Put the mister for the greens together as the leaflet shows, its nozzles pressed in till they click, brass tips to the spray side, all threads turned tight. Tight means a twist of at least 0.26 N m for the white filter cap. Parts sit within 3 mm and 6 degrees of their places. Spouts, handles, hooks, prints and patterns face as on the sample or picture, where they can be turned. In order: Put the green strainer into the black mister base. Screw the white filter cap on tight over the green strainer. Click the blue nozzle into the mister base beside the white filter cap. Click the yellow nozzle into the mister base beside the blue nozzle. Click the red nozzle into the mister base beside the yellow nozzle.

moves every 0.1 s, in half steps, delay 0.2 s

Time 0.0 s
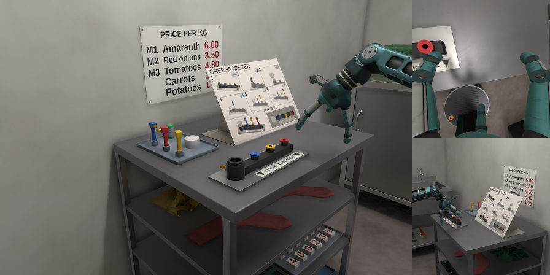C520 R587574487495591542600501509148t500416653i573542653m427542653e634529405

hold
R512496502t500506500i495497500m505497500
R530492506499504502500t500512500i490494500m510494500
R556486508502514507500i490494500m510494500
R583480511504530512500t500509500i491495500m509495500
R600474515506550521500t500506500i491495500m509495500
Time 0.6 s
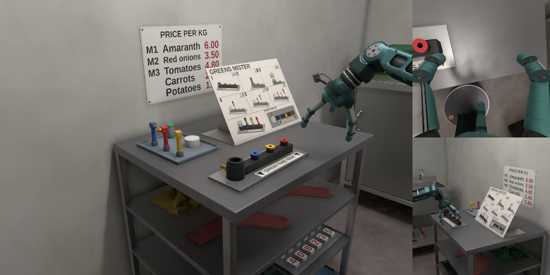C520 R592573488495591542600502507135t500424653i566538653m434538653e635529404

R609472516506566527500t500505500i491495500m509495500
R611472516506576532500t500505500i491495500m509495500
R609474516508582532500t500507500i491495500m509495500
R608474518509580530500t500508500i490495500m510495500
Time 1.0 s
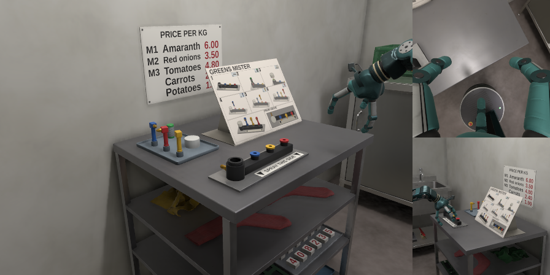C520 R614567491497588547593520468113t500432653i555532653m445532653e638529395

R610472518509574530500t500508500i490494500m510494500
R604472518507558523500t500508500i490494500m510494500
R588478513504540514500t500508500i490494500m510494500
R566484512502522507500t500508500i490494500m510494500
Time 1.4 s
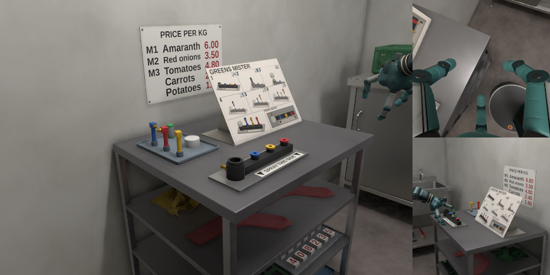C520 R638561495504586551554541427091t500441653i544526653m456526653e636529388

R542490508501510503500t500508500i489494500m511494500
R522494503t500511500i489494500m511494500
Rt500512500i495497500m505497500
Rt500512500i495497500m505497500
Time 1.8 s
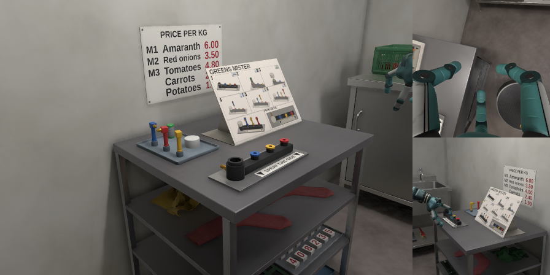C520 R650558497506585552541545421066t500451653i533519653m467519653e635529391

Rt500513500
Rt500505498i492495497m508495497
Rt500502500i498499500m502499500
Rt500502499i498499499m502499499
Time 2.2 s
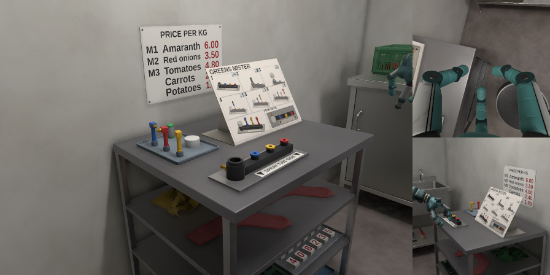C520 R651558497507585552541545421045t500468653i526515653m474515653e635529391

Rt500514497i487492495m513493495 B500500503
Rt500501500i501501500m499501500 B500500509
Rt500501500i499499500m501499500 B500500517
Rt500496502i508505503m492505503 B500500524
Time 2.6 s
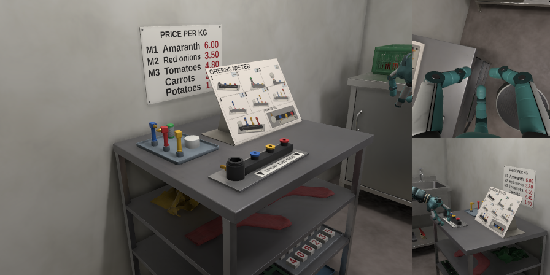C520 R650558497507585552542545421030t500474651i519511650m481511650e635529391

Rt500499501 B500500531
B500500537
R497500501 B500500543
B500500549
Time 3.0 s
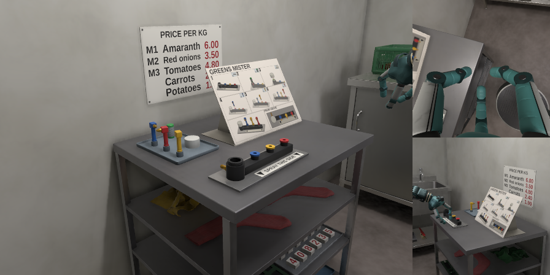C520 R641558497502585552548545424040t500471652i524514652m476514652e635529390

B500500555
B500500560
B500500565
B500500569
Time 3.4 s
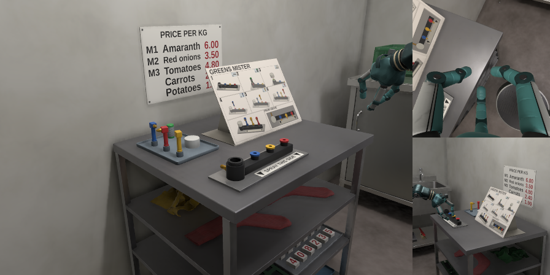C520 R621558494493585552560545434042t500471652i525514652m475515652e633529387

B500500572
B500500576
B500500579
R499500497500498500500 B500500582
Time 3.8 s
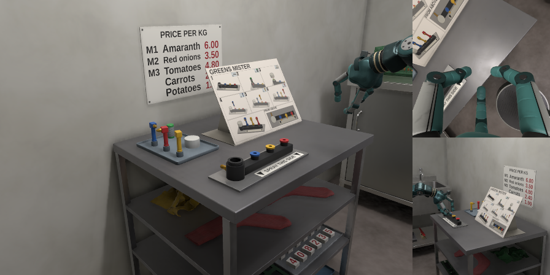C520 R600558486484585549572545446042t500471652i525514652m475515652e633529385

B500500583
B500500584
B500500584
B500500584
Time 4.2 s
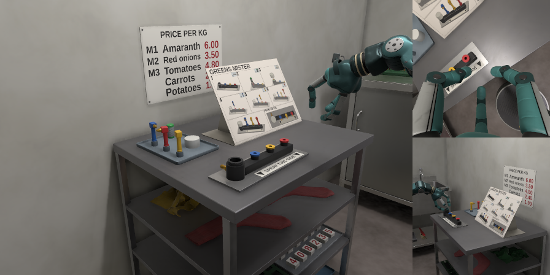C520 R573558468470585543584545469042t500471652i525514652m475515652e633529379

B500500584
B500500582
B500500580
B500500577
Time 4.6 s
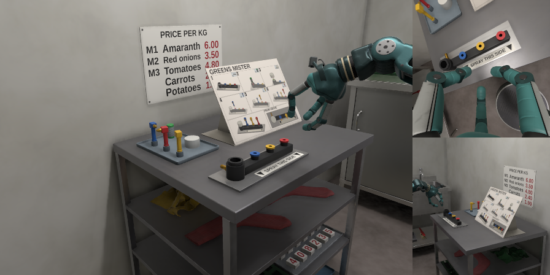C520 R556558449462585535589545488042t500471652i525514652m475515652e634529376

B500500574
B500500571
R499500502 B500500567
B500500562
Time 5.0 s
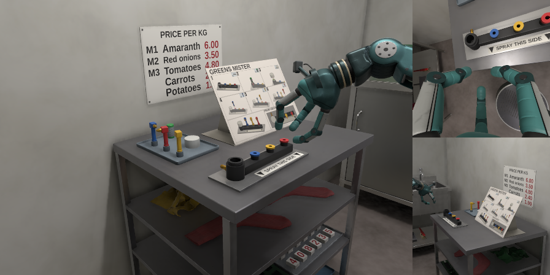C520 R543558426455585525589545509042t500471652i525514652m475515652e636529373

B500500556
B500500551
B500500545
B500500539
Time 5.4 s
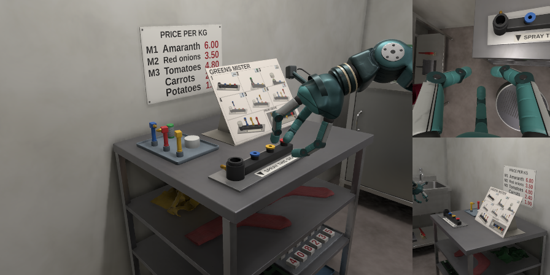C520 R537558406451585517586545525042t500471652i525514652m475515652e638529370

R501500503 B500500533
B500500526
R500500500500502500500 B500500519
R500500500 B500500512
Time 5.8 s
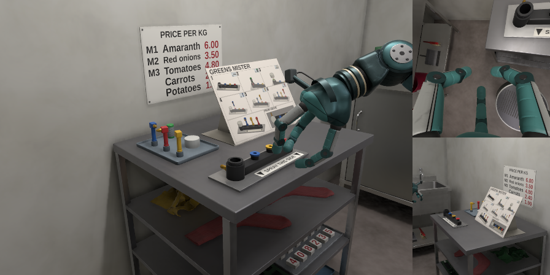C520 R535558393449585511582545535042t500471652i525514652m475515652e639529369

hold
B504500499
B511500495
R498500499 B520500491
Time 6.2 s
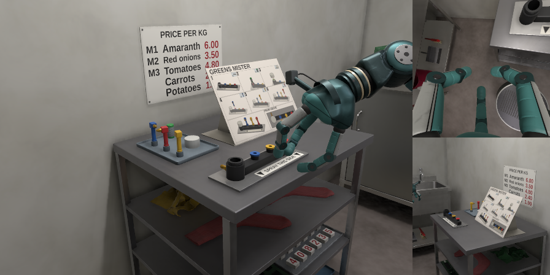C520 R535558390449585510582545537042t500471652i525514652m475515652e640529368

B529500487
B538499484
B545499482
R496502499 B551499481
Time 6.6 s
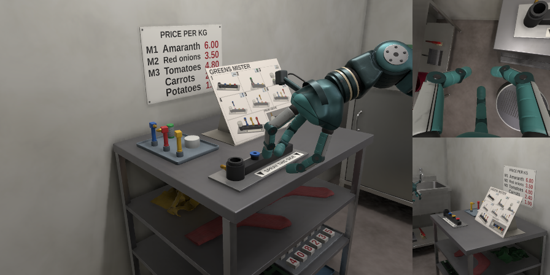C520 R528558388449585511582545534042t500471652i525514652m475515652e633529364

B556499478
B561499475
B565498474
B568498473
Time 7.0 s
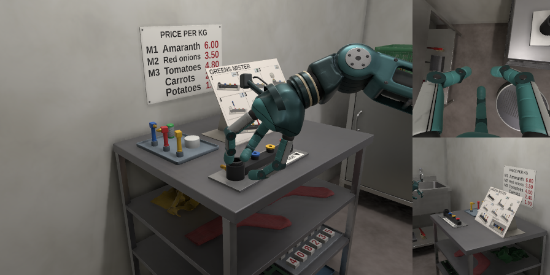C520 R509558383450585514585545529042t500471652i525514652m475515652e614529353

B570498473
B570498473
R499500502 B569498473
B567498474
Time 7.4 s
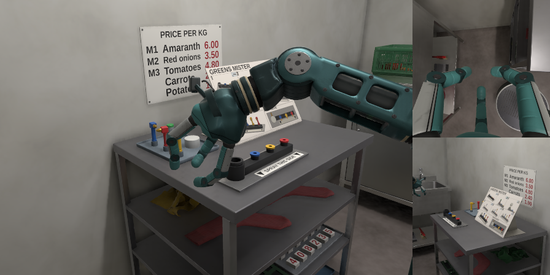C520 R484558378451585519587545522042t500471652i525514652m475515652e587529341

B564498476
B560499477
B555499479
B548499480
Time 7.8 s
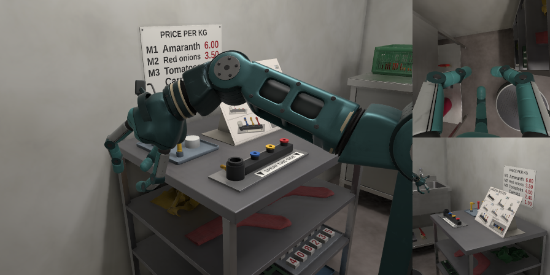C520 R460558376453585523588545515042t500471652i525514652m475515652e559529330

B542499483
B534499487
B526499490
B518500494
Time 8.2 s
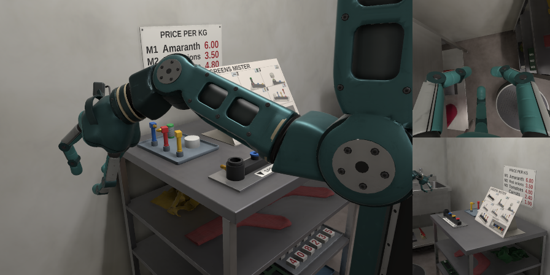C520 R442558376455585525589544510042t500471652i525514652m475515652e538529324

R504498499 B509500498
B504500497
B505500492
B510500484
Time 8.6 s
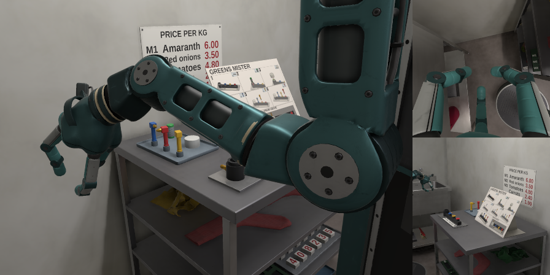C520 R436558375455585526589544508042t500471652i525514652m475515652e529529322

B516499477
R494502500 B522499471
B528499467
R497502501 B533499462
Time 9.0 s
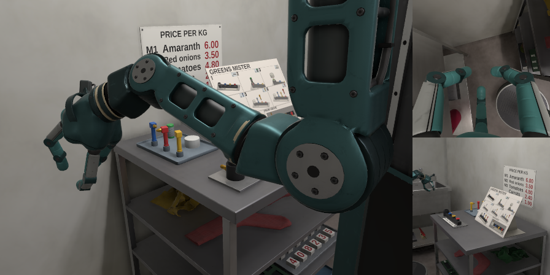C520 R434558381456585529589545502042t500471652i525514652m475515652e522529321

B537498455
B541498448
B546498443
B550497438
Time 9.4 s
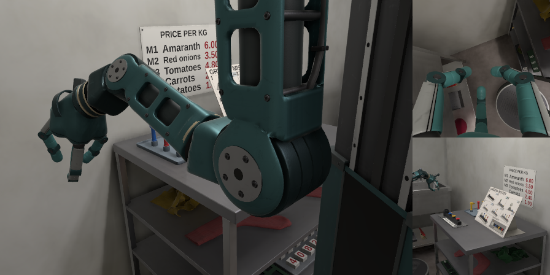C520 R428558391460585534589545492042t500471652i525514652m475515652e510529320

B553497432
B556496429
B559496426
R501500503 B561495423
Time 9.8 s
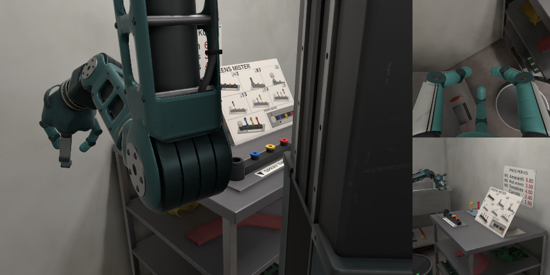C520 R419558408467585541586545475042t500471652i525514652m475515652e488529323

B563495421
B564495420
B565495419
B566494417
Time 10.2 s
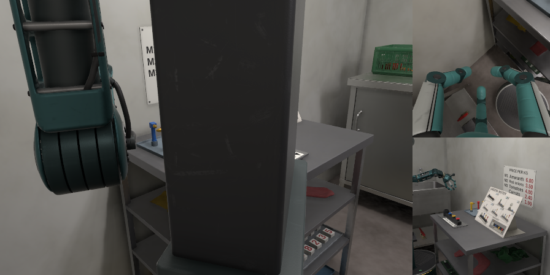C520 R414558431478585547577545455042t500471652i525514652m475515652e461529332

B566494417
B565494419
B564494421
B563495422
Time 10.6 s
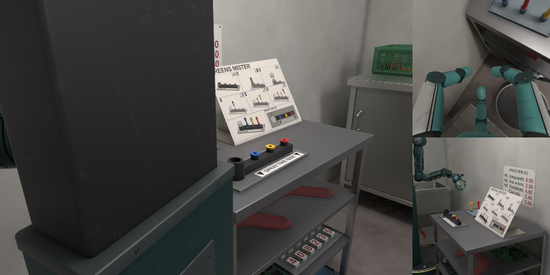C520 R415558456491585551563545437042t500471652i525514652m475515652e435529348

B562495425
B559495427
B556495430
B553496435
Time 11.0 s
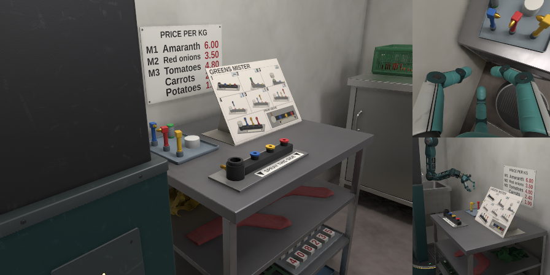C520 R422558479504585552546545423042t500471652i525514652m475515652e415529370

B550496441
B546497446
B541497452
B537498458
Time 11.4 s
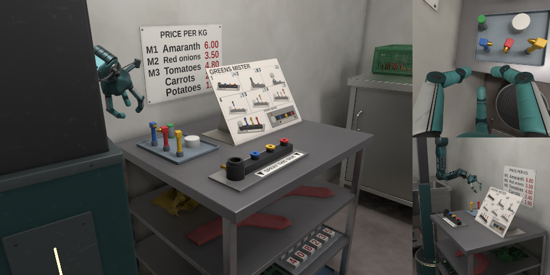C520 R432558497514585550529545415042t500471652i525515652m475515652e402529392

B533498464
B528498470
R500500500 B522499477
B517499485
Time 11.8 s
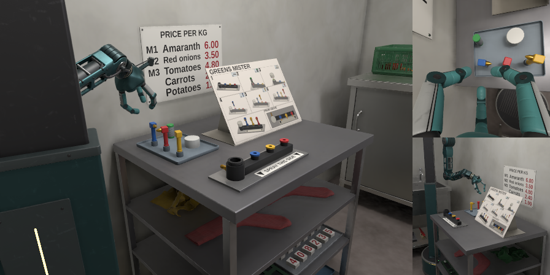C520 R441558507521585547517545412042t500471652i525515652m475515652e396529409

R499498497 B512499490
B506499494
hold
hold
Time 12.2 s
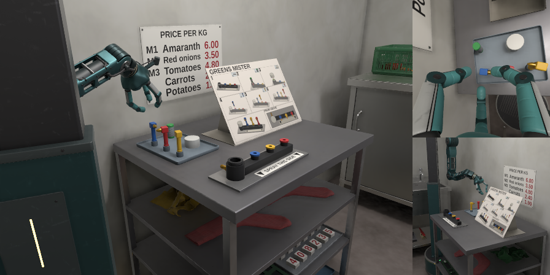C520 R444558512524585546513545411042t500471652i525515652m475515652e394529417

hold
hold
hold
hold
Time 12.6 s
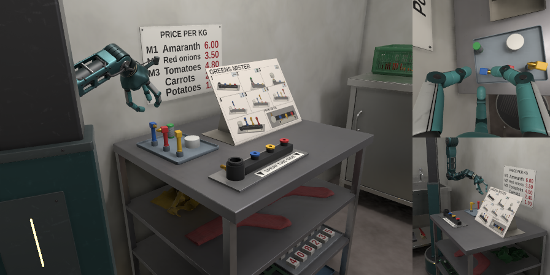C520 R444558512524585547513545412042t500471652i525515652m475515652e394529417

hold
hold
R508506513496496501500 B500500500
R518512534489488502500
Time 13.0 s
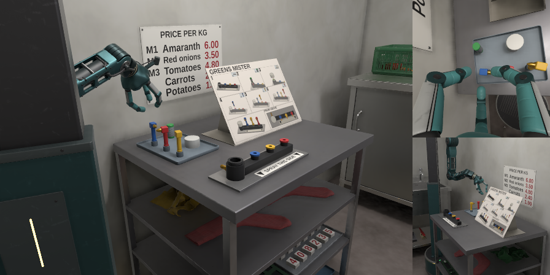C520 R444558512524585546512545411042t500471652i525515652m475515652e394529417

R527518551477474505500
R531522559464462507500
R533522560455454508500
R532518555453452507500
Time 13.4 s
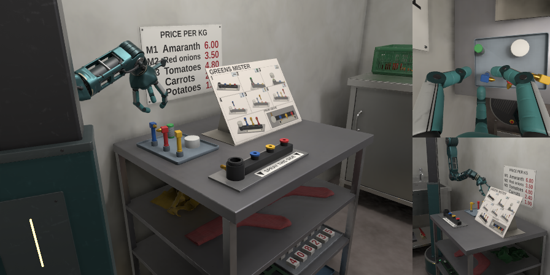C520 R449562521514593535527530409042t500471652i525515652m475515652e407528434

R526514549459456507500
R521514545466464506500
R517512537477474505500
R515510530486484504500
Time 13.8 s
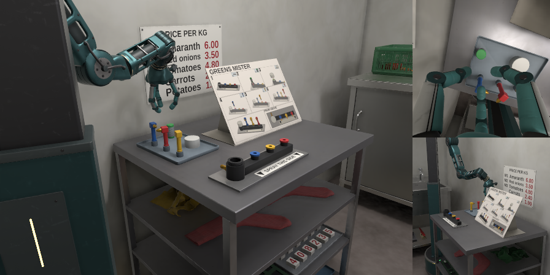C520 R454566530502599510553507416042t500471652i525515652m475515652e421520454

R512510521493492502500
R508506513
R503502505500500500500
R499500502
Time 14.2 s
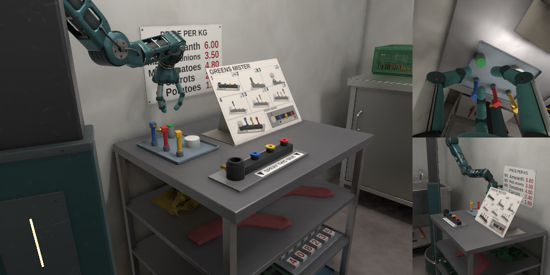C520 R457568536500600500562500421042t500471652i525515652m475515652e430510468

hold
R500500500
R500504500
R500516500
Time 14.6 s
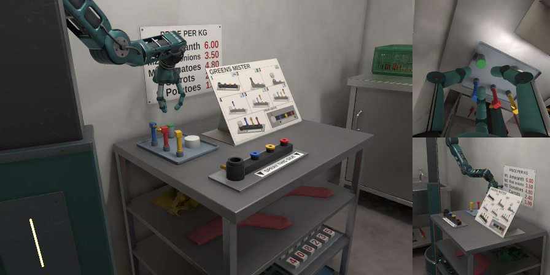C520 R457568537500600500562500421042t500471652i525515652m475515652e430509469

R499530502
R499550502
R499564502
R499558502
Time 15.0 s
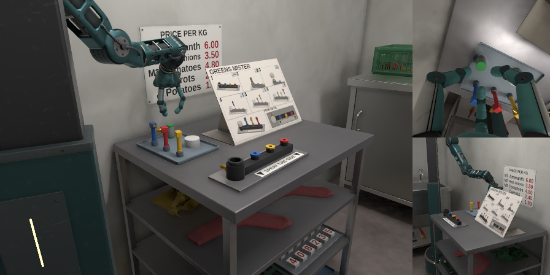C520 R457573537500600500562500421042t500471652i525515652m475515652e431508469

R499546502
R500528500
R499516497
R500506500
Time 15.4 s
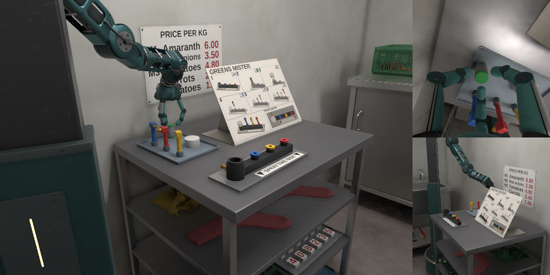C520 R457585537500600500562500421042t500471652i525515652m475515652e432505472

R500502500
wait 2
Rt500505500i496498500m504498500
hold
Rt500505500i496497500m504498500
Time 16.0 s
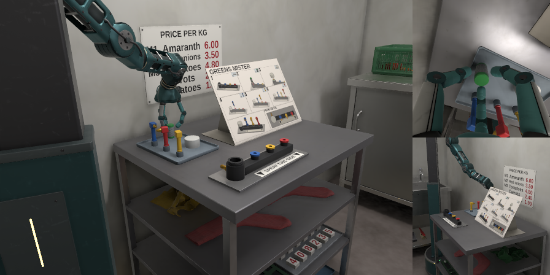C520 R457586537500600500562500421042t500471652i525515652m475515652e433505472

Rt500505500i496497500m504497500
Rt500505500i496497500m504498500
Rt500505500i496497500m504497500
Rt500505500i495497500m504497500
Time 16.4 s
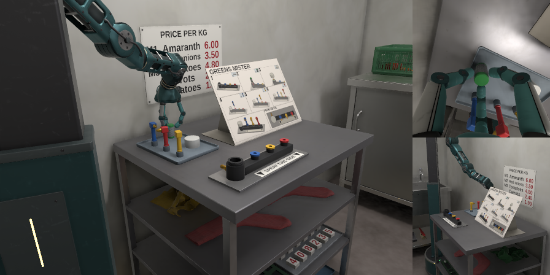C520 R457586537500600500562500421032t500476652i521512653m479512652e433505472

Rt500501500i499499500m501499500
Rt500504498i494496497m506496497
Rt500508496i489494494m511493494
Rt500511494i486492492m514492492
hold
R500494500
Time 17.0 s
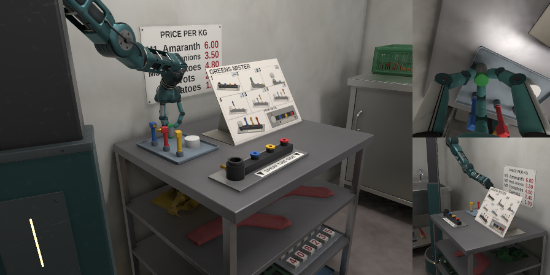C520 R457586537500600500562500421024t500481652i517510653m482510652e433505472

R500484500t500510496
R504472495500502500500
R509464486500504500500
R520460465500510500500
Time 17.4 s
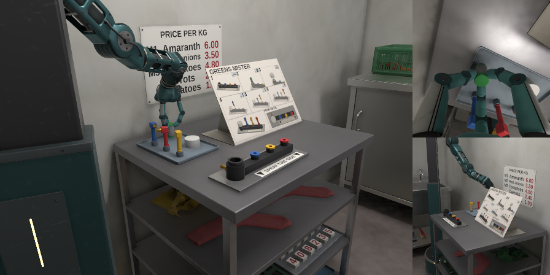C520 R457584537500600500562500421022t500481652i517510652m482510652e432505472

R536460436500518500500
R550462414498522499500
R558466404498526499500
R561472400500528500500
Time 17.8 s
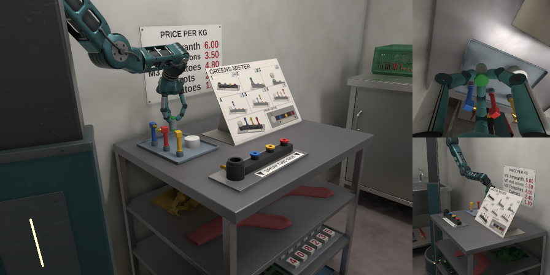C520 R462576530500600501555501417022t500481652i517510652m482510652e430512463

R562476398500528500500
R562478398498528499500
R561480400498528499500
R561480400498528499500
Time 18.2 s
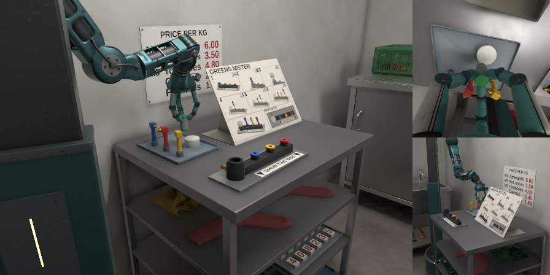C520 R475570508500600501538501407022t500481652i517510652m482510652e430519449

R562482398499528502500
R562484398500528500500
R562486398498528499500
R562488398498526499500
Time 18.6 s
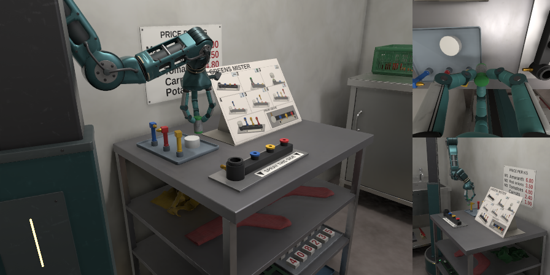C520 R488565486500600501517501401022t500481652i517510652m482510652e433520440

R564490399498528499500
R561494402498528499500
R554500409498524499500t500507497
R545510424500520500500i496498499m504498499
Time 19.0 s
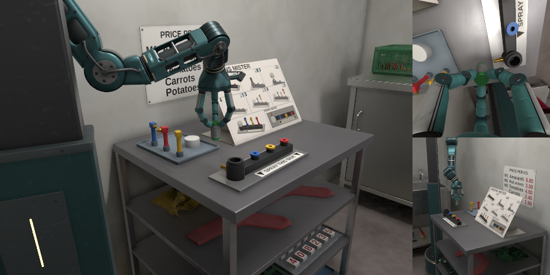C520 R502563464500600501496501400013t500485650i512507650m487508650e438519432

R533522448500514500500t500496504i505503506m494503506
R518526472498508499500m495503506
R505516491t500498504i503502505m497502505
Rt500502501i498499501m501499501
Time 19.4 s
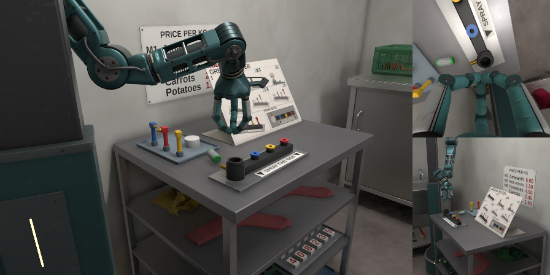C520 R512565447500600501481501402001t500490649i507504648m492504648e443517425

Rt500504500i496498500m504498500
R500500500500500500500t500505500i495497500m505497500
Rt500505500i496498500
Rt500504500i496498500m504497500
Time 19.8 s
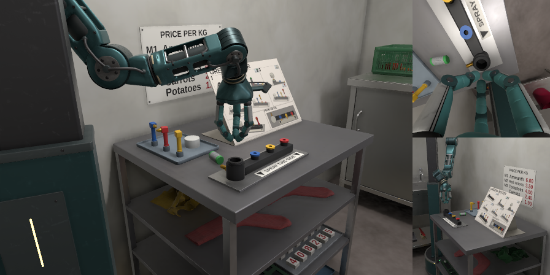C520 R512567446500600500479500402005t500489652i509505652m490506652e443517425

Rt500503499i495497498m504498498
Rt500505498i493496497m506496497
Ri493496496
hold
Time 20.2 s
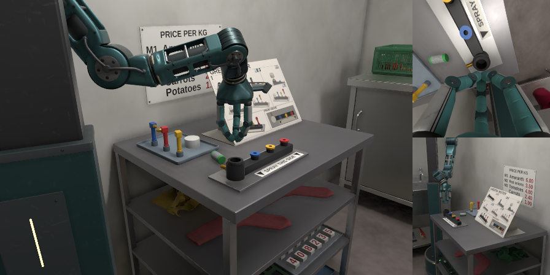C520 R512567446500600500479500402000t500492653i507504654m492504653e443517425

R496498505502498501500t500504498i495497497m505497497
R491490520506496500500t500495499i503501498m497501498
R485482537516488501500t500483500i514508500m486508500
R478476554539474503500t500478500i520511500m481511500
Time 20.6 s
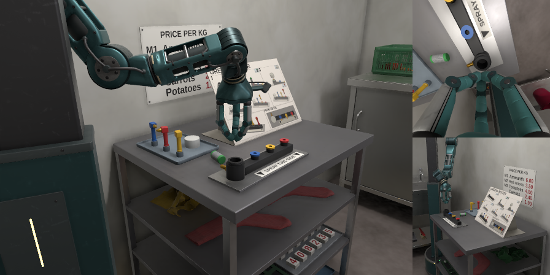C520 R512566447500600501480501402000t500492653i507504653m493504653e443517425

R472472562560460503500t500481500m483510501
R472472562568452504500i511506500
R476472559568454504500
R479472556558462503500t500499500
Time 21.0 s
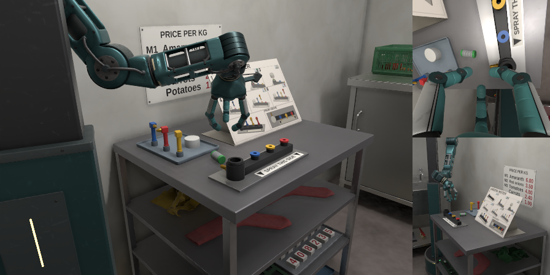C520 R506561460494594532502533405040t500471653i524514653m476514653e444516424

R483476551543474504500
R484482541525484502500
R487488527
R494496513502498501500
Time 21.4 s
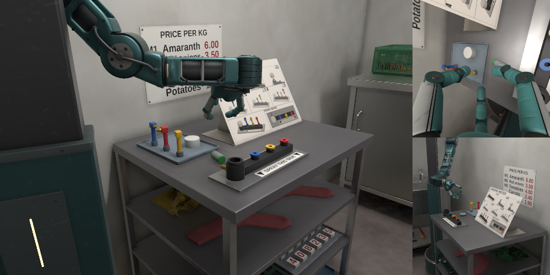C520 R502555472480576562522565428045t500468653i527515653m474515653e452511423

hold
hold
R500500500
hold
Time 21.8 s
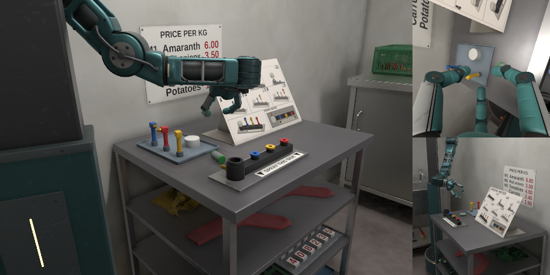C520 R501554475479574564524567430045t500468653i527515653m473515653e452510424

hold
R500508500e500510500
R501524498e500524500
R501538498e500538500
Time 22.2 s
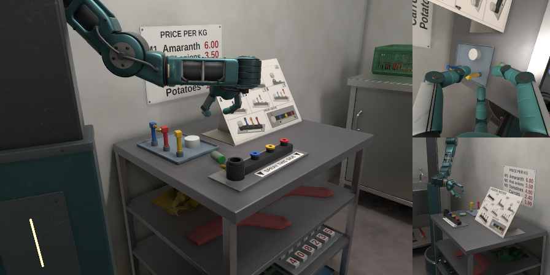C520 R501554475479574563523567430045t500468653i527515653m473515653e452510424

R500546500e500542500
R500552500e502540501
R500548500e502538501
R500540500e500540500
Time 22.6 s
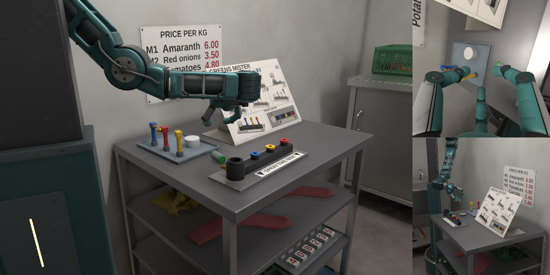C520 R501563475479574563523567429045t500468653i527515653m473515653e452517424

R500538500e500542500
R500542500e500542500
R500544500e500542500
R500542500e500542500
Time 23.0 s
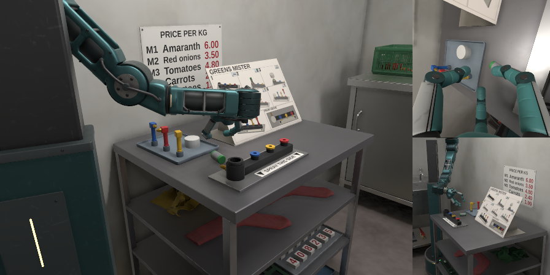C520 R501573475479574564523567430045t500468653i527515653m473515653e453526424

R500540500e500542500
R500540500e500542500
R500534500e498544499
R500520500e496538501
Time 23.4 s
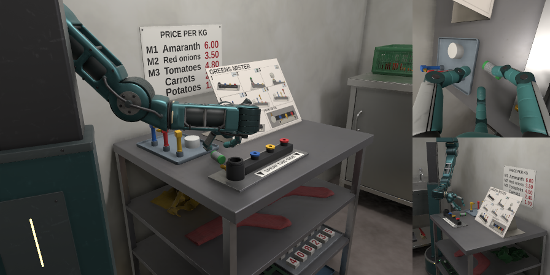C520 R501582475479574563523567429045t500468653i527515653m473515653e453535424

hold
hold
hold
hold
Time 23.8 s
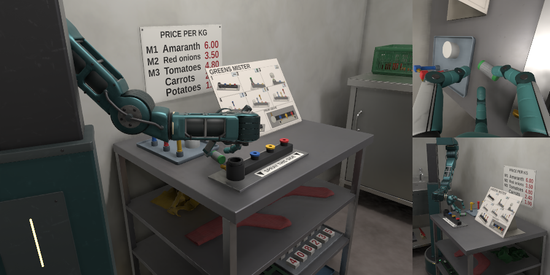C520 R501586475479574563523567429045t500468653i527515653m473515653e452543424

R507506504500498500500
R511512510500496500500
R511518510
R506524506
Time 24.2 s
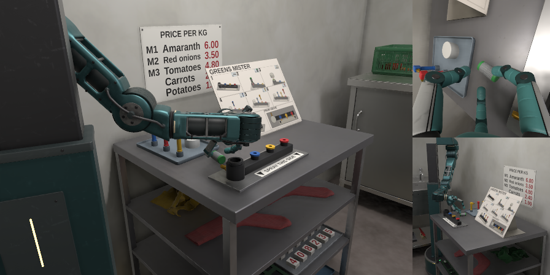C520 R502586475478574563524567430045t500468653i527515653m473515653e453541424

R501530503
R500530500
R500524500
R500516500
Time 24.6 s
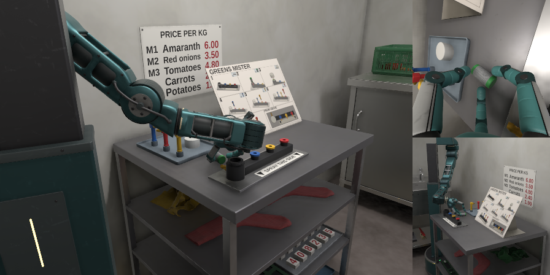C520 R503592477477574563525567430045t500468653i527515653m473515653e458537425

hold
hold
Ri501501500m498501500
hold
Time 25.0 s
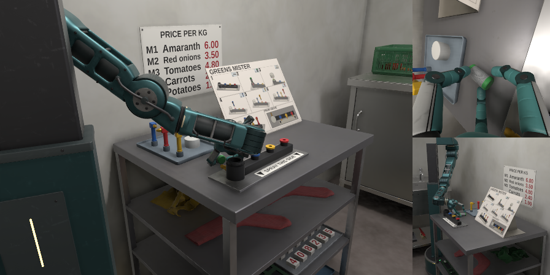C520 R503594477478574563525567430044t500468653i526515652m474515652e461534425

Rt500503500i498499500m502499500
Rt500505500i496498501m503498501
Rt500505500
Rt500505500i496498500m504498500
Rt500505500i495497500m504497500
Rt500505500i495497500m504497500
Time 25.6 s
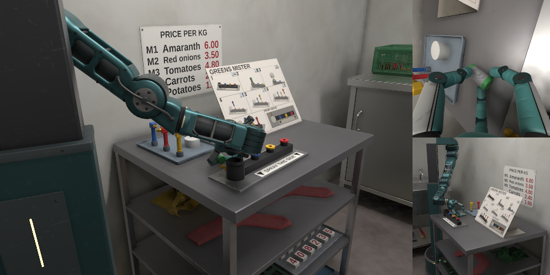C520 R503594477478574563525567430036t500473653i522513653m477513653e461534425

Rt500501500i499500500m501500500
Rt500505498i495497497m505497497
Rt500509496i489494494m511494495
Rt500512495i486492493m514492493
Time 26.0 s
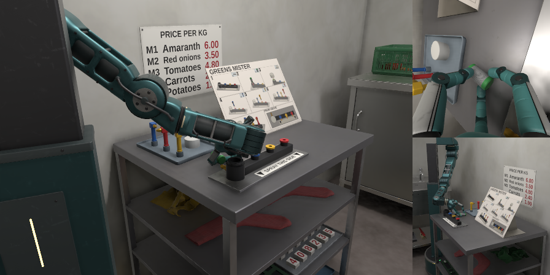C520 R503595477478574563525567430032t500475653i521512653m479512653e461534425

hold
R500498500t500510496
R501494498m514492493
R501488498t500507497
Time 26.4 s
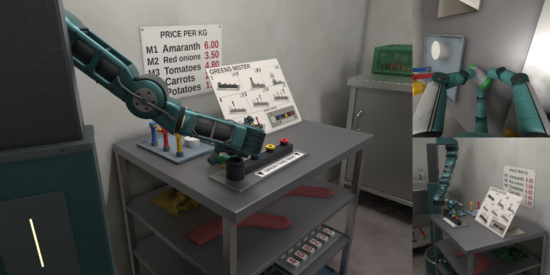C520 R503594477478574563525567430028t500478652i519511652m480512652e461534425

R500480500t500504498i490495495m512493494
R500472500t500501500i491496496m511494495
R499468502t500500501i491496496
R500464500i491497496m511494495
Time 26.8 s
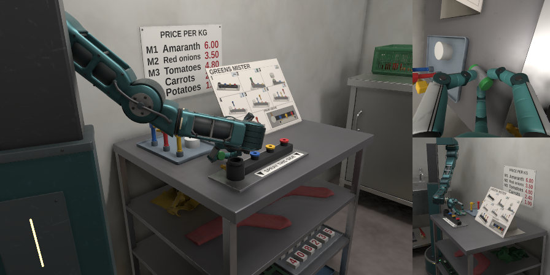C520 R503591476478574563525567430025t500482650i518510652m480512652e459536425

R500462500t500501500i491497496m511494495
R500466500i491497496m511495495
R498474499i491497496m511495495
R500482500i490498496m512495495
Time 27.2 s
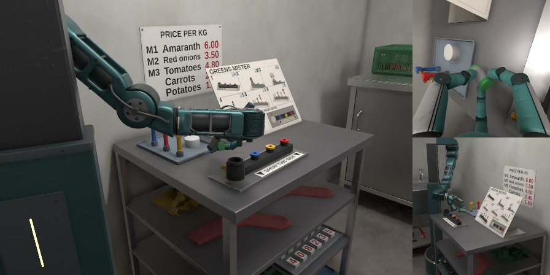C520 R503583476478575563525567430026t500481651i518511652m480512652e456539425

R500488500i490498496m512495495
Ri490498496m512495495
R500498500i490498496m512495495
Rt500500499i490498496m512495495
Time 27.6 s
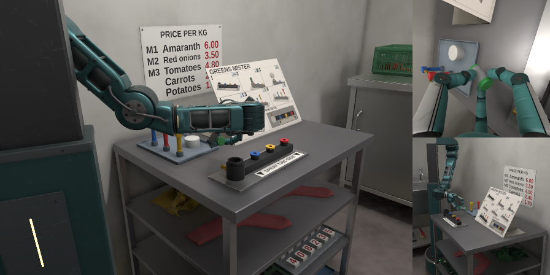C520 R503580476478574563525567430025t500481651i518511652m480512652e455540425

Ri490499496m512495494
R499500502498500499500i490499496m513495494
R504502508489500494500i490499496m513495494
R508504513476502490500i489498496m512496495
R510504520455504483500i488498495m512496495
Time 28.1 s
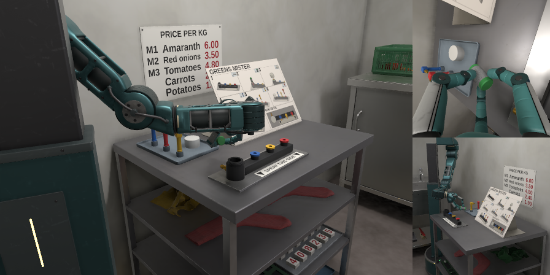C520 R503580477478575563525566430026t500481650i519511652m481511651e455540425

R509504524436506476500i488498495m512496495
R509504524426508471500t500500501i488498495m512496495
R509504524420508469500i488498496m513496495
R509506524420508469500t500502500i486497495m514495494
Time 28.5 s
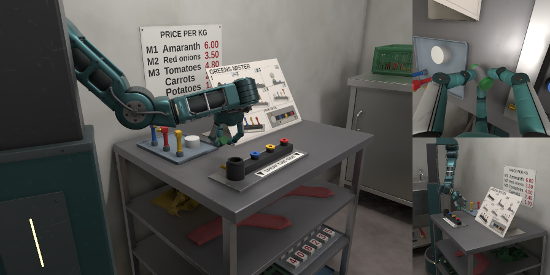C520 R505581480489593536529538412026t500481650i519511652m481511651e452542432

R509508522424508470500t500503499i485497494m516495493
R509510516433506473500t500504498i484496493m516495493
R506510513446504478500i484496493m516495493
R504516506465504486500t500503499i484496493m515495494
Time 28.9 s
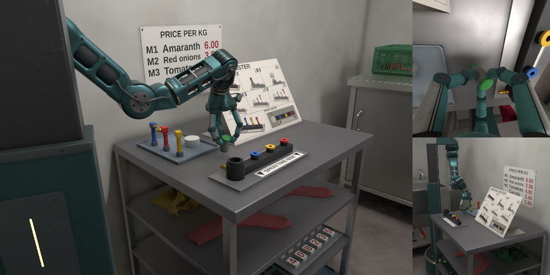C520 R508583483512597479526476406025t500481651i519511652m481511651e449540449

R502520501484502492500t500502499i484497493m515496493
R501512498t500498501i489498496m511498496
Ri489498496m511498496
R500500500i488498495m512498495
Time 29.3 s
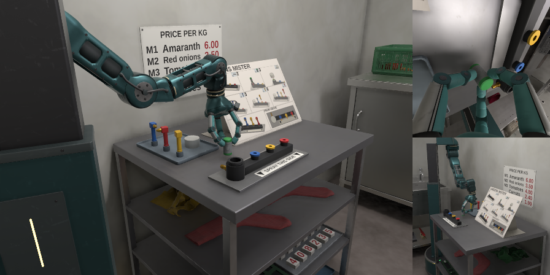C520 R509586484521585452519448416025t500481651i519511651m481511651e447536458

Ri488498495m513497495
R500502500i488498496m513497495
R501510498i488498496m513497495
R499516497502500501500i488498496m513497495
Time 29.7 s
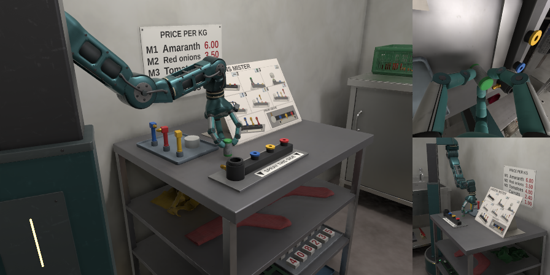C520 R509587484522585452519448416026t500480652i519511651m481511651e447537458

R499514497i488498495m513497495
R500510500i488498495m512497495
R500508500i488497495m512498495
R500504500i488498495m512497495
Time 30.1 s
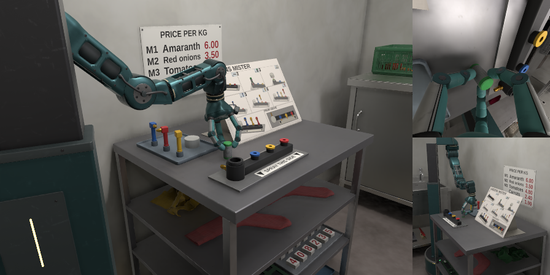C520 R509589484522586453519449416026t500479652i519511652m481511651e447537458

R500502500i488498495m512498495
Ri488498495m512498495
Ri488498495m512498495
R500502500i488498496m512498496
Ri491498497m509498497
Ri497499499m503499499
Ri501500500m499500500
Rt500498500m499501500
Rt500497500i501501500m499501500
Rt500496500i502501500m498501500
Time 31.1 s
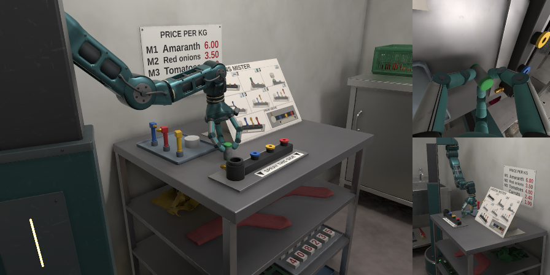C520 R509590484522586453519449416028t500479652i520512652m480512651e447537458

Rt500493500i505503500m495503500
Rt500493500i506503500m494504500
Rt500494501m495503501
hold
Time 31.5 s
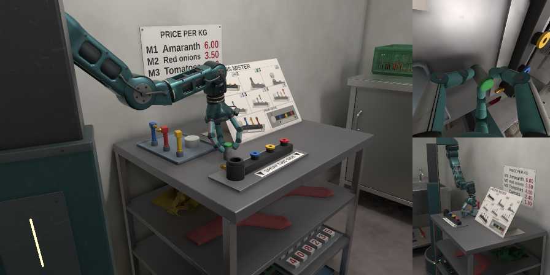C520 R509590484521586453519449416034t500475652i522513652m478513651e447537458

R500500500502502501500i501501501
R501496498510508501500
R501494496520518503500
R503490492532532505500
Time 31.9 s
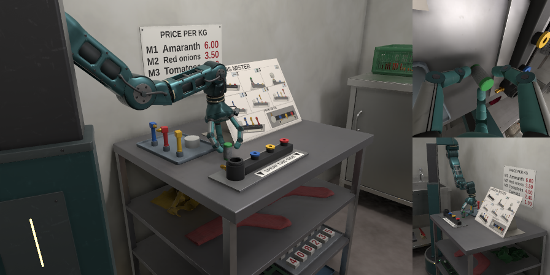C520 R509590484521586453519450416045t500469653i527515652m473516652e447537458

R504488493544544507500
R505486491550548508500
R503488491548548508500
R500490494538538507500
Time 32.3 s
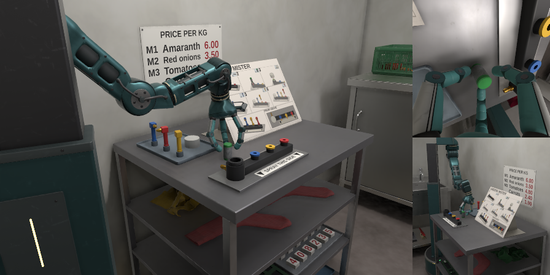C520 R509589484510595471499471404046t500469653i527516653m473516652e447540451

R499494497526524505500
R500498500512512502500
hold
hold
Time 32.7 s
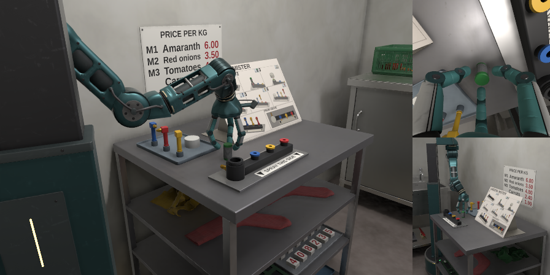C520 R509587483500600500472500404046t500469653i527516653m473516652e445545442

hold
Rt500505500i495497500m504498500
hold
Rt500505500i495497500m504498500
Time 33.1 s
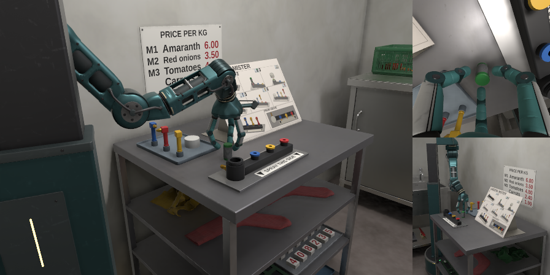C520 R509587483500600500471500404045t500469653i527516653m473516652e445545442

Rt500505500i495497500m504498500
Rt500505500i495497500m504498500
Rt500505500i495497500m504498500
Rt500505500i495497500m504498500
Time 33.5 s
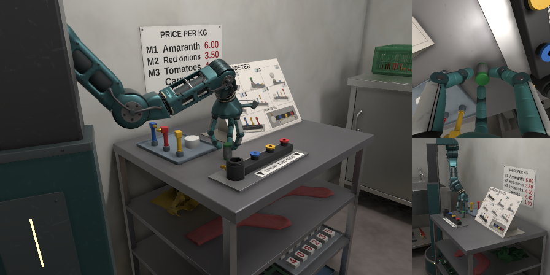C520 R509587483500600500471500404033t500476653i521512653m478513652e445545442

Rt500505500i495497500m504498500
Rt500501500i498499499m501500500
Rt500504498i494496497m506497498
R500500500t500508495i489493493m511494494
Rt500511494i485492492m514492492
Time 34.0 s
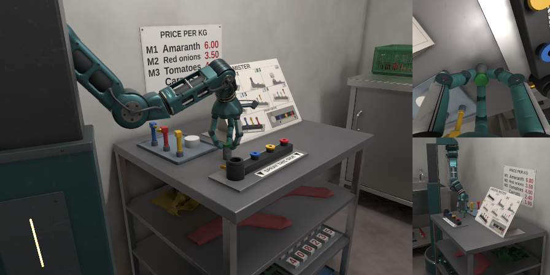C520 R509587483500600500471500404025t500480653i517510653m480511653e445545442

R500488500
R501470498t500510496m513493494
R501448484500502500500
R502430456500504500500
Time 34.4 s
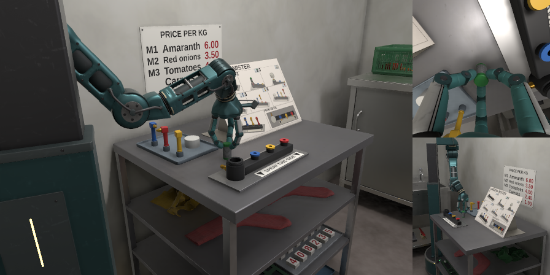C520 R509586483500600500471500404022t500481652i516509652m482511652e445545442

R506426426500504500500
R510430402502506501500
R509442391499508502500
R510456389499508502500
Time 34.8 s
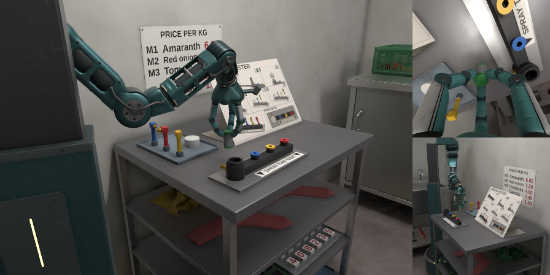C520 R510571472501600500469500405022t500481652i516509652m481511652e449543436

R509480406499506502500
R507510430499504502500
R503528459
R499532483498502499500
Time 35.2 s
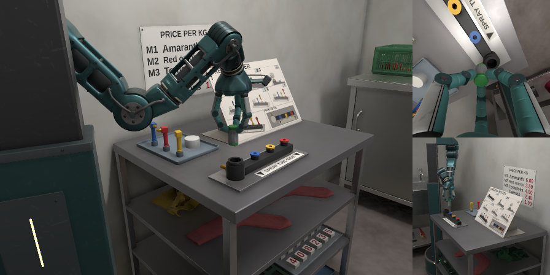C520 R512563452500600501464501407022t500481652i516509652m481511652e452542429

R499524497
hold
hold
hold
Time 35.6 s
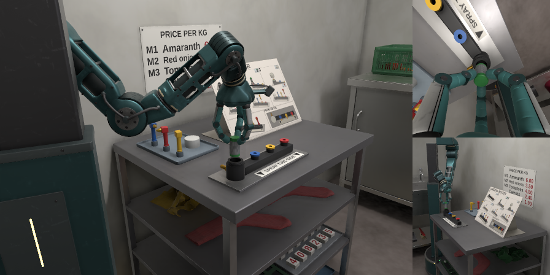C520 R513569446500600500463500407022t500481652i516509652m481511652e449544426

R503504499499500502500
R504508499499500504500
R504510499
R502510501
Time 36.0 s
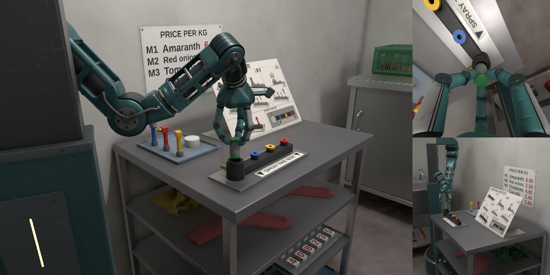C520 R513570446499600499463499407022t500481652i516509652m481511652e449544426

R500512500
R498512499
R498508499
hold
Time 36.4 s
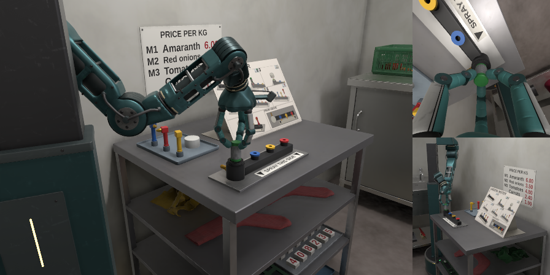C520 R513572446498600499463499407022t500481652i516509652m481511652e449544426

hold
R500500500
R500502500
R500508500
R500516500
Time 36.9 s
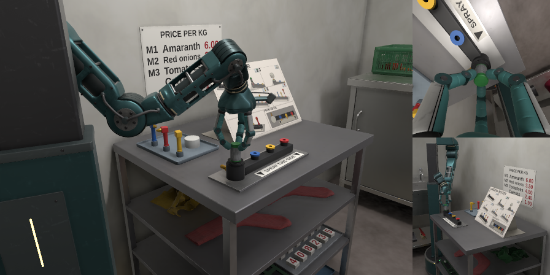C520 R513573446498600499463499407022t500481652i516509652m481511652e449545426

R500528500
R500534500
R499530502
R497522501
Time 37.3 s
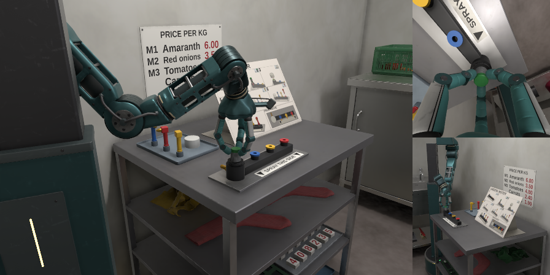C520 R513578446498600499463499407022t500481652i516509652m481511652e448546426

R498512499
R500504500
R500504500i487493494
hold
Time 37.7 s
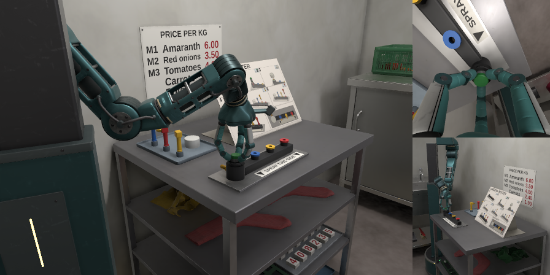C520 R513581446499600499463499407022t500481652i516509652m481511652e446547426

Rt500507497i490495496m510494495
Rt500503499i497498499m504498499
Rt500499500i501500500m499500500
Rt500499500i501501500m499501500
Rt500498500i502501500m498501500
Rt500498499i503501500m498501500
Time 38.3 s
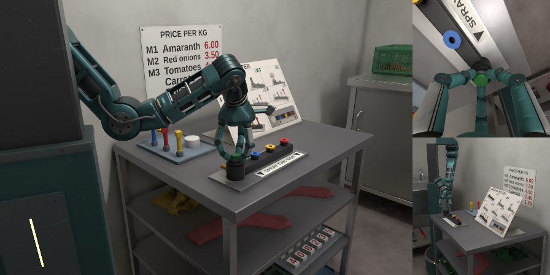C520 R513581446499600499463499407024t500480652i516509652m481511652e446547426

Rt500494500i507504501m494503501
Rt500489500i514508501m488507501
Rt500484501i521512501m481511501
Rt500482500i523513500m476514500
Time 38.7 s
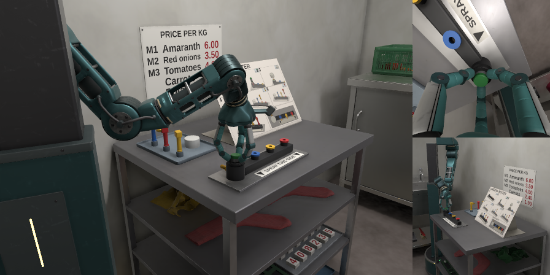C520 R513581446499600499463499407030t500475652i518511651m479512651e446547426

Ri512507500m489507500
Ri504502500m497502500
R500496500m503498500
R500482500
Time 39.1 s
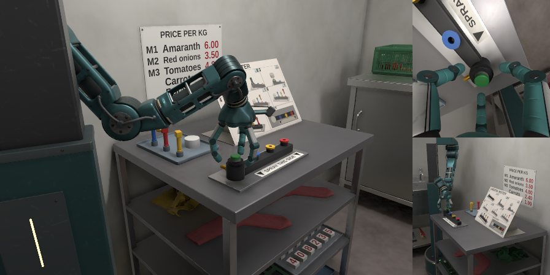C520 R513582446498600499463499407075t500457652i540523652m458524652e446547426

R499466502499496497500
R495464509491482489500
R490472518484466478500
R483482526477450467500
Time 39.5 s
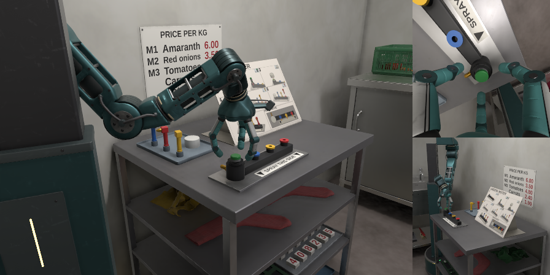C520 R513576447502600497468498405073t500456652i539522652m461522652e447546427

R479486531471438461500
R477492530468432457500
R479496531467430459500
R481498532469428460500
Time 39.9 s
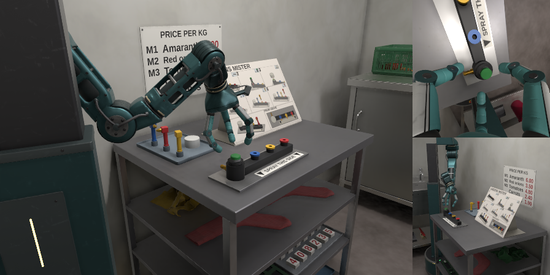C520 R510573452535593485508481402073t500455652i539522652m461522652e437551432

R482498530469426462500
R480500527469426462500
R482500530468424464500
R482500530469424466500
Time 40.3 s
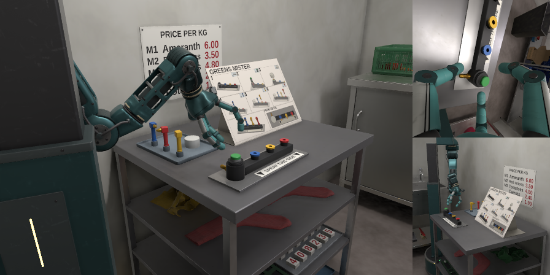C520 R507572459567574493547451426073t500455652i539522652m461522652e424557432

R484500528469422466500
R484502528469422468500
R484502528468422470500
R485500531467422472500
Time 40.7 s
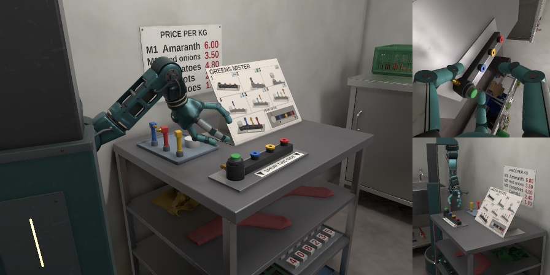C520 R504571465579559517561428467073t500455652i539522652m461522652e417559430

R485500531467420472500
R485502531467420474500
R485502531466420476500
R487500532465420478500
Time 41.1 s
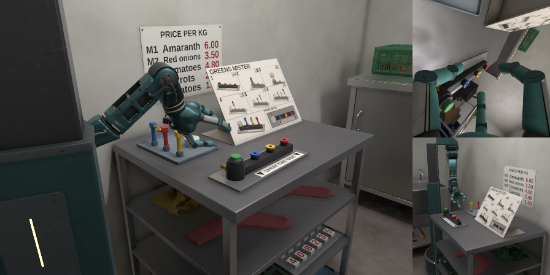C520 R500571473571550550547414520073t500455652i539522652m461522652e413560428

R487500533465420480500
R486498535465420480500
R485498537464420481500
R485498539463420483500
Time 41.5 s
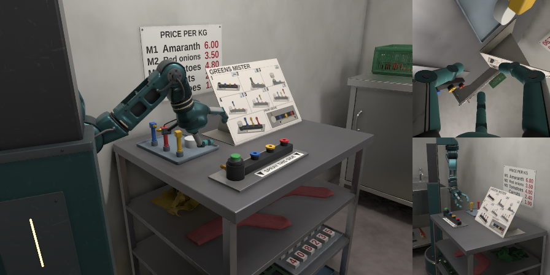C520 R496572480542557570508420560073t500455652i539522652m461522652e419559430

R485498539463420485500
R483500543462420487500
R483500545460420487500
R480498548460420487500
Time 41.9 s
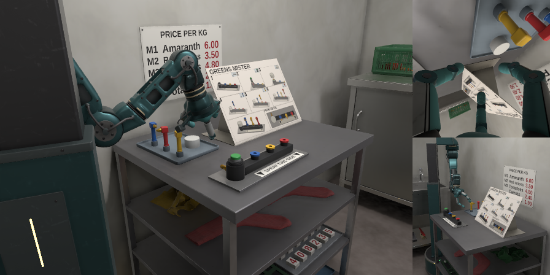C520 R492572488507573568459441569073t500455652i539522652m461522652e429555437

R478498552460422488500
R475498555459422490500
R472498558458426492500
R471498562464438494500
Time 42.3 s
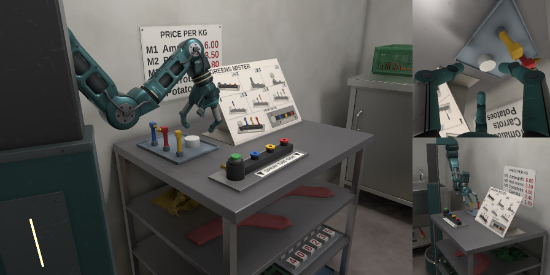C520 R487572498482591538419464546073t500455652i539522652m461522652e437548449

R471498560472452495500
R478496547484470497500
R483496530494486498500
R492498512
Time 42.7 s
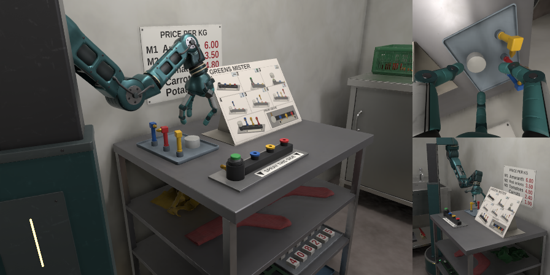C520 R481572510476597505404475514073t500455652i539522652m461522652e438540464

R497500503500500500500
hold
hold
R503516499500502500500
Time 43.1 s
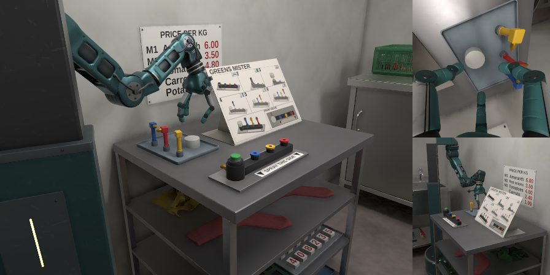C520 R479572513476597503404476511073t500455652i539522652m461522652e437538468

R503534499500506500500
R503554499500510500500
R503568499500514500500
R501570498500512500500
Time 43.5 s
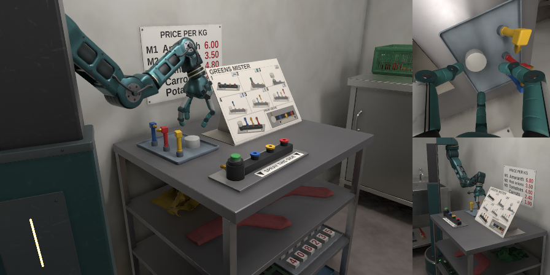C520 R480577513476597503404476514073t500455652i539522652m461522652e436539467

R500560500
R500542500
R500526500
R500512500
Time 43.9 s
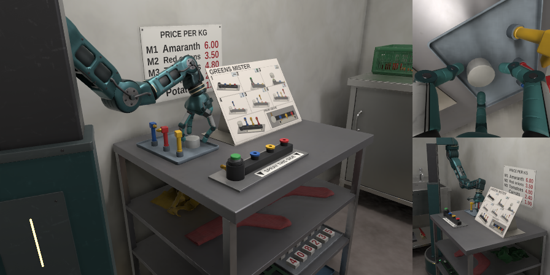C520 R480591513476597504405476520073t500455652i539522652m461522652e435541465

hold
hold
Rt500505500i496498500m504498500
hold
Ri496498500m504498500
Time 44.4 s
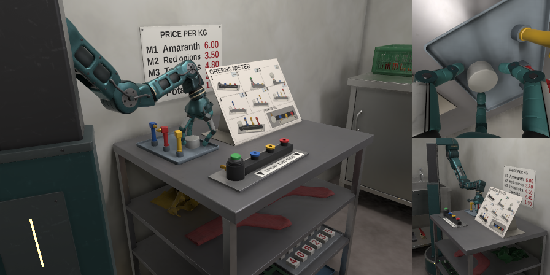C520 R480593513476597505405476520072t500456652i539522652m461522652e434542464

Rt500505500i496498500m504498500
Rt500505500i496498500m504498500
Ri496498500m504498500
Rt500504500i496498500m504498500
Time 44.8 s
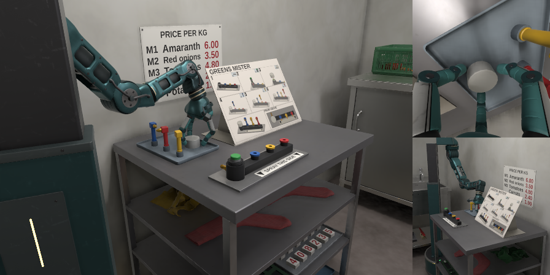C520 R480593513476597505405476520063t500461652i535520652m465520652e434542464

Rt500504500i496498500m504498500
Rt500504500i499500500m504497500
Rt500502499i496498499m504498499
Rt500506498i490495497m509495497
Rt500510497i485491495m514492495
Rt500511497m514492495
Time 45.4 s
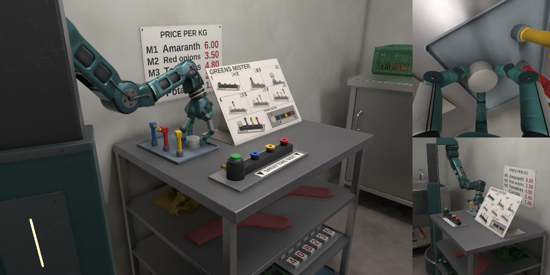C520 R480593513476597505405476520054t500466653i532518653m469518653e434542464

hold
hold
R500498500
R500488500e499488497
R500472500e499474497
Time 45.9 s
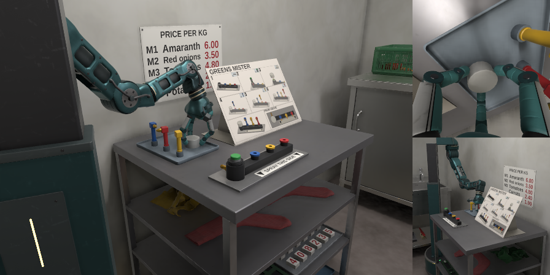C520 R480593513476597505405476520051t500467652i530517652m470517652e434542464

R500460500e499464497
R498452499e500460500
R500452500e500458500
R500458500e500460500
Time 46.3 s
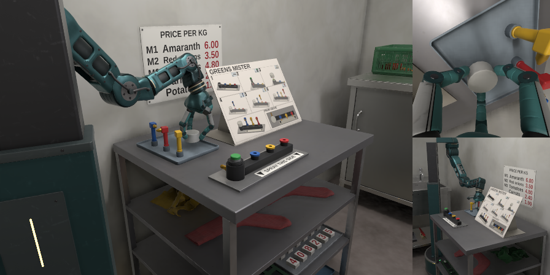C520 R480586513476597505405476520051t500467652i530517652m470517652e434537464

R500460500e501462498
R500464500e499462497
R500462500e499460497
R500458500e499460497
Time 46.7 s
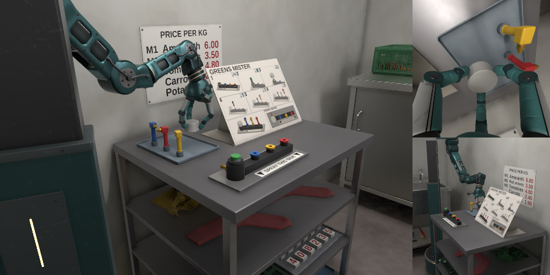C520 R480577513476597505405476520051t500467652i530517652m470517652e434528464

R500460500e499462497
R500464500e499462497
R500462500e499462497
R500462500e499462497
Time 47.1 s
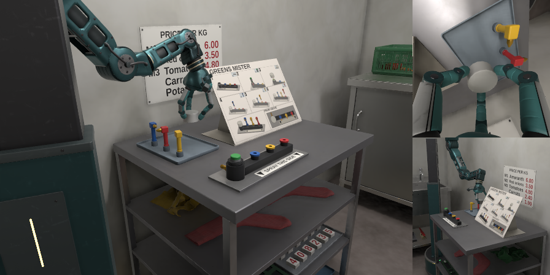C520 R480568513476597505405476520051t500467652i530517652m470517652e434519464

R500462500e499462497
R498464499e499462497
R498472499e499462497
Re499476497
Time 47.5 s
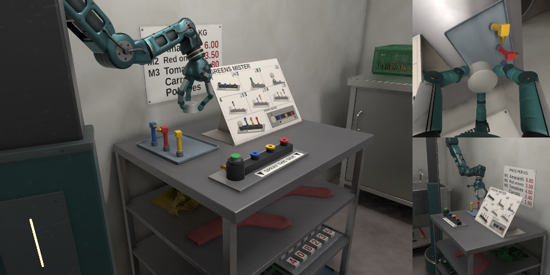C520 R480560513476597505405476520051t500467652i530517652m470517652e434511464

R500498500
hold
hold
hold
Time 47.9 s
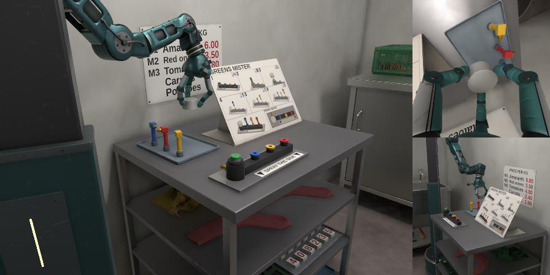C520 R480558513476597505405476520051t500467652i530517652m470517652e434506464

R508500482
R520502460
R533506435502498501500
R545508412
R552508397500498500500
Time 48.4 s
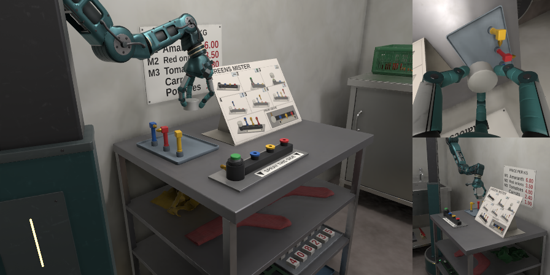C520 R483558507476597505405476520051t500467652i530517652m470517652e435508459

R554508390498496499500
R555508388500496500500
R555506388500496500500
R555508388498494499500
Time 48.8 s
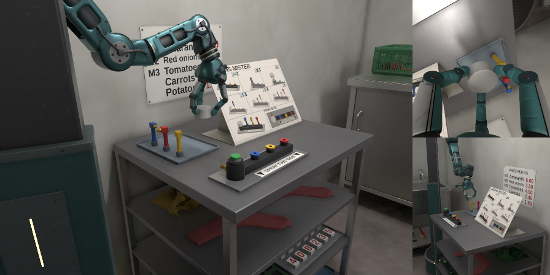C520 R493560488476597504405476518051t500467652i530517652m470517652e437511450

R556510390498494499500
R555516394501496498500
R550522403501496498500
R536532426
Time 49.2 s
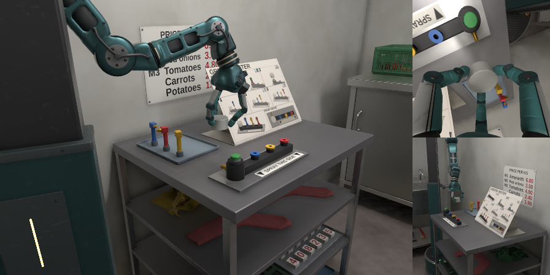C520 R505562463475597503404475514051t500467652i530517652m470517652e441512440

R523540451498498499500
R510538478
R504530495
R499516502
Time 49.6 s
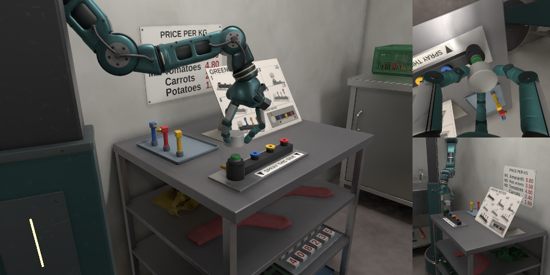C520 R513569447475597503404475512051t500467652i530517652m470517652e446511433

hold
hold
Ri486493495m514493495
R500502500i486493495m514493495
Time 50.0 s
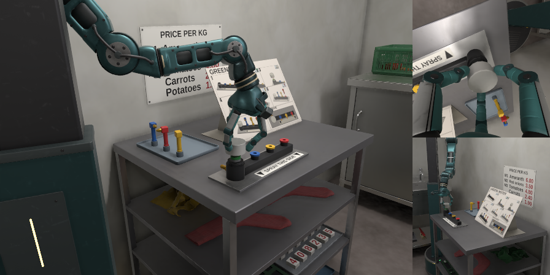C520 R513573446476597503404476512051t500467652i530517652m470517652e446511433

R500510500501500498500i486493495m514493495
R498518499m514494496
R498524499501500498500m514494496
R501524498m514494496
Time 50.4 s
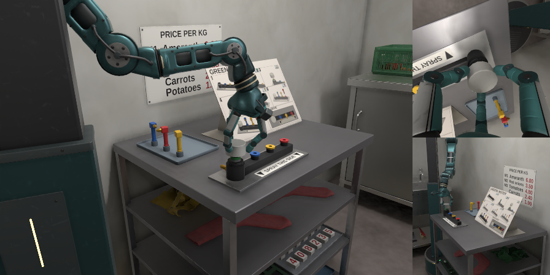C520 R513574446477597503404476512051t500467652i530517652m470517652e445511433

R501522498m514494496
R500516500500502500500m514493496
R500508500500518500500m514493496
R498502499500540500500i486493496m514493495
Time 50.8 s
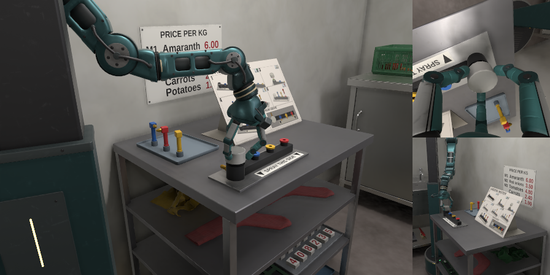C520 R513579446477597503403477512051t500467652i530517652m470517652e445511433

R497502497500570500500i486493496m514493495
R497502497500592500500i486493496m514493495
R496502499500602500500i486493496m514494495
R494502498499604502500i486493496m514494495
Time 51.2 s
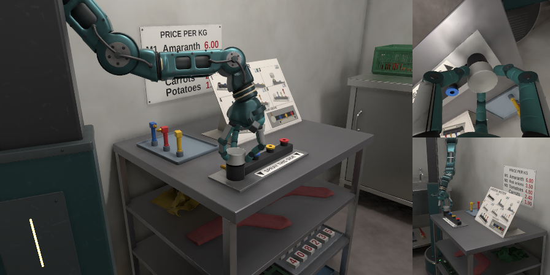C520 R513580445481597514420477555051t500467652i530517652m470517652e446510433

R494502498499606502500i486493496m514494496
R496502501499606502500i486493496m514494496
R495502503499606502500i486493496m515494496
R495502503502606501500i486493496m514494496
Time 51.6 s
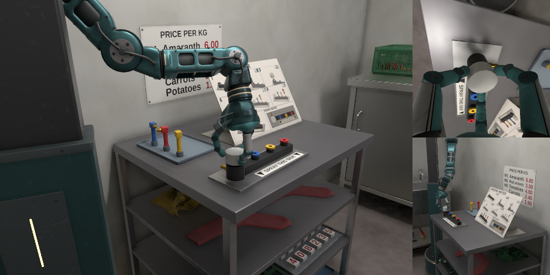C520 R513580445496597523483477596051t500467652i530517652m470517652e449508434

R495502503502606501500i486493496m514494496
R496502505501606503500i486493496m514494495
R498502506501606503500i486493496m515494495
R498502506500606500500i486493496m515494495
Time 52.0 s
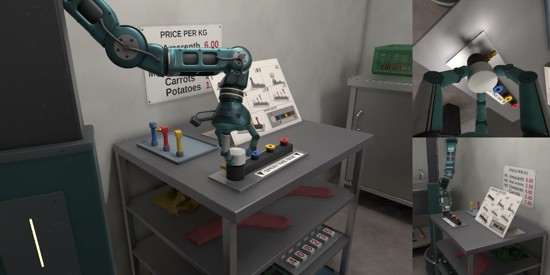C520 R512580445512597520549476584051t500467652i530517652m470517652e450507434

R500502506500606500500i486493495m514494495
R500502506502606501500i486493495m514494495
R502502507502606501500i486493495m514494495
R503502505502604501500i486494496m515494495
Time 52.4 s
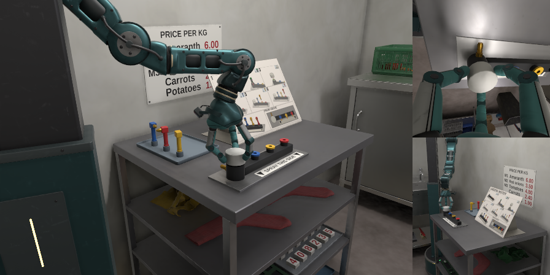C520 R512580446522597505594477524051t500467652i530517652m470517652e452505434

R503502505503606499500i487494496m515494495
R504502506501606498500i487494496m515494495
R505502504500606500500i487494496m515494496
R506502502502606501500i486494496m515494495
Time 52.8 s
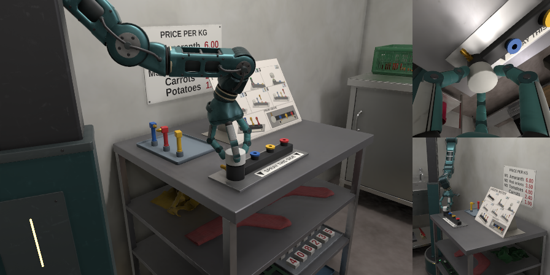C520 R512580446520597489583477450051t500467652i530517652m470517652e452506433

R506502502503606499500i486494496m515494495
R506502502501606498500i486494496m515494495
R506502500500606500500i486494496m515494495
R504504499500606500500i486494496m515494496
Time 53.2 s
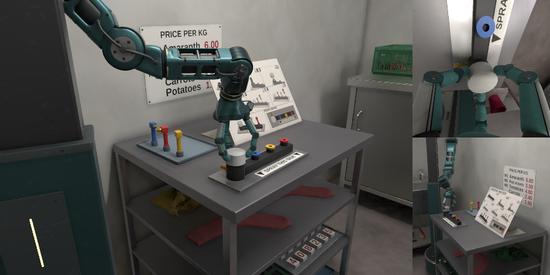C520 R513580447503597478513478403051t500467652i530517652m470517652e449508431

R505504497500604500500i486494496m515494496
R503502497500604500500i486494496m515494496
R503502497498596499500i486494496m515494495
R503504497498586499500i486494496m515494495
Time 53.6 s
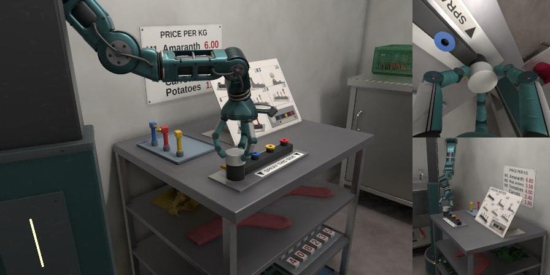C520 R513580446488597481448478417051t500468652i530517652m470517652e447510431

R501502498500562500500i486494496m515494495
R501502498500538500500i486494496m515494495
R500502500500520500500i486494496m515494495
Ri486494496m515494495
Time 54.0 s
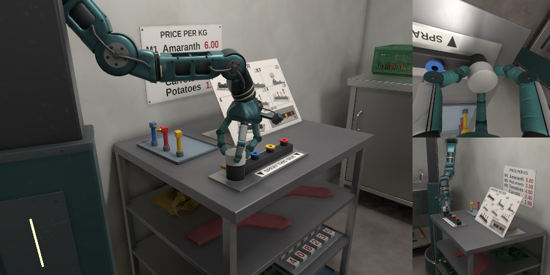C520 R513580446479597491411478459051t500468652i530517652m470517652e446511432

Ri486494496m515494496
Ri486494496m515494496
Rt500507498i489496497m511495497
Rt500502499i496498499m504498499
Rt500499500i501500500m499500500
Rt500499500m499501500
Rt500498500i501501500m498501500
R500502500t500497500i502501500m498501500
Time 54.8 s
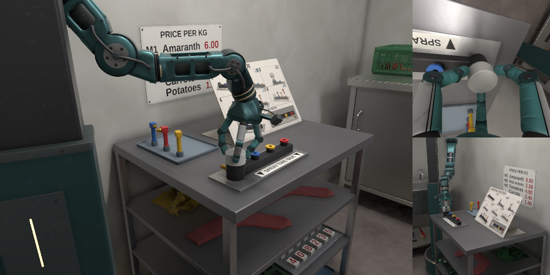C520 R513580446479598492410478462054t500466652i532518652m469518652e445511432

Rt500493500i505503500m495503500
Rt500493500i506503500
Ri503502500
hold
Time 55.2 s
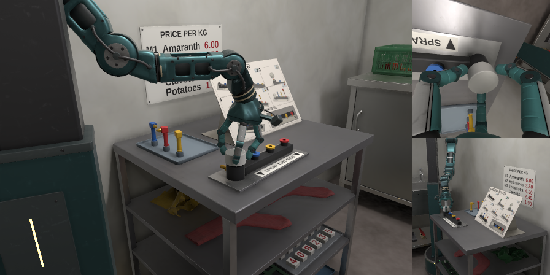C520 R513581446479597492410478462062t500462652i534520652m466520652e445511432

R500500500500496500500
R500500500500482500500
R497498501500464500500
R497498503500438500500
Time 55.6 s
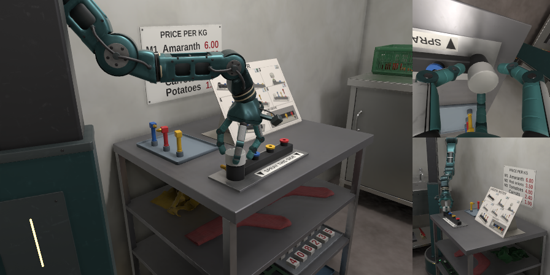C520 R513581446480597491411478459068t500458652i537521652m463521652e445511432

R495498503498416499500
R497498501500404500500
R497498501500398500500
R496498501500394500500
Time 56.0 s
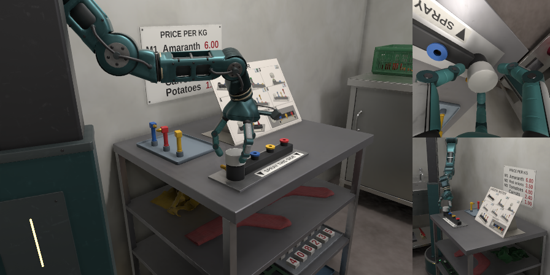C520 R513580447487597481442477422068t500458652i537521652m463521652e446511432

R496500501500392500500
R496500499500392500500
R496500499500392500500
R496500499498392499500
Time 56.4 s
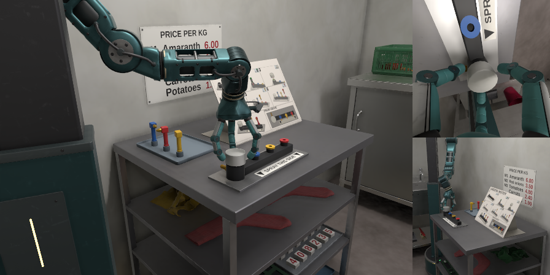C520 R512580447504597477516477404068t500458652i537521652m463521652e448509431

R499498497498394499500
R497500497500394500500
R497500497500394500500
R499500497500396500500
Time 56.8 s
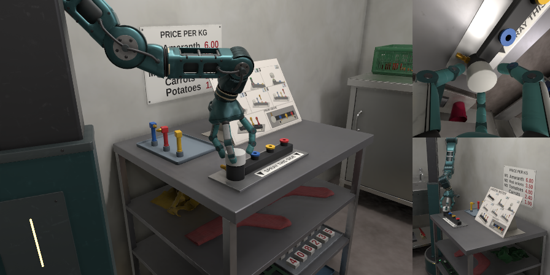C520 R512580446521597489585476454068t500458652i537521652m463521652e451507432

R501500496498398499500
R501498496498400499500
R501498498500400500500
R503500499500406500500
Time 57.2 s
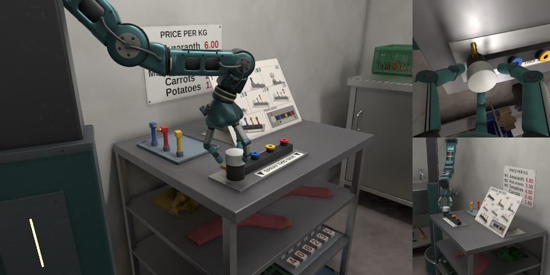C520 R512580446524597505595476517068t500458652i537521652m463521652e452506433

R501500498500416500500
R501500498500438500500
R500500500500460500500
R500500500500480500500
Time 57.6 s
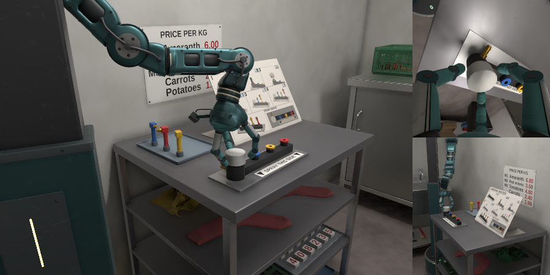C520 R512580445516597519565476572068t500458652i537521652m463521652e451506434

R500500500
hold
hold
Rt500504500i496498500m504498500
hold
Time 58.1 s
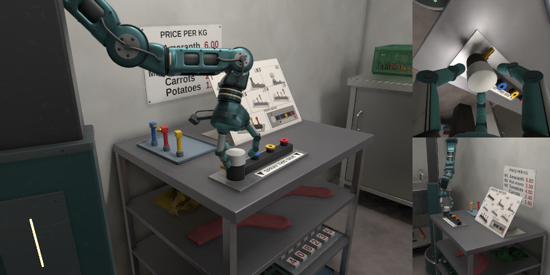C520 R512580445513597520555476580068t500458652i537521652m463521652e451507434

Rt500504500i496498500m504498500
Rt500504500i496498500m504497500
Rt500504500i496498500m504497500
Rt500504500i496498500m504498500
Rt500504500i496498500m501500500
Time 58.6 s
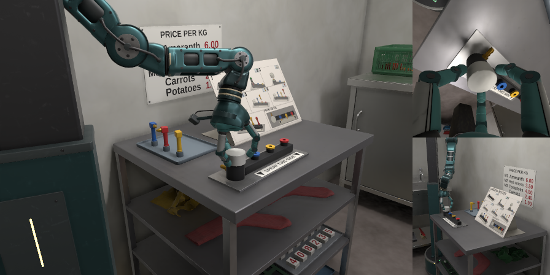C520 R512580445513597520555476580057t500463652i532518652m468518652e451507434

Rt500502500i496498499m504497499
Rt500508497i489494496m512493496
Rt500513496i483490494m519489493
R500500500500510500500t500514495i482490493m519489492
R497500501500530500500
R497500501501556498500m518490493
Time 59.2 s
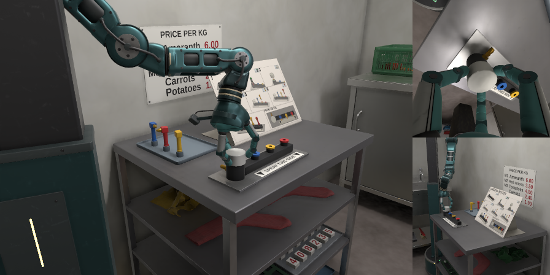C520 R512580445513597520555476580051t500466652i529517652m470517652e451507434

R497500503501580498500
R498500506500596500500
R498498506502602501500
R500498506502604501500
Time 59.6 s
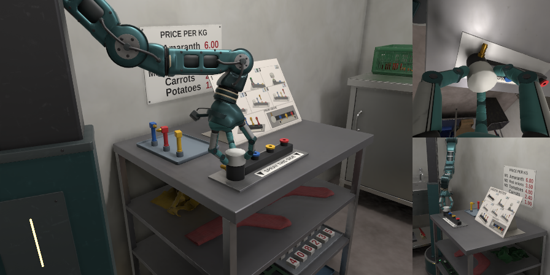C520 R512580446522597511586475545051t500467652i529517652m470517652e451507434

R500500506502604501500
R501498504500604500500
R503498505500602500500
R503500505500602500500
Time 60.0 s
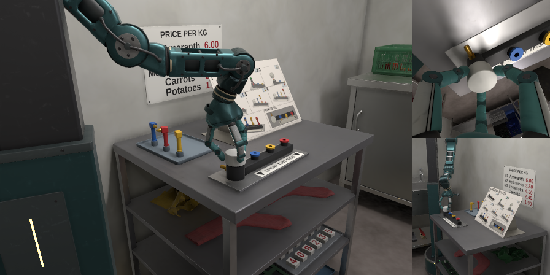C520 R512580446523597493593476472051t500467652i529517652m470517652e452506433

R503498503501604498500
R503498503501604498500
R506500502503604499500
R506498502502604501500
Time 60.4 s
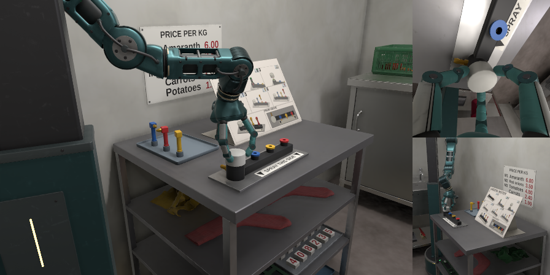C520 R512580446512597479547476415051t500467652i529517652m470517652e450507432

R504498501500604500500
R504500499498604499500
R504498499500602500500
R504498499501598498500
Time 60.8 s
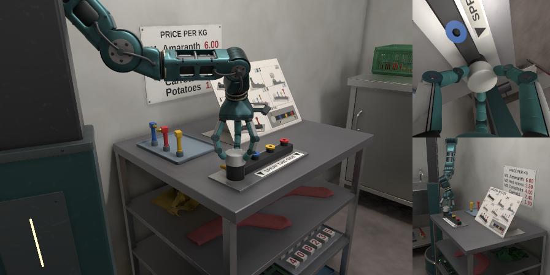C520 R513580446493597477473476407051t500467652i529517652m470517652e448509432

R503498499500592500500
R503498499500574500500
R503498499498548499500
R502498501498526499500
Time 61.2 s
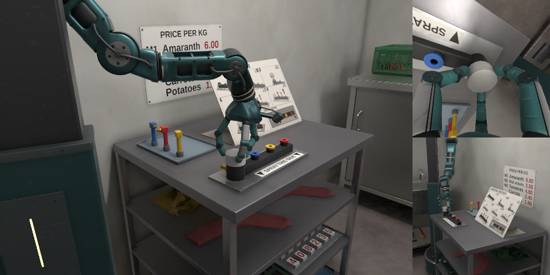C520 R513580446480597488419476447051t500467652i529517652m470517652e446510432

hold
R502498501500502500500
hold
hold
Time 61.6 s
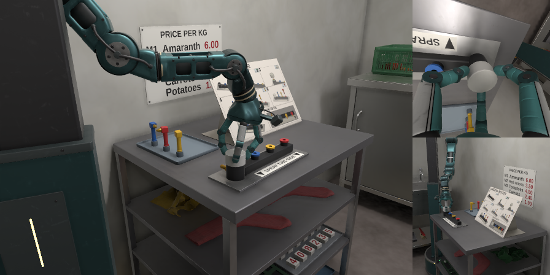C520 R513580446478597491411476462051t500467652i529517652m470517652e446510432

Rt500506498i491495497m510495497
Rt500501500i499500500m501500500
Rt500499500i501500500m499500500
Rt500498500i501501500m499501500
Rt500497500i501501500m499501500
Rt500497500i501501500m498501500
Rt500494501i505503500m495503500
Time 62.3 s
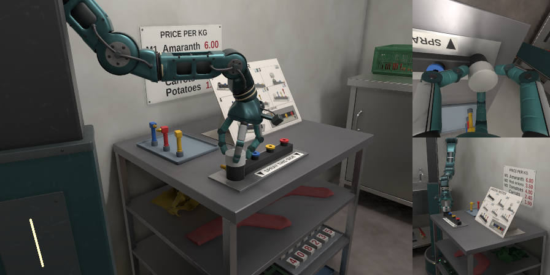C520 R514580446478597491411477462056t500465652i532518652m468518653e446510432

hold
Rt500495501i503502500m497502500
hold
R497500501500492500500
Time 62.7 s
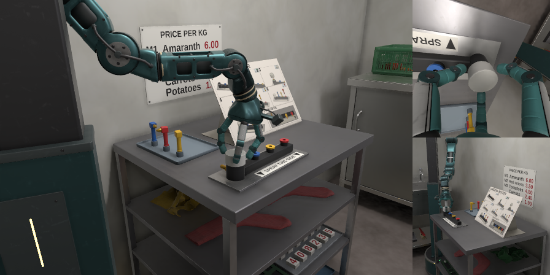C520 R514580446478597491411476461066t500460653i536521652m464521653e446510432

R497500501500474500500
R497500501500450500500
R497500501500426500500
R497500503500410500500
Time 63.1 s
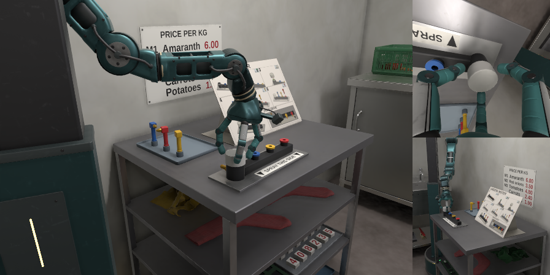C520 R513580446480597488417476450067t500458653i536521652m464521653e446510432

R497500503500400500500
R496500501500396500500
R496500501500394500500
R496500499500392500500
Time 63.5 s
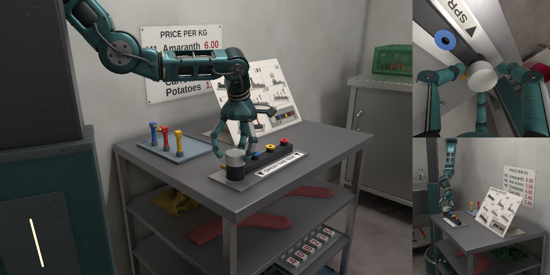C520 R513580447492597477468476408067t500458653i536521652m464521653e447510432

R496498499500392500500
R497500497500394500500
R499500497500394500500
R499500497500392500500
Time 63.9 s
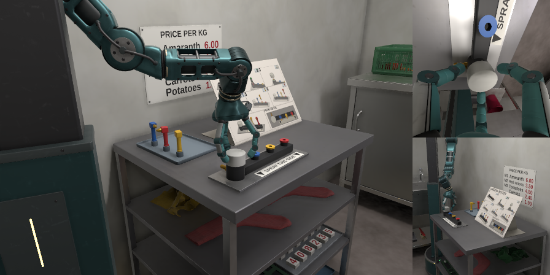C520 R512580446511597478544476413067t500458653i536521652m464521653e449508432

R497500497500394500500
R497500497500396500500
R499500497500398500500
R501498496500398500500
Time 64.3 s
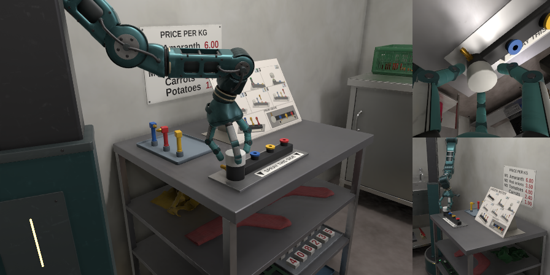C520 R512580446523597493593476471067t500458653i536521652m464521653e451507433

R503498497500398500500
R503500499498402499500
R501500498498410499500
R501500498500426500500
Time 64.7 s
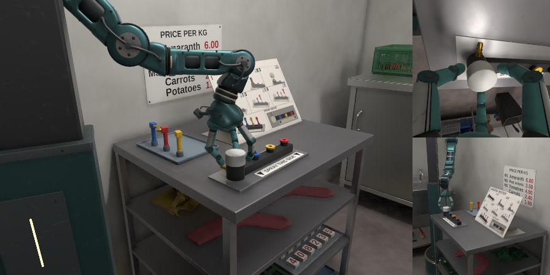C520 R512580445522597512587475543067t500458653i536521652m464521653e452506433

R500500500500448500500
R500500500500472500500
R500500500500490500500
hold
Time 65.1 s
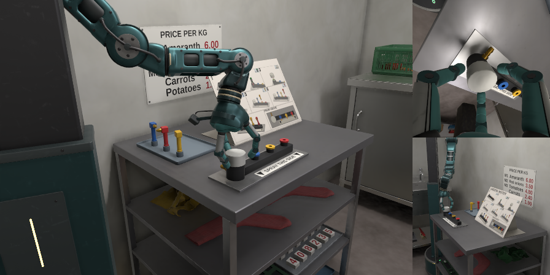C520 R512580445514597520557476579067t500458653i536521652m464521653e451506434

hold
Rt500506500i496498500m505497500
hold
Rt500506500i496498500
Rt500506500i496498500m505497500
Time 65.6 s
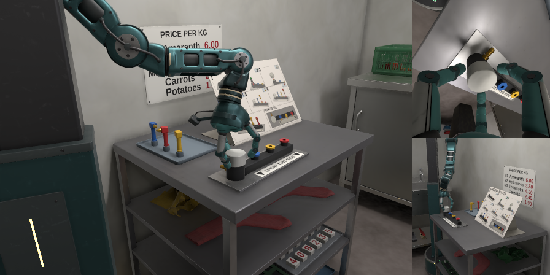C520 R512580445513597520555476580063t500460653i535520652m465520653e451507434

Rt500506500i496498500m505497500
Rt500501500i496498500m505497500
Rt500502499i499500500m501499499
Rt500508498i493496498m508495497
Rt500514495i486492495m515491494
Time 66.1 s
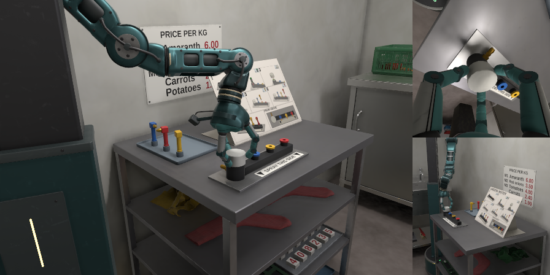C520 R512580445514597520555476580054t500465653i531518653m469518653e451507434

Rt500517494i481489493m520488492
R499500502500510500500
R499498502500530500500
R499498504501556498500i483490493
R499498504501580498500
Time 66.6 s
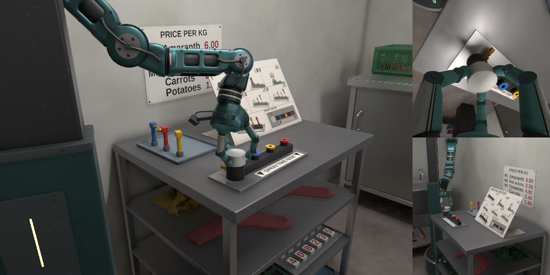C520 R512581445515597519560476577050t500467652i529517652m470517652e451506434

R498498506502596501500
R498498506502602501500
R500498506500604500500
R500498506500604500500
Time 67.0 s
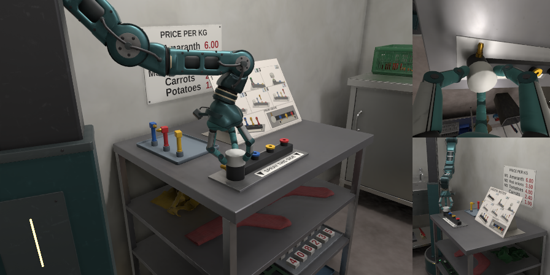C520 R512581446523597507593476528050t500467652i529517652m470517652e452506434

R503498505503604499500
R503498505503604499500
R503498505501604498500
R505498504500604500500
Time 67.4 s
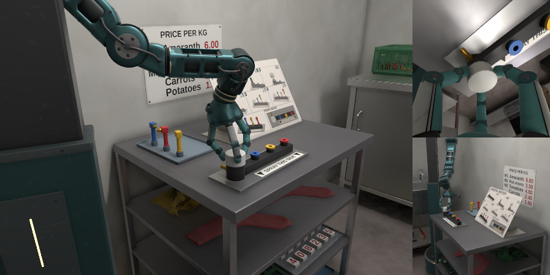C520 R512581446521597489586476454050t500467652i529517652m470517652e451506433

R505498504500604500500
R506498502501604498500
R504498501501604498500
R504498499501604498500
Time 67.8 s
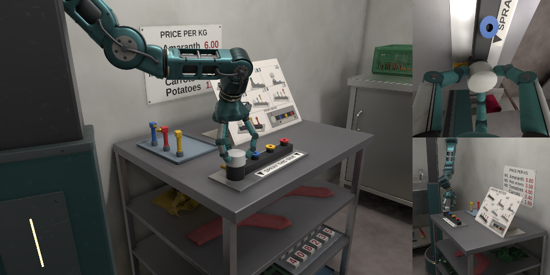C520 R512581447507597477528476407050t500467652i529517652m470517652e450507432

R504498499500600500500
R504498499500594500500
R504498499500578500500
R503498499499554497500
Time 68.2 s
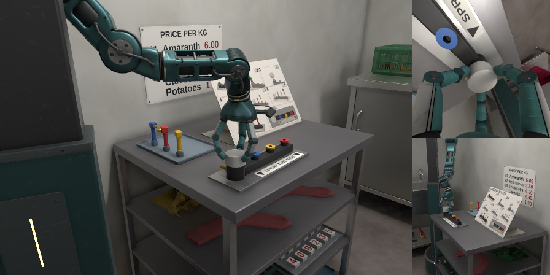C520 R513581446489597479456476413050t500467652i529517652m470517652e448509432

R498498499498530499500
Rt500510497i482491493
hold
Ri481491493m521487491
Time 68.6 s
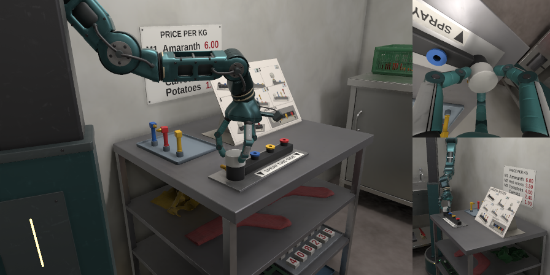C520 R514581447483597484430477432049t500471651i530517652m469518653e447510432

Ri481491493
R498500499499514502500i481491493
R498500499499532502500i481492493
R498500499499540502500i481492493
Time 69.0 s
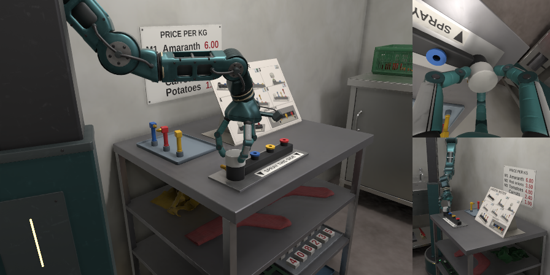C520 R514581447483597484429477433049t500470652i529517652m470518653e447510432

R499498497499536502500i481492493
R499498497497528501500i480492493
Ri480492493m520489492
Ri480493493m521489492
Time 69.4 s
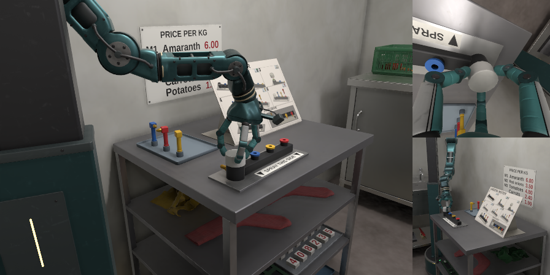C520 R513581446479597489416477451050t500470652i530517652m470517653e446510432

Ri480493493m522489491
Ri479493493m522489491
Rt500505498i489496497m511494496
Rt500501500i499500500m500500501
Rt500499500i501500500m499500500
Rt500498500i501501500m499501500
Rt500498500i501501500m498501500
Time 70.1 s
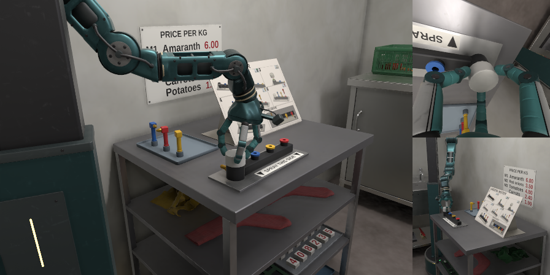C520 R514581447479597489414476455052t500469652i531518653m469518653e446510432

Rt500498500i502501500m498501500
Rt500490500i507504500m493504500
Rt500487500m494504499
Rt500489500i504503500
Rt500496500
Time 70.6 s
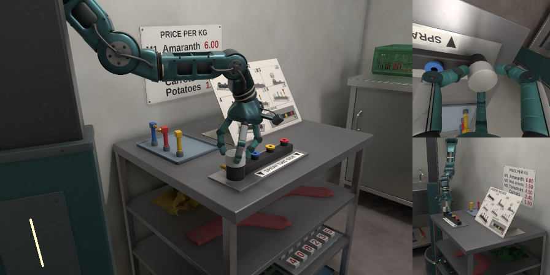C520 R513581446478597489414476456059t500464652i534520653m466519653e446510432

hold
Rt500501500
R500490500
R500474500
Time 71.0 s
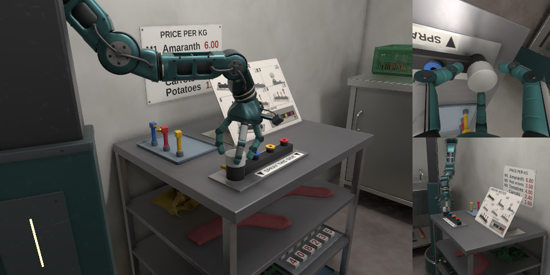C520 R513581446478597489414476456073t500455652i538522653m461522652e446510432

R497458501501498498500
R494448504499494497500
R482448521496480494500
R466458543492456487500
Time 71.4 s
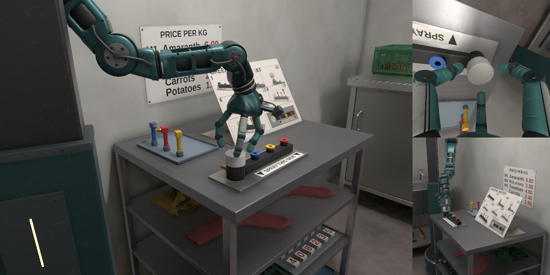C520 R513574446480597489414477455073t500455652i538522653m461522652e445511432

R450472561487436481500
R440482572485426476500
R433490579484422473500
R430496582484420473500
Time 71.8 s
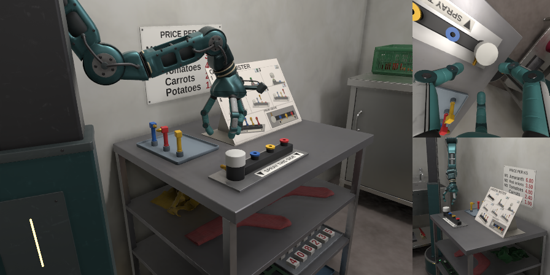C520 R506566456498597477433482428073t500455652i538522653m461522652e436516435

R429498584485424476500
R431498586486430478500
R435496579489442482500
R445496568494460487500
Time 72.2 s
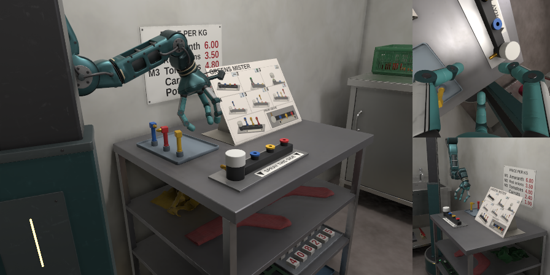C520 R491564474532591474480480404073t500455652i538522653m461522652e418522436

R460496550496476494500
R475496531499490497500
R487496519
R496498507
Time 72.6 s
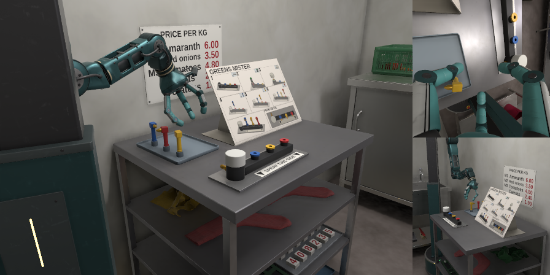C520 R480563488546586480505475403073t500455652i538522653m461522652e411524436

hold
hold
B500500498
B500500493
B500500485
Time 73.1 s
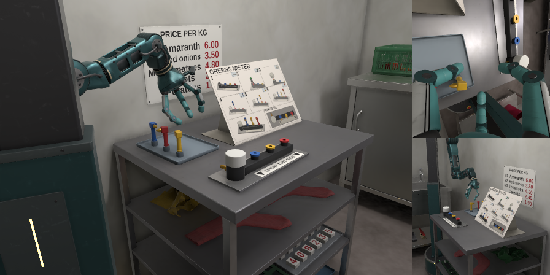C520 R480563489546587480505476403073t500455652i538522653m461522652e411524436

B500500477
B500500469
B500500462
B500500456
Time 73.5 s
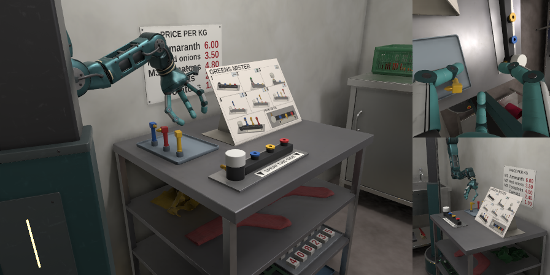C520 R484563485545587478500476403073t500455652i538522653m461522652e413524436

R501500498 B500500450
B500500443
B500500437
B500500433
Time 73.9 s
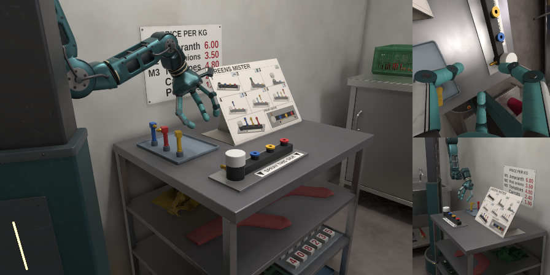C520 R495563473541587472486476404073t500455652i538522653m461522652e417524434

B500500429
B500500425
B500500422
R501500498 B500500419
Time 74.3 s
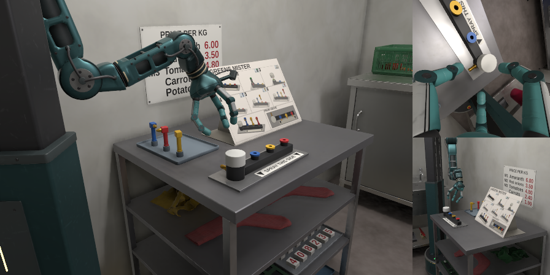C520 R506563456536587465469476408073t500455652i538522653m461522652e422524432

B500500417
B500500417
B500500417
B500500417
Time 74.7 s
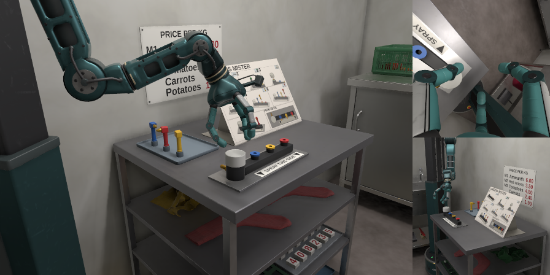C520 R515563430526587457448476418073t500455652i538522653m461522652e428524427

B500500418
B500500420
B500500423
B500500426
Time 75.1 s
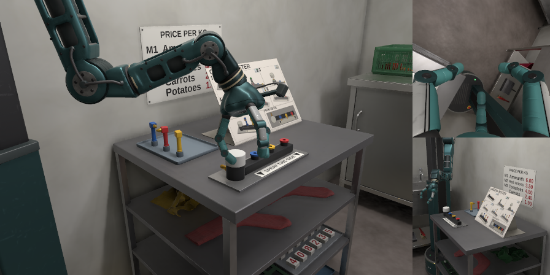C520 R518563398513587452427476436073t500455652i538522653m461522652e434524418

B500500431
B500500435
B500500441
R501500503 B500500446
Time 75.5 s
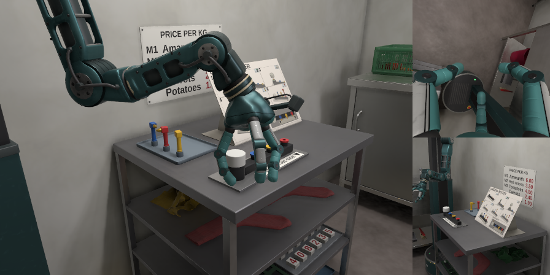C520 R515563376504587450416476451073t500455652i538522653m461522652e436524414

B500500453
B500500459
B500500467
B500500474
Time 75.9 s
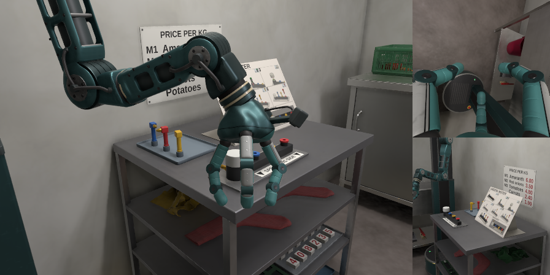C520 R509563359495587450409476466073t500455652i538522653m461522652e437524408

B500500482
B500500489
R501498503
hold
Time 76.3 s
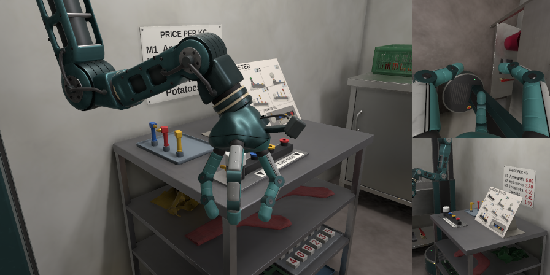C520 R505563350491587451407476474073t500455652i538522653m461522652e438524406

hold
hold
R494500519
R485502539500498500500
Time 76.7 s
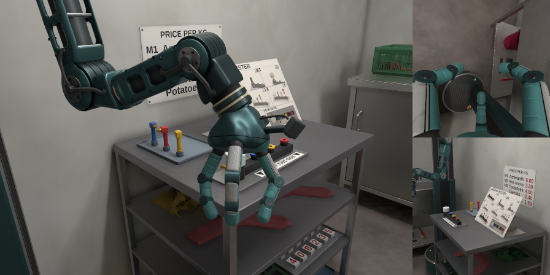C520 R505563350491587451406476474073t500455652i538522653m461522652e438523405

R473502567500494500500
R465500590500490500500
R460500605500486500500
R458500612500482500500
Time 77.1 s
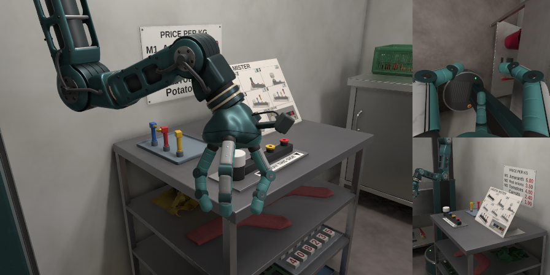C520 R502563358492587451407476472073t500455652i538522653m461522652e432525409

R457500614500476500500
R457498614502472501500
R455498614501468503500
R455498614501466503500
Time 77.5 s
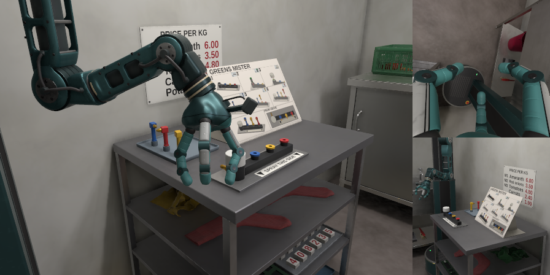C520 R493563382499586450412476460073t500455652i538522653m461522652e415525416

R459498609502466501500
R464496600502466501500
R474498569502476501500
R490500530
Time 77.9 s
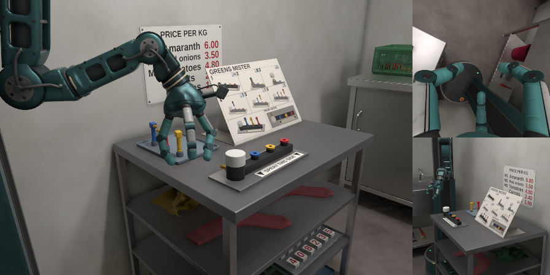C520 R483562409513586451426475437073t500455652i538522653m461522652e400522407

hold
R502502501500500500500
hold
R500500500
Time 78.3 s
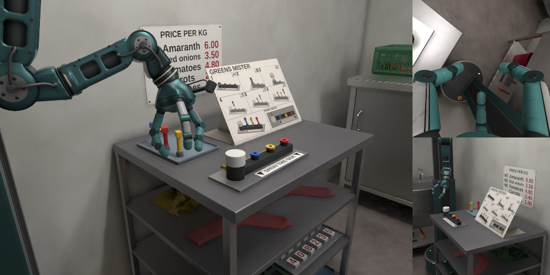C520 R481562415516587453431476432073t500455652i538522653m461522652e400522405

R499500502t500502500i497498500m502499500
R496500511t500508500i492496500m507496500
R491500527500498500500t500512500i489494500m510494500
R484502547500494500500t500512500i490494500m510494500
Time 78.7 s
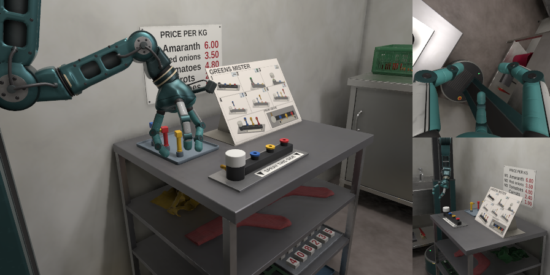C520 R480562416516586453431476432068t500457652i536521653m463521652e400522404

R476502566500490500500t500505500i495497500m504498500
R470500583500484500500t500504500i497498500m504498500
R463498595502476501500t500503499i495497498m504497499
R460496605501468503500t500502500i499499500m502499500
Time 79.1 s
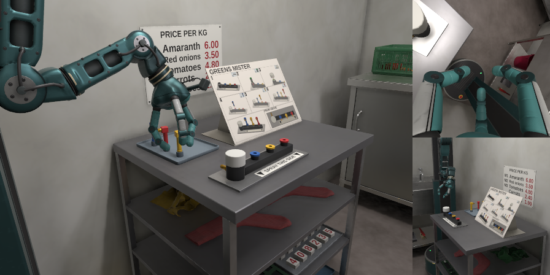C520 R475562429520586454437475427048t500468652i527516653m471517652e406522399

R459496609499460502500t500503500i495497499m504498499
R458494612500454500500t500500501i502501501m500500501
R455494614502452501500
R456494612501448503500
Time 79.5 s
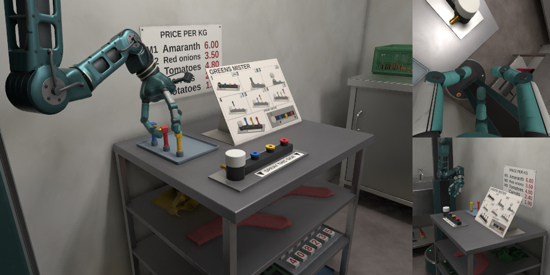C520 R468561450531586459456475414041t500471652i524514652m474515652e414524400

R458494612501446503500
R460494613501444503500
R460494613501440503500
R458496610501438503500
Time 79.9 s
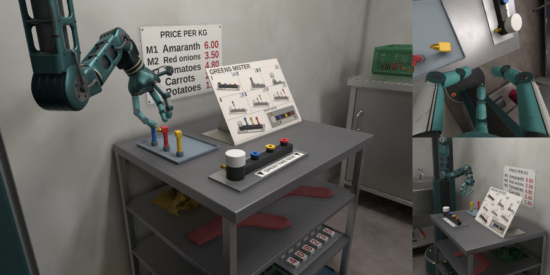C520 R459560475544586474492475403044t500470653i526515653m474515653e421525409

R458502610502438501500
R461508609502438501500
R463516604501440503500
R471528585501452503500
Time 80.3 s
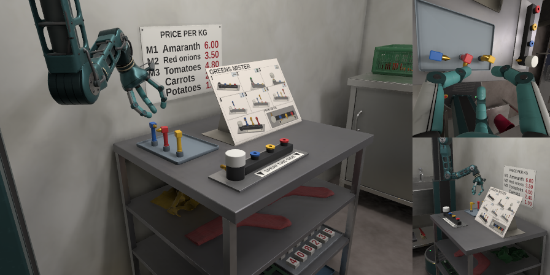C520 R450560499550586496536475410044t500470653i526515653m474515653e423525421

R481536561502464501500
R490536535502478501500
R496528513
R499514502
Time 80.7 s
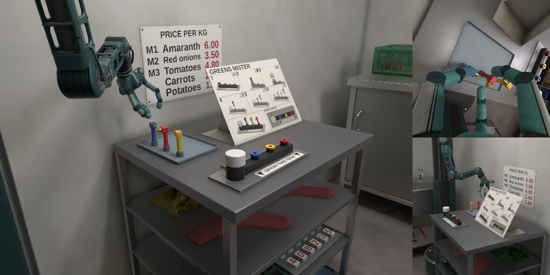C520 R444567517549587513563475427044t500470653i526515653m474515653e423524432

R501504498500498500500
hold
hold
hold
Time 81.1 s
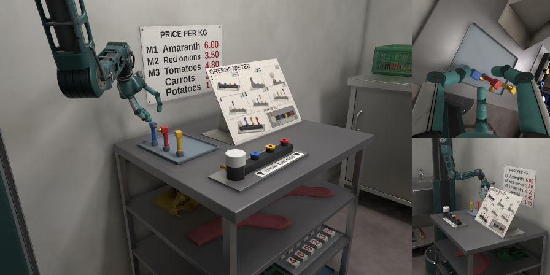C520 R443569517548587513565475428044t500470653i526515653m474515653e423524431

hold
R501510503492504499500
R500524506482508498500
R499536508477508499500
R498548506477506499500
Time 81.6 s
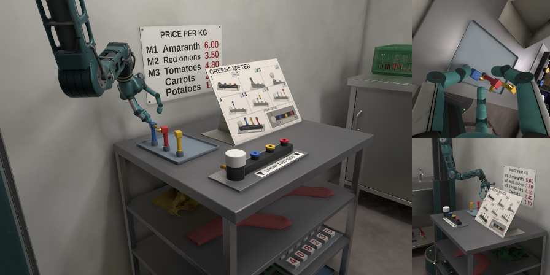C520 R444571517549587509563472428044t500470653i526515653m474515653e423523433

R499558502485504499500
R500560500
R501548498
R500532500
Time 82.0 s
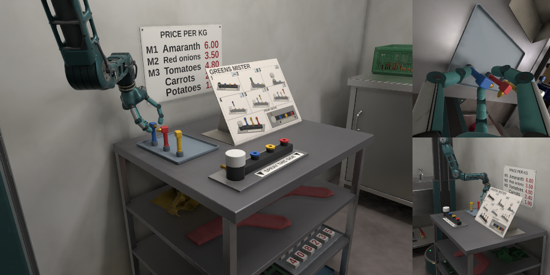C520 R443582518550587495560461430044t500470653i526515653m474515653e423521442

R500516500
hold
R500502500
hold
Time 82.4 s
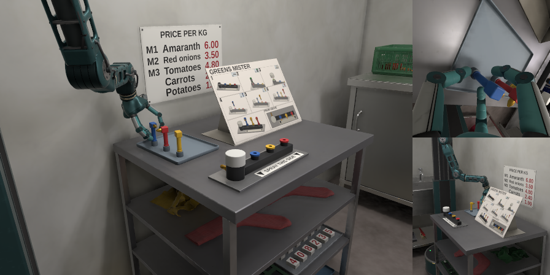C520 R444588518550587495560462430044t500470653i526515653m474515653e423520443

Rt500503500i497498500m503498500
Rt500506500i495497500m505497500
hold
Rt500506500i495497500m505497500
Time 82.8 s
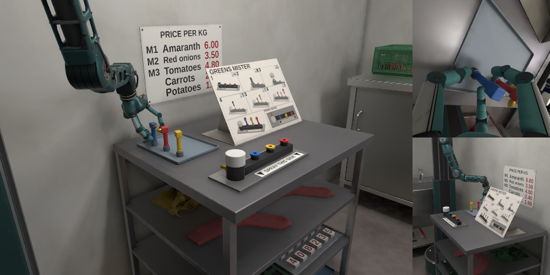C520 R444588518550587495560462429039t500473653i524514653m476514653e423521443

Rt500506500i495497500m505497500
Rt500506500i495497500m505497500
Rt500506500i495497500m505497500
Rt500506500i495497500m506497500
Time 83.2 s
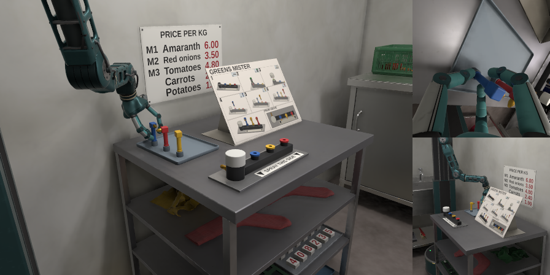C520 R444588518550587495560462430027t500479653i519511653m481511653e423521443

Rt500506500i495497500m505497500
Rt500506500i495497500m506497500
Rt500501499i495497499m502499499
Rt500505497i494496496m507496496
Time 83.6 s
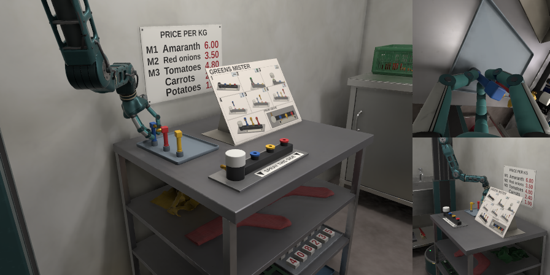C520 R444588518550587495560462430015t500486653i514508653m486508654e423521443

Rt500512494i485491491m516491490
R500500500t500519490i478487485m524486484
R500496500t500520489i477487484m525485482
R500484500
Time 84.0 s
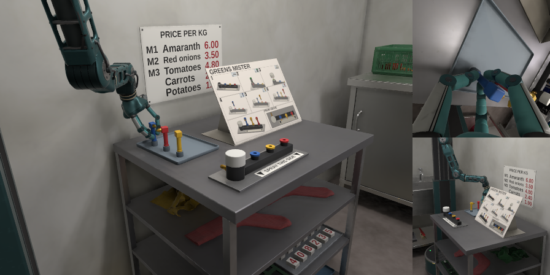C520 R443588518549587495560462430011t500487652i512507652m487508653e423521443

R500470500i479488485
R502458501t500513493i485492491m519489488
R507450498
R529440495
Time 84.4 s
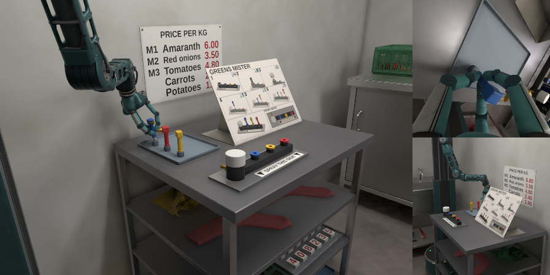C520 R443583518549587495560462430009t500488652i511506651m487507653e423521442

R556434490499498502500i486492491
R583438480499496502500
R603446471499496502500t500515492i483491490m521487487
R612456462499496502500i482490489m522486486
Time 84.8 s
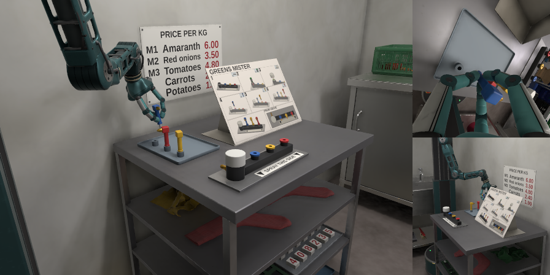C520 R452570516549587496561463430010t500488652i511506652m487507653e425521441

R612464456499496504500t500517491i481490488m523486485
R611472447499494504500t500518489i479488486m525484482
R610478442499494502500m525484482
R607488435499496502500i479489486m525484482
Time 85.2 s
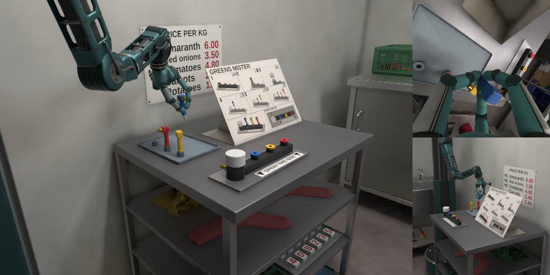C520 R476561507546589498565465432010t500488652i511506651m487507653e432521439

R604492430499496502500i479489486m525484482
R600498424499494502500i479489486m525484482
R595504420499494502500i479489486m525484482
R590512414499496504500i479489486m525484482
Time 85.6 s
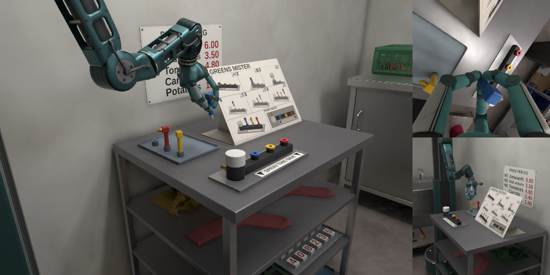C520 R499559493544590500568466435009t500488652i511506651m487507653e441520436

R585518411499496504500i479489487m525484482
R577526410499496502500t499518490i479489487m525484482
R565532414499496502500t499518490i479489487m525484482
R546538433t499518490i479489487m525484482
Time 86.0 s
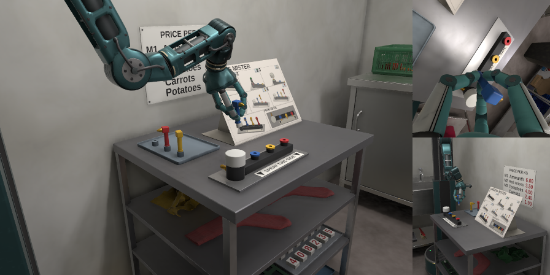C520 R520563472542591502572469438009t500488652i511506651m487507653e452519430

R528540455498498499500t499518490i479489487m525484482
R511538479t499518490i479489487m525484482
R504530495t499518490i479489487m525484482
R500516500t499518490i479489487m525483482
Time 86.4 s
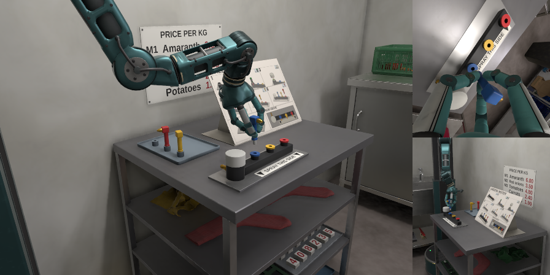C520 R527570461541591503573469440009t500488652i511506652m487507653e455518426

Rt499518490i479489487m525483482
Rt499518490i479490487m525483482
Rt499518490i479490487m524483482
R500502500499500502500t499518490i479490487m524483482
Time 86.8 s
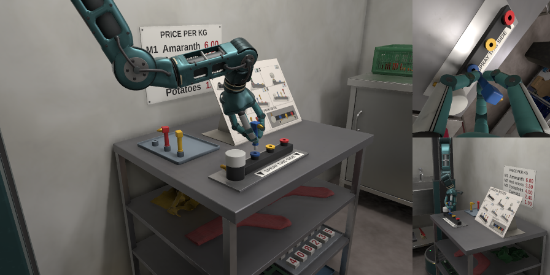C520 R527573461541591502573468440009t500488652i511506652m487507653e455518426

R499504502496496505500t499518490i479490487m525483482
R501508503493492508500t499518490i479490487m525483482
R501508503494494506500t499518490i479490487m524483482
R501510503t499518490i479490487m524483482
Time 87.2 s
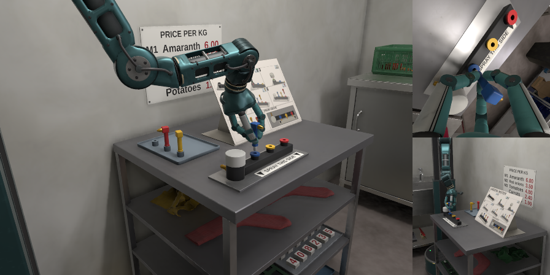C520 R527574461539592501575469442009t500488652i511506652m487507653e456518427

R500510500t499518490i479490487m524483482
R500510500t499518490i479490487m524483482
R498508499t499518490i479490487m524483482
R500502500t499518490i479490487m524483482
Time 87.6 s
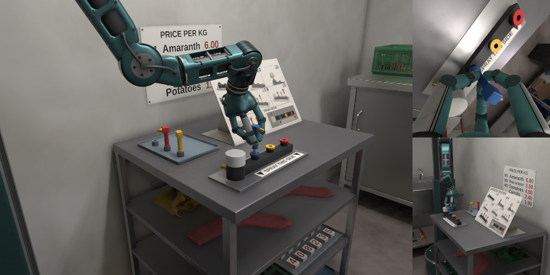C520 R528576461537593500577469444009t500488652i511506652m487507653e458516428

Rt499518490i479490487m524483482
Rt499518490i479490487m524482482
R500502500t499518490i479490487m524482482
R500508500499498502500t499518489i480490487m524482481
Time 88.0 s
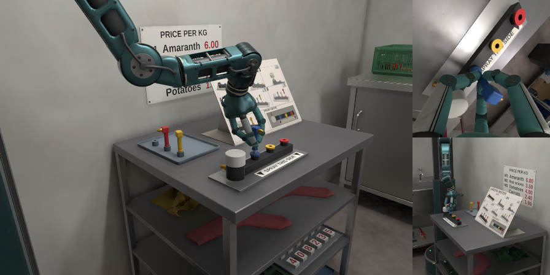C520 R527577461537593500577469444009t500488652i511506652m487507653e458516428

R500516500501498504500t499518489i480490487m524482482
R502522501t499518489i480490487m524483482
R502524501t499518490i480491488m524483482
R500526500t499518490i480491487m524482482
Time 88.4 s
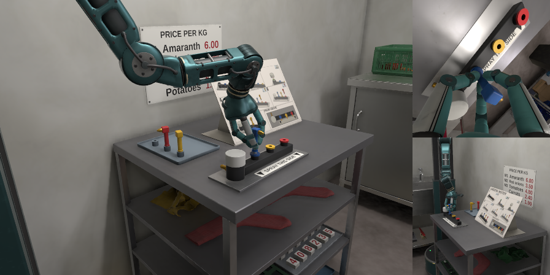C520 R528579461536593501578471444009t500488652i511506652m487507652e459516428

R502526501t499518490i480491488m524482482
R502528501i478487485m525486484
hold
R502518501
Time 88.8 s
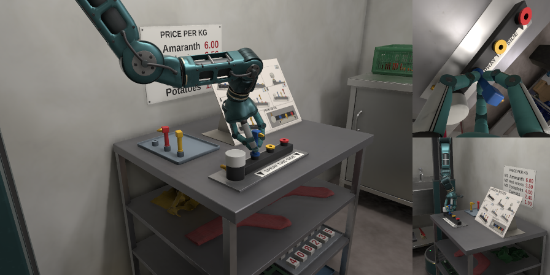C520 R528580461536593501577470444009t500489651i511506651m487507652e460515428

R500506500
R500500500
R500494500
hold
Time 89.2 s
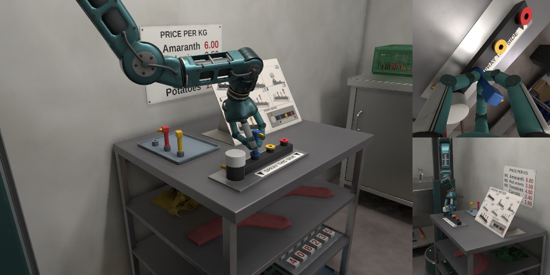C520 R528580461536593501578471444009t500489651i510506651m487508652e459516428

hold
Rt500514493i483490489m519489488
Rt500505498i494497497m507496497
Rt500499500i501500500m499500500
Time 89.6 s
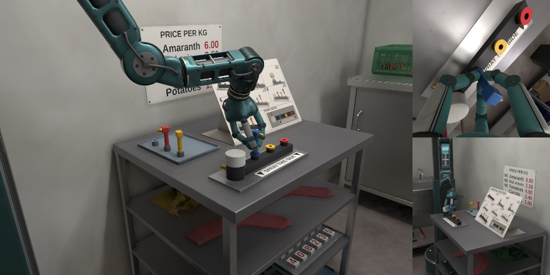C520 R528580461535594500578471444009t500488652i510506652m487508653e459516428

hold
Rt500498499i501501499m499501499
Rt500498499i502501499m499501499
Rt500494500i506503500m496502500
Rt500489500i511506500m491505499
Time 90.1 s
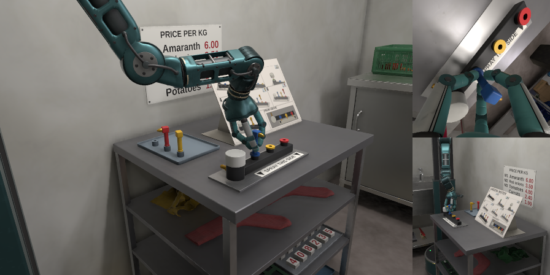C520 R528579461535594501578471444014t500486652i512507652m485509653e459516428

R498500499t500486501i513507501m489506500
Rm492505500
hold
hold
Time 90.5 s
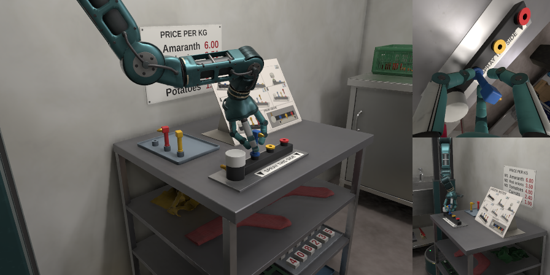C520 R528579461535594501578471444032t500476652i521512652m478513652e459516428

R500496500
R500480500
R500462500
R500446500
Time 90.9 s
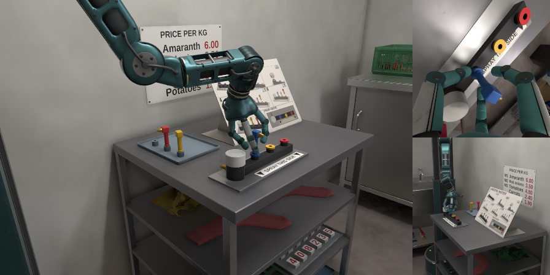C520 R527579461535594501578471444044t500470653i526515653m474515653e459516428

R497438501500502500500
R489440507500510506500
R477452513501522515500
R455472527505542529500
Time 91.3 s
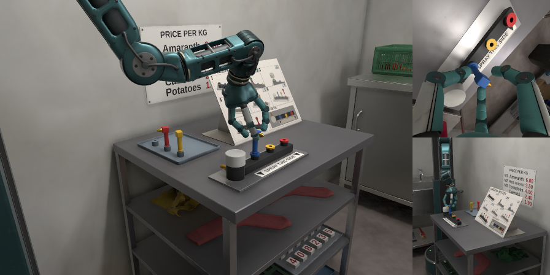C520 R527568461536593501578471444044t500470653i526515653m474515653e459516428

R435490537507560541500
R420502543507570549500
R411512546507574553500
R404518548509576554500
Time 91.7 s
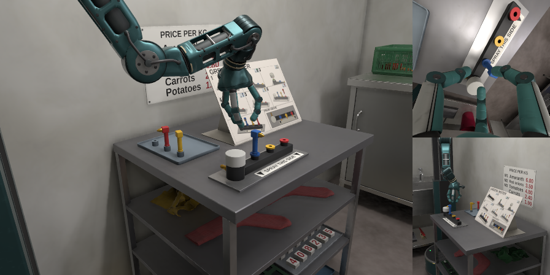C520 R517561466516599496562487422044t500470653i526515653m474515653e460515430

R399522548508576551500
R396522551509572549500
R394522551508564545500
R405518544506548534500
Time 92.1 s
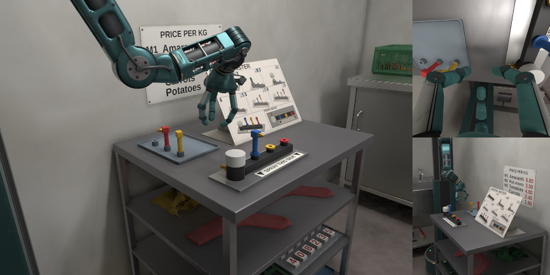C520 R496565477476597504511507401044t500470653i526515653m474515653e453518429

R422512537503532522500
R445508526502516511500
R467504516503506505500
R485502508
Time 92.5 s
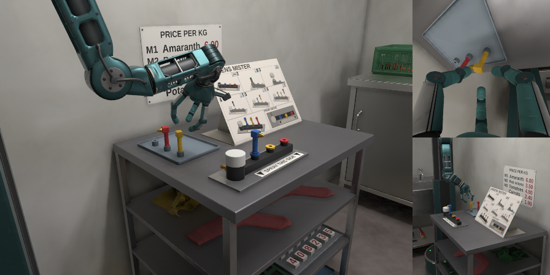C520 R475568487456588521472509404044t500470653i526515653m474515653e439523425

hold
hold
hold
hold
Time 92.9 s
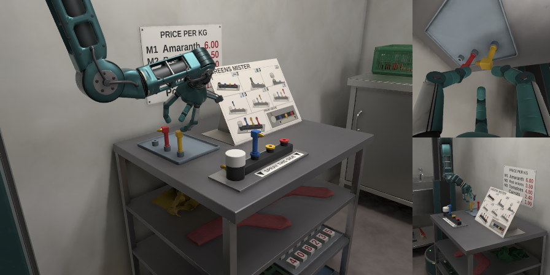C520 R470569490455586523469509405044t500470653i526515653m474515653e436524423

R502514501
R504532499
R504546499
R502554501498502499500
R500556500
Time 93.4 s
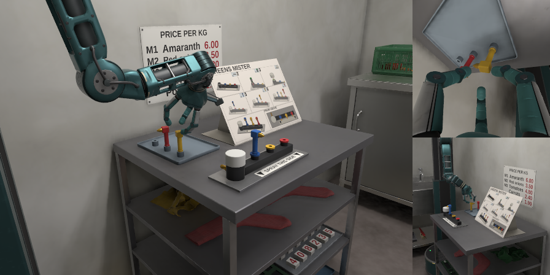C520 R471572489455586523470509405044t500470653i526515653m474515653e436524424

R500552500
R500540500
R500526500
R500512500
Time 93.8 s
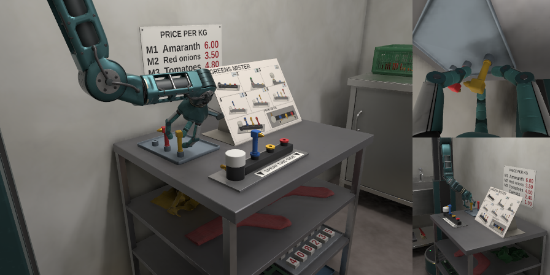C520 R471584489455586522469508405044t500470653i526515653m474515653e437523424

R500504500
hold
hold
Rt500503500i497498500m503499500
Rt500505500i495497500m504497500
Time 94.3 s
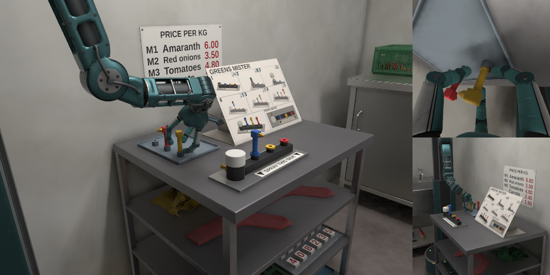C520 R471588490455587522469508405044t500470653i526515653m474515653e438523425

Rt500505500
Rt500505500i495497500m505497500
Rt500505500i495497500m505497500
Rt500505500i495497500
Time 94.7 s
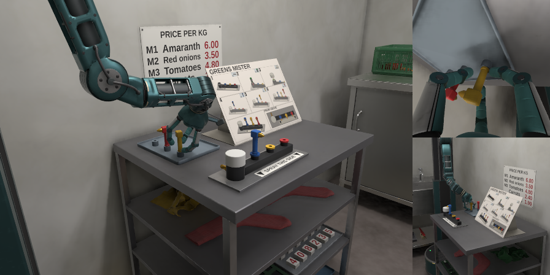C520 R471588489455587522469508405035t500475653i522513653m477513653e438523425

Rt500505500i495497500m505497500
Rt500505500i495497500m505497500
Rt500505500i495497500m505497500
Rt500505500i495497500m505497500
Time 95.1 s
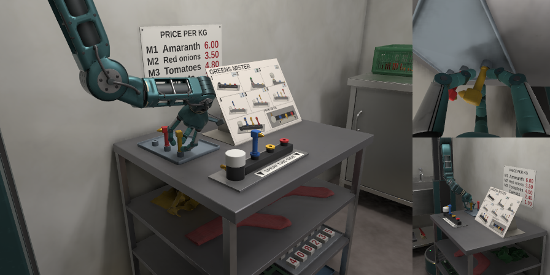C520 R471588489455587522469508405022t500481653i517510653m482510653e438523425

Rt500505500i495497500m505497500
Rt500501499i498499499m502499499
R500500500t500508496i489494494m510494494
Rt500515492i481489487m519489488
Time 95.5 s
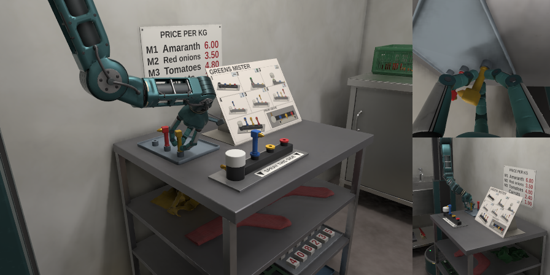C520 R471587489455587522469508405014t500485653i513508654m486508654e438523425

R500498500t500520489i475486482m524486483
R500484500t500516491i480488486m520489487
R500468500t500513493i484491490m515491491
R500456500501498498500
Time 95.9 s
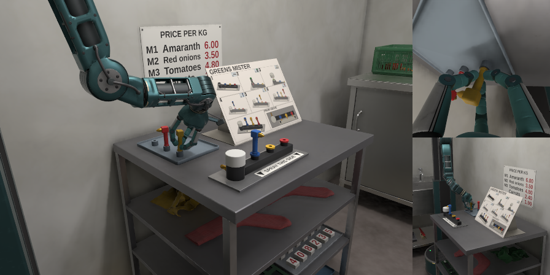C520 R471587489455587522469508405010t500486652i511506652m489507652e438523425

R504454499498494493500
R513458500491480476500
R520466498484464459500t500514492i484490489m516491490
R528474497478450446500t500513493i485491490m514491491
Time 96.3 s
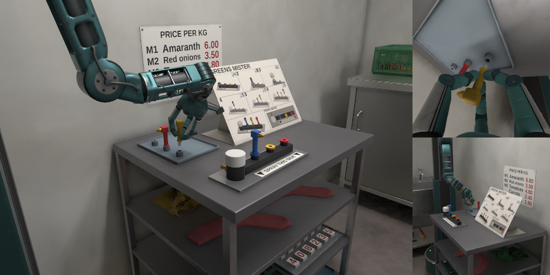C520 R472578489459589519473508404010t500486652i511506652m488507652e436524424

R534480494474442440500i485490490
R535482495472436440500m514491491
R534486493471432444500m514491491
R536490493469428449500m514491491
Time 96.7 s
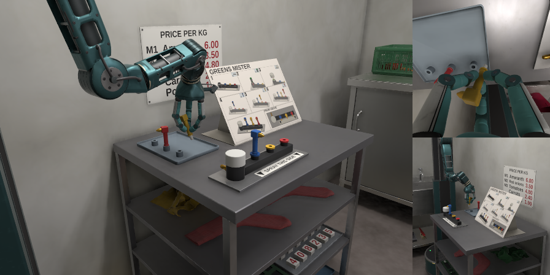C520 R479573487496600494512495401010t500486652i511506652m488507652e437523428

R539492492467426453500m514491491
R539492490465424459500
R540494488462424464500i485490490m514491491
R540494488460422468500i485490490m514491491
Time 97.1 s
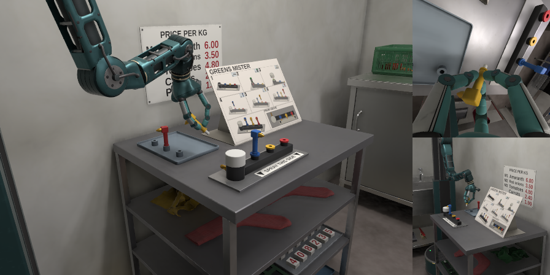C520 R489570485541589482553460425010t500486652i511506652m488507652e435523431

R542494489458420473500i485490490m514491491
R544494488456420481500i486490490m514491491
R546494488454420486500i486490491m514491492
R549494487452420492500t500514493i484489490m515490491
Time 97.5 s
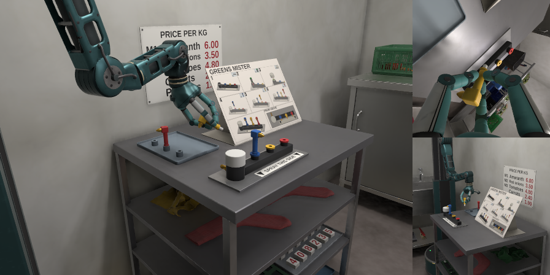C520 R500568483570571492570430489010t500486652i511506652m488507651e434523432

R553492488448420497500t500516491i482488488m517489489
R555492487446422503500t500518490i480486486m519487487
R557490488444426509500t500519489i479486485m520487486
R560490486442428514500i479486485m520487486
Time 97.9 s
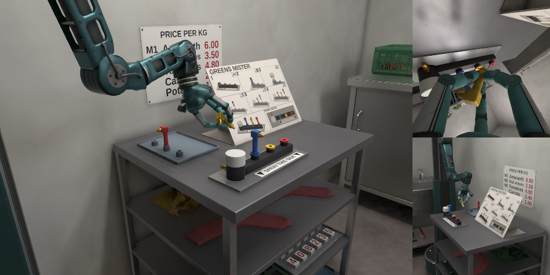C520 R510567480572569508558434547010t500486652i511506652m488507651e436522433

R563490488440430520500i479486485m520487486
R570488486437434525500i479486485m520487486
R577486486438442528500i480486485m520486486
R574484487450456523500i480486485m520486486
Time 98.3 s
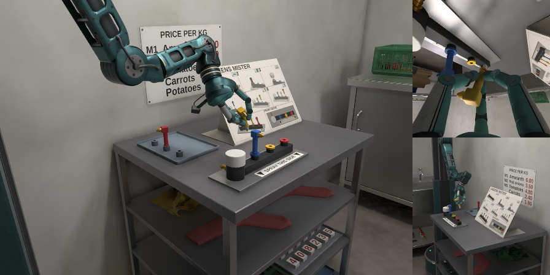C520 R523565477557581511525470592010t500486652i511506652m489507651e446518439

R565486488464470518500i480486485m520486486
R548488489479482512500i480485485m520486486
R530492491i480485485m520486486
R515496494t500516491i483487488m517488489
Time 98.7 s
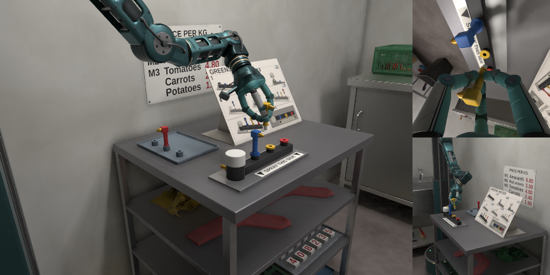C520 R538562474542591496498505600010t500486652i511506652m489507651e462506450

R504498499500500500500t500513493i486489491m513490492
Ri486489491m513490492
R499500502i486489491m513490492
R499502502i486489491m513490492
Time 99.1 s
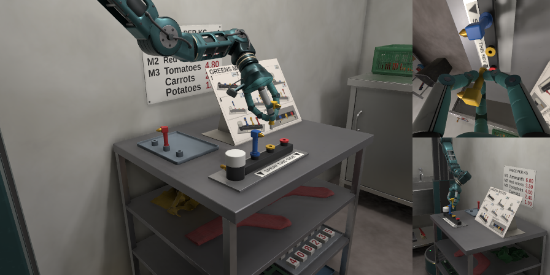C520 R541561473541591495496507600010t500486652i511506652m488507651e467503451

R500510500i486489491m513490492e498512499
R500526500i486488490m513489492e498528499
R500540500i486488490m513489492e498540499
R500544500i486488490m513489492e498544499
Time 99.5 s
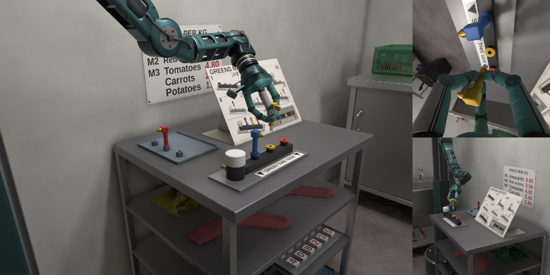C520 R541563473541591496496507600010t500486652i511506652m488507652e467504451

R500538500i487488491m513489492e498544499
R500526500i487488491m513489492e498532499
Rt500514493i487488491m513489492
Ri487488490m513489491
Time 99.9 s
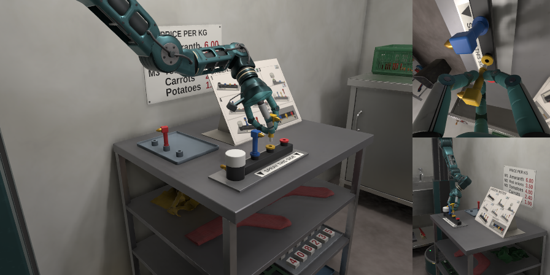C520 R541572473541591495496507600010t500486652i511506652m488507652e466513451

Ri487488490m513489491
Ri487488491m513489492
Ri487488491m512489492
R499502502498500499500i487488491m512489492
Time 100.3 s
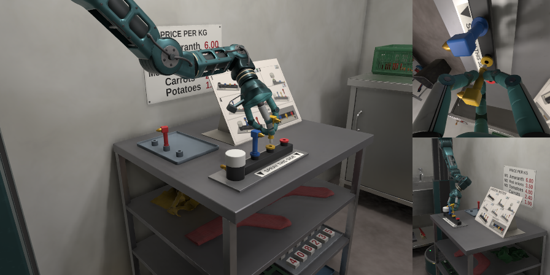C520 R541573473541591496496507600010t500486652i511506652m488507652e466514451

R501508504495504503500i487488491m512489492
R501512504492506504500i487488491m512489492
R501510503i487488491m512489492
R500510500i487488491m512489492
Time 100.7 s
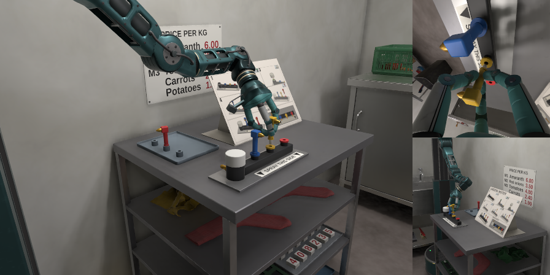C520 R541574474539592492499510600010t500486652i511506652m488507652e469511454

R500510500i487488491m512489492
R498510499i487488491m512489492
R500506500i487488491m512489492
R500504500i487488491m512489492
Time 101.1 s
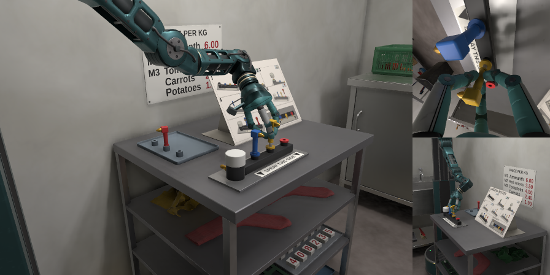C520 R541576474539592491499510599010t500486652i511506652m488507652e470510455

Ri487488491m512489492
Ri487488491m512489492
R500504500t500516491i485486489m514487490
R498510499t500518490i483485487m516486488
R498518499502500501500t500519489i481484485m518485487
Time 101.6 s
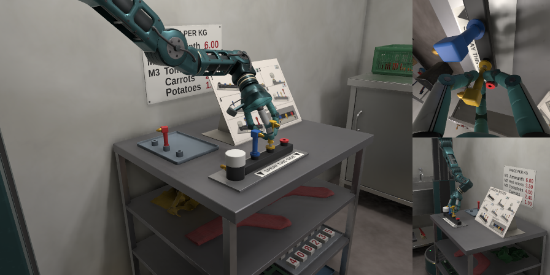C520 R541577474539592491499510599010t500486652i511506652m488507652e470510455

R501524498i481484485m518485487
R503526499t500519489i481484485m518485487
R503528499i481484486m518485487
R503528499i482484486m518485487
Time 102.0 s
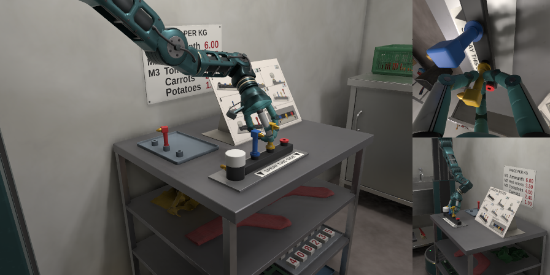C520 R541579474539592492499510600010t500486651i511506651m488507651e470509455

R503530499t500518490i478488485m522487485
R505528497
R505516497
R503502497
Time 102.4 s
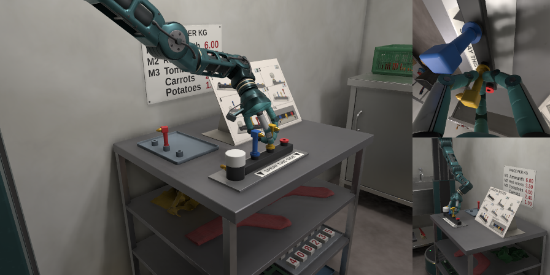C520 R541580474540591492499509600009t500485652i509505650m488507651e472506457

R503496497
R501492496
hold
R501492496
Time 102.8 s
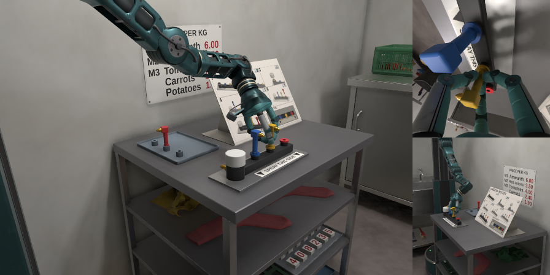C520 R541580474538592492499510600009t500485652i509505650m489507651e470509455

hold
hold
Rt500513494i486492491m515492491
Rt500503499i497498498m504498498
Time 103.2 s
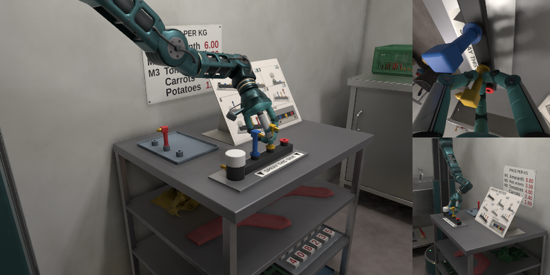C520 R541580474538592492499509600009t500485652i509505650m489507651e470510455

Rt500499500i501500500m499500500
Rt500499500i501501500m499501500
Rt500498500i501501500m499501500
R499498502t500498499i501501499m498501499
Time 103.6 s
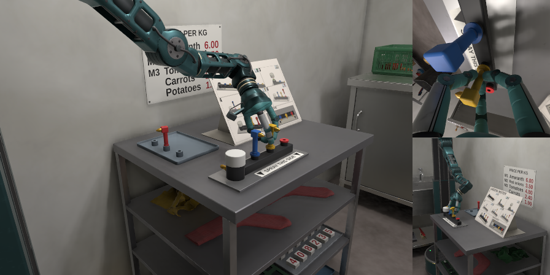C520 R541580474539592492499509600013t500483653i511506651m487507652e470510455

Rt500493500i507504500m493504500
Rt500488500i514508501m488507500
hold
hold
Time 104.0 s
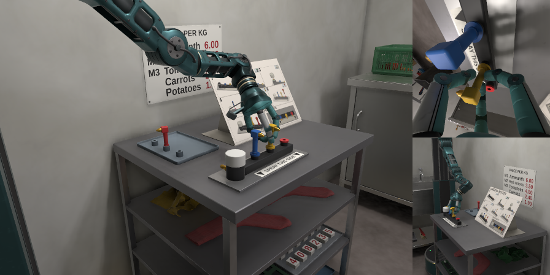C520 R541579474539592492499510600021t500479652i515508651m483510652e470509455

hold
Rt500499500
R500496500
R500484500
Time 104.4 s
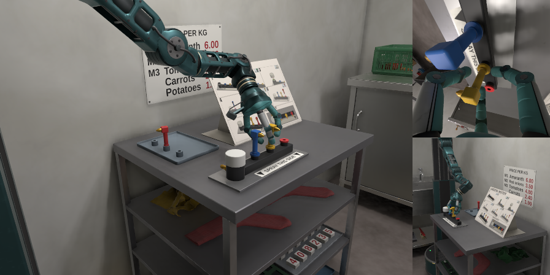C520 R541579474539592492499510600043t500470652i526515652m474515652e470509455

R500468500
R501452498
R498442499
R494442500499496502500
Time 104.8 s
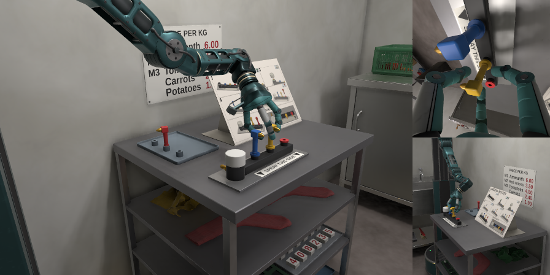C520 R541572474539592492499509600043t500470652i526515652m474515652e468511454

R483450507498486506500
R461460516493468515500
R435468524490448522500
R413476532488432528500
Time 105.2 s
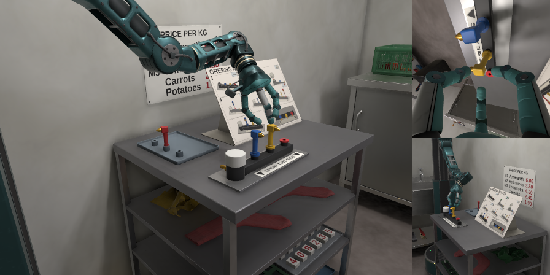C520 R538562475537593494491510599043t500470652i526515652m474515652e466514453

R401482536487424533500
R401488538486422535500
R403492537486420535500
R402496539486420535500
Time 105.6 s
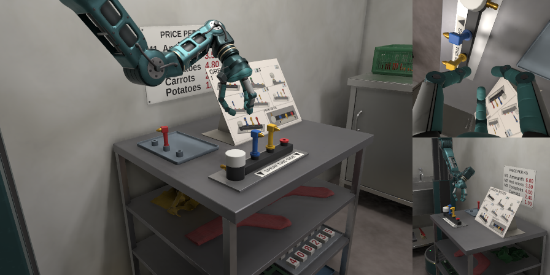C520 R518557482517599499441511580043t500470652i526515652m474515652e456521450

R400500540486420535500
R398502539486420535500
R398504539486420535500
R400508540486422535500
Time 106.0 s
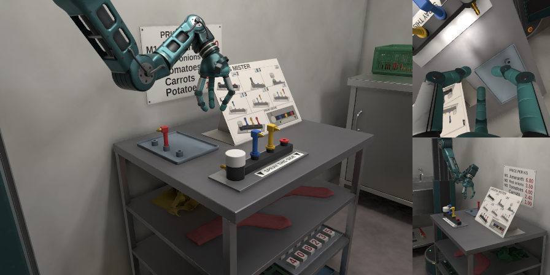C520 R496557490493599491405496531043t500470652i526515652m474515652e449524451

R400514540486422535500
R402520541486422535500
R407528538488428534500
R425536529491442527500
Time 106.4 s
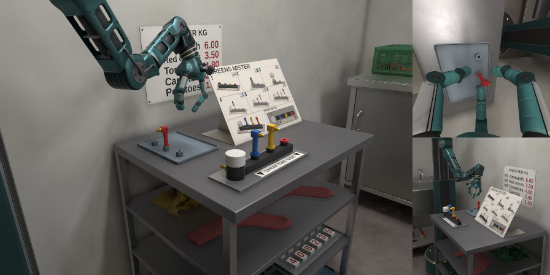C520 R473559499479593471407471475043t500470652i526515652m474515652e443524455

R447540520494458519500
R471536511498478512500
R488526504500492506500
R497514501
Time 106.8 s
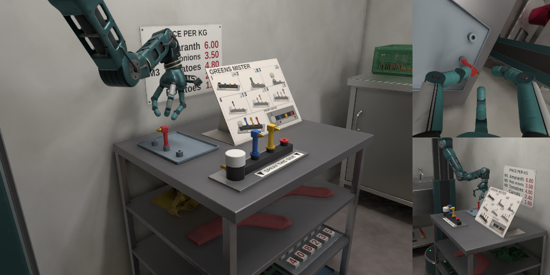C520 R459567504478587455431454445043t500470652i526515652m474515652e438523459

hold
hold
hold
hold
hold
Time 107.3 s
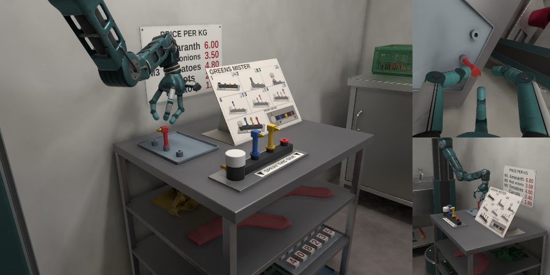C520 R458569504477586455432453444043t500470652i526515652m474515652e438523459

R503500499
hold
hold
R497514501
R497530503
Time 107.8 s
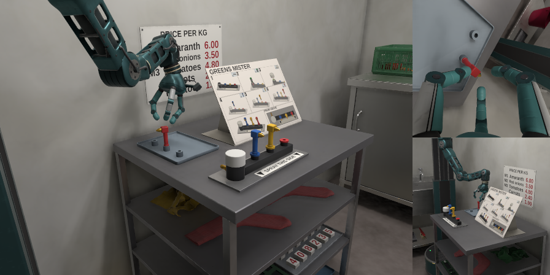C520 R458569504477586455432453444043t500470652i526515652m474515652e438523459

R497546501
R499556502
R500558500
R500552500
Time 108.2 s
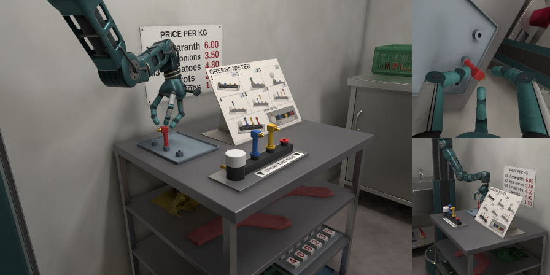C520 R458575505477586455432453444043t500470652i526515652m474515652e438523459

R500538500
R500524500
R500512500
hold
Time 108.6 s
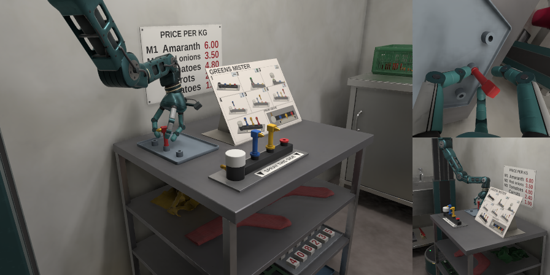C520 R458586505477586455432452444043t500470652i526515652m474515652e437523459

hold
hold
Rt500505500i496498500m503498500
hold
Rt500505500
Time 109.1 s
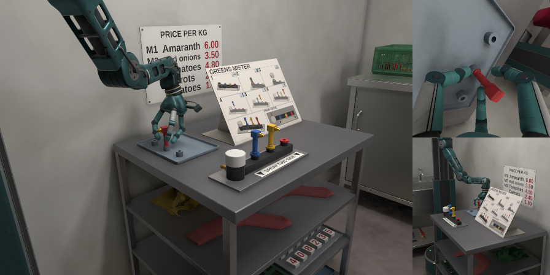C520 R458588505477586455432453444042t500470652i526515652m475515652e437523458

Rt500505500i496498500m503498500
Rt500505500i496498500m503498500
Rt500505500m503498500
Rt500505500i496498500m503498500
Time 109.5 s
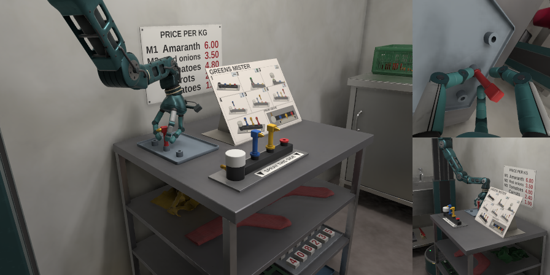C520 R458588505477586455432453444033t500476652i522512652m478513652e437523458

Rt500505500i496498500m503498500
Rt500505500i496498500m503498500
Rt500505500i496498500m503498500
Rt500505500i496498500m503498500
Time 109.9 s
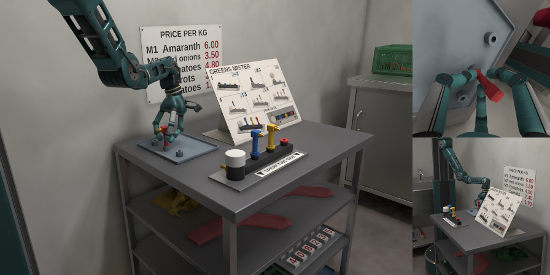C520 R458588505477586455432453444021t500483652i517510652m482511652e437523458

Rt500505500i496498500m503498500
Rt500505500i496498500m503498500
Rt500499500i498499500m504498500
Rt500506496i492495495m508495496
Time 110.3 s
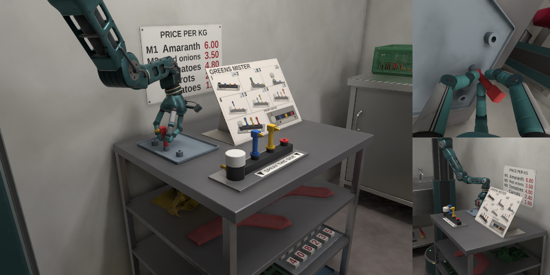C520 R458588505477586455432453444014t500488653i514508653m484509652e437523458

Rt500513492i483490489m517490490
Rt500517490i480488486m520489487
Rt500512494i484491490m516491490
R501492498t500510495i485491491
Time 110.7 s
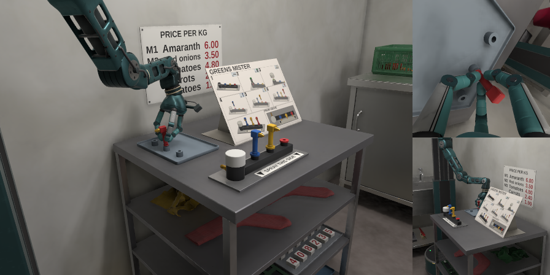C520 R458588505477586455432453444010t500490651i512507652m486508652e437523459

R501478498
R500464500
R500456500500502500500
R510456497504514501500
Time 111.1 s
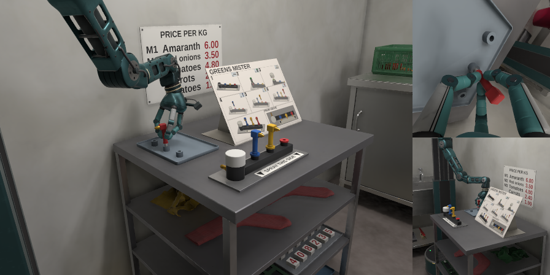C520 R458585505477587456432453444009t500491651i512507651m486508652e437523458

R523462493507534504500
R537470491511554510500i485492491m516491490
R546474488515572511500i485492491
R554476484515582511500i485492491
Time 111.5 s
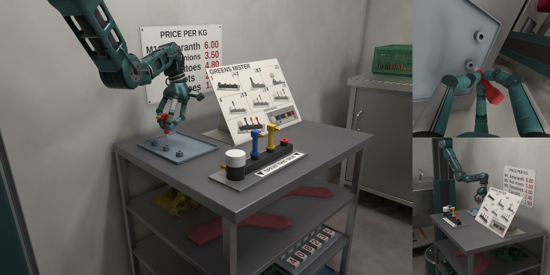C520 R461576504468588464424453454009t500491651i512507651m486508652e439524457

R554478484514586513500i485492491
R552482484514586513500
R552484484513586513500
R552486484511586512500
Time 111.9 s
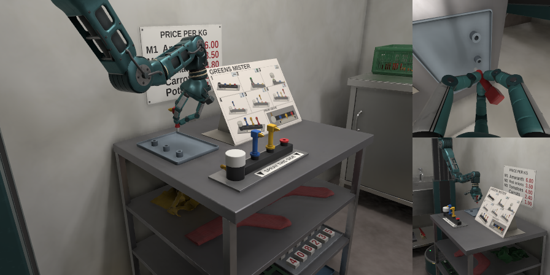C520 R471571502448586502414448500009t500491651i512507651m486508652e447525450

R551488486509588511500t500511494i484492490m518490489
R551486486509588511500t500510495i485492491m517491490
R551486486508588513500t500512494i482491489m519490488
R551488488508586513500t500510495i484492491m517491490
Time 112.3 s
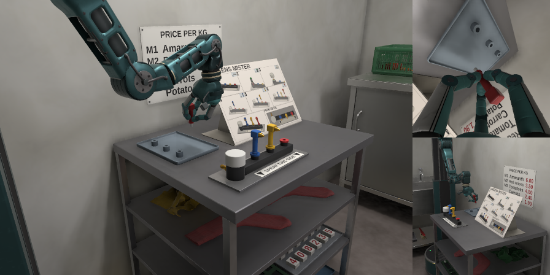C520 R483568500456579542436439547009t500491651i512507651m486508652e450527442

R551490488509586510500i485493491m517491490
R551488488510588508500i485493492
R551488488511588510500i485493492
R553488488511588512500i483492491m518490489
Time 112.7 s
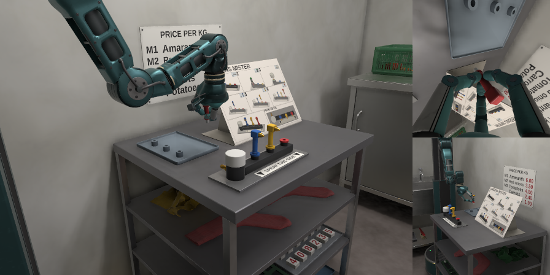C520 R495565498486573567481431570009t500491651i512507651m486508652e449530435

R554488491510588514500i484493491m517491490
R556486491511588516500i483492490m518490488
R558486490511586518500i484493491m517491489
R562484491508586520500i483492490m518490488
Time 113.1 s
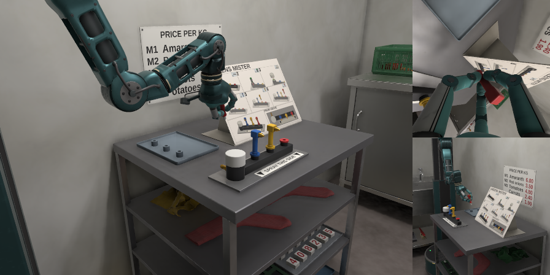C520 R507562495526568569533427560009t500491651i512507651m486508652e447531431

R565484490507586523500t500512493i481491488m520489487
R566484491506586527500t500514492i479490486m523488485
R573482491502586530500t500512493i481491488m520489487
R577482490496580530500t500514492i479490487m523488485
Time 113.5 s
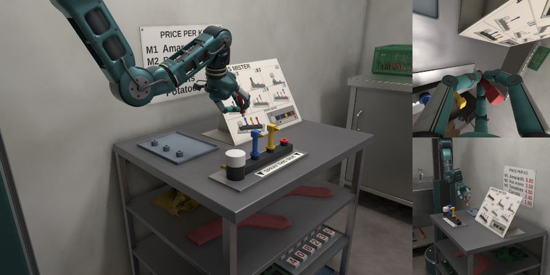C520 R522559493553571546571433520009t500491651i512507651m486508651e451529434

R578482488491570533500i478490486m524487484
R576480488489560532500i478490486m524487484
R574478487491550527500i478490486m524487484
R565480488494538517500i478490486m524487484
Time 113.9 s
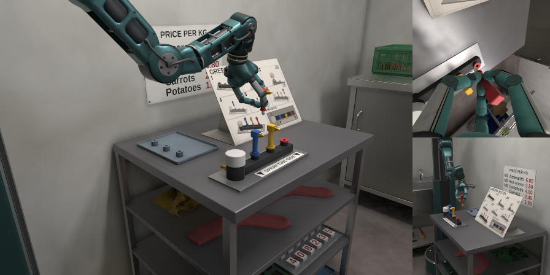C520 R538555490552585512585452477009t500491651i511507651m486508651e467518443

R554484489497524509500i478490486m524487484
R541488491498514506500i478490486m524487484
R527490494i478490486m524487484
R516494497t500512494i481492489m521489487
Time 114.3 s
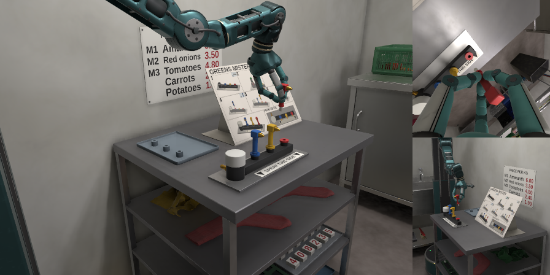C520 R552551487542591496581460458009t500491651i511507651m486508651e483500449

Rt500508496i484494492m518491490
Ri484494492m518491490
Ri484494491m518491489
Ri484494491m518491489
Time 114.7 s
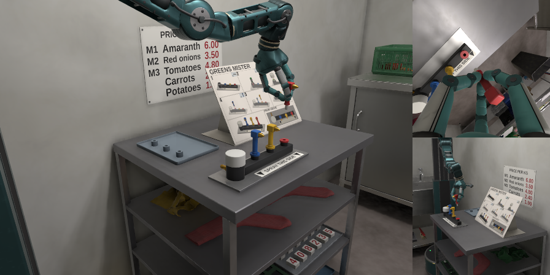C520 R555550486541591496581461457009t500491651i512507652m486508652e487494450

Ri484494491m518491489
R500500500500502500500i484494491m518491489
R500508500i484494491m518491489e500508500
R500524500i484494491m518491489e500522500
R500540500i484494491m518491489e500536500
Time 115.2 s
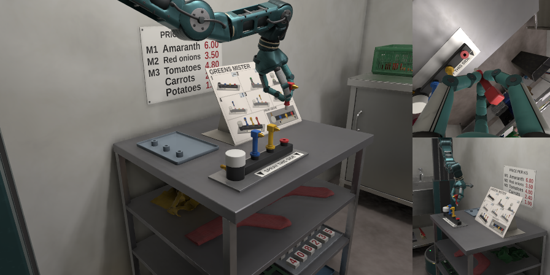C520 R555551486541591495581461456009t500491651i512507651m486508651e487495450

R500550500i484494491m518491489e500542500
R500548500i483495491m518491489e500542500
R500542500i483495491m518491489e500540500
R500536500i483495491m518491489e500540500
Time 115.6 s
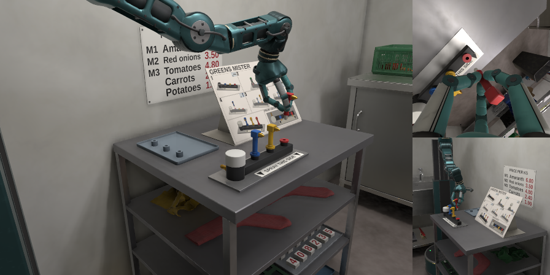C520 R554560486541591495581461456009t500491651i512507651m486508651e487501450

R500538500i483495491m518491489e500540500
R500540500i483495491m518491489e500540500
R500536500i483495491m518491489e500540500
R500524500i483495491m518491489e500538500
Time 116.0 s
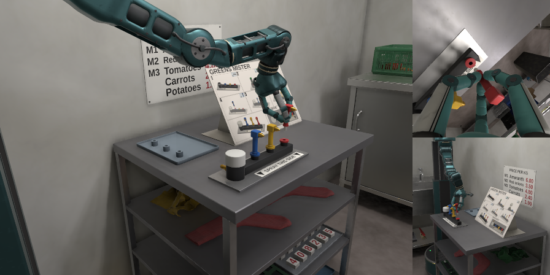C520 R554569486541591495581461456009t500491651i512507651m486508651e487510450

Ri483495491m518491489
Ri483495491m519491489
Ri483495491m519491489
Ri483495491m519491489
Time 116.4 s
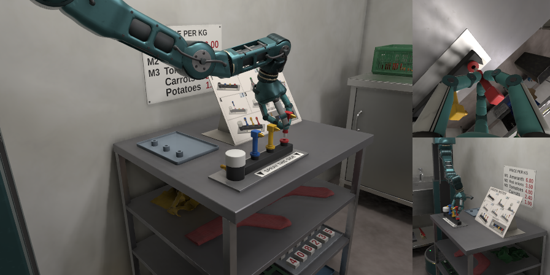C520 R555573486541591495581461456009t500491651i512507651m486508651e487517450

Ri483495491m519491489
R499504502496500499500i483495491m519491489
R496510505491504495500i483495491m519491489
R496512507488506492500i483495491m519491489
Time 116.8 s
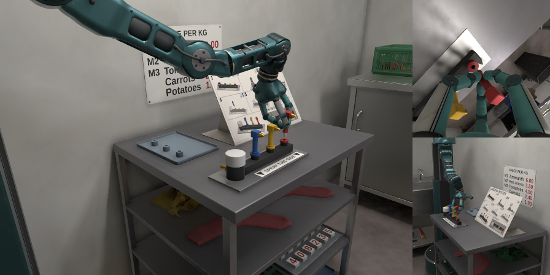C520 R555573486542591495581461456009t500491651i512507651m486508651e487517450

R496512505491504495500i483495491m519491489
R499510502496502499500i483495491m519491489
R500512500i483495491m519491488
R501512498i483495491m519491488
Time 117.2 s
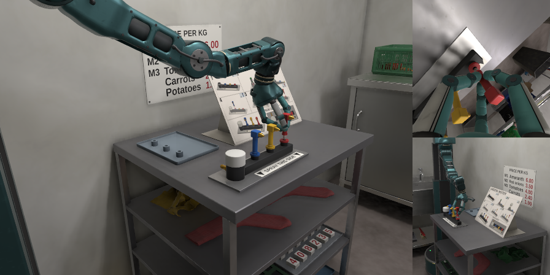C520 R554575487545589488578455457009t500491651i512507651m486508651e485517452

Ri483495491m519491488
R500502500i483495491m519491489
Ri483495491m519491488
Ri483495491m519491488
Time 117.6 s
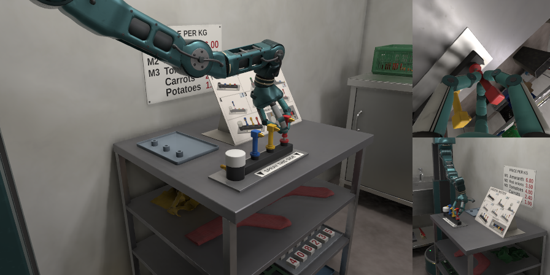C520 R554577487545589488578455456009t500491651i512507651m486508651e486516452

R500504500i483495491m519491488
R500512500i483495491m519491488
R501520498i482495491m520491488
R501524498501500498500t499511494i480494488m522490486
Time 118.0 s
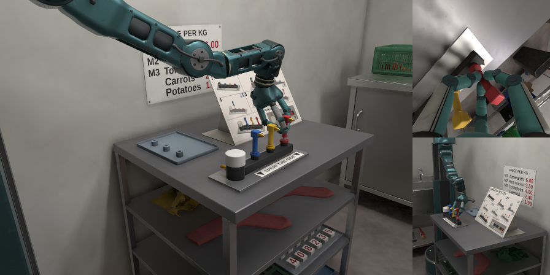C520 R554577487545589488578455456009t500491651i512507651m486508651e486516452

R501526498t499512493i477493486m524489484
R503530497t499513493i476492485m525488483
R506528496t499513493i476492486m525488483
R506530496t500515491i479488486m522488487
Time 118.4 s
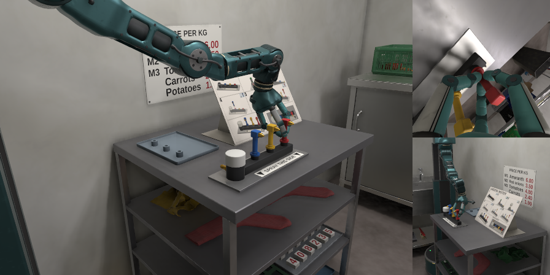C520 R554580487546588488577454456008t500492651i511507651m486508651e485517452

R506528496
R506514496
R506502494
R506494494
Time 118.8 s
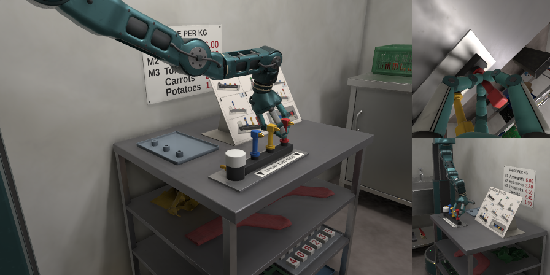C520 R554581487546588488577454456006t500495648i511506651m486508651e486516453

R504490495
hold
hold
Rt500511494i481489488m520488488
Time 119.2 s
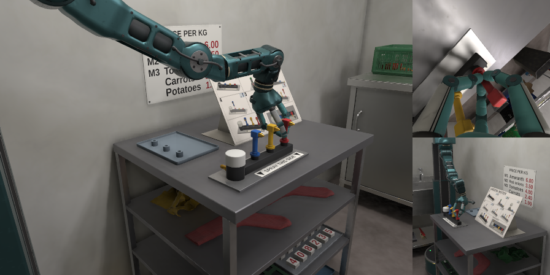C520 R554581487545589488578455456006t500495649i511506651m485508651e485518452

R503492499t500505497i491495495m510494495
Rt500499500i500500499m499500500
Ri501500500
Rt500499500i501501500m499501500
Rt500498499i501501499m499501499
Rt500497499i503502499m497502499
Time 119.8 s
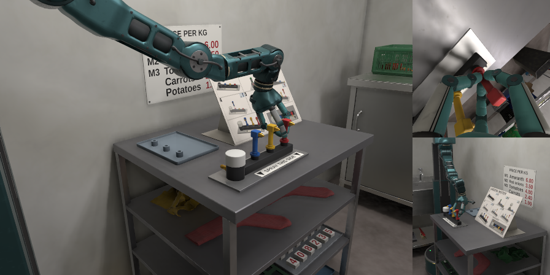C520 R554580487545588488578455456011t500493650i513507652m484509652e485518452

Rt500484501i510506500m491505500
Rt500476502i516509501m487508501
R500500500t500479503m488507501
Ri508505501m493504501
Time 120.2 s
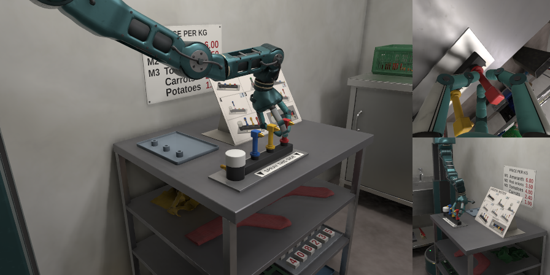C520 R554579487545588488577454456025t500483650i518510651m479512652e485518452

Rm499501500
hold
R500486500
R500466500
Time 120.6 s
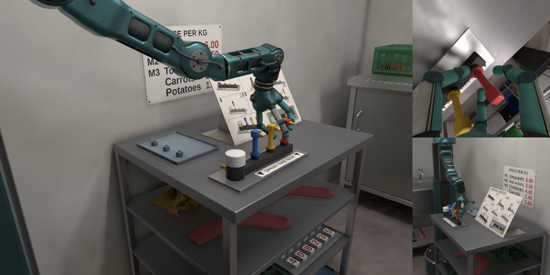C520 R554579487545588488577454456050t500467652i529517652m470517653e485517452

R500450500
R500440500
R498444499501500498500
R496458499503500492500
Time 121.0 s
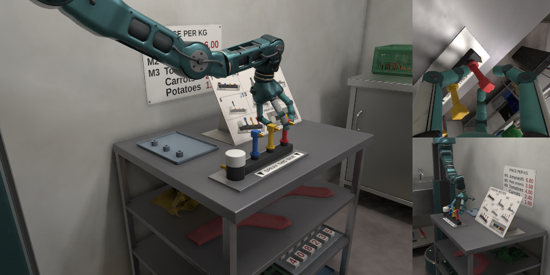C520 R554571487545588488577454456050t500467652i529517652m471517652e485517452

R491470495507500485500
R487474494512500477500
R484474490515502474500
R484474490515502475500
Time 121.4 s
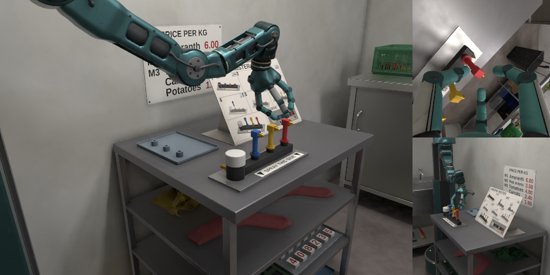C520 R553562486552585492574450454050t500467652i529517652m471517652e483521451

R486476491511500480500
R490480492504500487500
R495488496502500494500
R497496501
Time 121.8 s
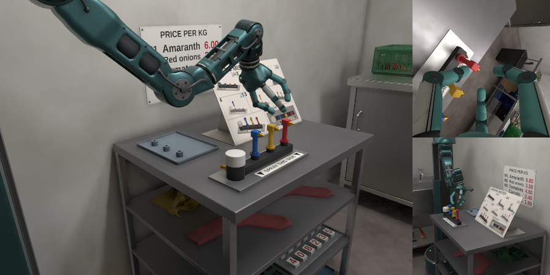C520 R550557485566575499564443449050t500467652i529517652m471517652e474533446

hold
hold
hold
hold
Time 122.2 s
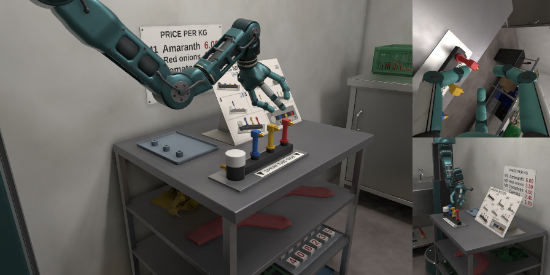C520 R550556485567574499564443449050t500467652i529517652m471517652e473535446

hold
hold
hold
hold
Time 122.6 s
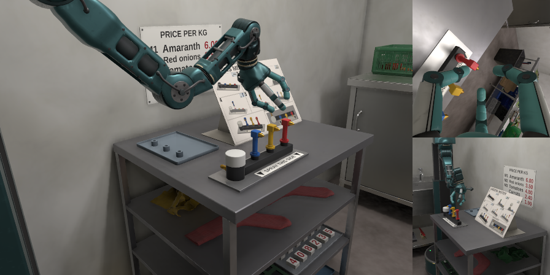C520 R550556485567575499564443449050t500467652i529517652m471517652e473534446

hold
hold
hold
hold
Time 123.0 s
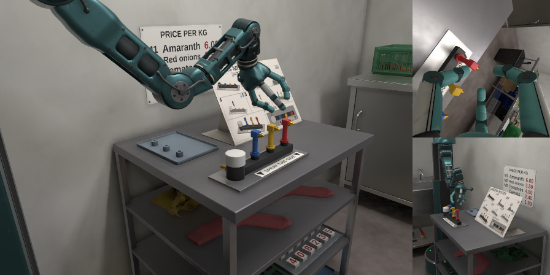C520 R550556485567575499564443449050t500467652i529517652m471517652e473534446

done
